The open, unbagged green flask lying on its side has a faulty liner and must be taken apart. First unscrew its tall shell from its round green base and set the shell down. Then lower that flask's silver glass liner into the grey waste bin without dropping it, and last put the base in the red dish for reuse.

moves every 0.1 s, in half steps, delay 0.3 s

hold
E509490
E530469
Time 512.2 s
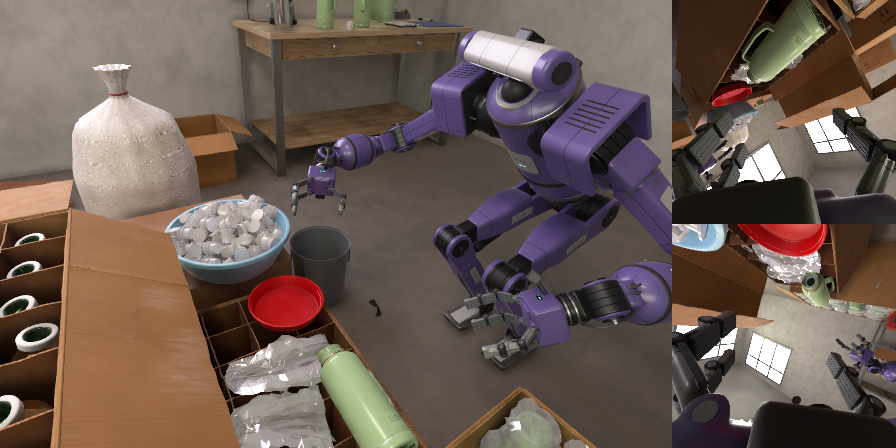C532 R491651510493527404600508495128e568629613 L577653394409541502487474404128e712631424

E552447
E558440
E543455
hold
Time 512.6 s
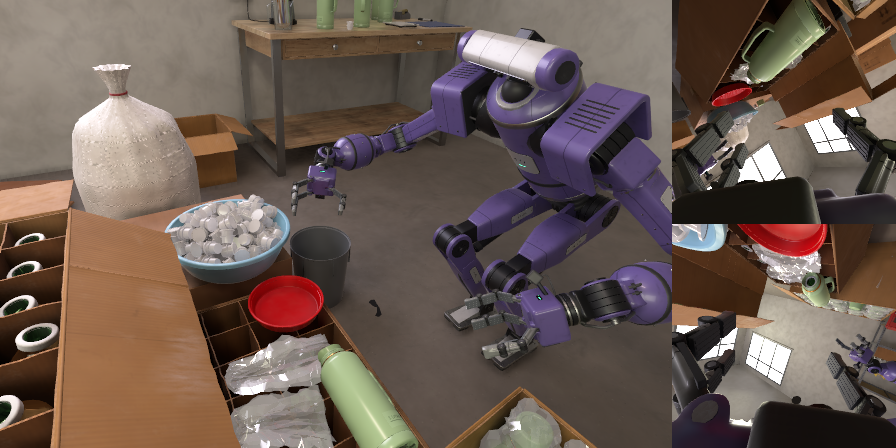C532 R491651510493527404600508495128e568629613 L577653394409541502487474404128e712631424

hold
hold
hold
hold
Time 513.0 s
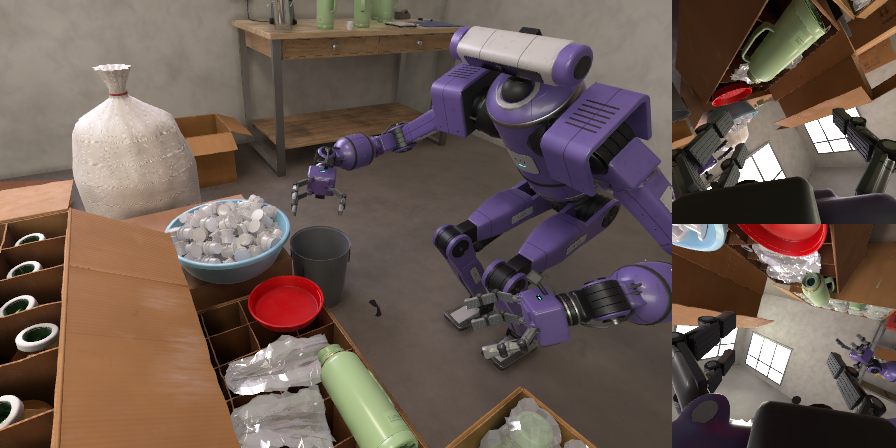C532 R492651510493527404600508495128e568629613 L577653394409541502487474404128e712631424

hold
R504500493499504497491 L499500497496502500500
R508502481499510493500 L500500496487504500500
R513504464500518484500 L500500491477506501500
R517506448496524478500 L500500487466508500500
R523506435496532473500 L501498482457508500500
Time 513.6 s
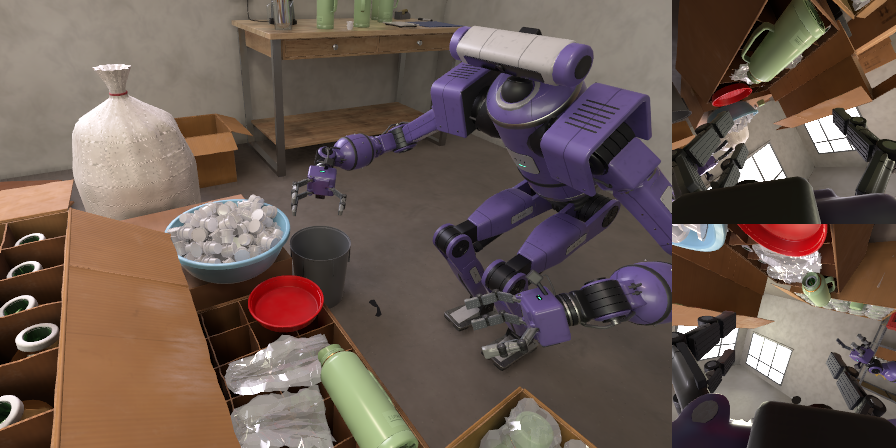C532 R492651509492527404600507494128e568629613 L577653394409541502486473405128e712631424

R527506428496536469500 L499496481454510500500
R524502438495530475500 L500498484462508498500
R518502453496520482500 L500500487473506499500
R518500462495516484500e381366481 L500498491478506499500
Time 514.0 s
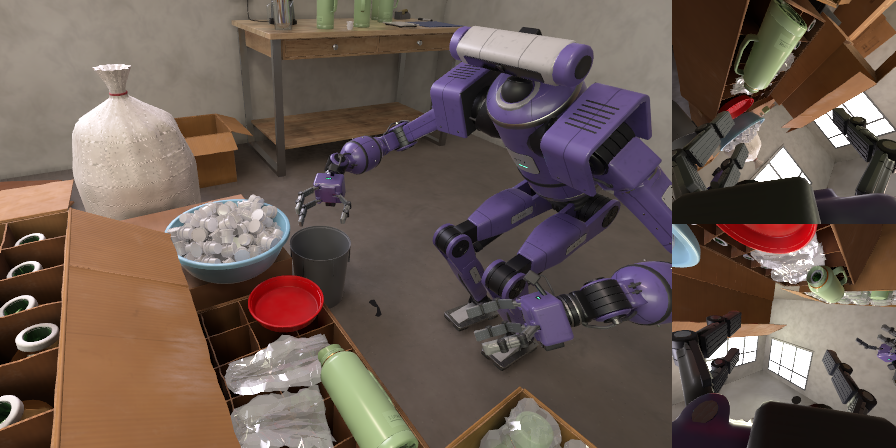C532 R495652498479528406597491476119e568626615 L577653391409541497481451415128e713630423

R515500467497516485500e396388465 L500498491480504499500
R510504469500520484500e427440459 L500496491476506498500
R513506455498526478500e444492452 L501496489467508498500
R520508442498530474500 L501498485462508498500
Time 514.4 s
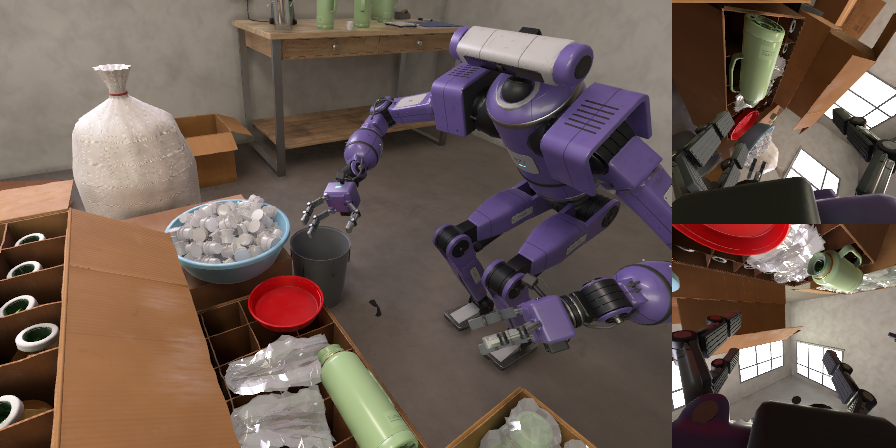C532 R500652486468528410588474460119e547603615 L577653388409540492476432431128e714628421

R525508432498534470500 L500496484458510498500
R529510425497536467500 L500494484453512495500
R531510421497536464500 L501494482451512494500
R533508422497538464500 L501492482450510496500
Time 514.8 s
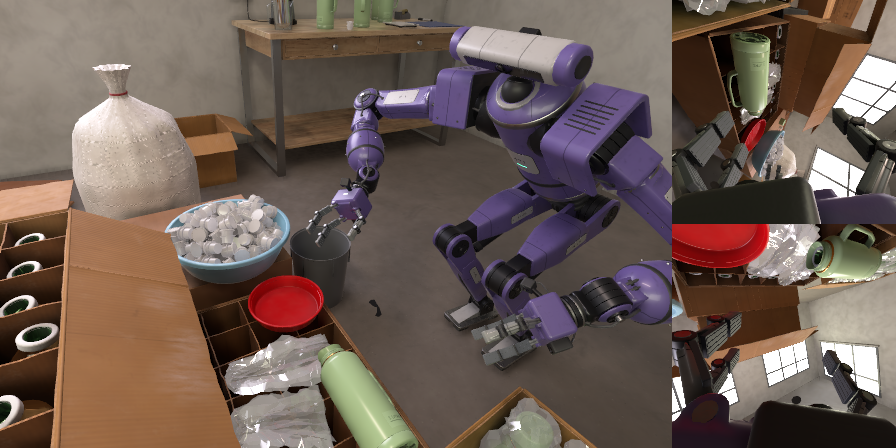C532 R503654476455533417573460445119e534599605 L577652385409539488472418450128e714626419

R530508423496538466500 L500492484450510496500
R530508423496538466500 L500492484451512494500
R530508423496540466500 L501492485452512492500
R531508421496540466500 L501490485452510492500
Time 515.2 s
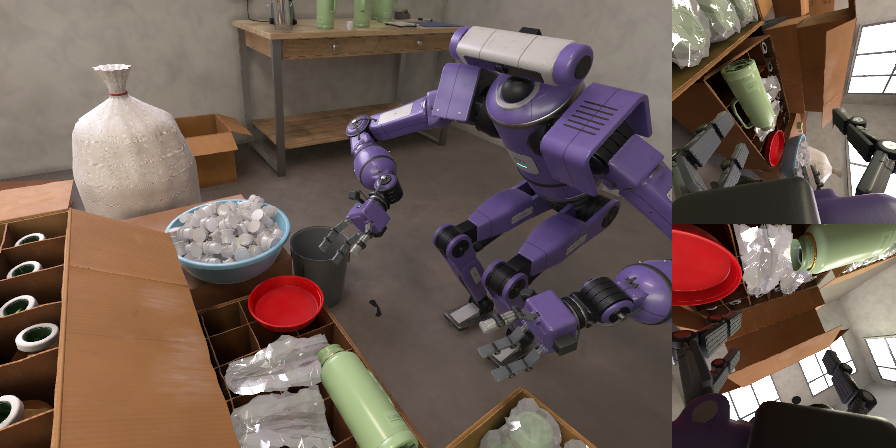C532 R510656459444544430542443430119e528619585 L578651381409537482465407487128e715623417

R531508421496538466500e526554355 L500490487452510492500
R531508421497538467500 L500490487452510492500
R531508421497538467500 L500490487452510492500
R533508422496540466500 L500488487452510492500
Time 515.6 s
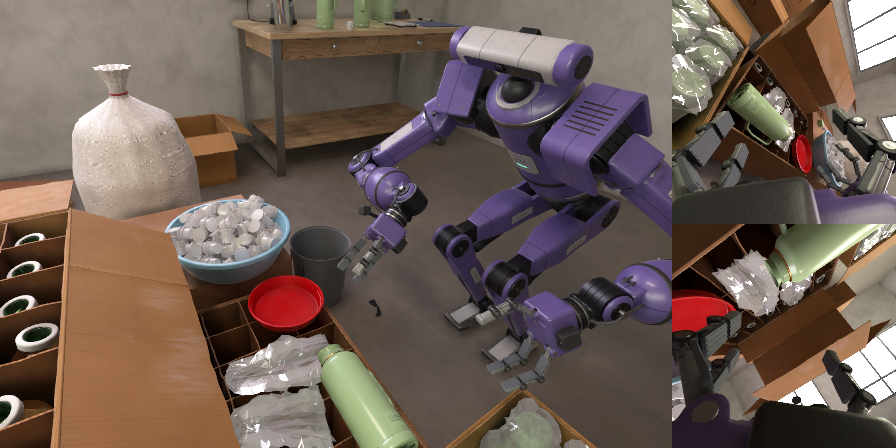C532 R517658442439558446504434425119e531639555 L578649378409534476461412526128e715622416

R532508424496540466500 L500488487450508491500
R531508421495538468500 L501488489451508490500
R531508421495538468500 L500490491457508491500
R531512426495536468500 L500490491464506492500
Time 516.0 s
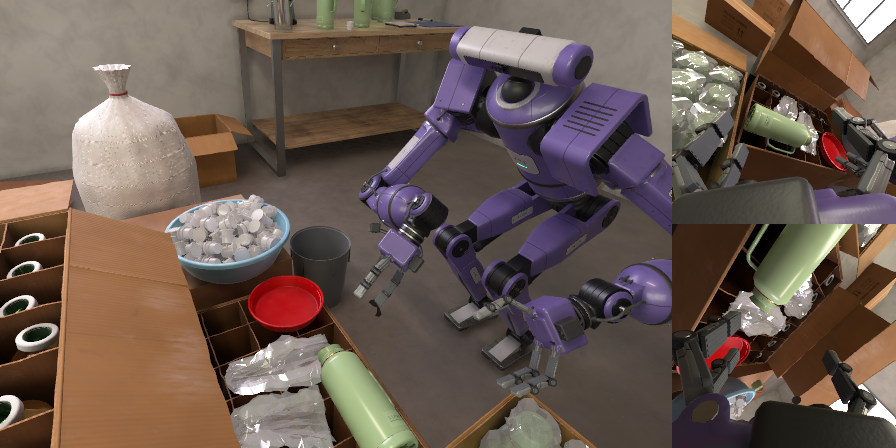C532 R524660425443573462464436431119e540646524 L577646375409529472459431559128e715621415

R521526436496530473500 L500494496473504495500
R506544446496522482500 L499496497483504498500
R489564462497512489500
R477576479497504496500 L500500500498500499500
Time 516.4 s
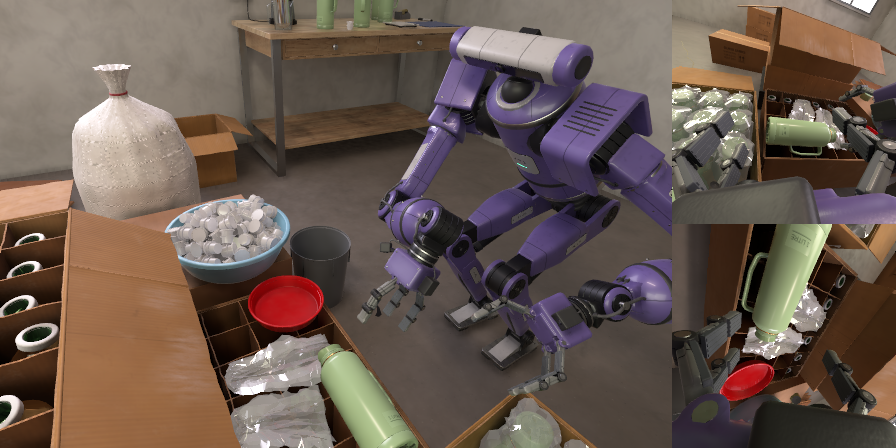C532 R531662407454585475431448449119e552644499 L578644373409526468459458581128e715621415

R476564489
R483542493
R489520499
L500500500
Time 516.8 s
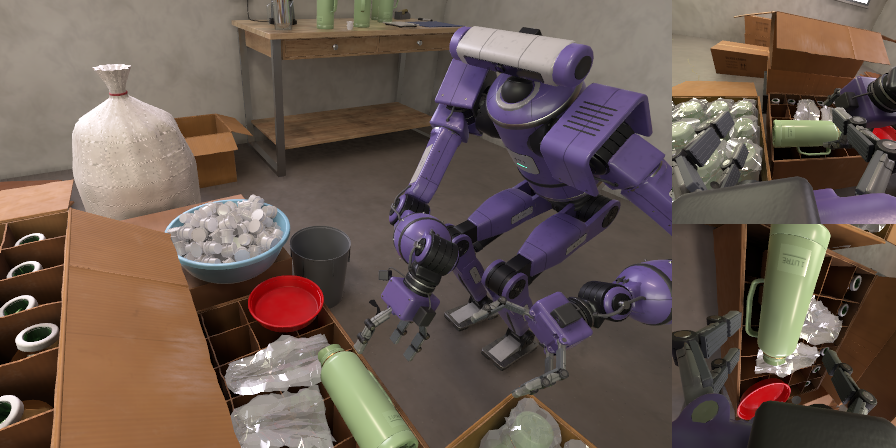C532 R530675398460590480421456458119e558642492 L578643372409525467460465585128e715621415

hold
hold
hold
hold
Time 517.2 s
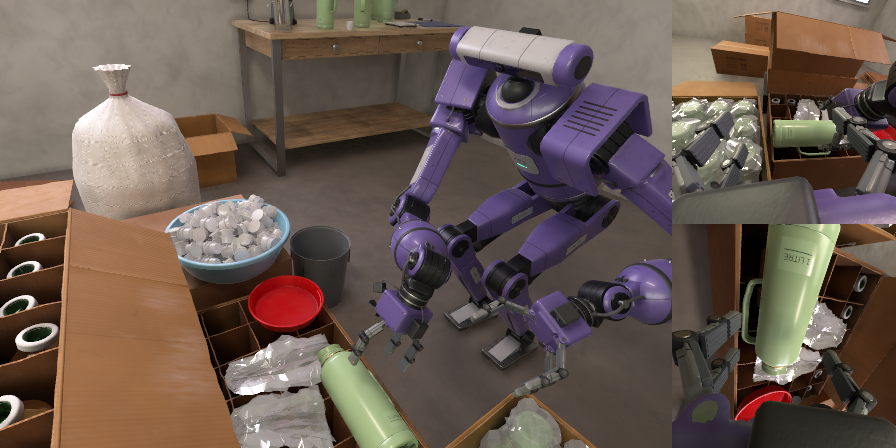C532 R528680398460589479421455458119e558643493 L577643372409525467460465585128e715621415

R496510498 L497490505500502504500
R491522495 L491478513499506511500
R484536491 L484458525496514520500
R479548489 L480438537494520528500
R477556488500498500500 L483422548493524535500
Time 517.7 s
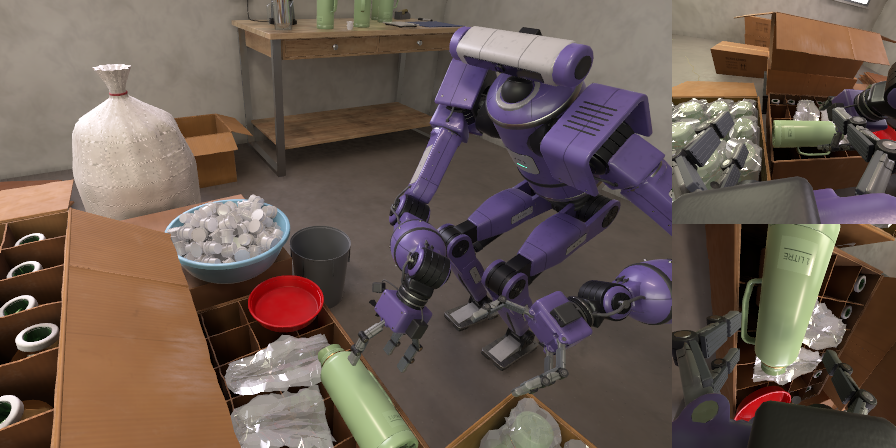C532 R528681398460589479421455458119e558643493 L577643373408523468461465585128e715621415

R477556488 L489412555492526541500
R480552487 L499410561492528544500
R482548488 L508412561492530544500
R482540491 L515420556493526539500e498506504
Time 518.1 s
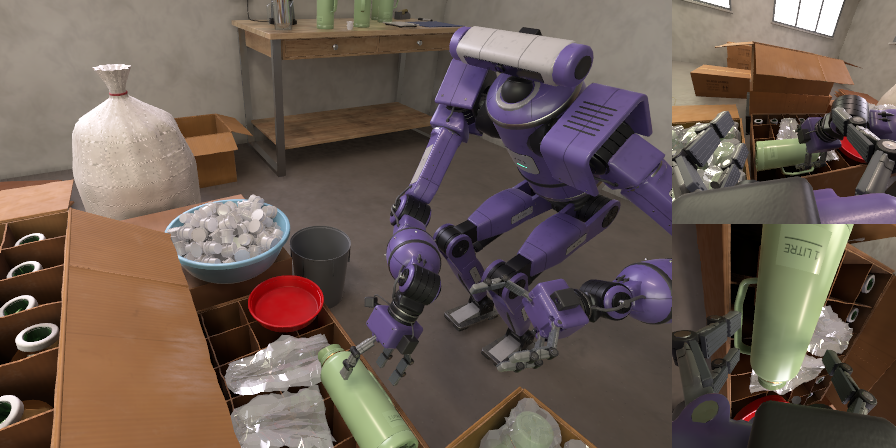C532 R523691395460589479422455458119e558642492 L574630381402503480480462591128e715621415

R484532491 L520432547494522533500e496510507
R489520494 L518452535496516525500e496506503
R495512497498500499460 L512474520498510517500e496504500
R498506499498500499460 L506488510e497504501
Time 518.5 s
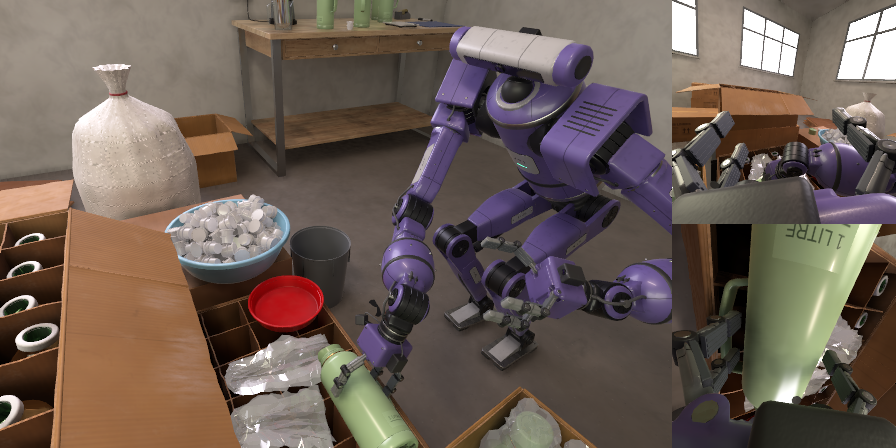C532 R519702393460589479422455457119e559640488 L575611393404473501510466594128e715621416

R500502500500500500460 Le498502499
hold
hold
R500498500500500500460
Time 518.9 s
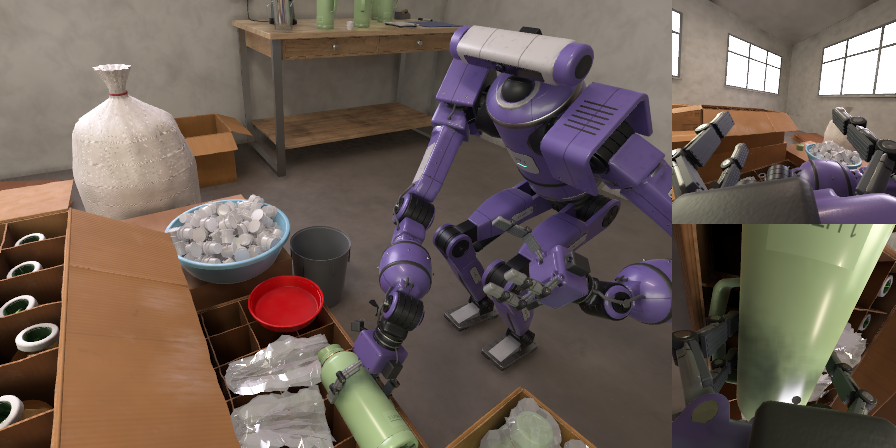C532 R517705392460589478421455458119e559638487 L578604399409460509522470593128e715622416

R500500500500500500490
R500500500500500500490
R500500500500500500490
hold
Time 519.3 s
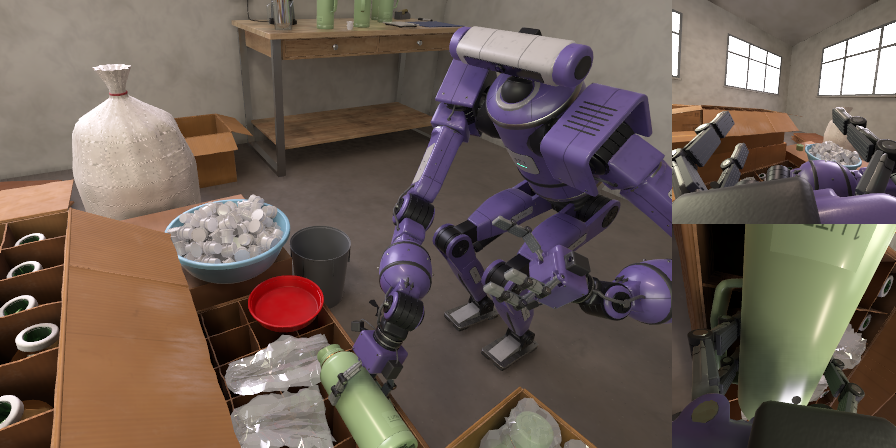C532 R517705392460589479421455458105e559639487 L578604399409460509522470593128e715622416

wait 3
Le499492493
Le501474478
Le501456464
Le500452462
Le497450460
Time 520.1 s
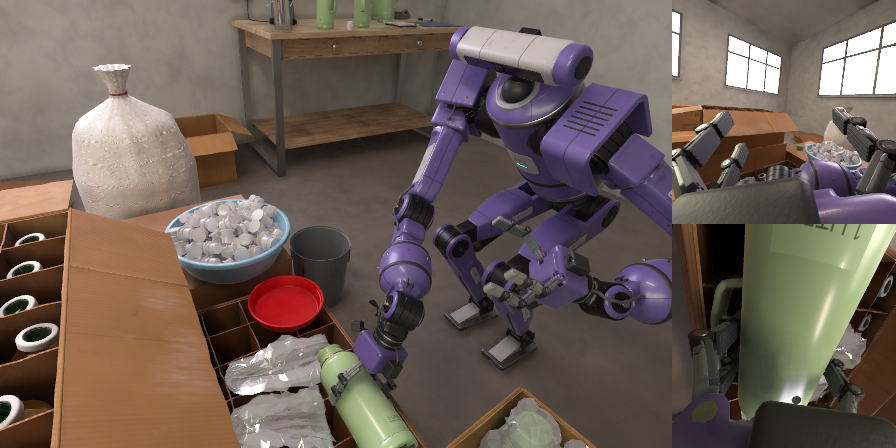C532 R517705392460589478422455458104e559639487 L578604399409460509522471593128e715621415

Le493448458
R500498500 L499500497e491458466
R502490501 L498500487498494504500e493492487
R504476502 L497502471495484504500e498526512
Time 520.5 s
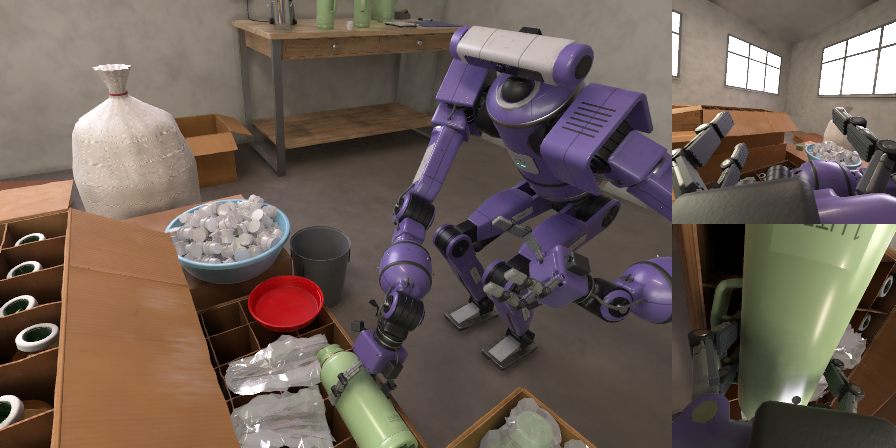C532 R517705392460589478422455458104e559639487 L578604399409460509522471593128e715608405

R508452502 L498504449490470506500
R512434502497500501500 L502506428486456509500
R516418504498496504500 L510510414482446508500
R518410505500492509500 L518516407479438505500
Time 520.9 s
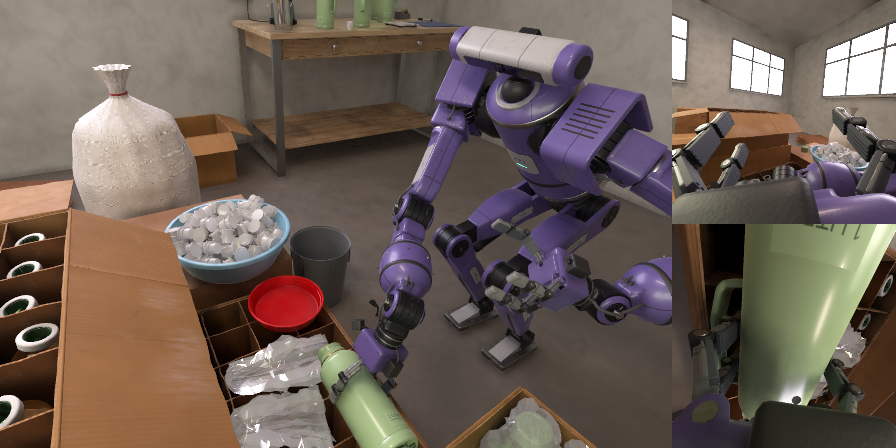C532 R518704392460589479422455457104e559639488 L577604395409459505518473595128e714608404

R522402501498486517500 L529524409479436500500
R527400496497478526500 L535530417479436498500
R531396494497472530500 L541534427477438492500
R533394493496470532500e472490514 L546538436475438487500
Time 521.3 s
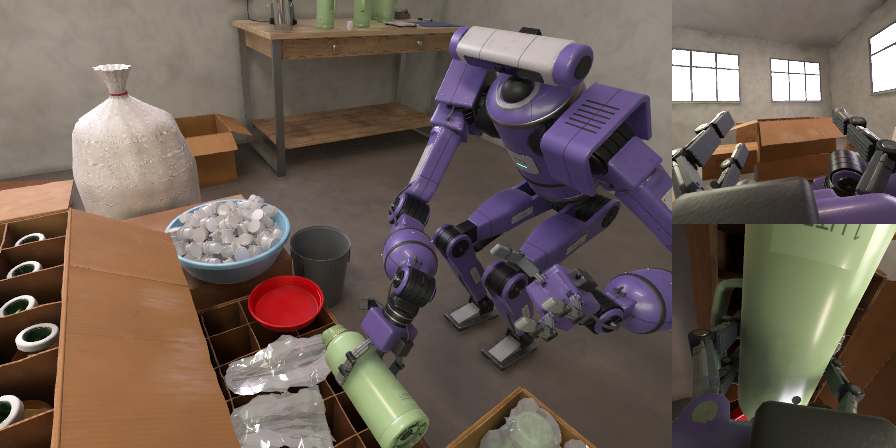C532 R521687393458588477425452455104e557641491 L579606377415453476481486597128e711632421

R533394493495470534500 L550540445473440483500
R533394493495468534500 L550542454473442479500
R534394491497468535500 L548542465472444476500
R533392493497468535500 L545540476471448473500
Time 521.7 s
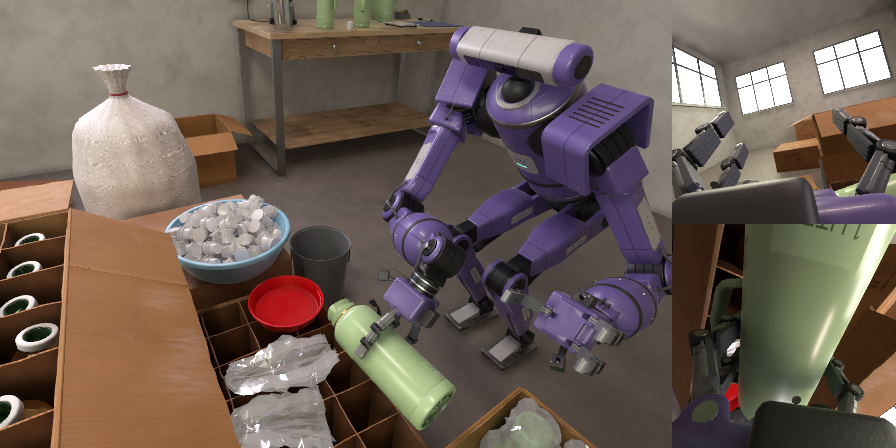C532 R528665393445576465448437443104e552640495 L588614361430450449438506578128e698651443

R534392491495468534500 L539538482470450471500
R533392493495468534500 L536534488469450470500
R533394493495468534500 L529530493467452469500
R534392491495468534500 L522526496466454466500e457514525
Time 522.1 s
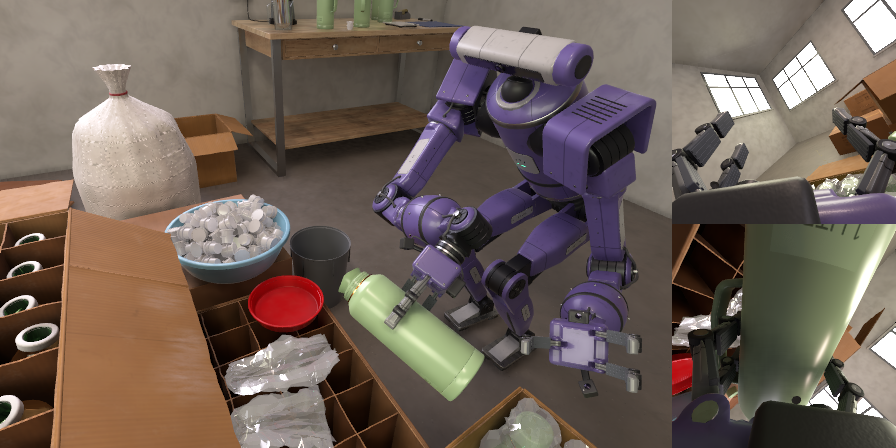C532 R535642391437559450482426435104e545636496 L598623353446448434416534542128e686659458

R534392491495468534500 L515518501465454468500e467510512
R535392494495468534500 L508512506464454469500e472508501
R535394494495468534500 L499504511463454471500e477508492
R535396494495468534500 L490498515462454473500e471510487
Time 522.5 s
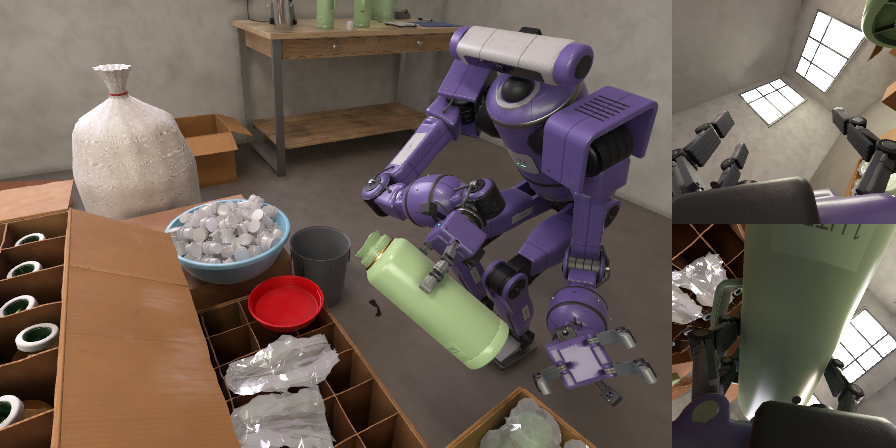C532 R543620390439541433518425437104e537627495 L605630351457443430421561499128e675663466

R535396494495468534500 L482490520459454476500e464510483
R535396494495468534500 L479484527456454481500e462510477
R538398493495468534500 L473478533456454485500e454510475
R540404494495468534500 L469474540454456489500e453508473
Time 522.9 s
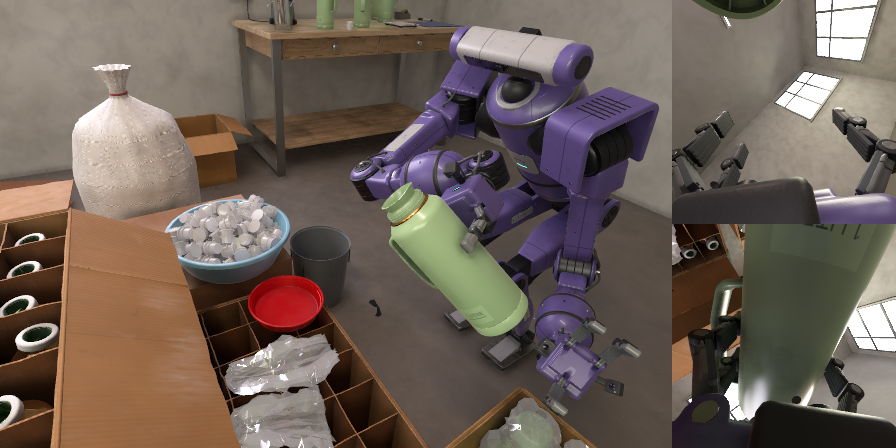C532 R551597388449524418552433448104e528615495 L605631353467432435445570455128e669665465

R546418495495468534500 L469470549453456495500e448506470
R554434493495466534500 L470472556451454499500e438506476
R559454491497466535500 L470474564451454503500e439504474
R566470490498468533500 L474478570452458508500e443502474
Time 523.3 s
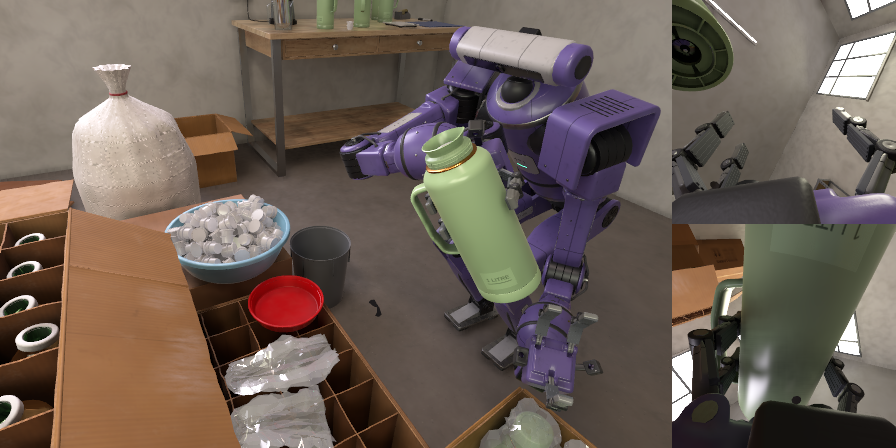C532 R559575387466510407579450466104e520599495 L599627360477415452476553419128e659667460

R575486491496468532500 L479484568458462511500
R576498489496468532500 L485492558463468510500
R569504489497472530500 L489496542473478508500
R558504493498476524500 L494498524485488508500
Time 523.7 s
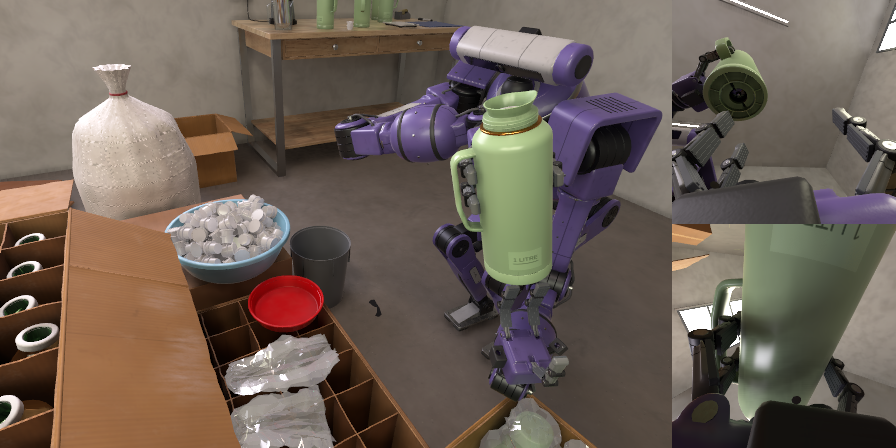C532 R573564385489502401596473489104e516588497 L593621374491402480508520402128e646668455

R539502496500484516500 L498498512
R520502497500492509500 L500498504497500501500
R510502498500496504500 L500498500498500499500
R503500499
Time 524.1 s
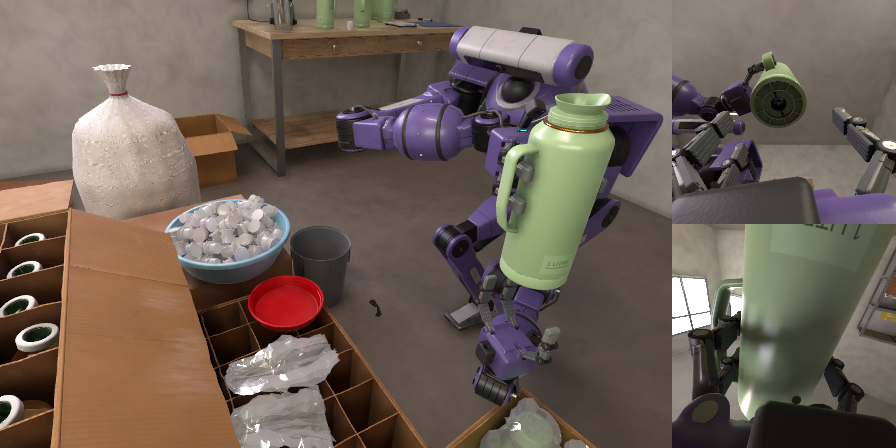C532 R588564383510499401599496510104e517582495 L590620384500400499525501403128e638668453

hold
hold
L502492501
L503480499
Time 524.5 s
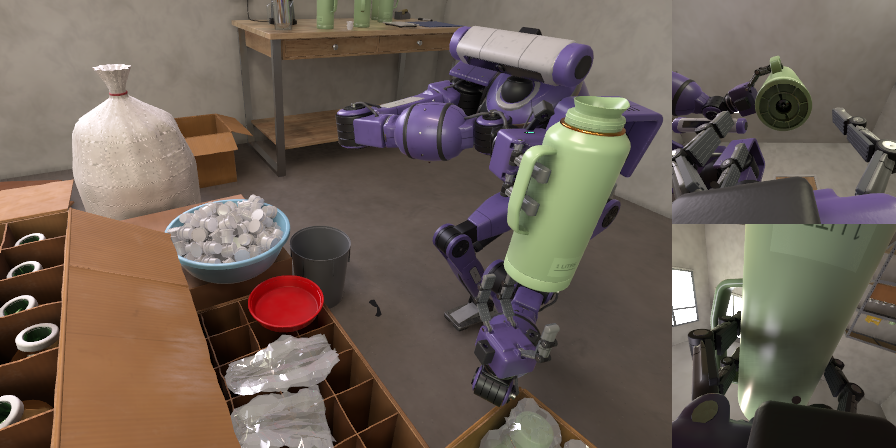C532 R591565383515500401599500515104e517580495 L590620384500400500525500403128e638668452

L503466499e517502498
L504456500e520502497
L504454502e511500501
L502460501
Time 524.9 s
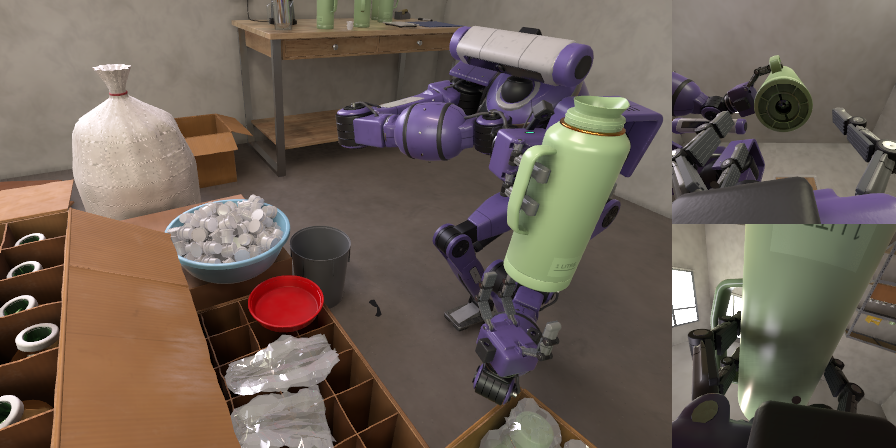C532 R591565382515500401599500515104e517580495 L590618384500400500525500403128e638668453

L500468500
L500474500
L500482500
L500488500
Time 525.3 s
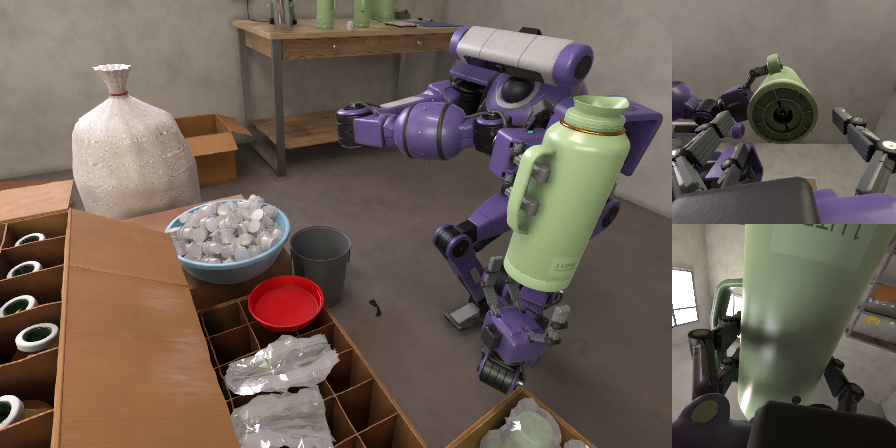C532 R591565382514500401599500514104e517580495 L591608384500400500525500403128e641668452

hold
hold
L500500500500500500460
L500500500500500500460
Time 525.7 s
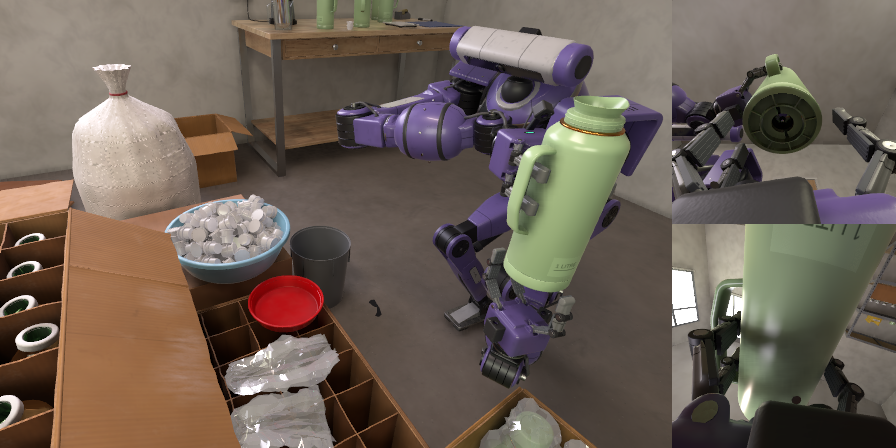C532 R591565382514500401599500514104e517580495 L591604384500400500525500403128e641668452

L502500501500500500460
hold
hold
L500500500500500500460
L500500500500500500460
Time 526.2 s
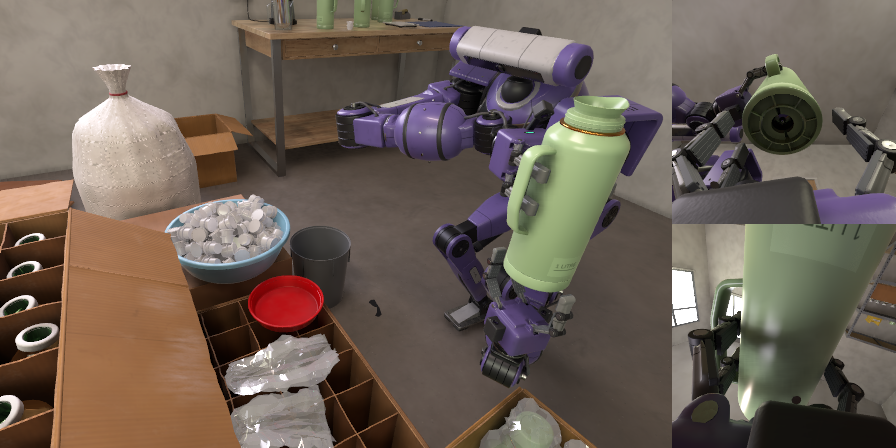C532 R591565382514500401599500514104e517580495 L591604384500400500525500403124e641668452

L500500500500500500490
L500498500500500500490
L500498500500500500490
hold
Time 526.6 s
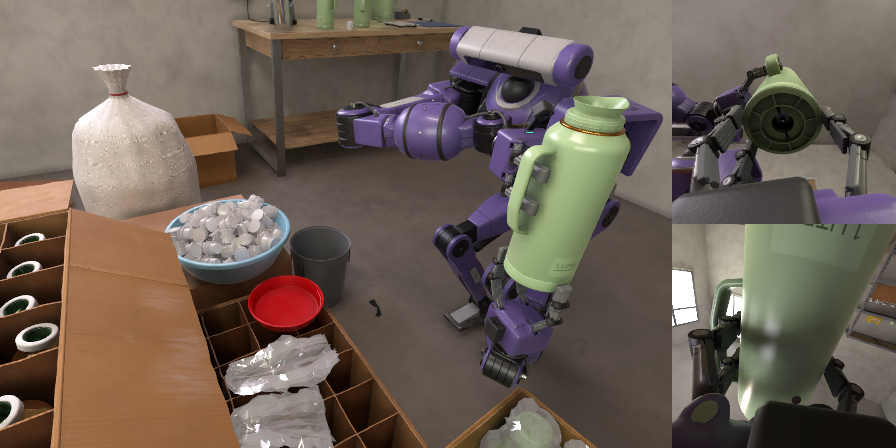C532 R591565382514500401599500514104e517580495 L591604384500400500525500403101e641668452

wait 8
L500500500501512498500
L500500500501524498500
L500500500502542501500
L499500502502560501500
L502500501500578500500e547496459
L500500500500592500500
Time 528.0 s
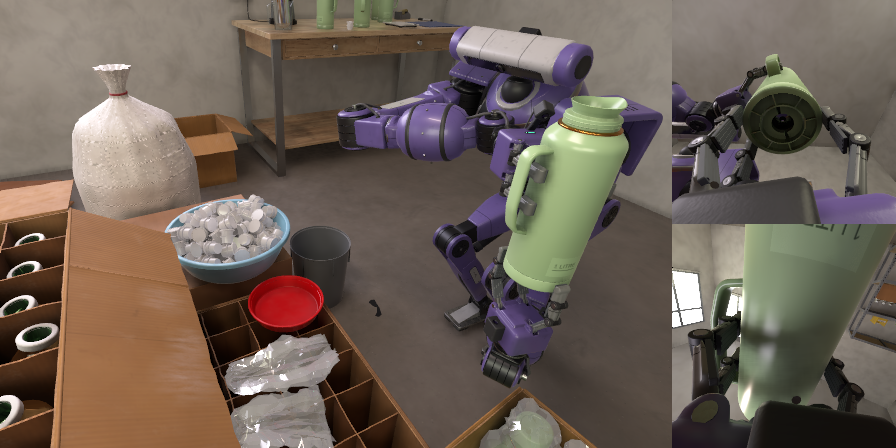C532 R591565382511500401599499511104e517581493 L591604384499400500520500402101e642668452

L500500500500604500500
L499500502500612500500e557482435
L502500501500616500500
L502500501500614500500
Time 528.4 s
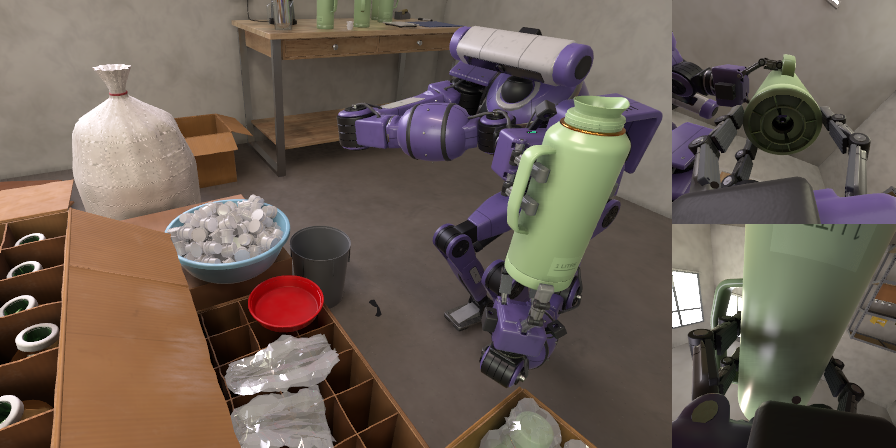C532 R591565382512500401599499512104e517580494 L591604384500400500468500405100e650667445

L500500500500614500500
L502500501499614502500e536466429
L502500501499614502500
L502500501500612500500
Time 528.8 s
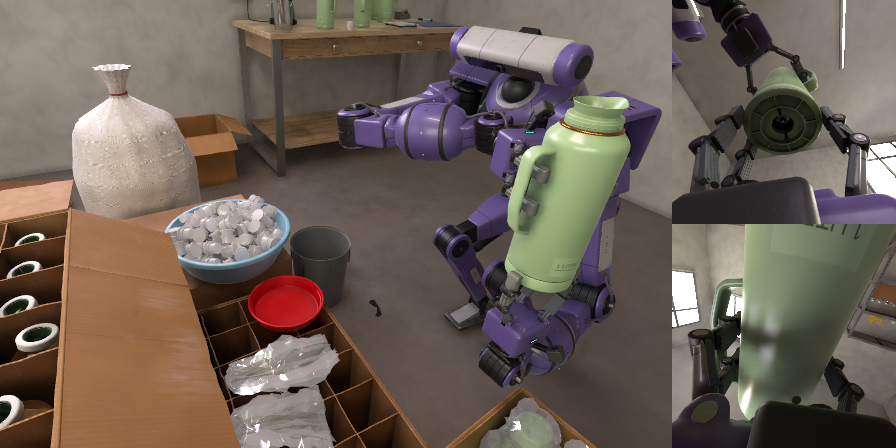C532 R591565382514500401599499514104e517581494 L590605384499400499407501462100e661663431

L502498501500612500500e520458433
L504500502501612503500
L504500502501612503500
L503498499501612503500e503452440
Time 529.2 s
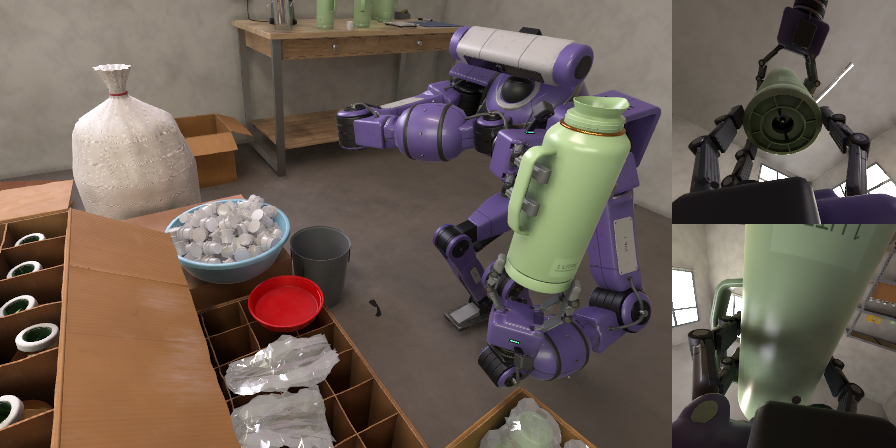C532 R591565382514500401599500514104e517581494 L590605385499400500412501547100e669655416

L503498499501612503500e499466456
L503500499501612503500e498492490
L503500499502612501500e500504504
L503500499502612501500e500504504
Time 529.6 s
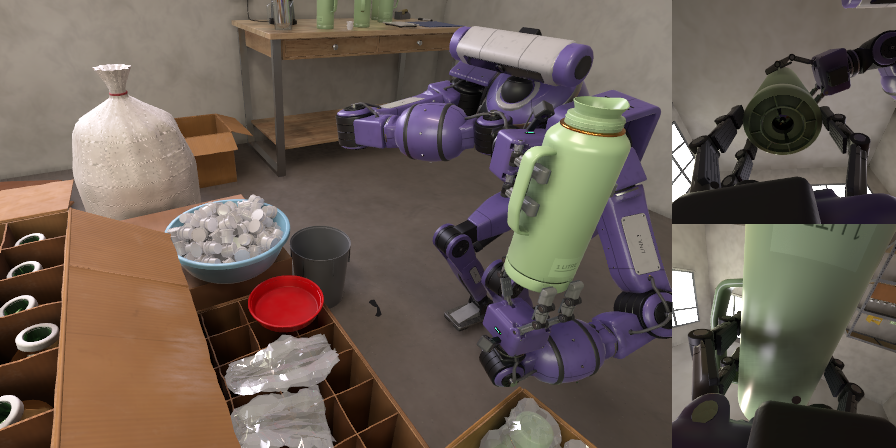C532 R591565382514500401599500514104e517580494 L590605385499400500480500598100e671645402

L503500499504614502500e499502502
L501500498504614502500e499506506
L501500498502612501500e498506508
L501500498502608501500e499502502
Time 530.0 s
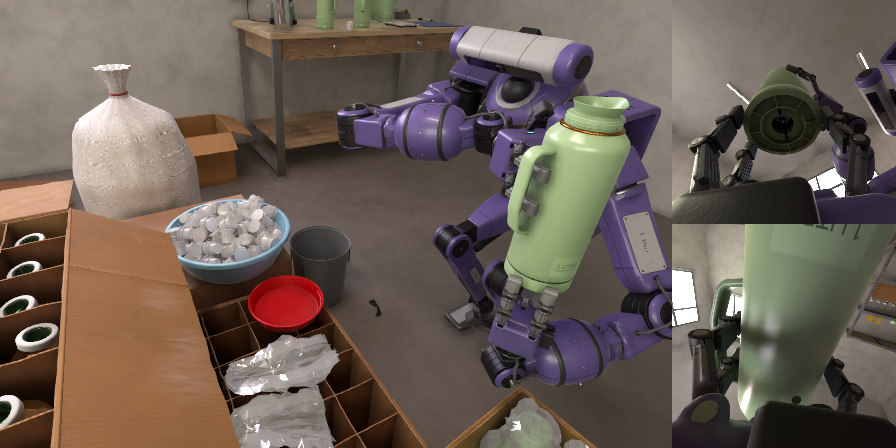C532 R591565382514500401599500514104e517581494 L591605385499400501562500579100e671643400

L501500498502588501500e500504504
L501500498502564501516
L500500500503536499500
hold
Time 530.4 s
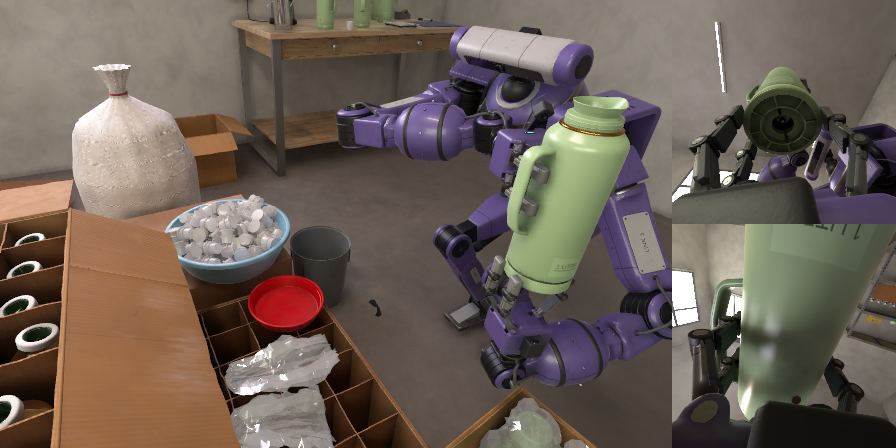C532 R591565382514500401599500514104e517580495 L591605384499400501600499504100e671643400

L502500501502500501500
hold
hold
L499498502500496500500
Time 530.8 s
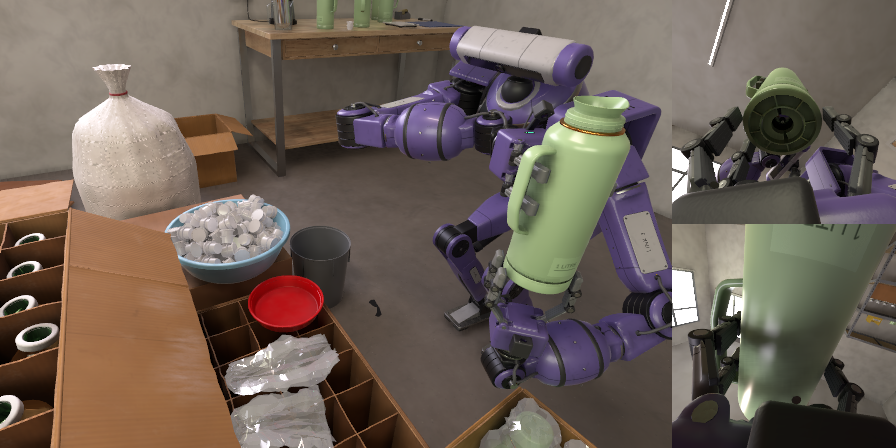C532 R591565382514500401599500514104e517580495 L591605384499400500596499473116e671642399

L499498502500472500500
L500500500500444500500
L500502500500420500500
L499500502498402499500
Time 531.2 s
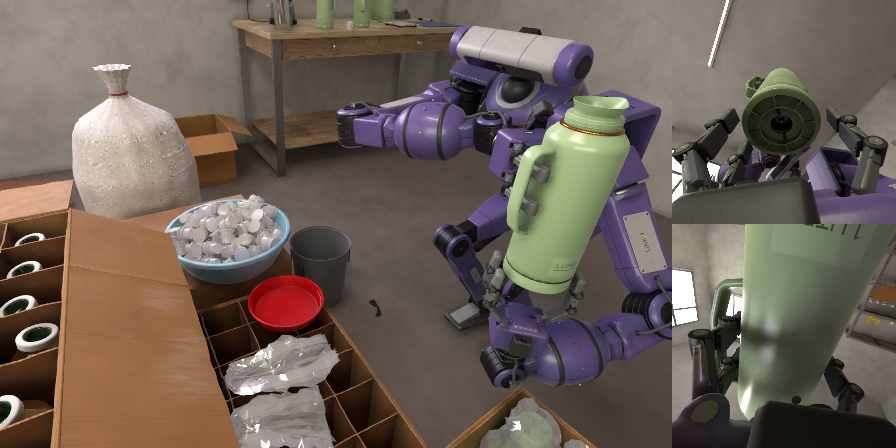C532 R591565382514500401599500514104e517580495 L591605384500400500597500475117e671642399

L501500503499394497500
L501500503501392498500
L499500502500392500500
L497500501500392500500
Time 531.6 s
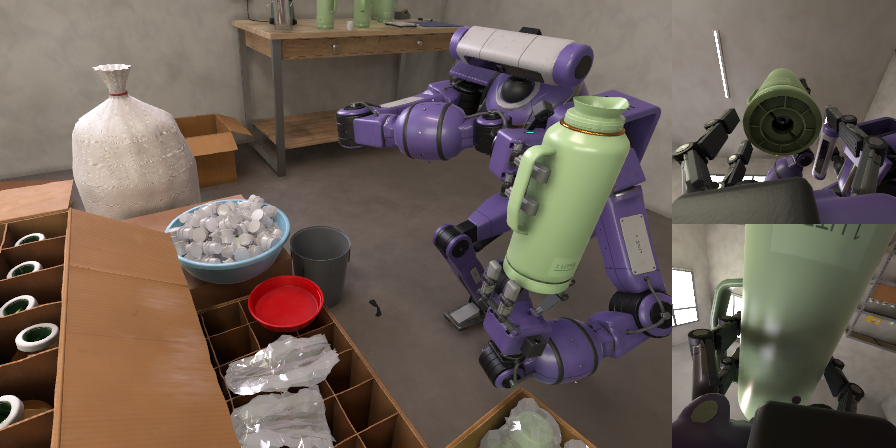C532 R591565382514500401599500514104e517580495 L591605384500400500595500532117e670649408

L499500502500392500500
L499500502500392500500
L499500502500392500500
L498500499501392498500
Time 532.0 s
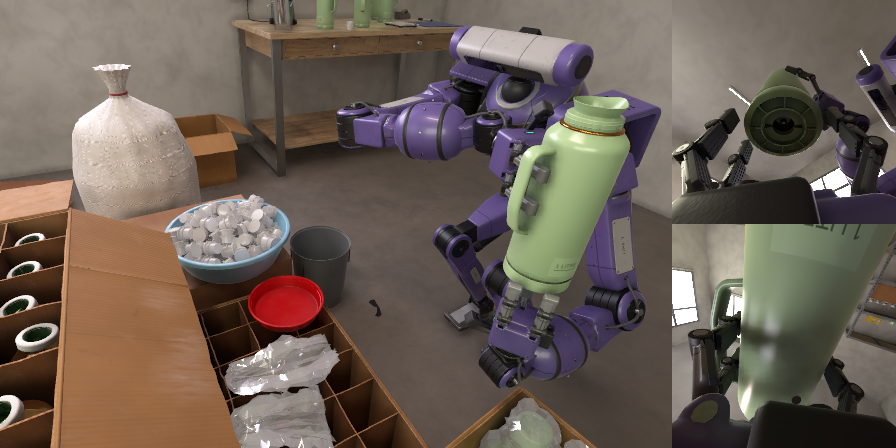C532 R591565382514500401599500514104e517580495 L591605385500400500539500592117e666658422

L500500500501394498500
L499500502500394500500
L498500499500392500500
L498500499500392500500
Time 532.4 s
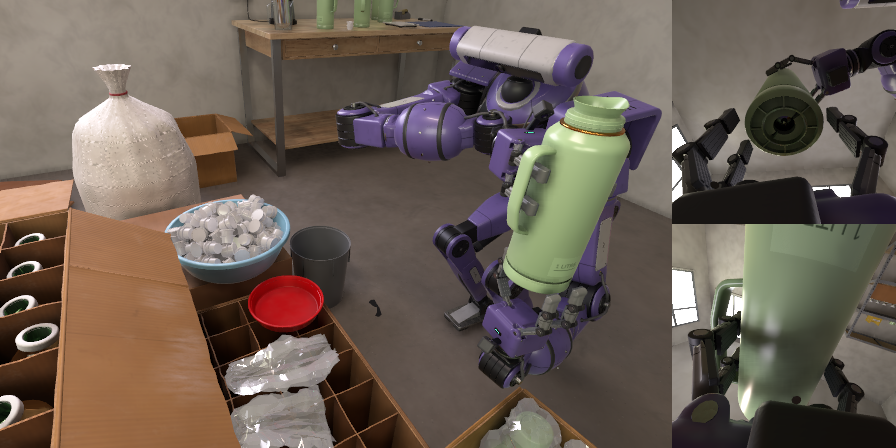C532 R591565382514500401599500514104e517580495 L591605385500400500457500590117e658665436

L500500500500394500500
L500500500500394500500e462502529
L501500498499392502500e492500502
L501500498499392502500e503500495
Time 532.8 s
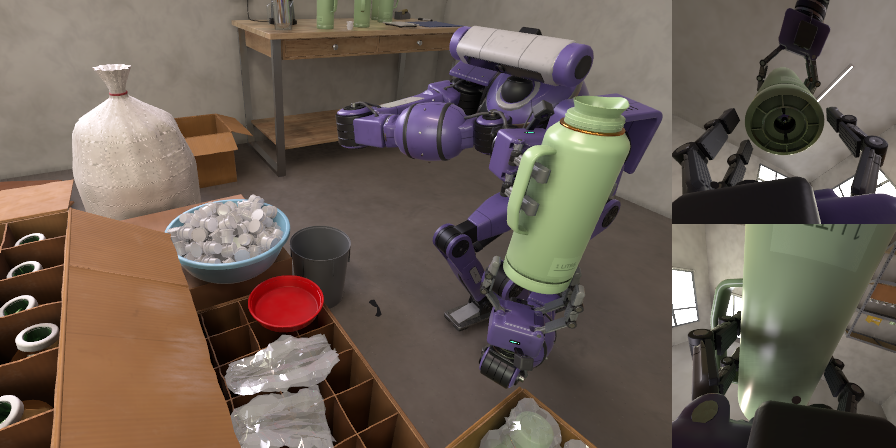C532 R591565382514500401599500514104e517580495 L590605385499400500404501529117e646668449

L500500500500394500500e501500498
L500498500500396500500e499500502
L501498498500414500500e497500501
L501500498500438500460e496500503
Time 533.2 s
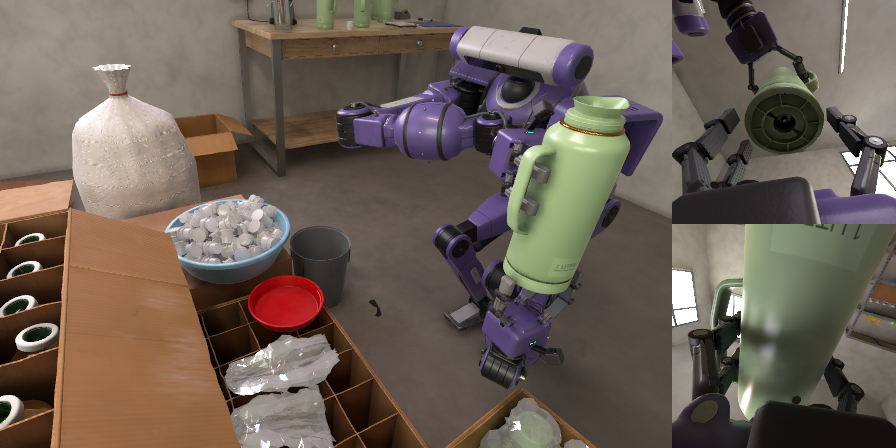C532 R591565382514500401599500514104e517580495 L591605384500400500414500448117e641668452

L500500500500466500460
L502500501500490500460
L502500501500500500460
L500500500500500500460
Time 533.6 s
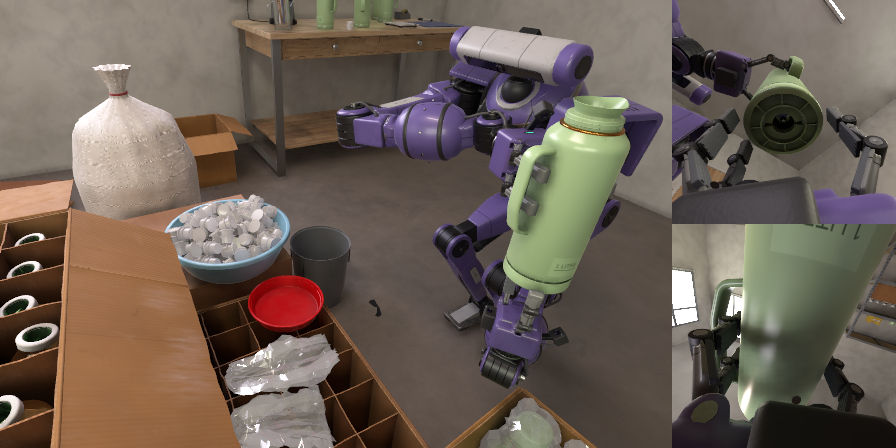C532 R591565382514500401599500514104e517580495 L591605384500400500464501407117e640668453

L500498500500500500490
L500498500500500500490
L502498501499500502490
hold
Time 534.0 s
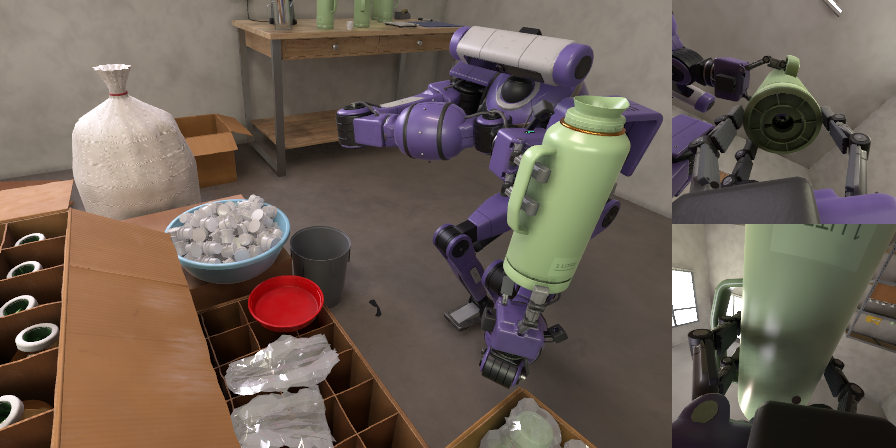C532 R591565383515500401599500515104e517580495 L591605384499400499469501405101e640668453

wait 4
L499498502499528502500
L499498502497558501500
L502500501497584501500
L501500503497604501500e558492443
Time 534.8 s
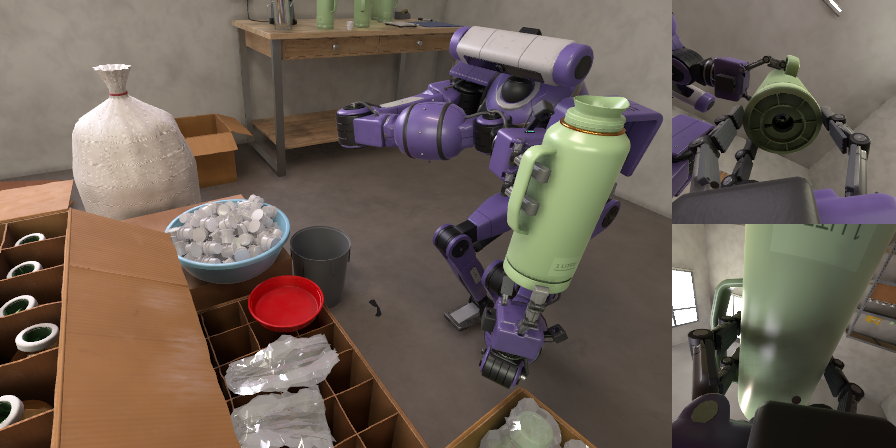C532 R591565383515500401599500515104e517580495 L591605384499400499469501405101e640668453

L501498503499610502500
L501498503499612502500
L502500501497612501500
L502500501497612501500e546474427
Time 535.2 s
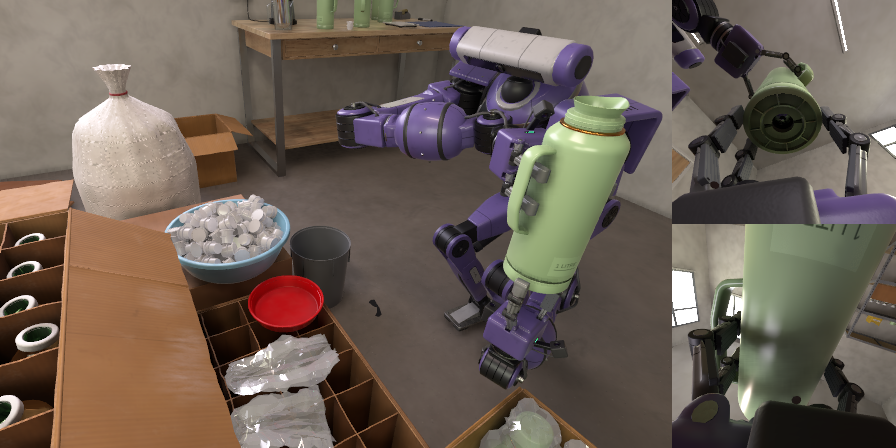C532 R591565383514500401599500514104e517580495 L590606384500400500420501440101e650667445

L504498502499612502500
L504498502499612502500
L504498502499610502500
L503500499499610502500e523460428
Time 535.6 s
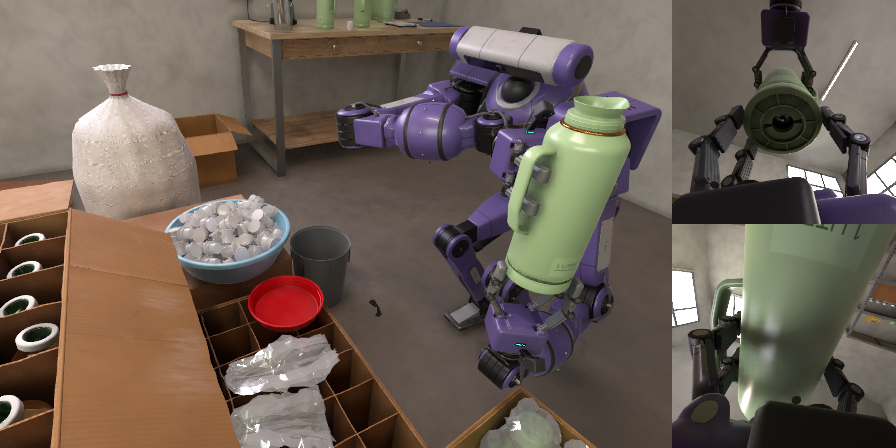C532 R591565383514500401599500514104e517580494 L590606384499400500406501533101e663661427

L504500500499612502500
L504498500499612502500
L504498500501612503500
L503498499501612503500
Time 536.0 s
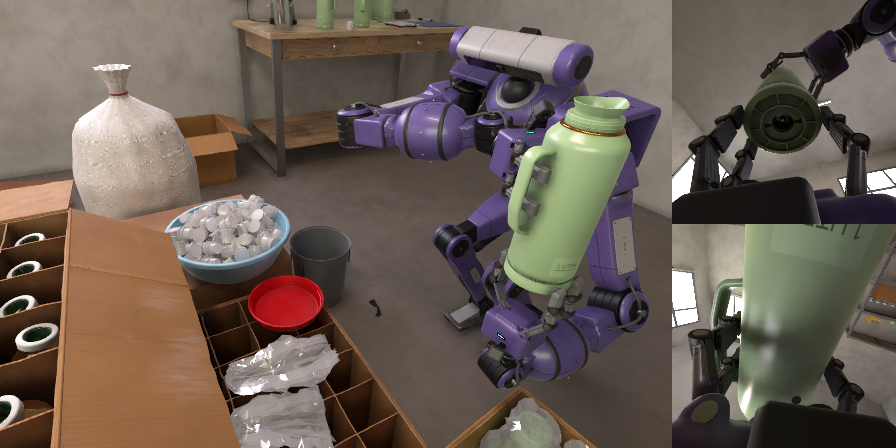C532 R591565382514500401599500514104e517580494 L590606385499400500454501589101e668655416

L504500497499612502500e500470462
L504500497500612500500e499488486
L504500497500610500500e499500502
L501500498502610501500e498504504
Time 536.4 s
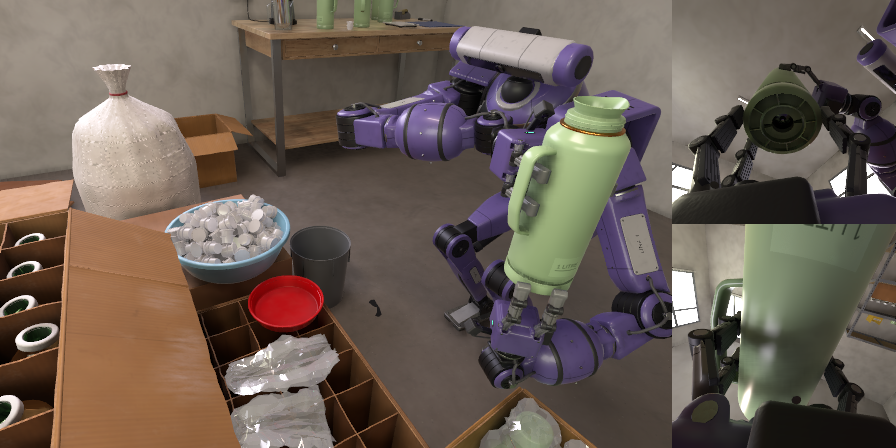C532 R591565382514500401599499514104e517581494 L591606385500400500538500593101e670646403

L501500498502612501500e499504502
L501500498500608500500e499502502
L501500498500588500500e498498499
L501498498500564500500e498500499
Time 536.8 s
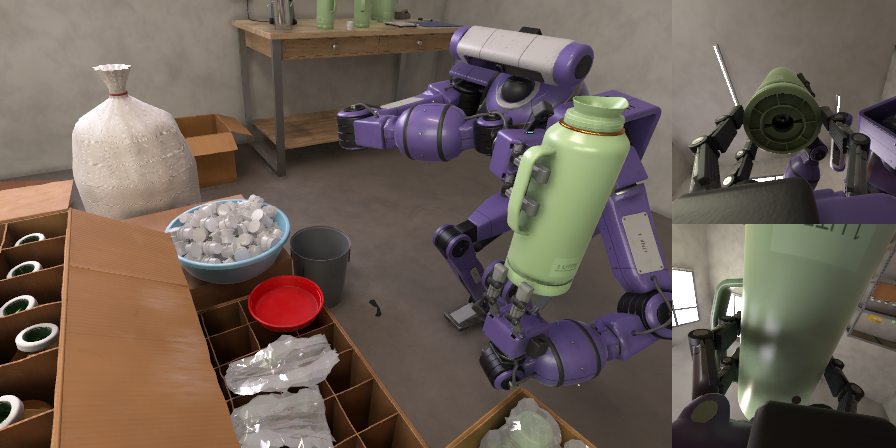C532 R591565382514500401599499514104e517581494 L591606385500400500595500531101e670644401

L500500500499534502500e498508508
L499504502499510502500e497514514
L500506500
L500508500
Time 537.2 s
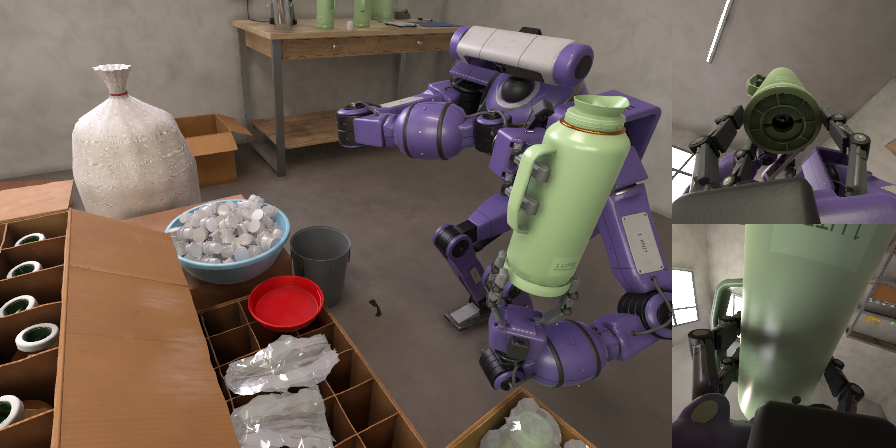C532 R591565383514500401599500514104e517580495 L591607384500400500593500464101e670644401

hold
hold
L500498500
hold
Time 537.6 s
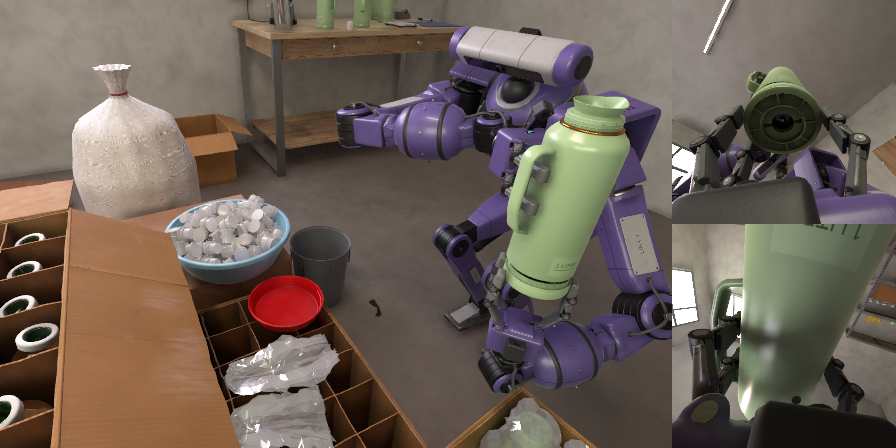C532 R591565382514500401599500514104e517580495 L591609384501400501592500460101e669646403

hold
R500492500 L500498500501500498500
R500482500 L500500500
R500466500 L502504501
R502452501 L502508501
R502440501 L500512500
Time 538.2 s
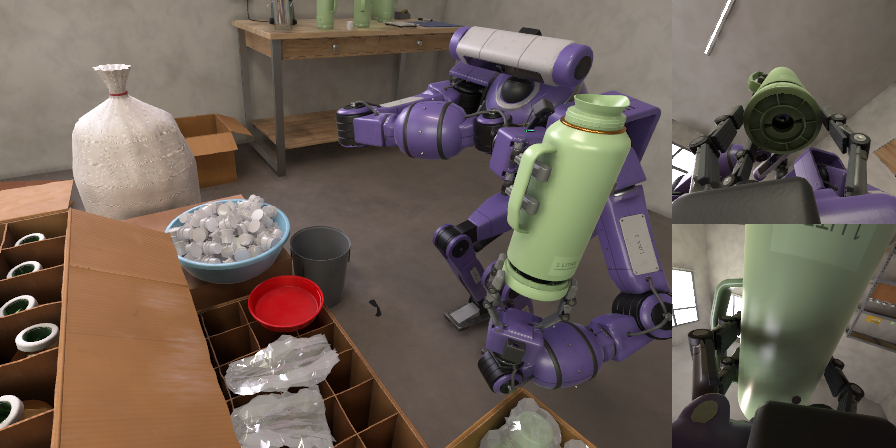C532 R591564382515500401599500515104e517580495 L591609384500400500592500460101e670646403

R500432500 L499514502
R500428500 L499514502e495510513
R502426501 L500516500e496514520
R501426503 L500518500e496516520
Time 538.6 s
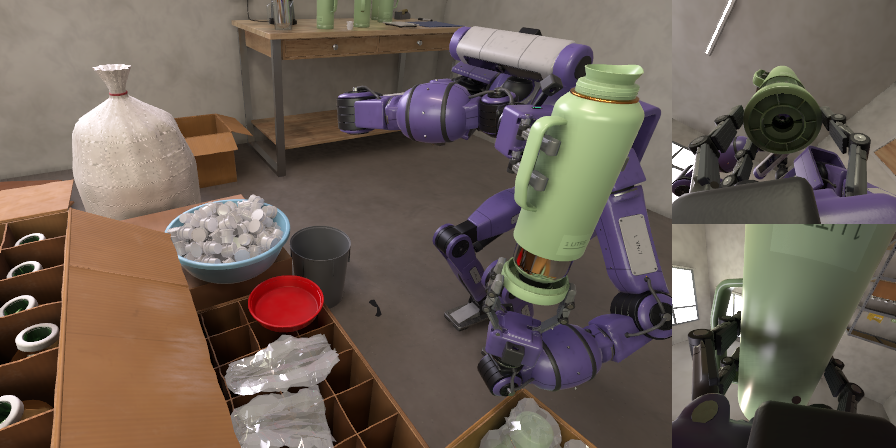C532 R591553382514500401599500514104e517571494 L591612384500400500592500460101e669647404

R499428502 L500520500e494516520
R500426500 L500518500
R500426500 L502516501
R502428501 L502516501e496508512
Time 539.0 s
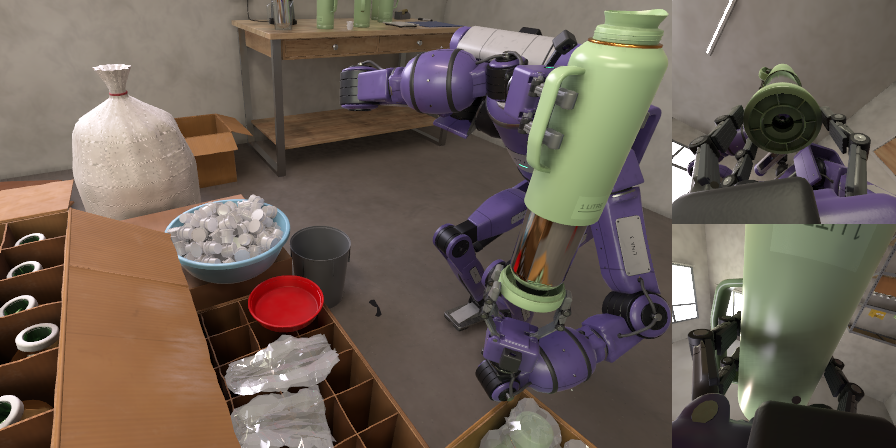C532 R591537382514500401599500514104e518557494 L591616384500400500592500460101e668650407

R499428502 L500514500e495512518
R499434502 L500510500e495512518
R501446503 L500508500e496510516
R502464501 L500506500e497506510
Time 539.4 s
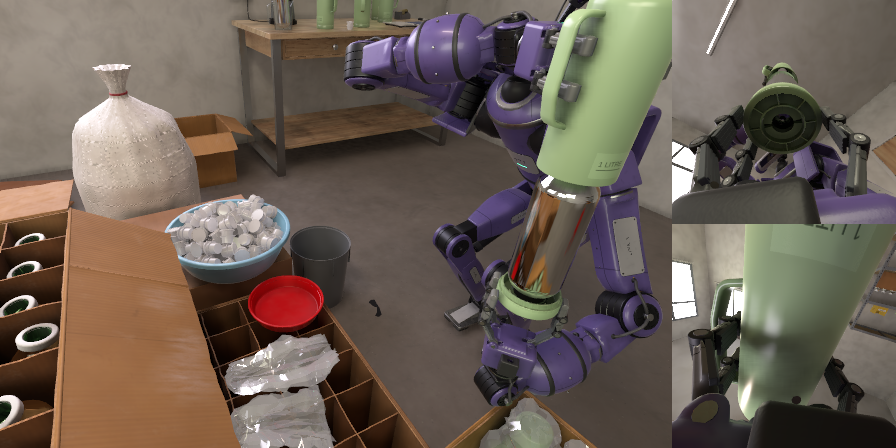C532 R591521382515500401599500515104e520544496 L591620384500400500592500460101e666652410

R500478500 L500504500e500502504
R500490500
hold
hold
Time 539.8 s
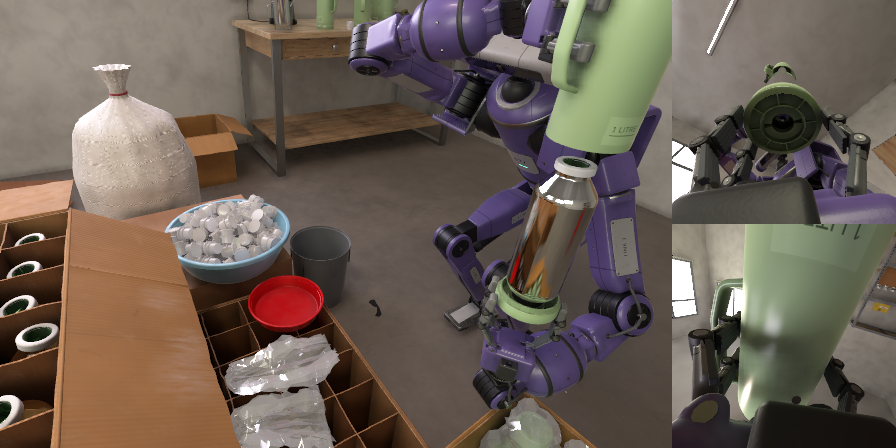C532 R591511383515500401599500515104e522536498 L591623384500400500592500460101e665654413

hold
hold
L500496500
hold
L500496500
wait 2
R487500502
R470500505499502497500
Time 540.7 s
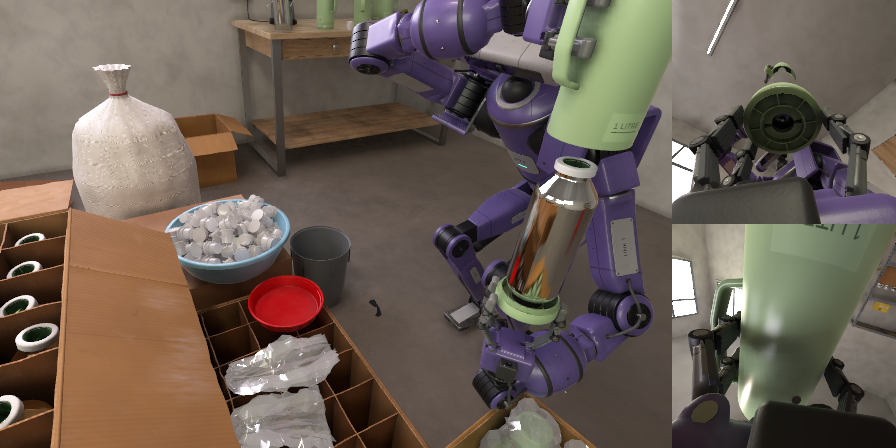C532 R591510382514500401599500514104e523535498 L591622384500400500592500460101e665654413

R444502506499506493500
R423502509501510489500
R403504512502512488500
R389506513500512487500
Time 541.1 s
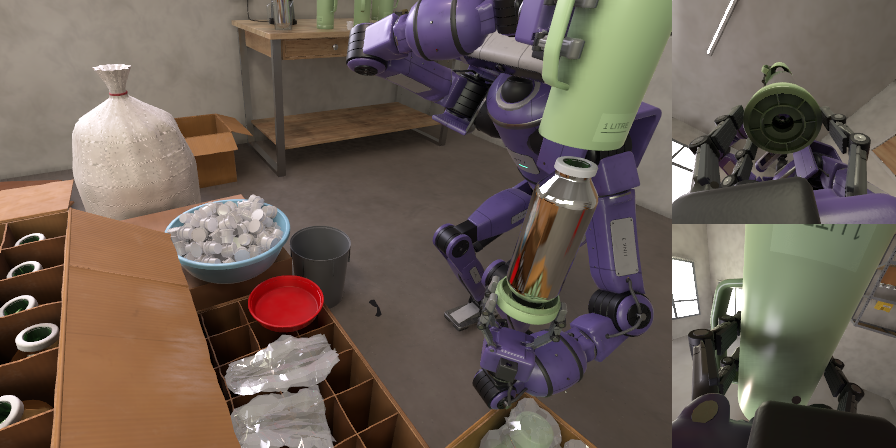C532 R584510383512500401599498512104e520537501 L591622384500400500592500460101e665654413

R387510512501514485500
R393518513501516485500
R408530512501518482500
R417542510501520478500
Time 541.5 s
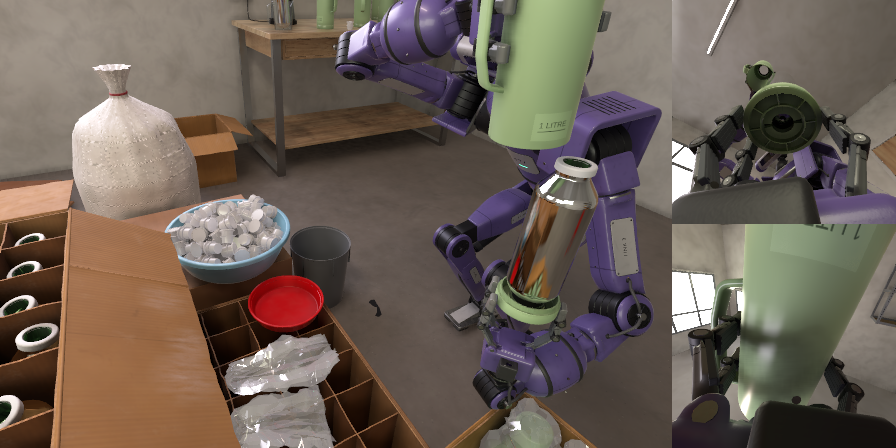C532 R564512385504500400599488504104e515541509 L591622384500400500592500460101e665654413

R430556508502522476500
R442570507502524476500
R452586504503526474500
R462598503502528471500
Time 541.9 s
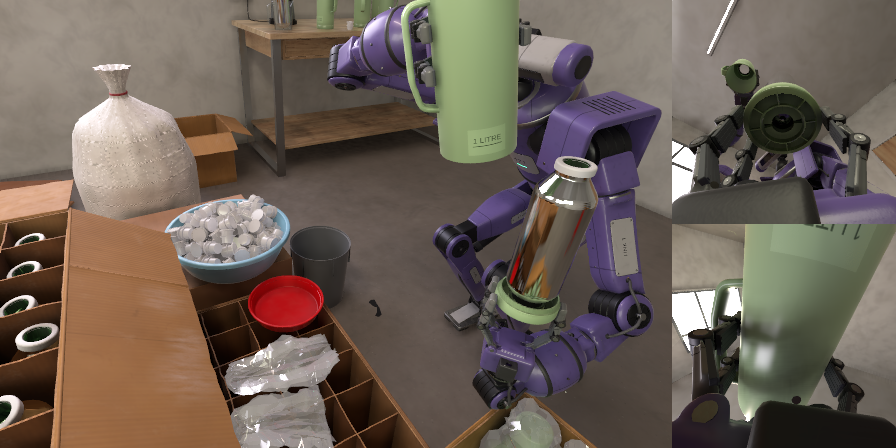C532 R542521388488502401595471488104e509552516 L591622384500400500592500460101e665654413

R471608503504530468500
R477614506504530468500
R478618504504530468500
R478620504502530467500
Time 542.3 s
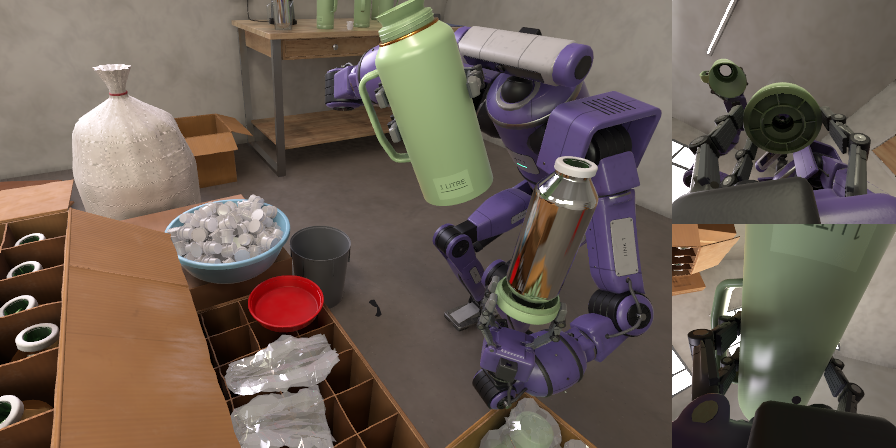C532 R534539389471507404584454471104e508562515 L591622384500400500592500460101e665654413

R478620502502532467500e515564472
R480618503504532468500e518562471
R480616503505530466500e521564473
R482620504505530466500e524566477
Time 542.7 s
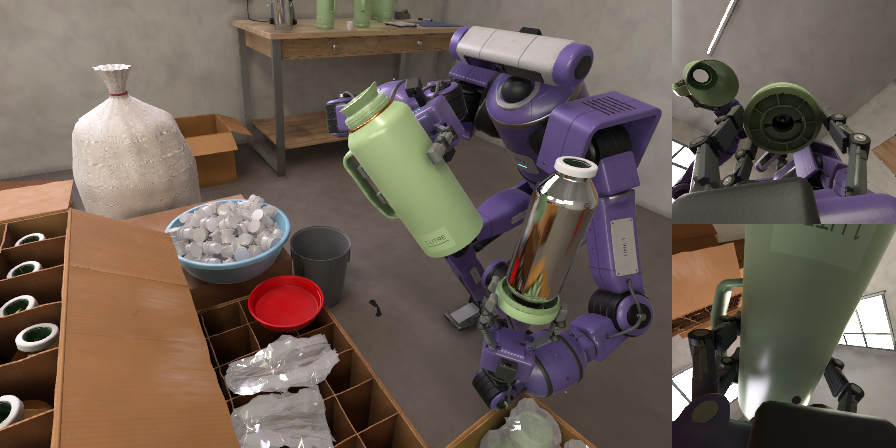C532 R528566390454518413561436454104e510579509 L591622384500400500592500460101e665654413

R484618505504530468500e526566477
R486618504504530468500e529566479
R486618504504530468500e531564480
R491616504504530468500e533560481
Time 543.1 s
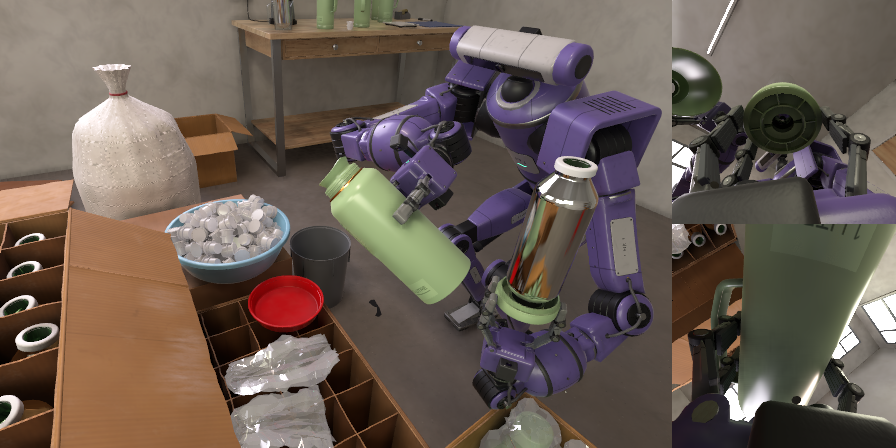C532 R524592391442534426531425441104e514593504 L591622384500400500592500460101e665654413

R494618503504530468500e536558483
R494616503502530467500e538556484
R497616505502530467500e539554487
R498616504504530468500
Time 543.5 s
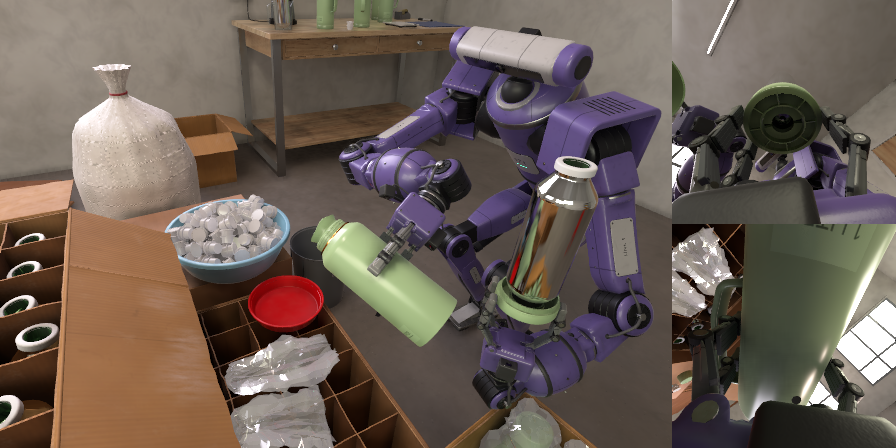C532 R521622391437553444493424436104e523611499 L591622384500400500592500460101e665654413

R498616504504530468500
R500616504502530467500
R500616504502530467500
R501614503504528468500
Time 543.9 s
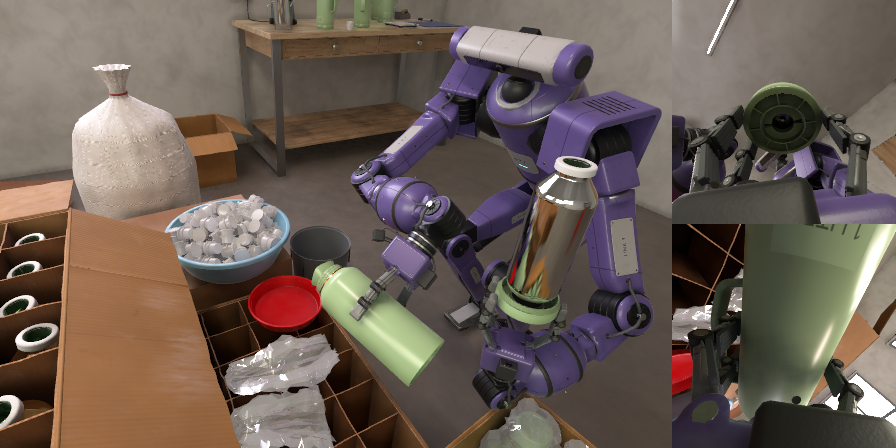C532 R520644392440568458463430439104e530619497 L591622384500400500592500460101e665654413

R499610502502526471500
R496606503500522475500
R494596499501516480500
R493586496500510487500
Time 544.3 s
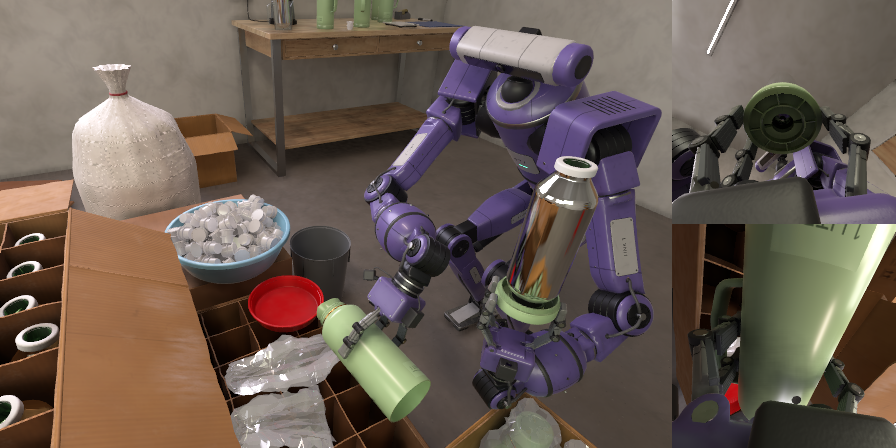C532 R520671393451583473434444450104e540628493 L591622384500400500592500460101e665654413

R493574496
R490566497
R494554494
R497540496
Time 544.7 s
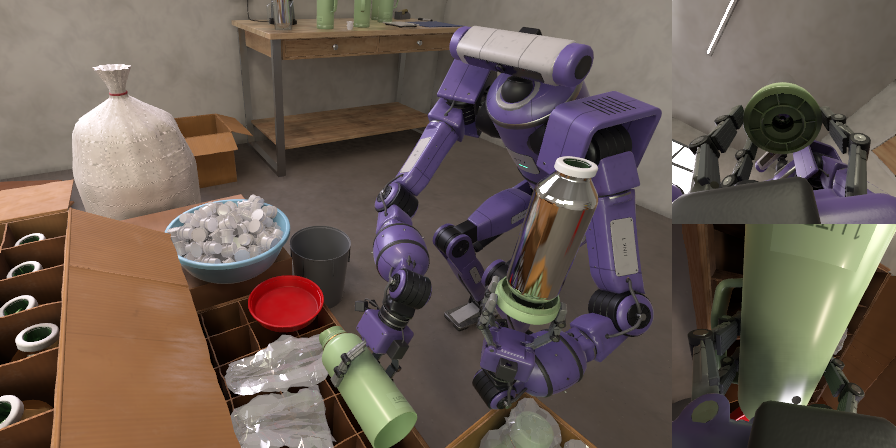C532 R518692393460589479421455458104e547632490 L591622384500400500592500460101e665654413

R498524499
R498514499500500500515
hold
hold
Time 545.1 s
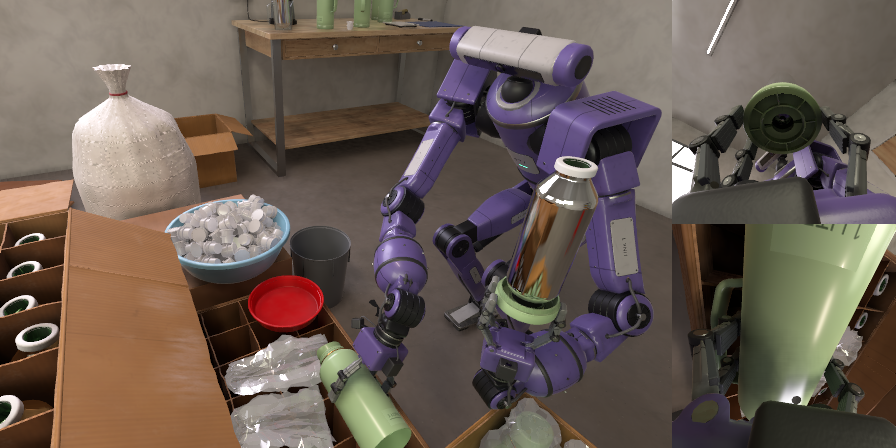C532 R517704392460589478422454458104e551634488 L591622384500400500592500460101e665654413

hold
hold
hold
hold
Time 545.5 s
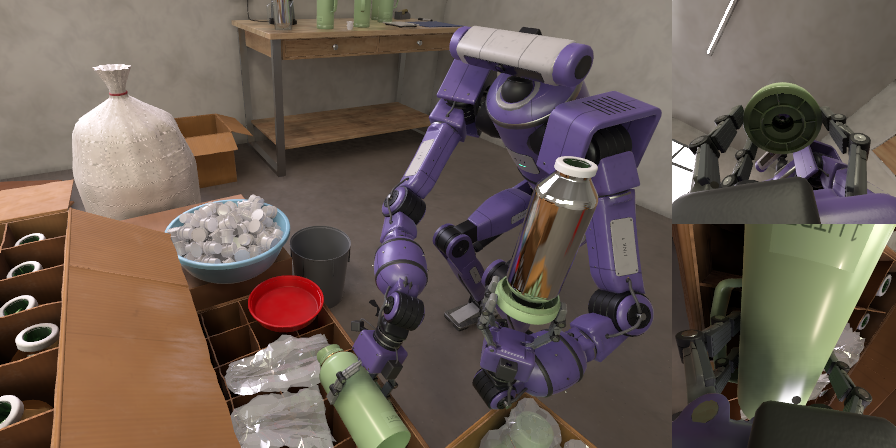C532 R517705392460589479422454458119e552634487 L591622384500400500592500460101e665654413

hold
R505490503e490498506
R511478506
R519456510
R528436515
R531416514499500497500
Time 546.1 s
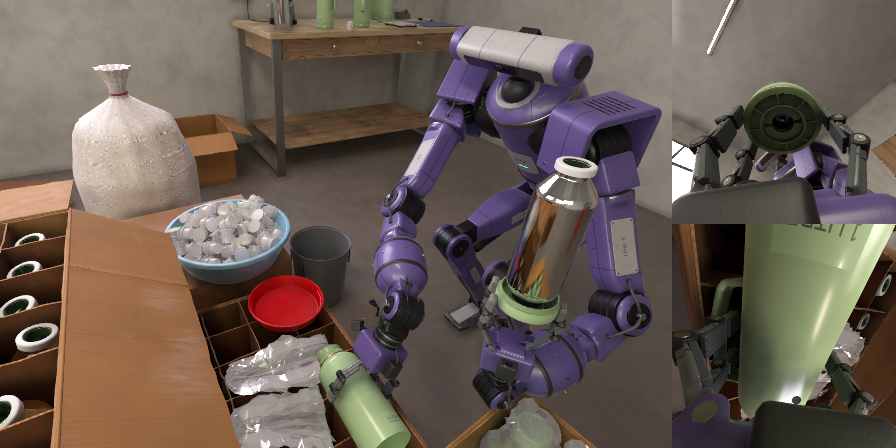C532 R517704392460589479422454458120e551634488 L591622384500400500592500460101e665654413

R531404510497500494500
R527392505495500493500
R522382501494498490460
R520376497493498487460
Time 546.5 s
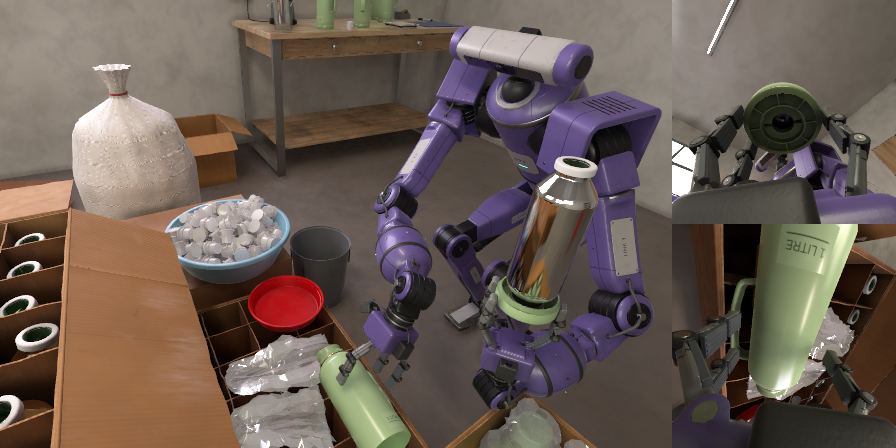C532 R524688395461589477421455458120e546635494 L591622384500400500592500460101e665654413

R518376496491498486460e476464485
R519376494491500486500e478460481
R519374494491500486464
R519374494491498486500
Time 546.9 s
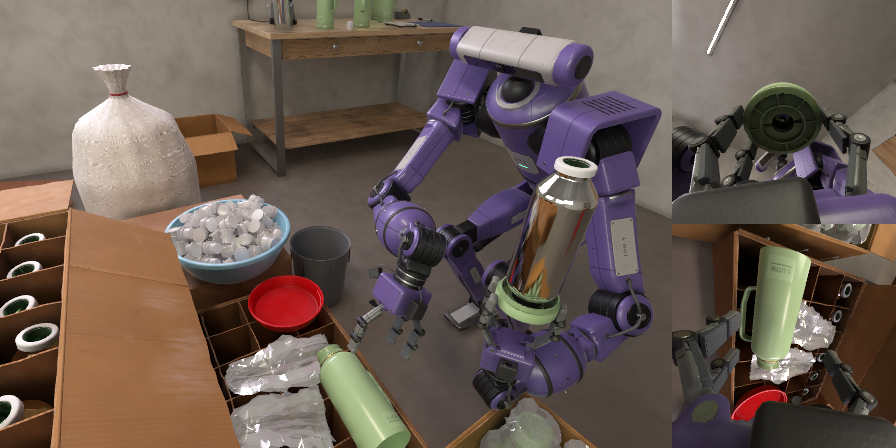C532 R528665396467590472419458459120e542631494 L591622384500400500592500460101e665654413

R519372494491498486500
R521374495491498486500e474434472
R521374495491498486500e451408485
R518374496490498485500e440388497
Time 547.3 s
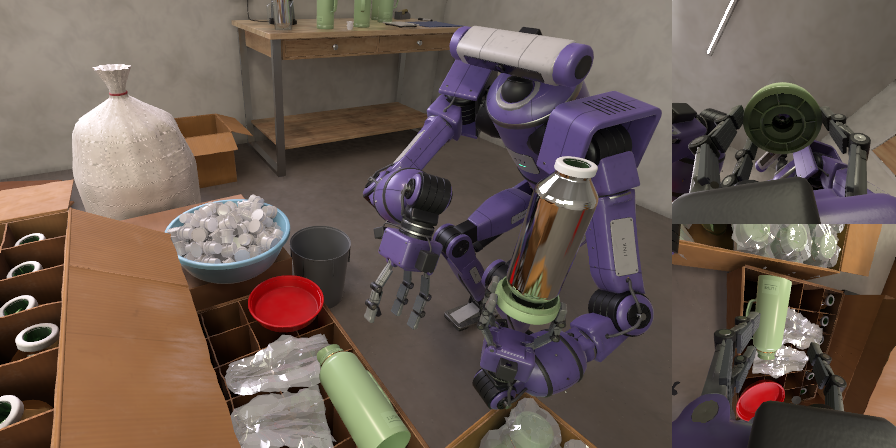C532 R533638395477591466415464461078e538623489 L591622384500400500592500460101e665654413

R519372494490498485500e444378504
R518372496491498486500e452372508
R520374497490498485500e462372511
R520372497491498484500e483396502
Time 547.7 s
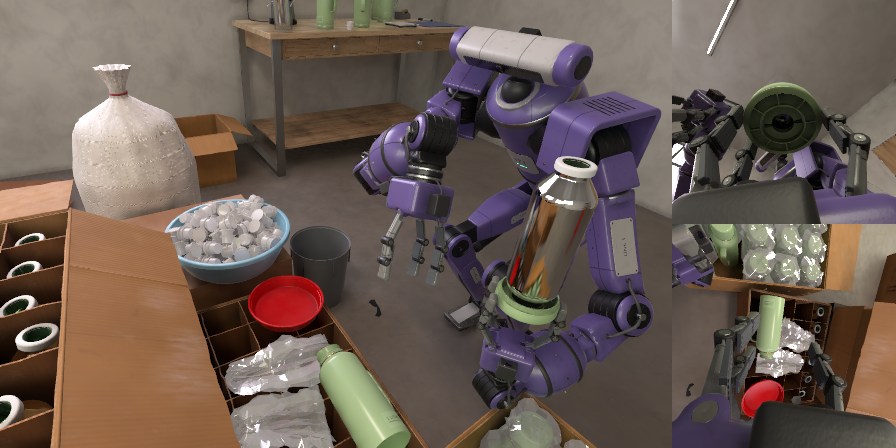C532 R537611394487590459412470463078e529604486 L591622384500400500592500460101e665654413

R520372497491498484500e496408495
R523376494491496486500e502410496
R526382494493498487500e513418489
R540394494497498489500e521418486
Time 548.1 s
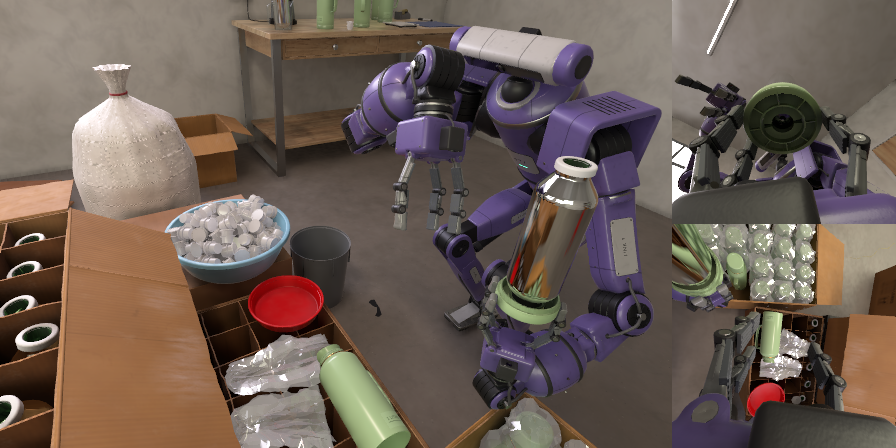C532 R541583393496588453410476464078e521578487 L591622384500400500592500460101e665654413

R555410495503500490500e528414486
R573426496508500493500
R588444493514500494500
R602460491522500498500 L500498500
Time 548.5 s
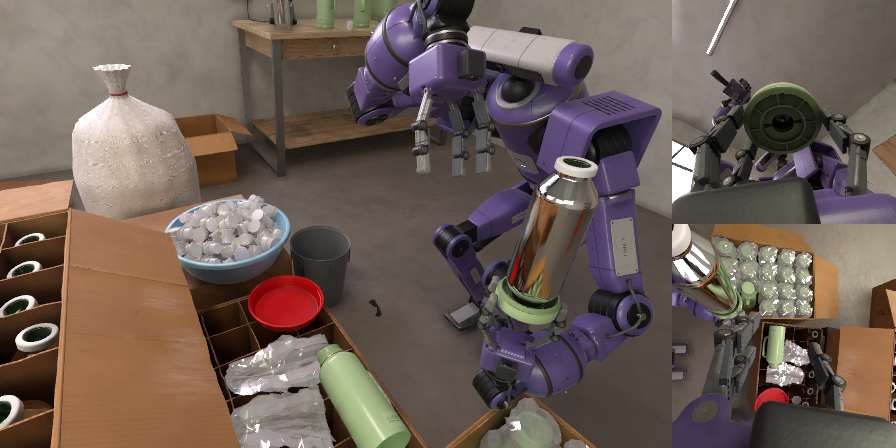C532 R548557392506586449409484463078e524559485 L591622384500400500592500460101e665654413

R613470492525500500500
R608476494523500499500
R591482495522500498500
R564488496516500500500
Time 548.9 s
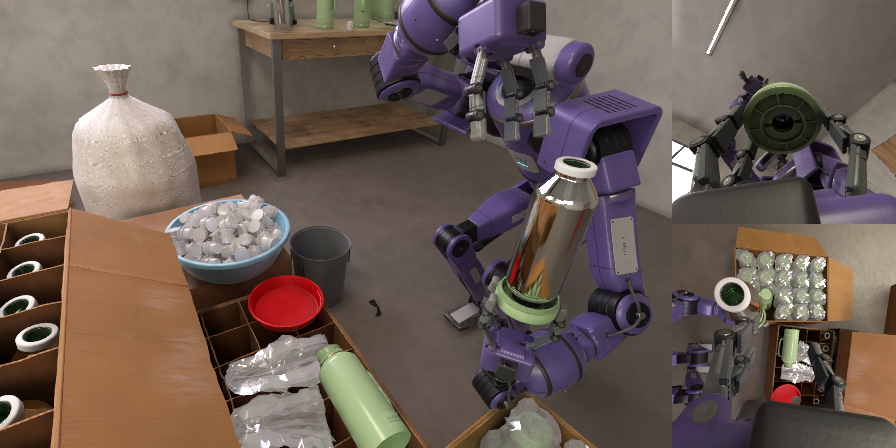C532 R566544391510591459408492462078e537543476 L591622384500400500592500460101e664654414

R540494497509500500500
R518498501
hold
hold
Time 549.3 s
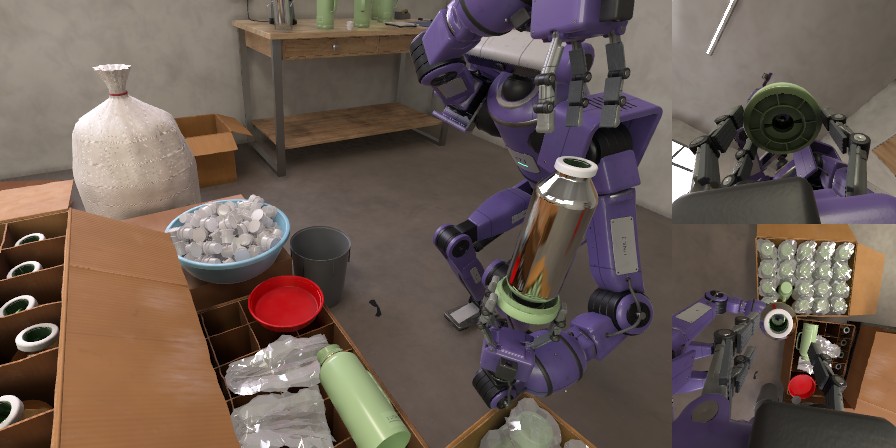C532 R586540389510596475408499461078e555533467 L591622384500400500592500460101e664654414

hold
R500508496
R500520491
R500534487
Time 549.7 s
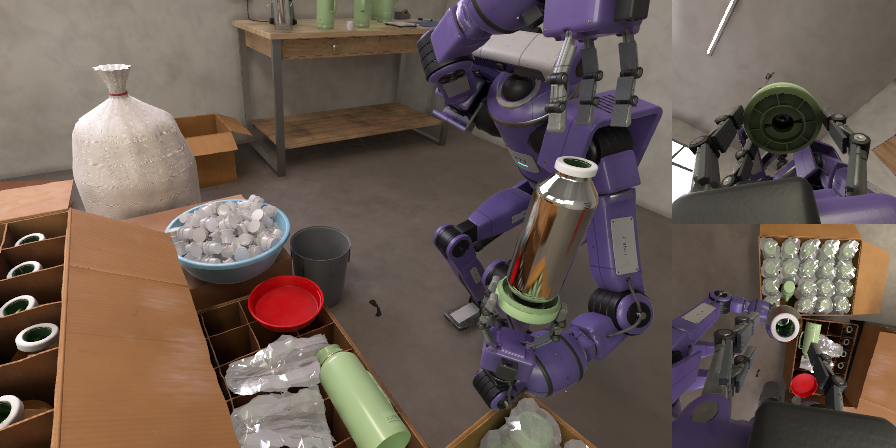C532 R589540389510597476408500461078e557532466 L591622384500400500592500460101e665654414

R500542484502500501500
R500542487
R504536488
R504532493
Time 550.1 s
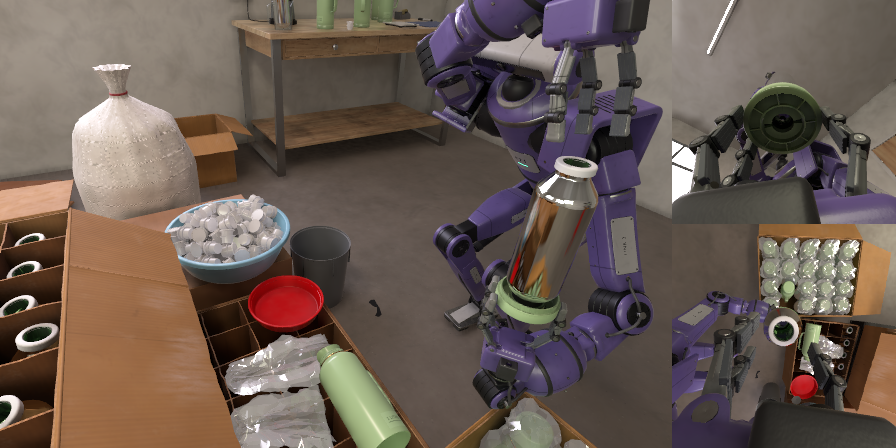C532 R589544388510596476408500461078e557535465 L591622384500400500592500460101e665654414

R503526495
R502518496
R502510496
R501504498
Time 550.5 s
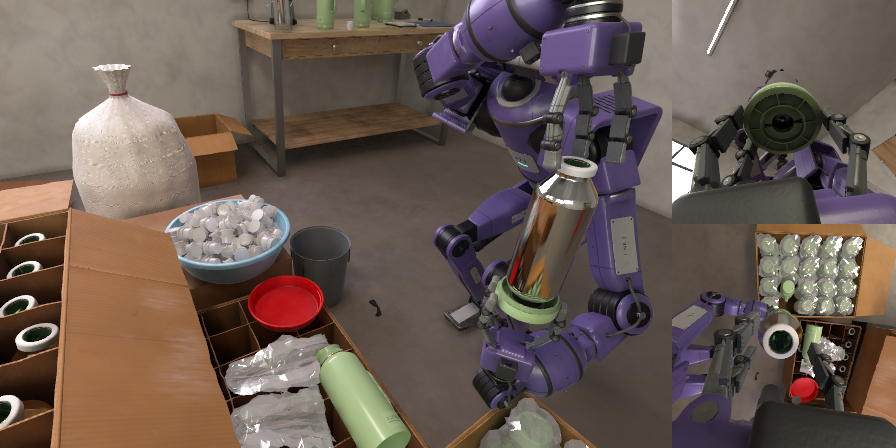C532 R589552385510597477408500461078e556540463 L591622384500400500592500460101e665654414

hold
R499500502500500500460
R499500502500500500460
R500500500500500500460
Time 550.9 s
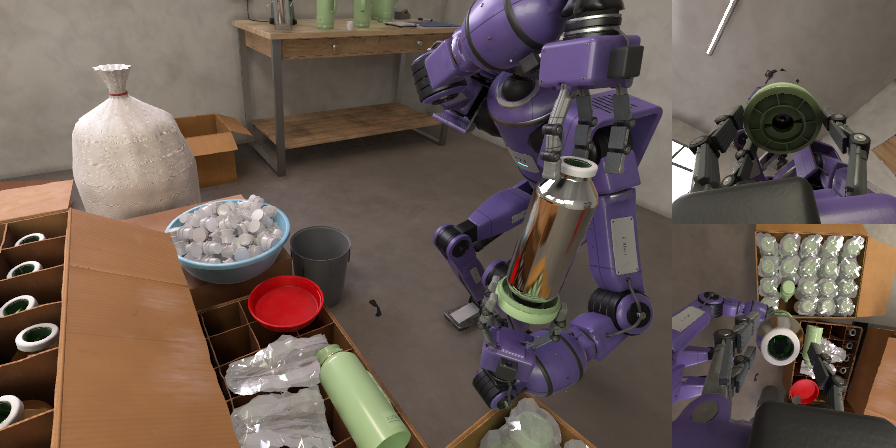C532 R590555384510597477408500461078e555542463 L591622384500400500592500460101e665654414

R500500500500500500460
R500500500500500500460
R500500500500500500490
R498500499499500502490
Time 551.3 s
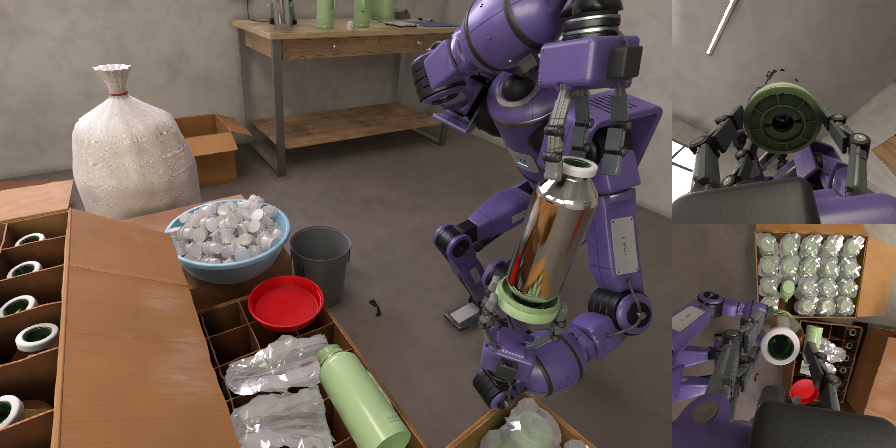C532 R589555384510597477408500461060e555542463 L591622384500400500592500460101e665654414

R498500499498500504490
hold
R498500499
hold
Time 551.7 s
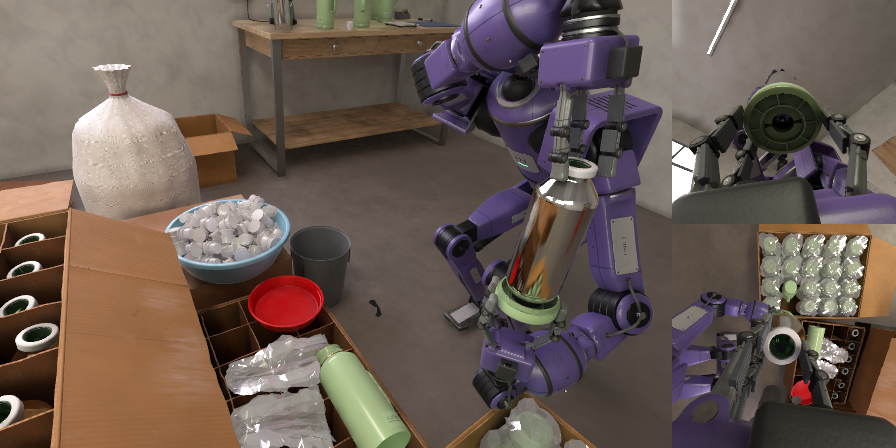C532 R590555385511597478408502460046e555543463 L591622384500400500592500460101e665654414

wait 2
R498494499
R498484499
R500470500
R503458504497500501500
R496454512
R488460523
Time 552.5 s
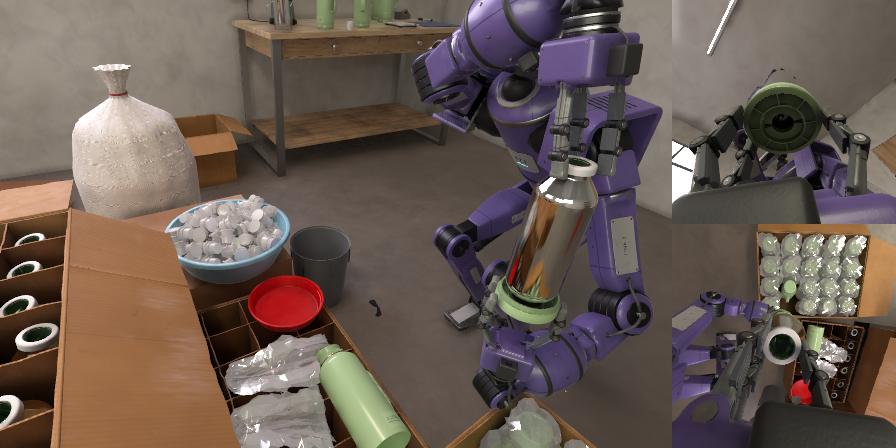C532 R589554384510597477408501461046e556541463 L591622384500400500592500460101e665654414

R477476540
R468490555e437498541
R460502570e422490556
R457508577e418492567
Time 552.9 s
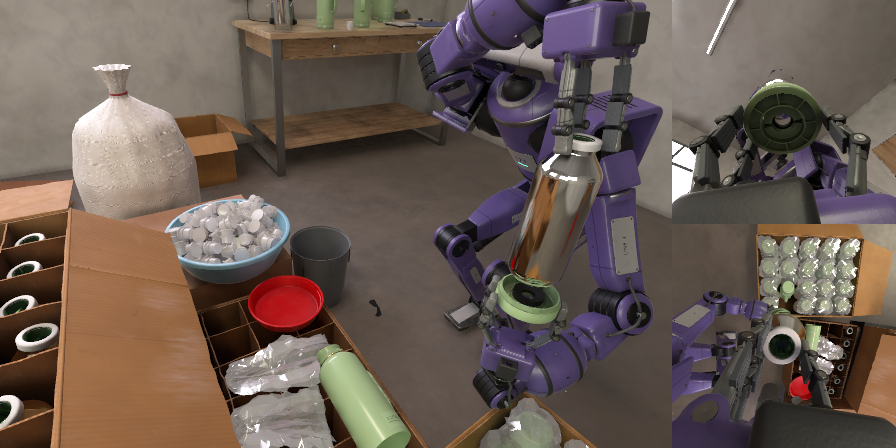C532 R588545388510597476408500461046e554536466 L591622384500400500592500460101e665654413

R456514578501502498500e420502568
R455516580503506499500e428498575
R455522580503508499500e432500580
R453528579504510497500e437512575
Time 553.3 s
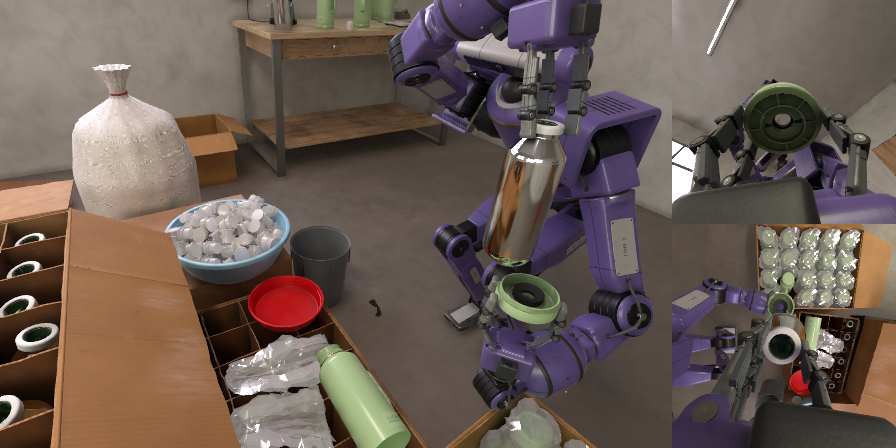C532 R580545401510596475408499461046e541536476 L591622384500400500592500460101e665654413

R452532581504514497500e439526576
R452538581504518497500e445516586
R451542583504522497500e448514597
R452544585504524497500e454522594
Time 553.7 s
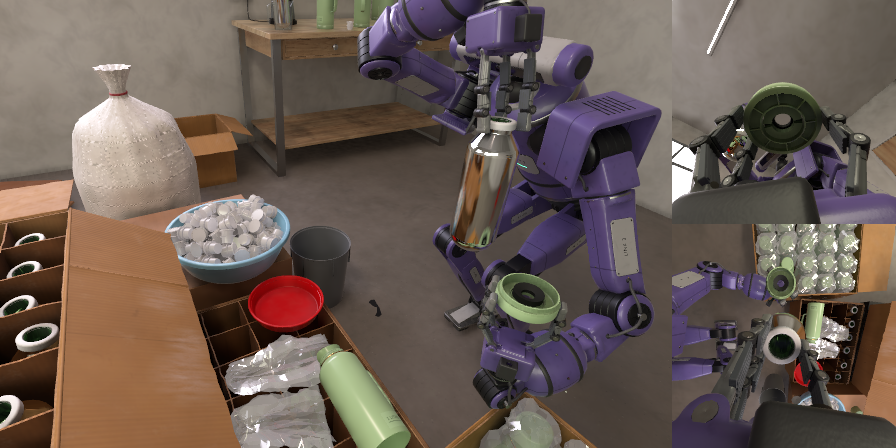C532 R570550418509596475406500466046e525537492 L591622384500400500592500460101e665654413

R451548583504526497500e460530592
R452550581505528496500e465532595
R451548583503528495500
R451548583504526497500
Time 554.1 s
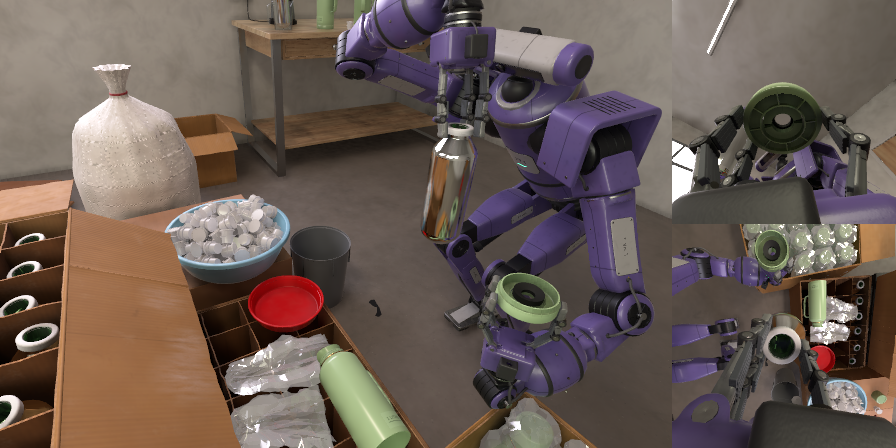C532 R559560436506597475402502482046e514542512 L591622384500400500592500460101e665654413

R453548584504526497500
R454548582504526497500
R451548583505526496500
R451548583505528496500e515518612
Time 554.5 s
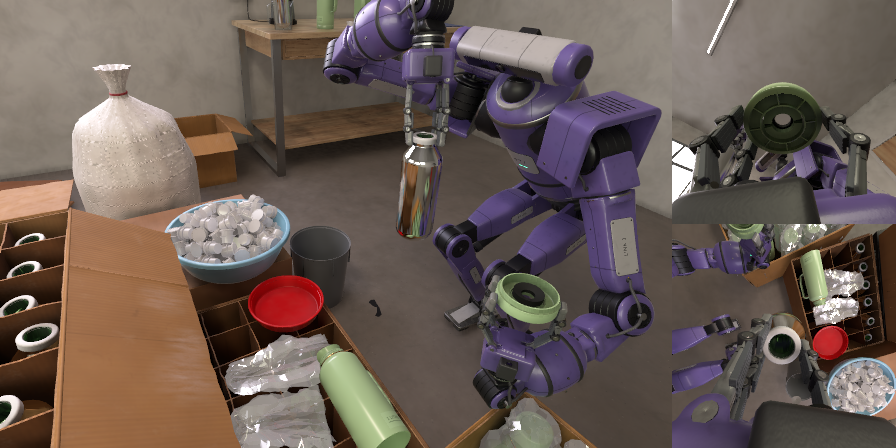C532 R548571455504597475400505503046e507549534 L591622384500400500592500460101e665654413

R452548581504528497500e524512615
R452548581504526497500
R452548581504526497500
R451548583502526496500
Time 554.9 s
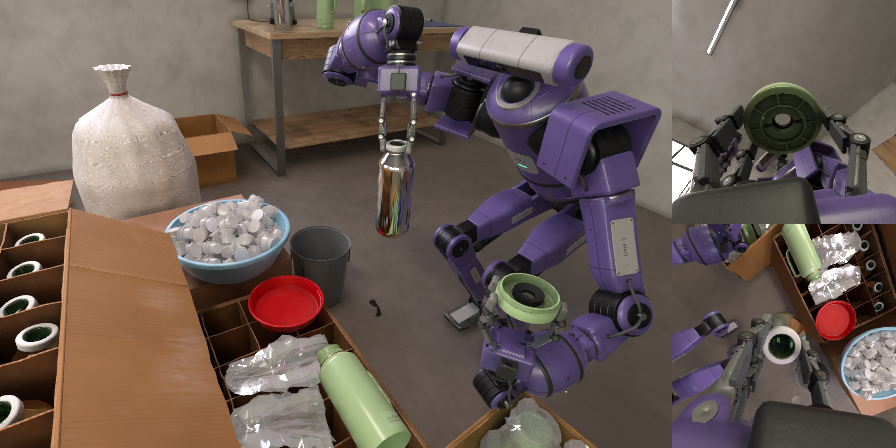C532 R538583473502597476403507524046e508556559 L591622384500400500592500460101e665654413

R453548584504526497500
R453548584504528497500
R452548581504528497500
R451546583504526497500
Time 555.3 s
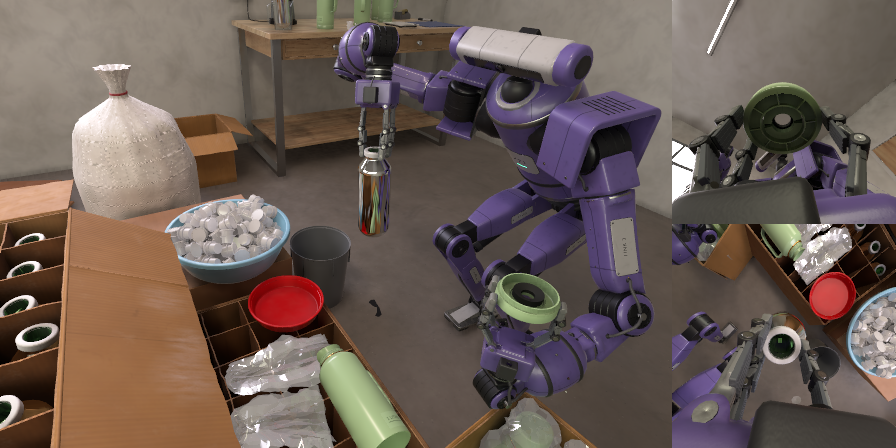C532 R527594491499597477410509543046e517558585 L591622384500400500592500460101e665654413

R451546583504526497500
R453548584504528497500
R454548582504528497500
R454546582503526499500
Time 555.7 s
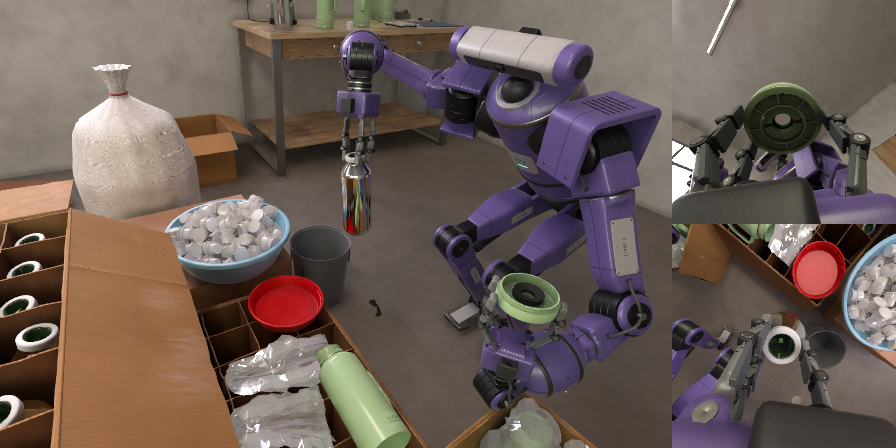C532 R516605509497598479421510561046e534552604 L591622384500400500592500460101e665654413

R451546583504526497500
R453548584504528497500e529488513
R453548584504528497500e520492509
R454546582504526497500
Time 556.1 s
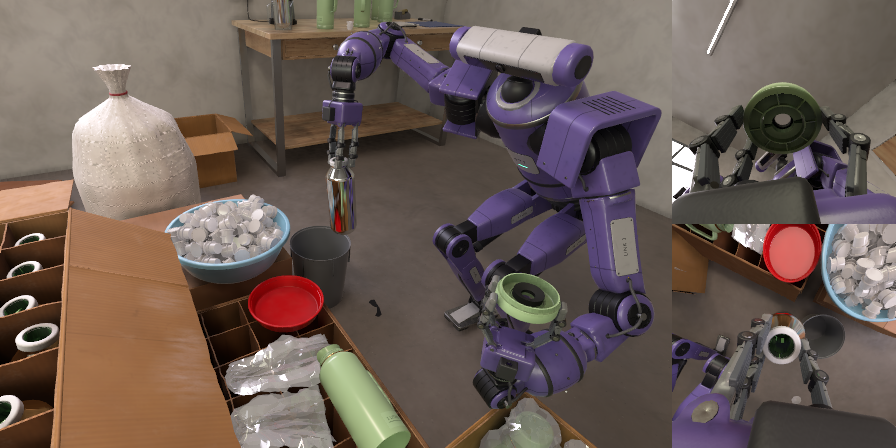C532 R505616527495598481436511576046e548544612 L591622384500400500592500460101e665654413

R454548582504526497500
R452550581504526497500
R452548581502528496500
R455546580502528496500
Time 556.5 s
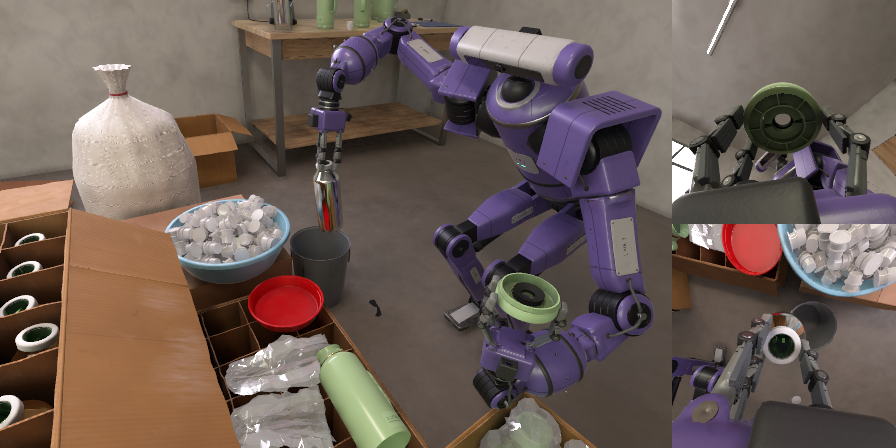C532 R495627546494599484453511588046e553541614 L591622384500400500592500460101e665654413

R459542573504524497500
R464536563504520497500
R475526543503514499500
R485514524502508501500
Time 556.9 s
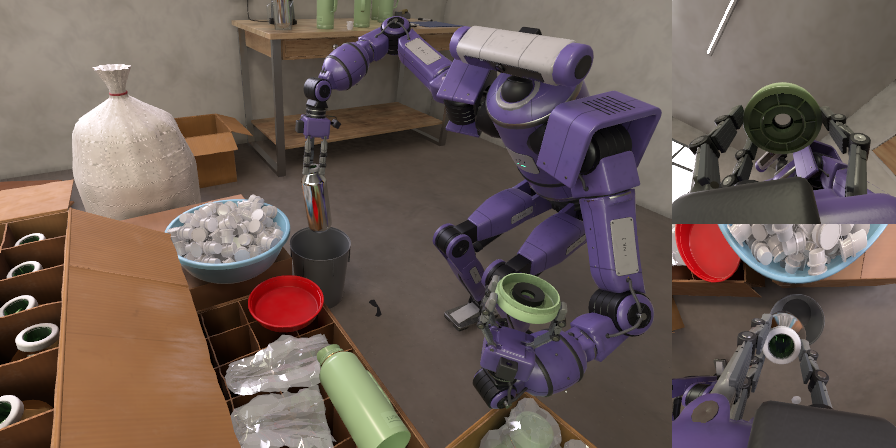C532 R484639564493599487473511596046e552541614 L591622384500400500592500460101e665654413

R494504511
hold
hold
hold
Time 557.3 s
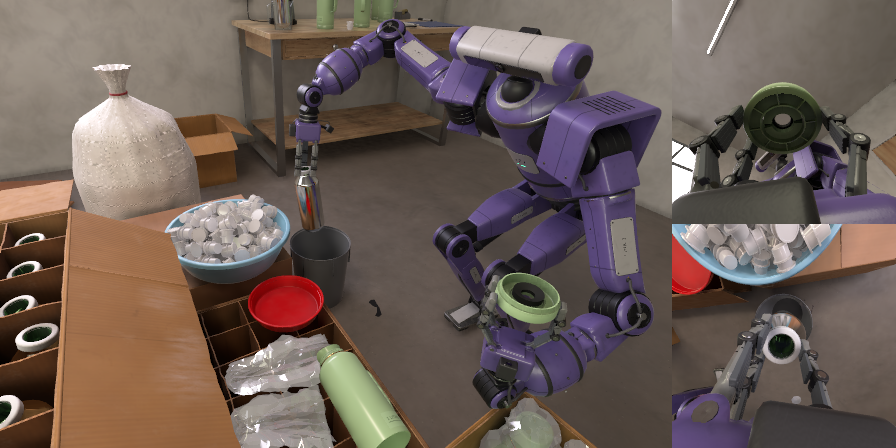C532 R478645574493599489484509598046e549543613 L591622384500400500592500460101e665654413

hold
R503508499501502498500
R505520498501504498500
R508540498498508499500
R513556498498512499500
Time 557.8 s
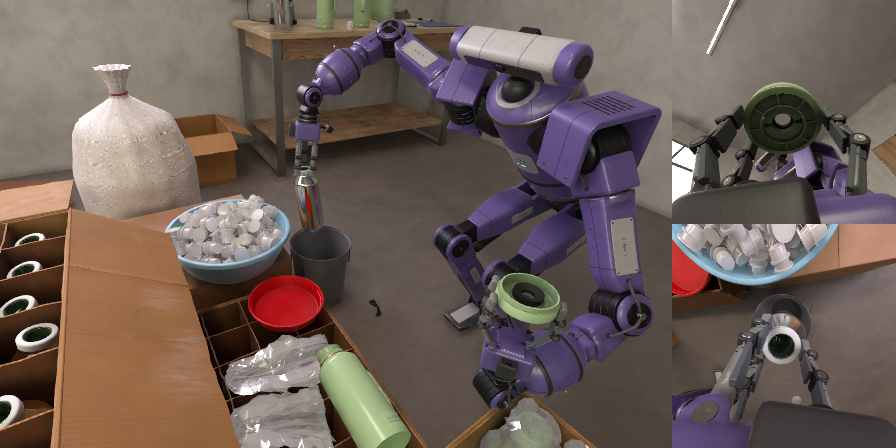C532 R478645574493599490484509598046e549543613 L591622384500400500592500460101e665654413

R514574499501514498500
R516586500501516498500
R519592499501518498500
R521590500501518498500
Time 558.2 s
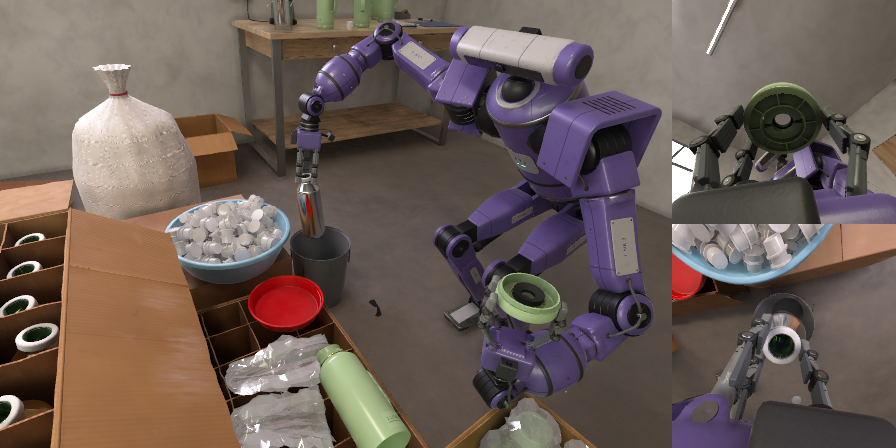C532 R479654574492599490490510599046e546545612 L591622384500400500592500460101e665654413

R520590497501518498500
R520590497501516498500
R520592497499516497500
R519590499499518497500
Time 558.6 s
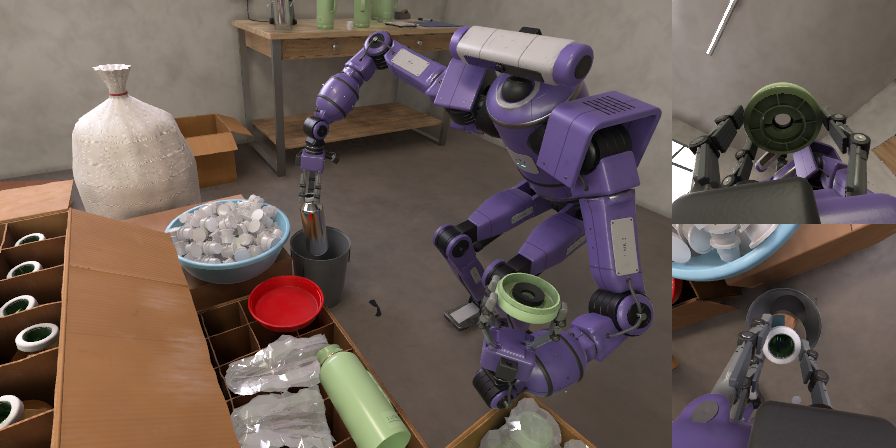C532 R483674574492599491504509600046e540553610 L591622384500400500592500460101e665654413

R519588499501518498500e473556483
R519586499501516498500e475554480
R514576496500512500500
R512566499501508498500
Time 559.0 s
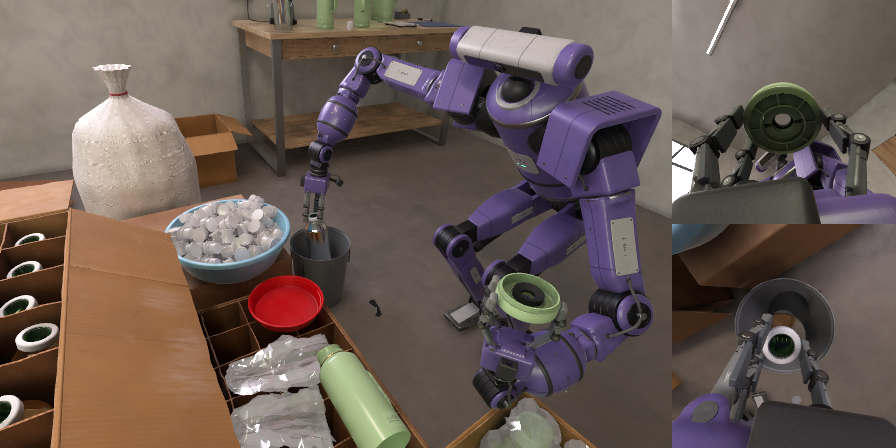C532 R487695573492599492517509598046e533566607 L591622384500400500592500460101e665654413

R510552498501504498500
R505540498500502500500
R503526499
R501514498
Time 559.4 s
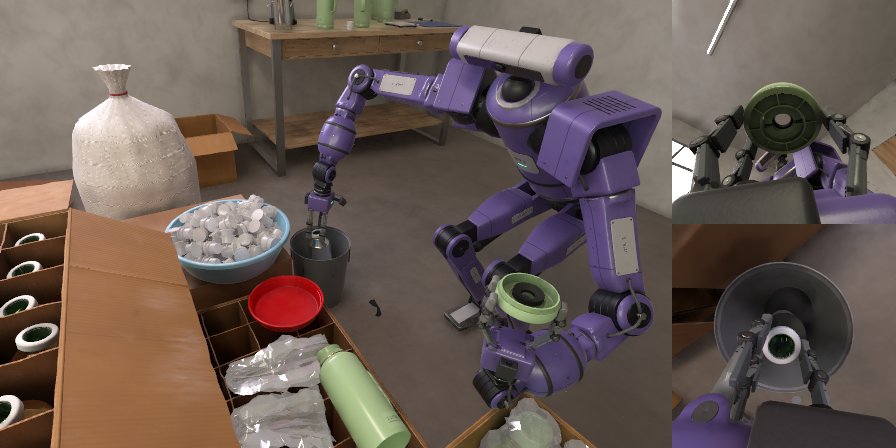C532 R490713573492599494527508596046e528578603 L591622384500400500592500460101e665654413

hold
hold
hold
hold
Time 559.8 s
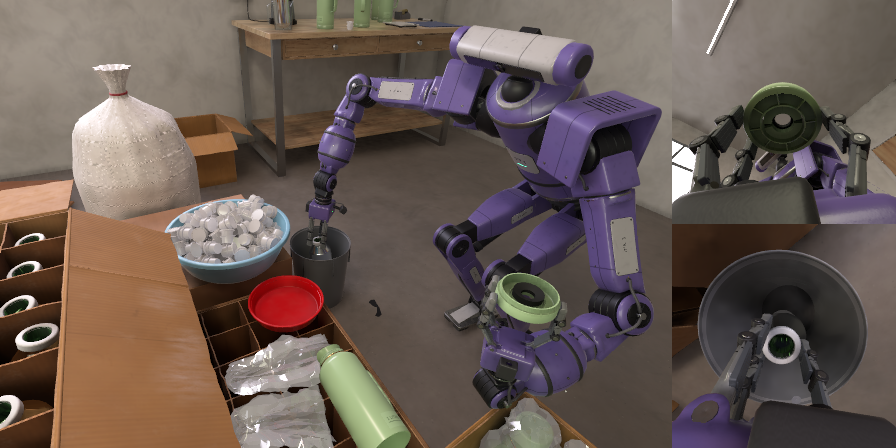C532 R491720573492599494528508596046e527584601 L591622384500400500592500460101e665654413

hold
R499502502
R496506503
R495508502499500502500
R496508503
R501510503
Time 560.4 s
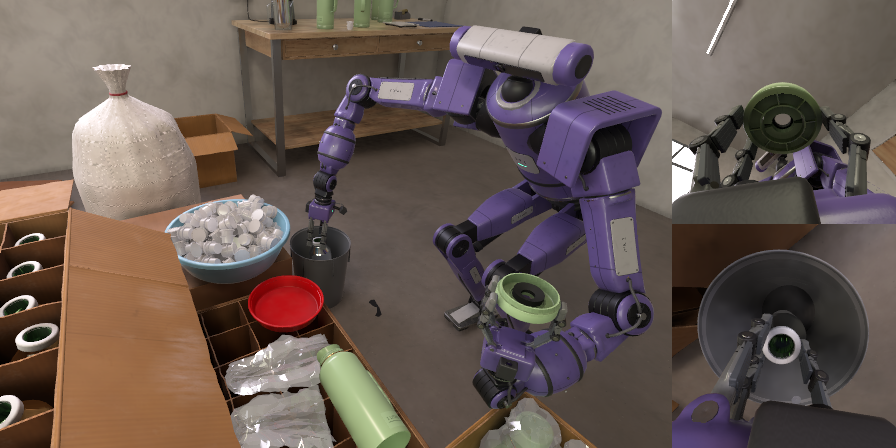C532 R491720573492599494527508596046e527584601 L591622384500400500592500460101e665654413

R503510499
R501508498
R500498500
hold
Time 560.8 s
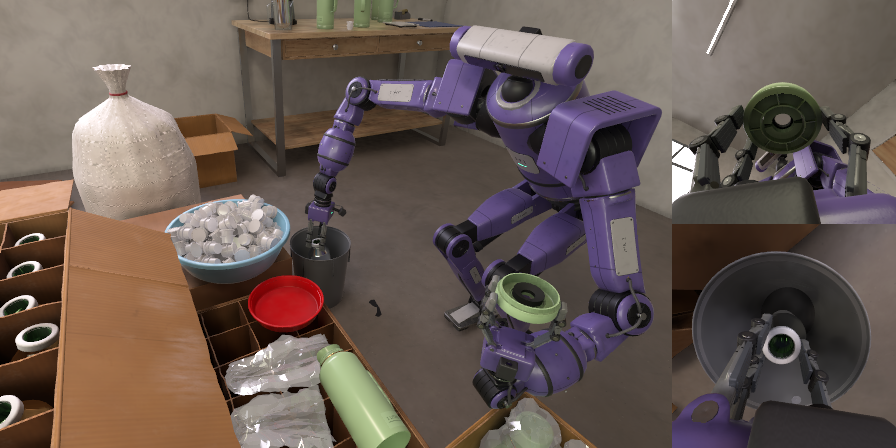C532 R490723573491599494527509596046e527586600 L591622384500400500592500460101e665654413

hold
hold
hold
hold
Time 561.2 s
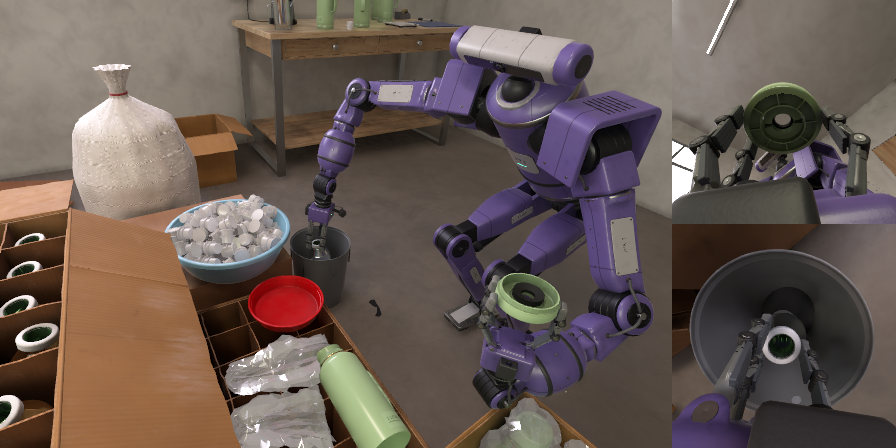C532 R490723573491599494527509596046e527587600 L591622384500400500592500460101e665654413

hold
R496498503499500497500
R492500507497500496500
R487502511496500495500
R483502516495500493500
R476504519493500492500
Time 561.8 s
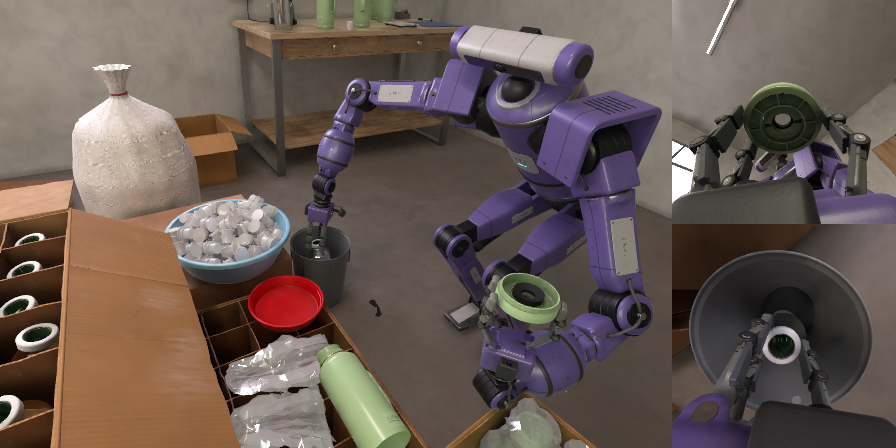C532 R490723574492599493528509596046e527587600 L591622384500400500592500460101e665654413

R475506521493500492500
R475506521493500492500
R476504519492500494500
R480506516494500494500
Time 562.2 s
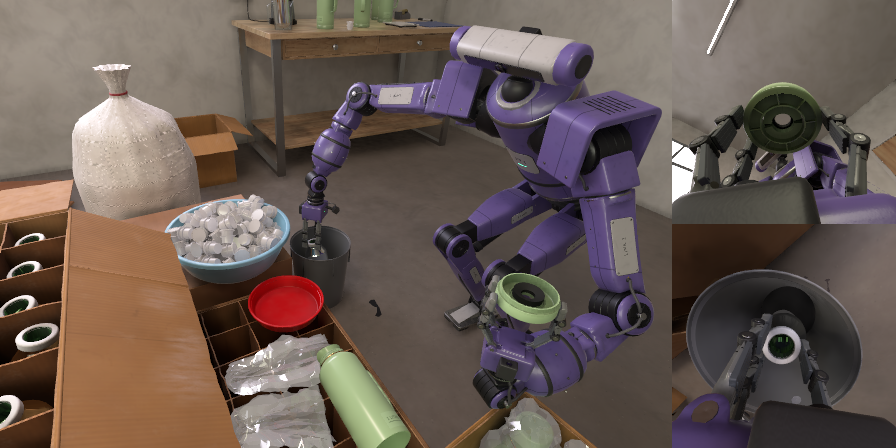C532 R486724577499599488528512595046e528590600 L591622384500400500592500460101e665654413

R483506514496500495500
R489502508497500496500
R494502503497500496514
R496502503
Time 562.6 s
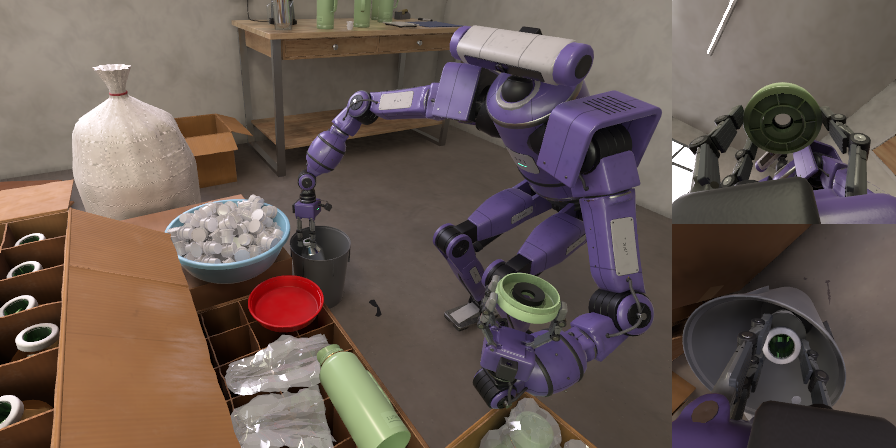C532 R481726581505598483529515594046e529597599 L591622384500400500592500460101e665654413

hold
hold
hold
hold
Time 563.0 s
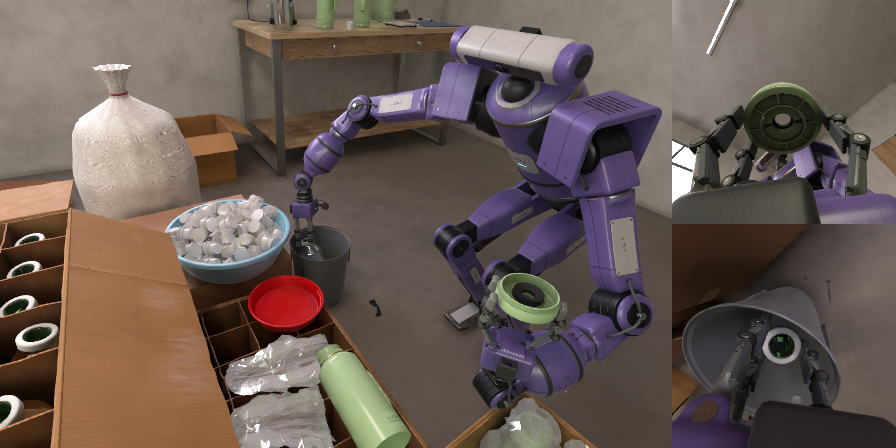C532 R480726582507598481529516594052e529601598 L591622384500400500592500460101e665654413

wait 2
R500492500 L494500508498504499500
R500482500 L483502518499508497500
R500464500 L468502535498512495500
R500448500e497448514 L454502552497518494500
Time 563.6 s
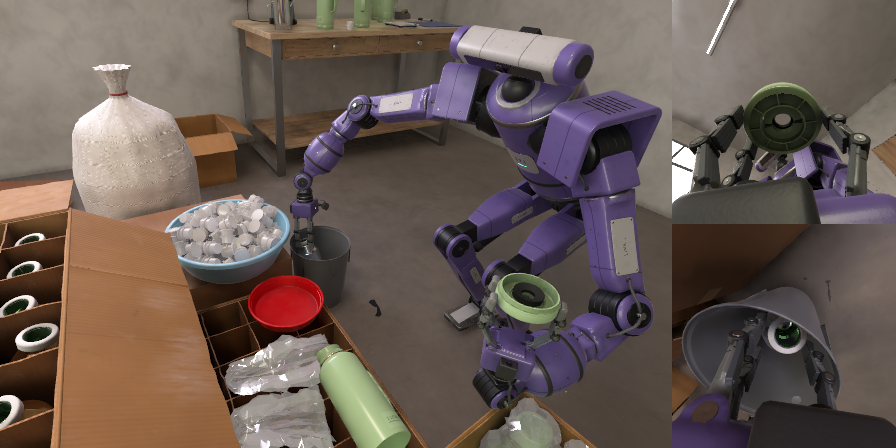C532 R480726582507598481529516594060e529601598 L591622385500400500592500460101e665654413

R499436497497498501500e499434515 L442504566496524491500
R500428491496494503500e503434520 L435506574495528488500
R504424480495486504500 L431506579493530487500
R506420467492478507540 L431504579493530487500
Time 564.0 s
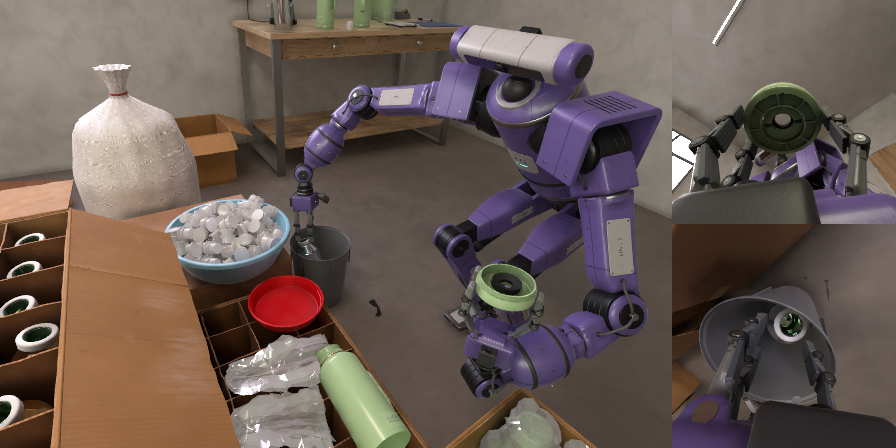C532 R480717582507598481529516594060e529593601 L583623394496400502586496450100e662655414

R509420453488470510540 L431504579493530487500
R512418440486464513540 L431504579493530487500
R514418432485458515540 L431506579493530487500
R512418431483456514540 L430506580493530487500
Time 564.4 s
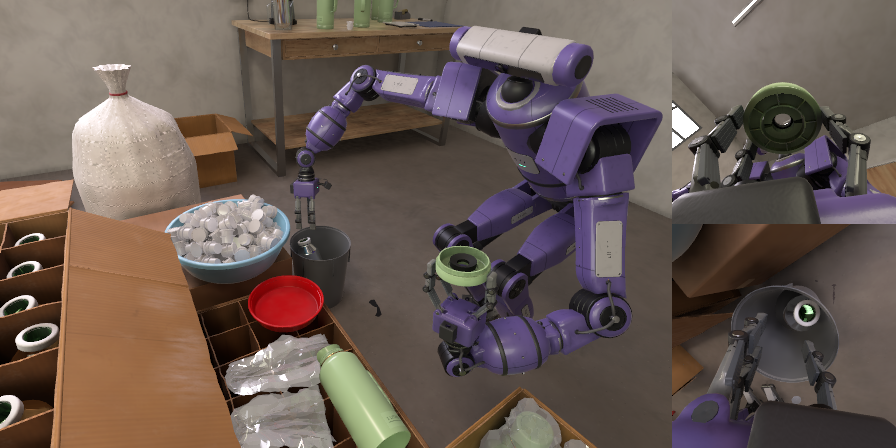C532 R481700576504597477516522596060e531578605 L568624411488401507572486432100e655657415

R513418430483456514540 L428506579493530487500
R513416430483456516540 L430506580493530487500
R513416430483458516528 L431506579493530487500
R513418430483458516500 L431504579493530487500
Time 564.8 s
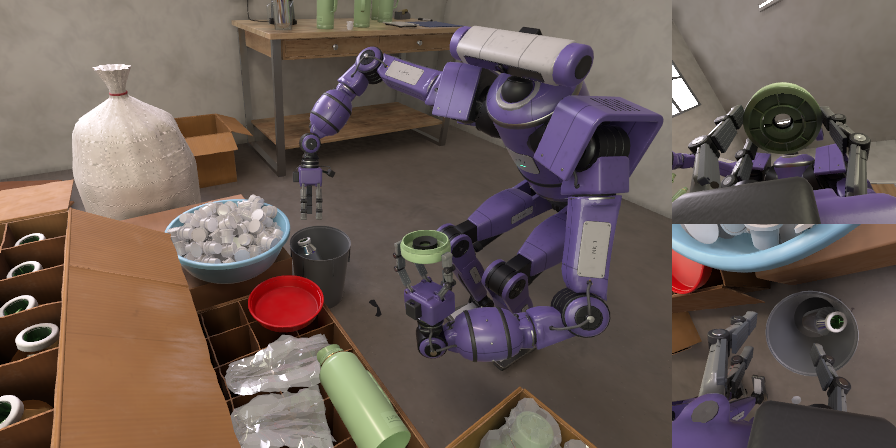C532 R484679560502594467478533592100e535561608 L550626431482403516550477417100e641658416

R513418430484456517500 L429504578493530487500
R513416430484456517500 L430506580493530487500
R515416431483456514500 L430506580493528487500e432494529
R515418431483458516500 L431506579495528488500
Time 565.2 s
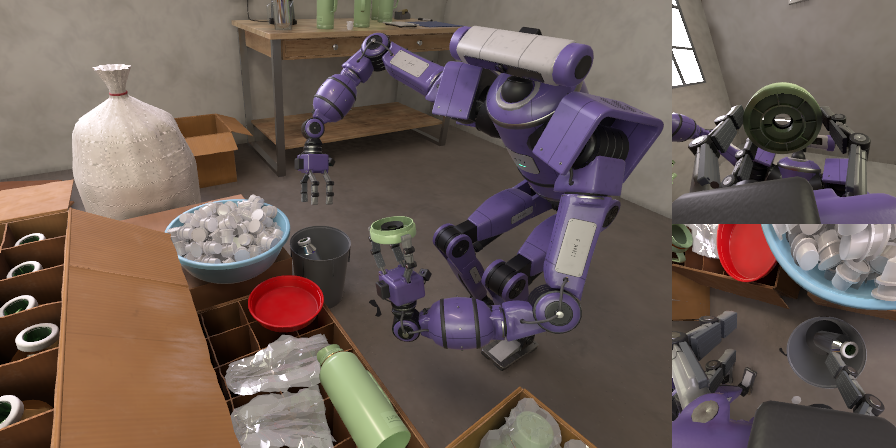C532 R487663546502590457449538577128e538553608 L537627446479405524531471410101e631658418

R512418431483458516500 L431506579495530488500
R514418432483456514500 L432504577493530487500
R515416431483456516500 L438504569493526487500
R515418429483458516500 L448504558494520490500
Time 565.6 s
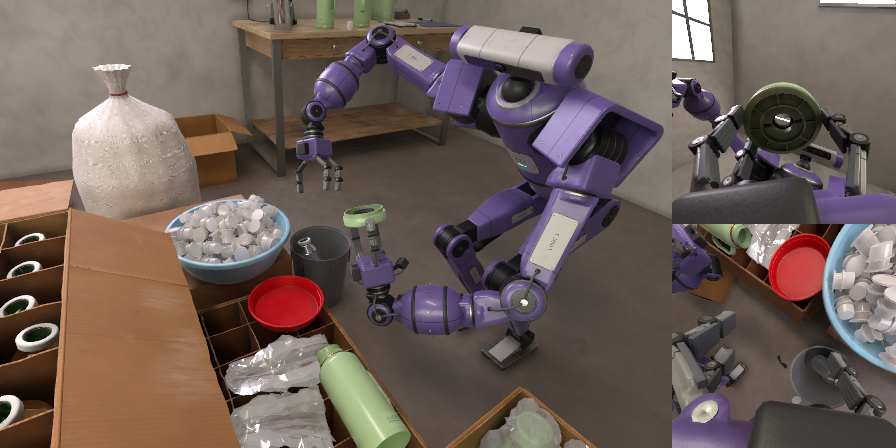C532 R490642529508585447420536547128e541547609 L520628466478408533504465406101e610655426

R518420428486464513500 L464502542497514494500
R523424424490470510500 L478500524498508495500
R534430420492482507500 L490500510499504497500
R538442421496492503500
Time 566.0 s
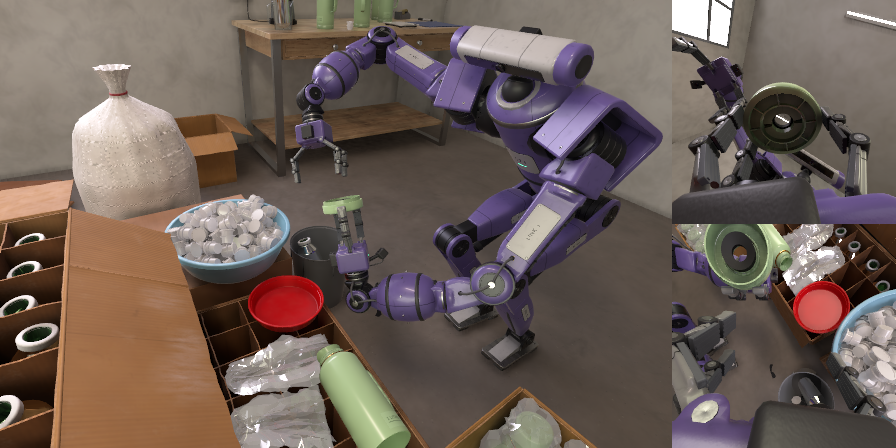C532 R493626515515580442407531518128e540548608 L509629478478411540487462408101e599652432

R531458437
R520474459
R510488481
hold
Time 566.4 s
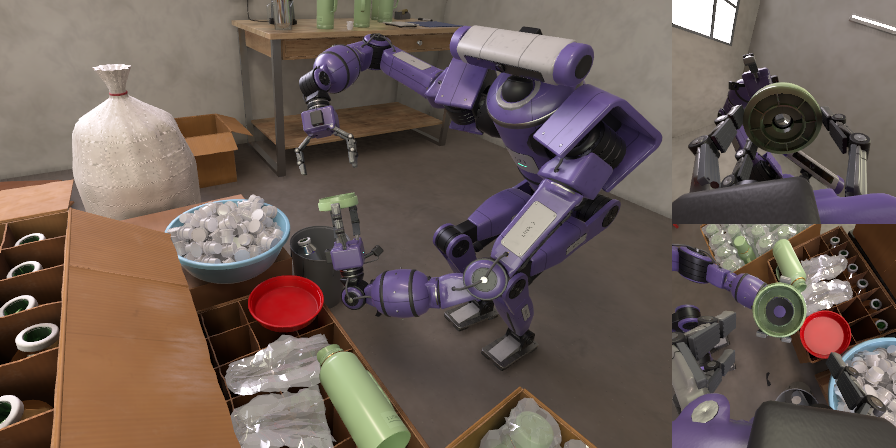C532 R501612499518579441404527506128e535553606 L507629480478412541484462409101e595650434

hold
R499500502
hold
R500500500
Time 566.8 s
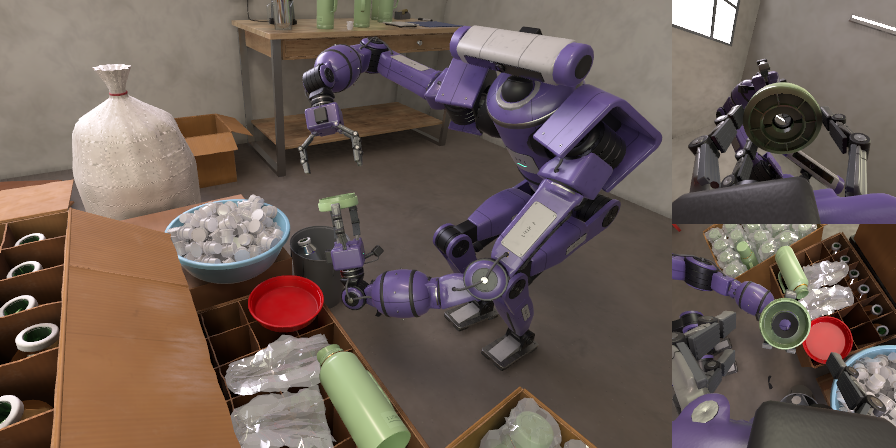C532 R503609495518579441404527506128e533555604 L507629480478412541484462409101e595650434

hold
L500502500
hold
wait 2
R502504496
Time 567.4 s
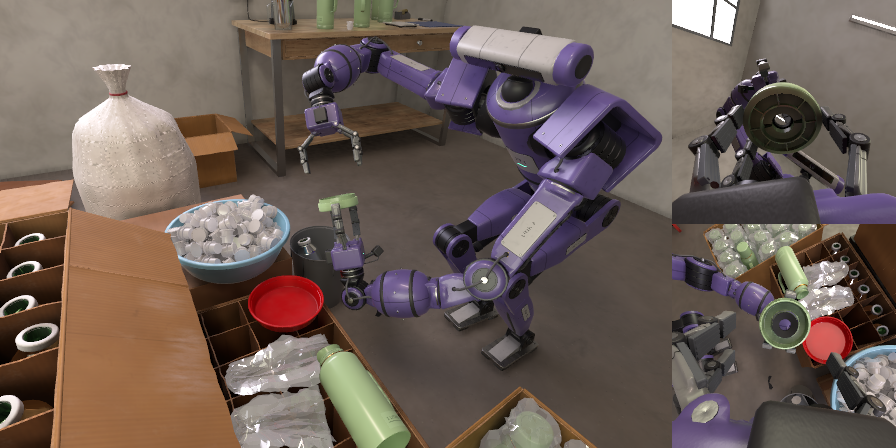C532 R503609495518578441404527506128e533555604 L507629480478412541484462409101e595650434

R502512492
R504522484
R506532476e485516490
R506538472499500502500
R506540467
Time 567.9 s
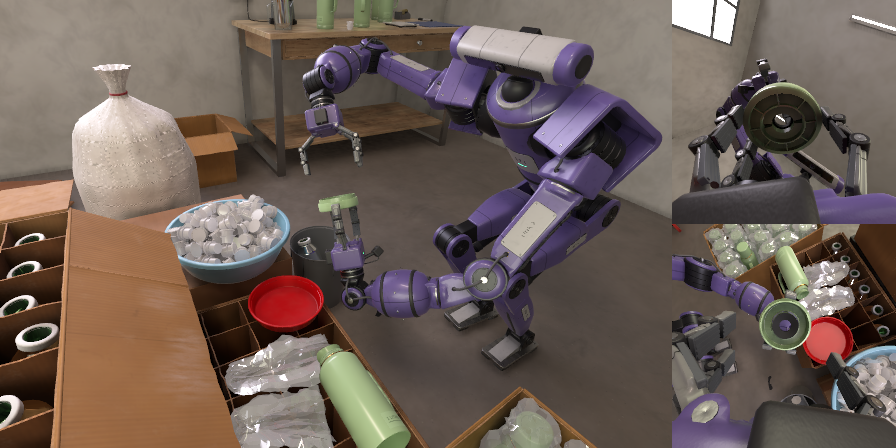C532 R503611494519579441404527506128e532556604 L507629480478412541484462409101e595650434

R509542471
R507536474498500499500
R507528479
R505524482
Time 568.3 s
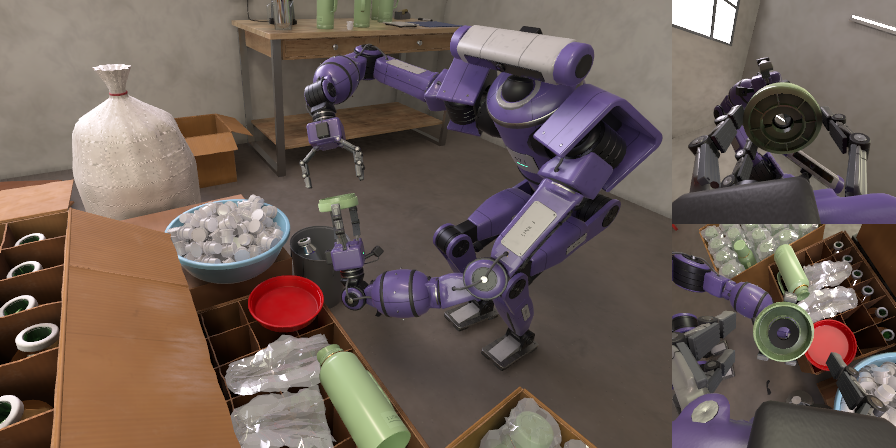C532 R504620487518578441404527506128e527563600 L507629480478412541484462409101e595650434

R504516488
R504508493
hold
hold
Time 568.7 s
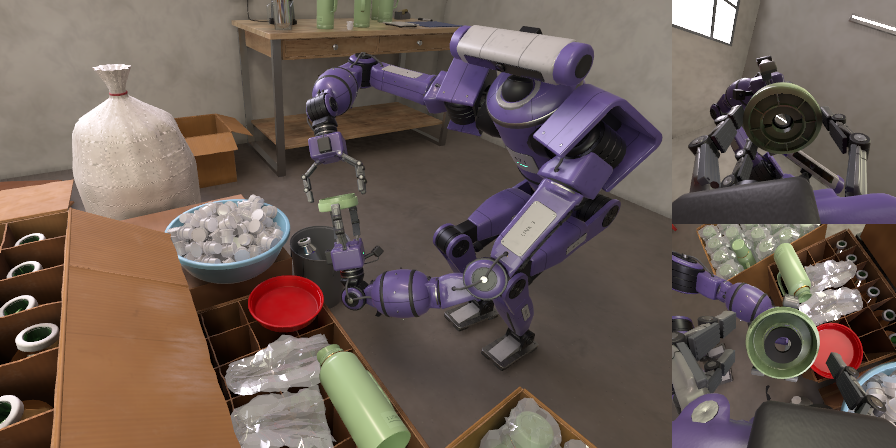C532 R506626483519578440404527505128e525567598 L507629480478412541484462409101e595650434

R498500499500500500460
R500500500500500500460
R500500500500500500460
hold
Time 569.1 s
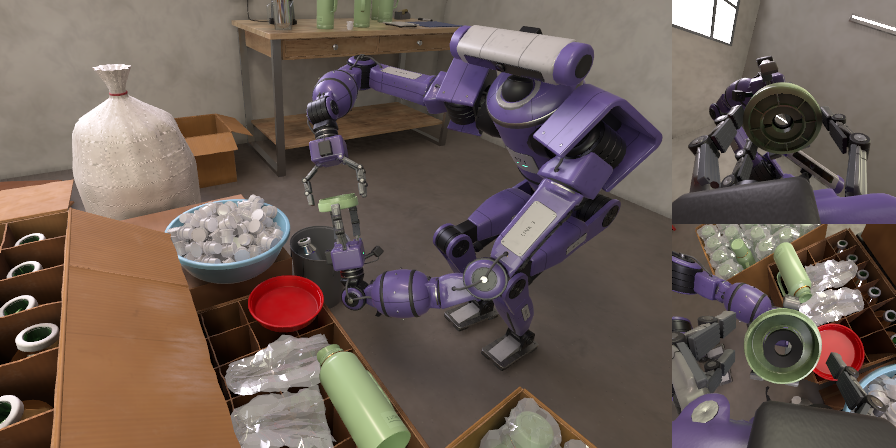C532 R506627482519578440404527505128e524568597 L507629480478412541484462409101e595650434

R500500500500500500460
R500500500500500500460
R502500501500500500490
R500500500500500500490
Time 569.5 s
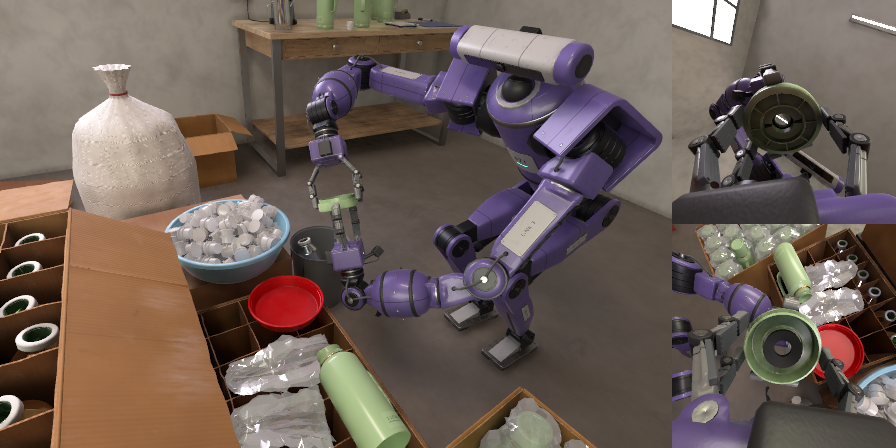C532 R506627482518578440404527505101e524568597 L507629480478412541484462409101e595650434

R500500500500498500490
hold
hold
hold
hold
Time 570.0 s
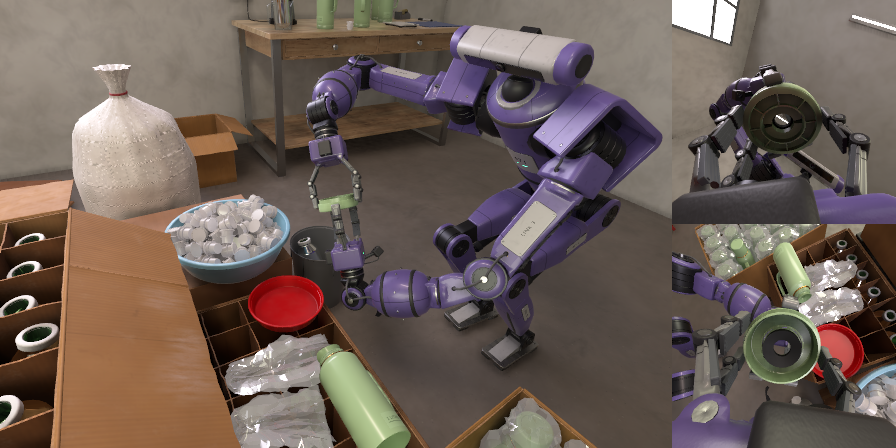C532 R506627482519578440404527505101e524568597 L507629480478412541484462409101e595650434

hold
L499500502500500500527
hold
R503500499500500500500
hold
hold
L500500500
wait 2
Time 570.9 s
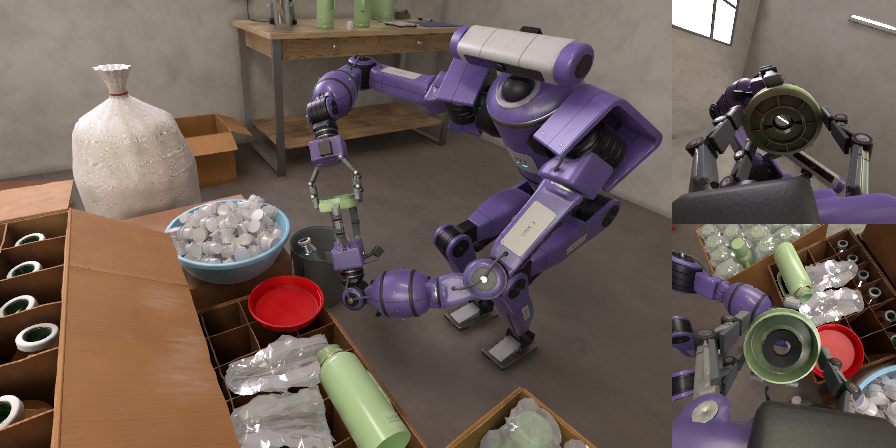C532 R506627482519578440404527505101e524568597 L507629480478412541485462409109e595650434

R497496501
R495490504
R494478511
R491462518
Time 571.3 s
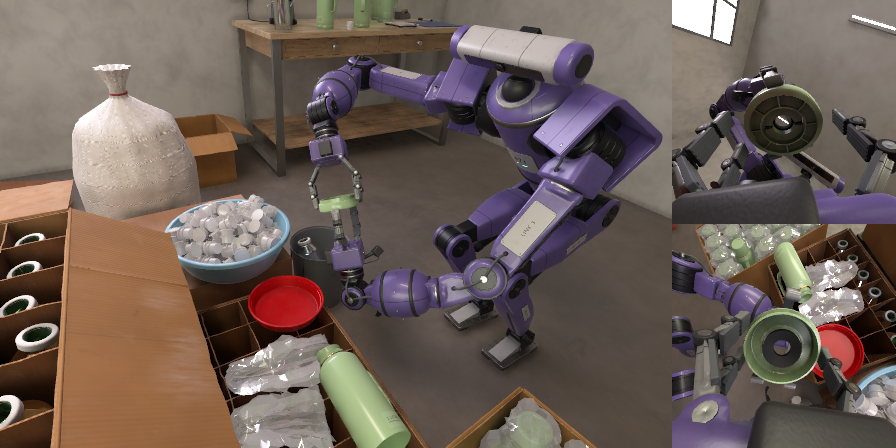C532 R506627482519578440404527505101e524568597 L507629480478412541485462409128e595650434

R481456515
R469460504
R450472482 L503500499
R432488461 L510500498
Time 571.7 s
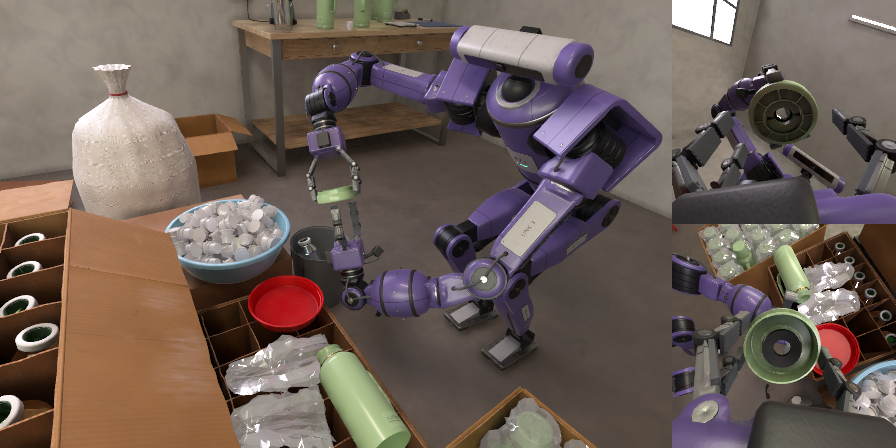C532 R504620485518578440404527505101e526565599 L507629480478412541485462409128e595650434

R422504447e449546430 L521498495
R419512439502502501500e451542422 L533498493
R426522442504506502500e460538426 L548496492
R437540453507508504500e470530437 L560494489
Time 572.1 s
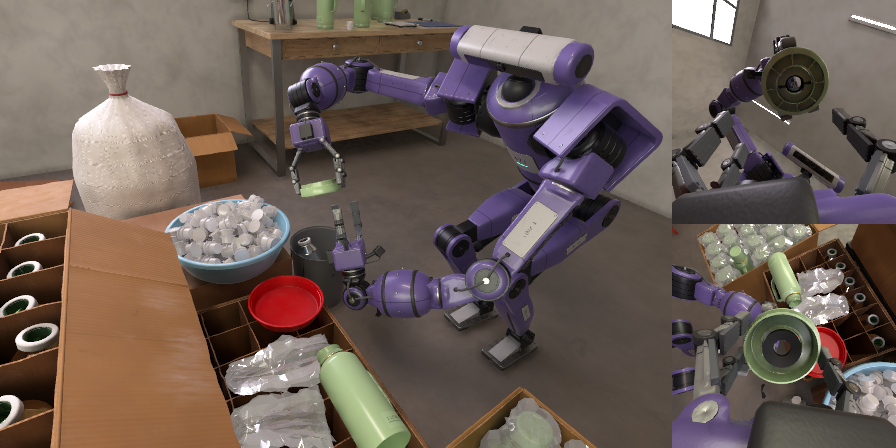C532 R492616480520578440404527504101e521570593 L508629480478412541485462409128e596651434

R451558465509512505500 L566494488
R468574476512514507500 L567496488
R482592488515518506500 L562496490
R493606496518520505500 L552496492
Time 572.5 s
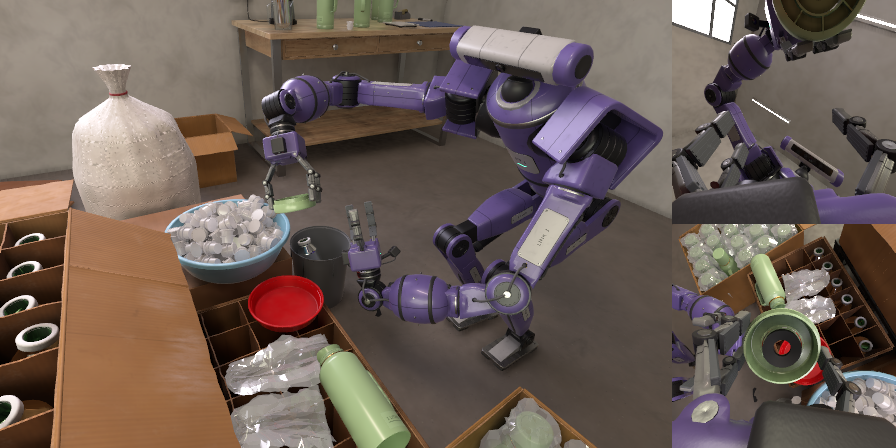C532 R477622468517580443404527509101e512578576 L520628478477412541485462409128e607654427

R501612503520522506500 L540496492
R502614505521522507500e498524483 L525498495
R503616506521522507500e497526476 L513498498
R502614505520522506500e497534471
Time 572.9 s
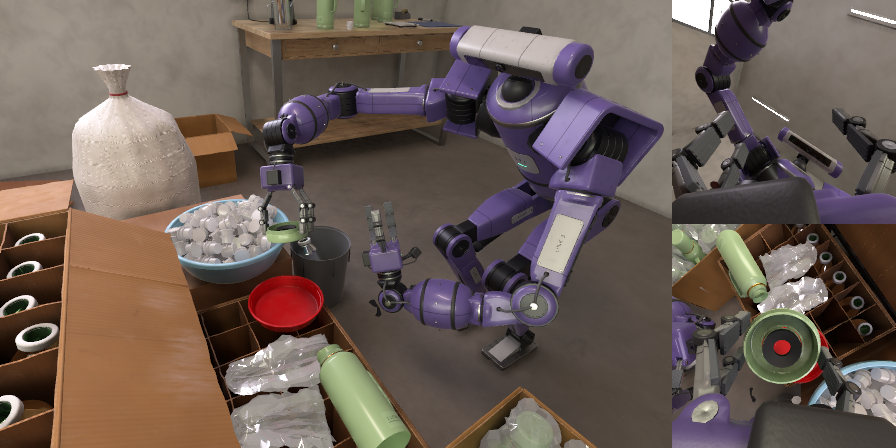C532 R473646466505588453406520527101e510586569 L533627475477412541484462409128e622656419

R504614505520520506500e498542465
R504614505520520504500e499544459 L500502500
R504606505520520506500
R503594506518518505500 L500500500
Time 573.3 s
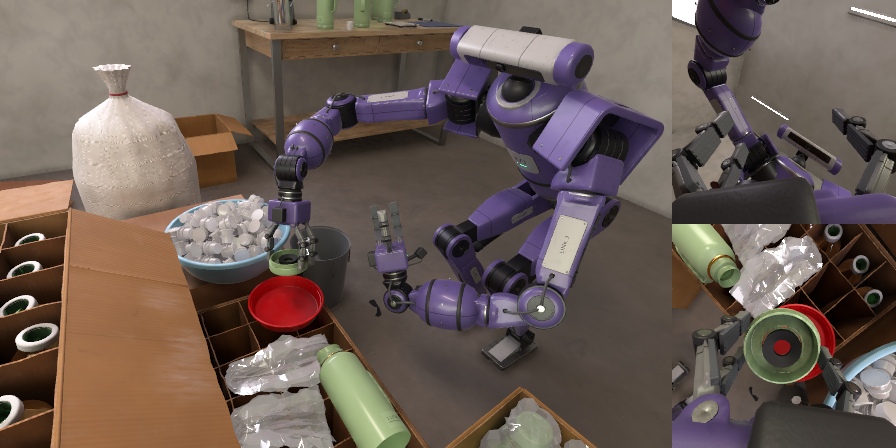C532 R474668467496594465411512543101e509591565 L535627475478412541485462409128e623656419

R503572504514514503500
R501548503510510503500
R502526501
hold
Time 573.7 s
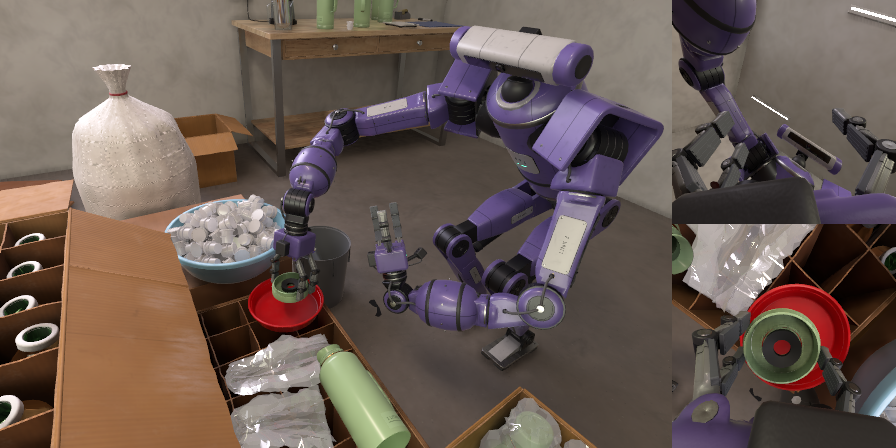C532 R474690468490597480417503556101e510601555 L535627475478412541485462409128e623657419

hold
hold
R499504502
R498512504
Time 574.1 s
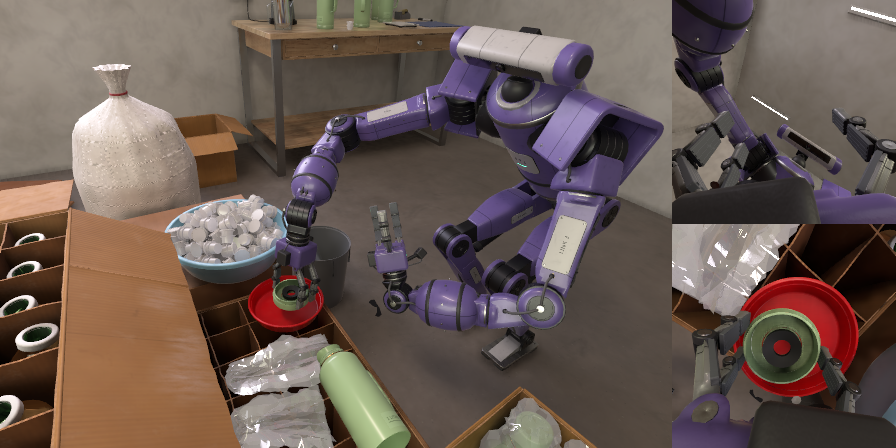C532 R474695468488598483419500559101e510605552 L535627475478412541485462409128e623657419

R496524507
R494532508
R494538508
R493540510
R493536510
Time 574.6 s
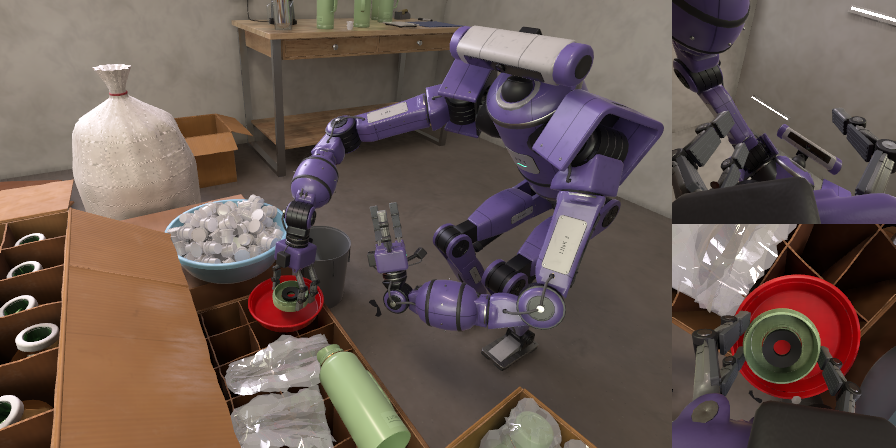C532 R474698469488598483419500559101e511606551 L535627475478412541485462409128e623657419

R494526506e502508492
R496518503
R496514503
R499510502
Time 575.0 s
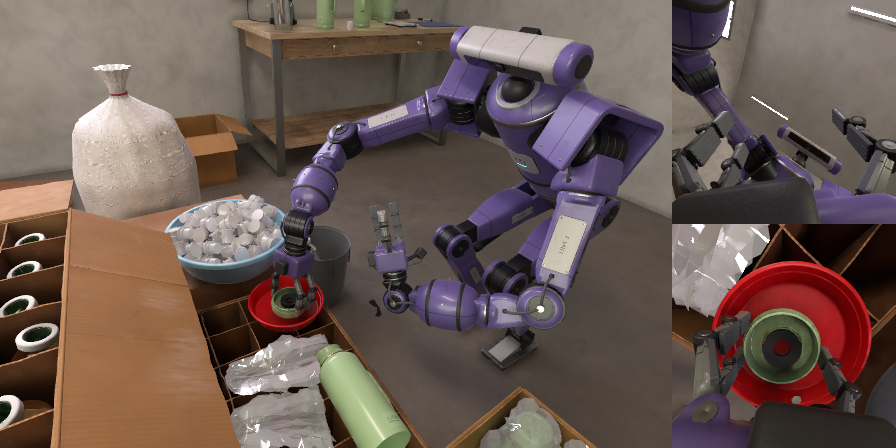C532 R472707471488598483419500559101e512610550 L535627475478412541485462409128e623657419

R499506502500502500516
hold
hold
hold
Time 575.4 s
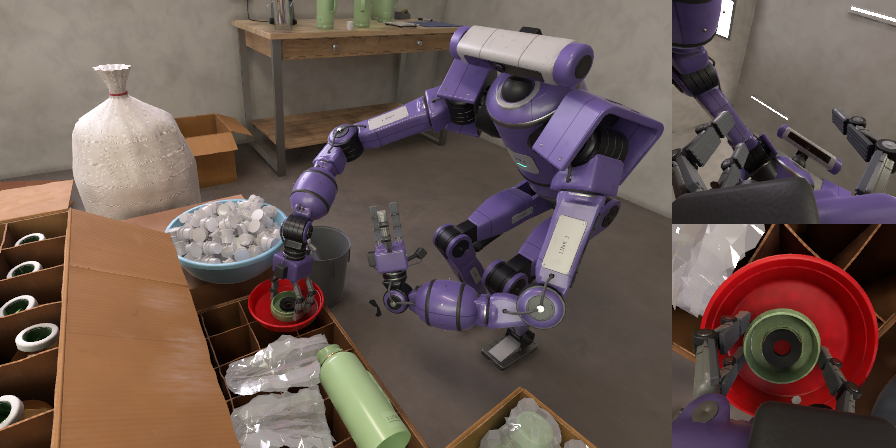C532 R472710471488598483419500559101e513612549 L535627475478412541485462409128e623656419

hold
hold
hold
hold
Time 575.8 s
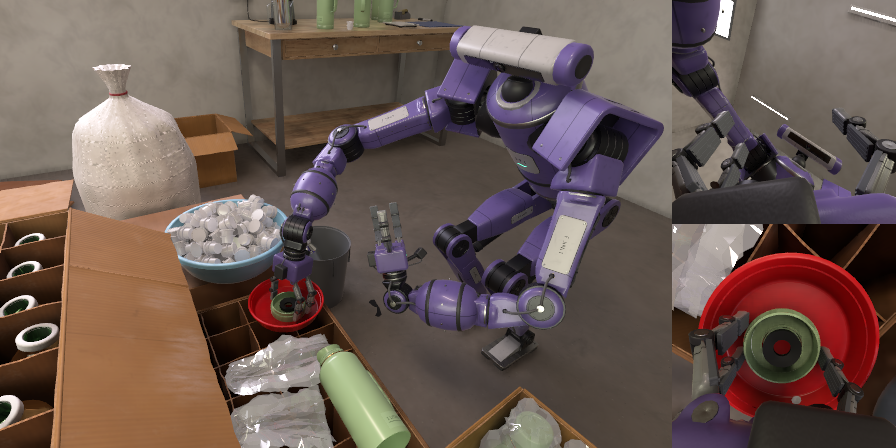C532 R472710471488598483420500559109e513612549 L535627475478412541485462409128e623656419

R501490498
R501478498
R503458499
R504442497
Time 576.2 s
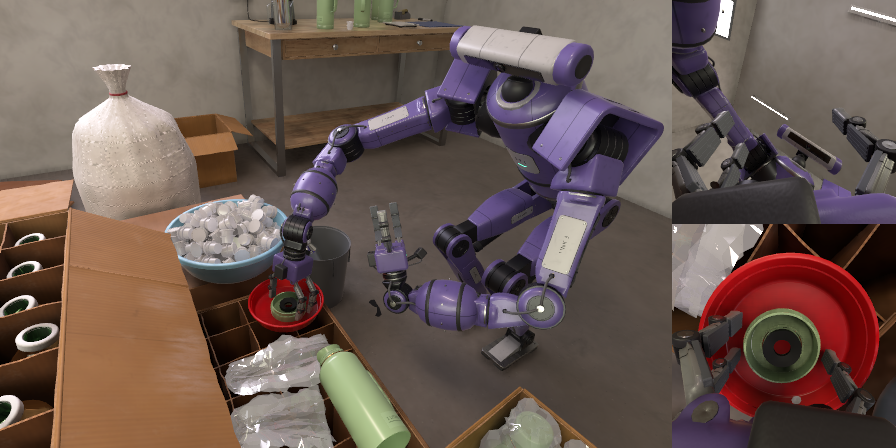C532 R472710471488598483420500559117e513611549 L535627475478412541485462409128e623657419

R508426493
R513418493e487454520
R519414494e486450517
R522416493
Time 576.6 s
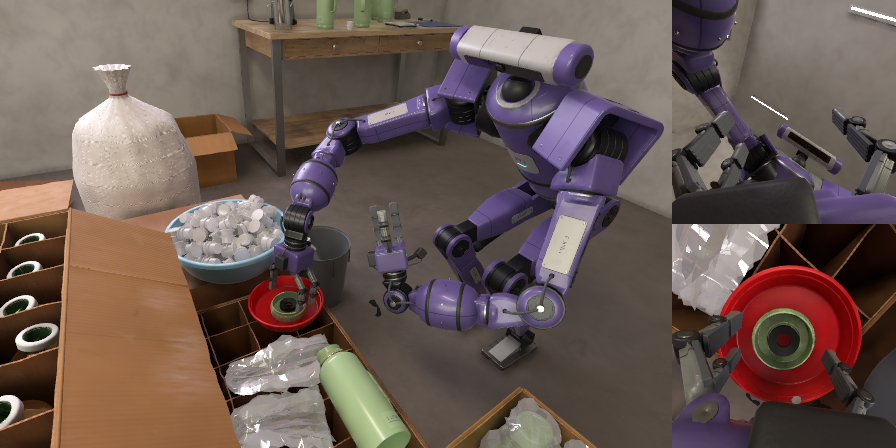C532 R472700471487598483420500559117e511607552 L535627475478412541485462409128e623656419

R517436493
R510462494
R505484498
hold
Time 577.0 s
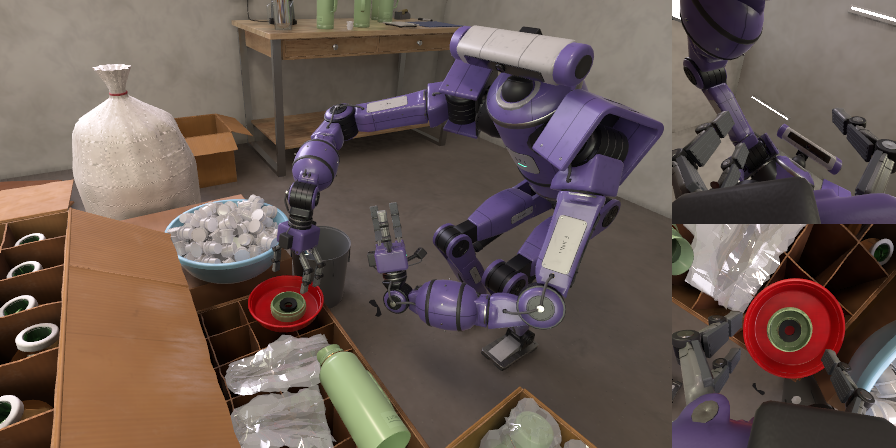C532 R476681469487598483420500559117e509597557 L535627475478412541485462409128e623656419

R500500500
hold
hold
hold
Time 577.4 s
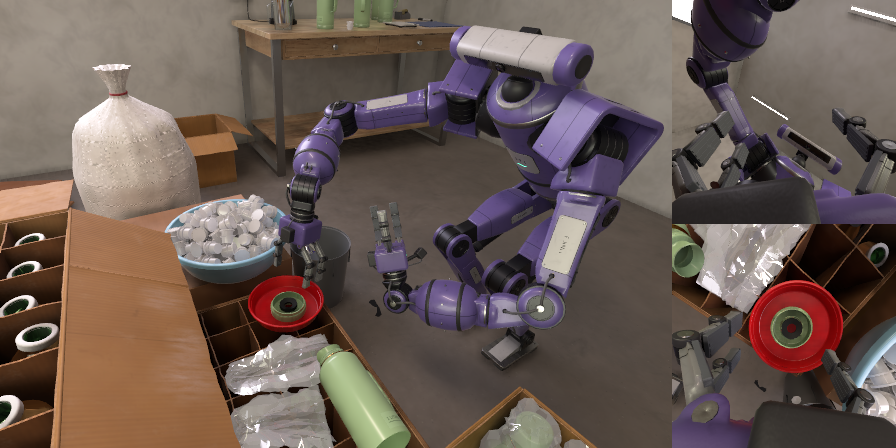C532 R477678469488598483420500559117e508595557 L535627475478412541485462409128e623657419

hold
hold
hold
hold
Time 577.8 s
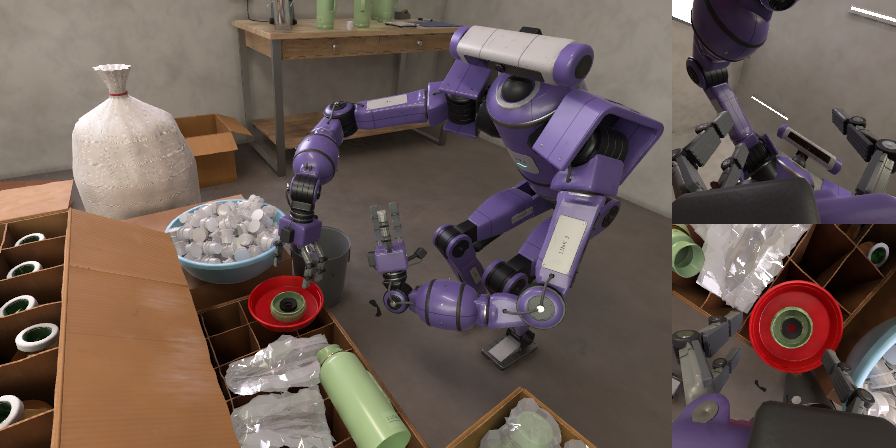C532 R477678469488598483420500559117e508595557 L535627475478412541485462409128e623657419

hold
hold
hold
hold
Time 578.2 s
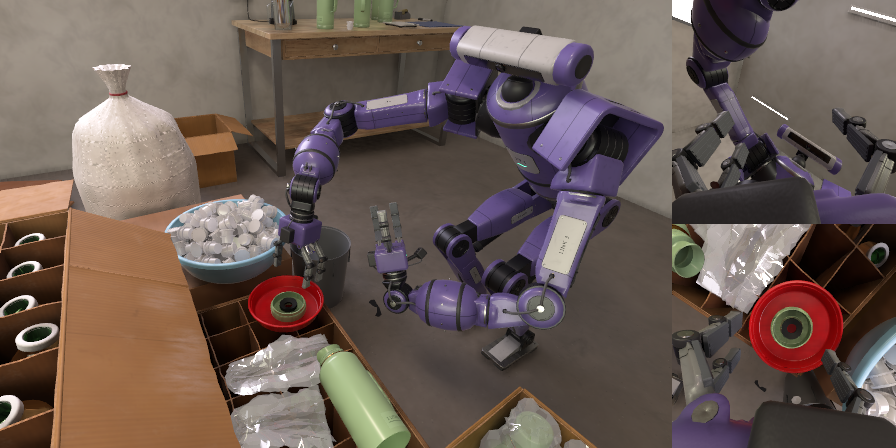C532 R477678469488598483420500559117e508595557 L535627475478412541485462409128e623657419

done
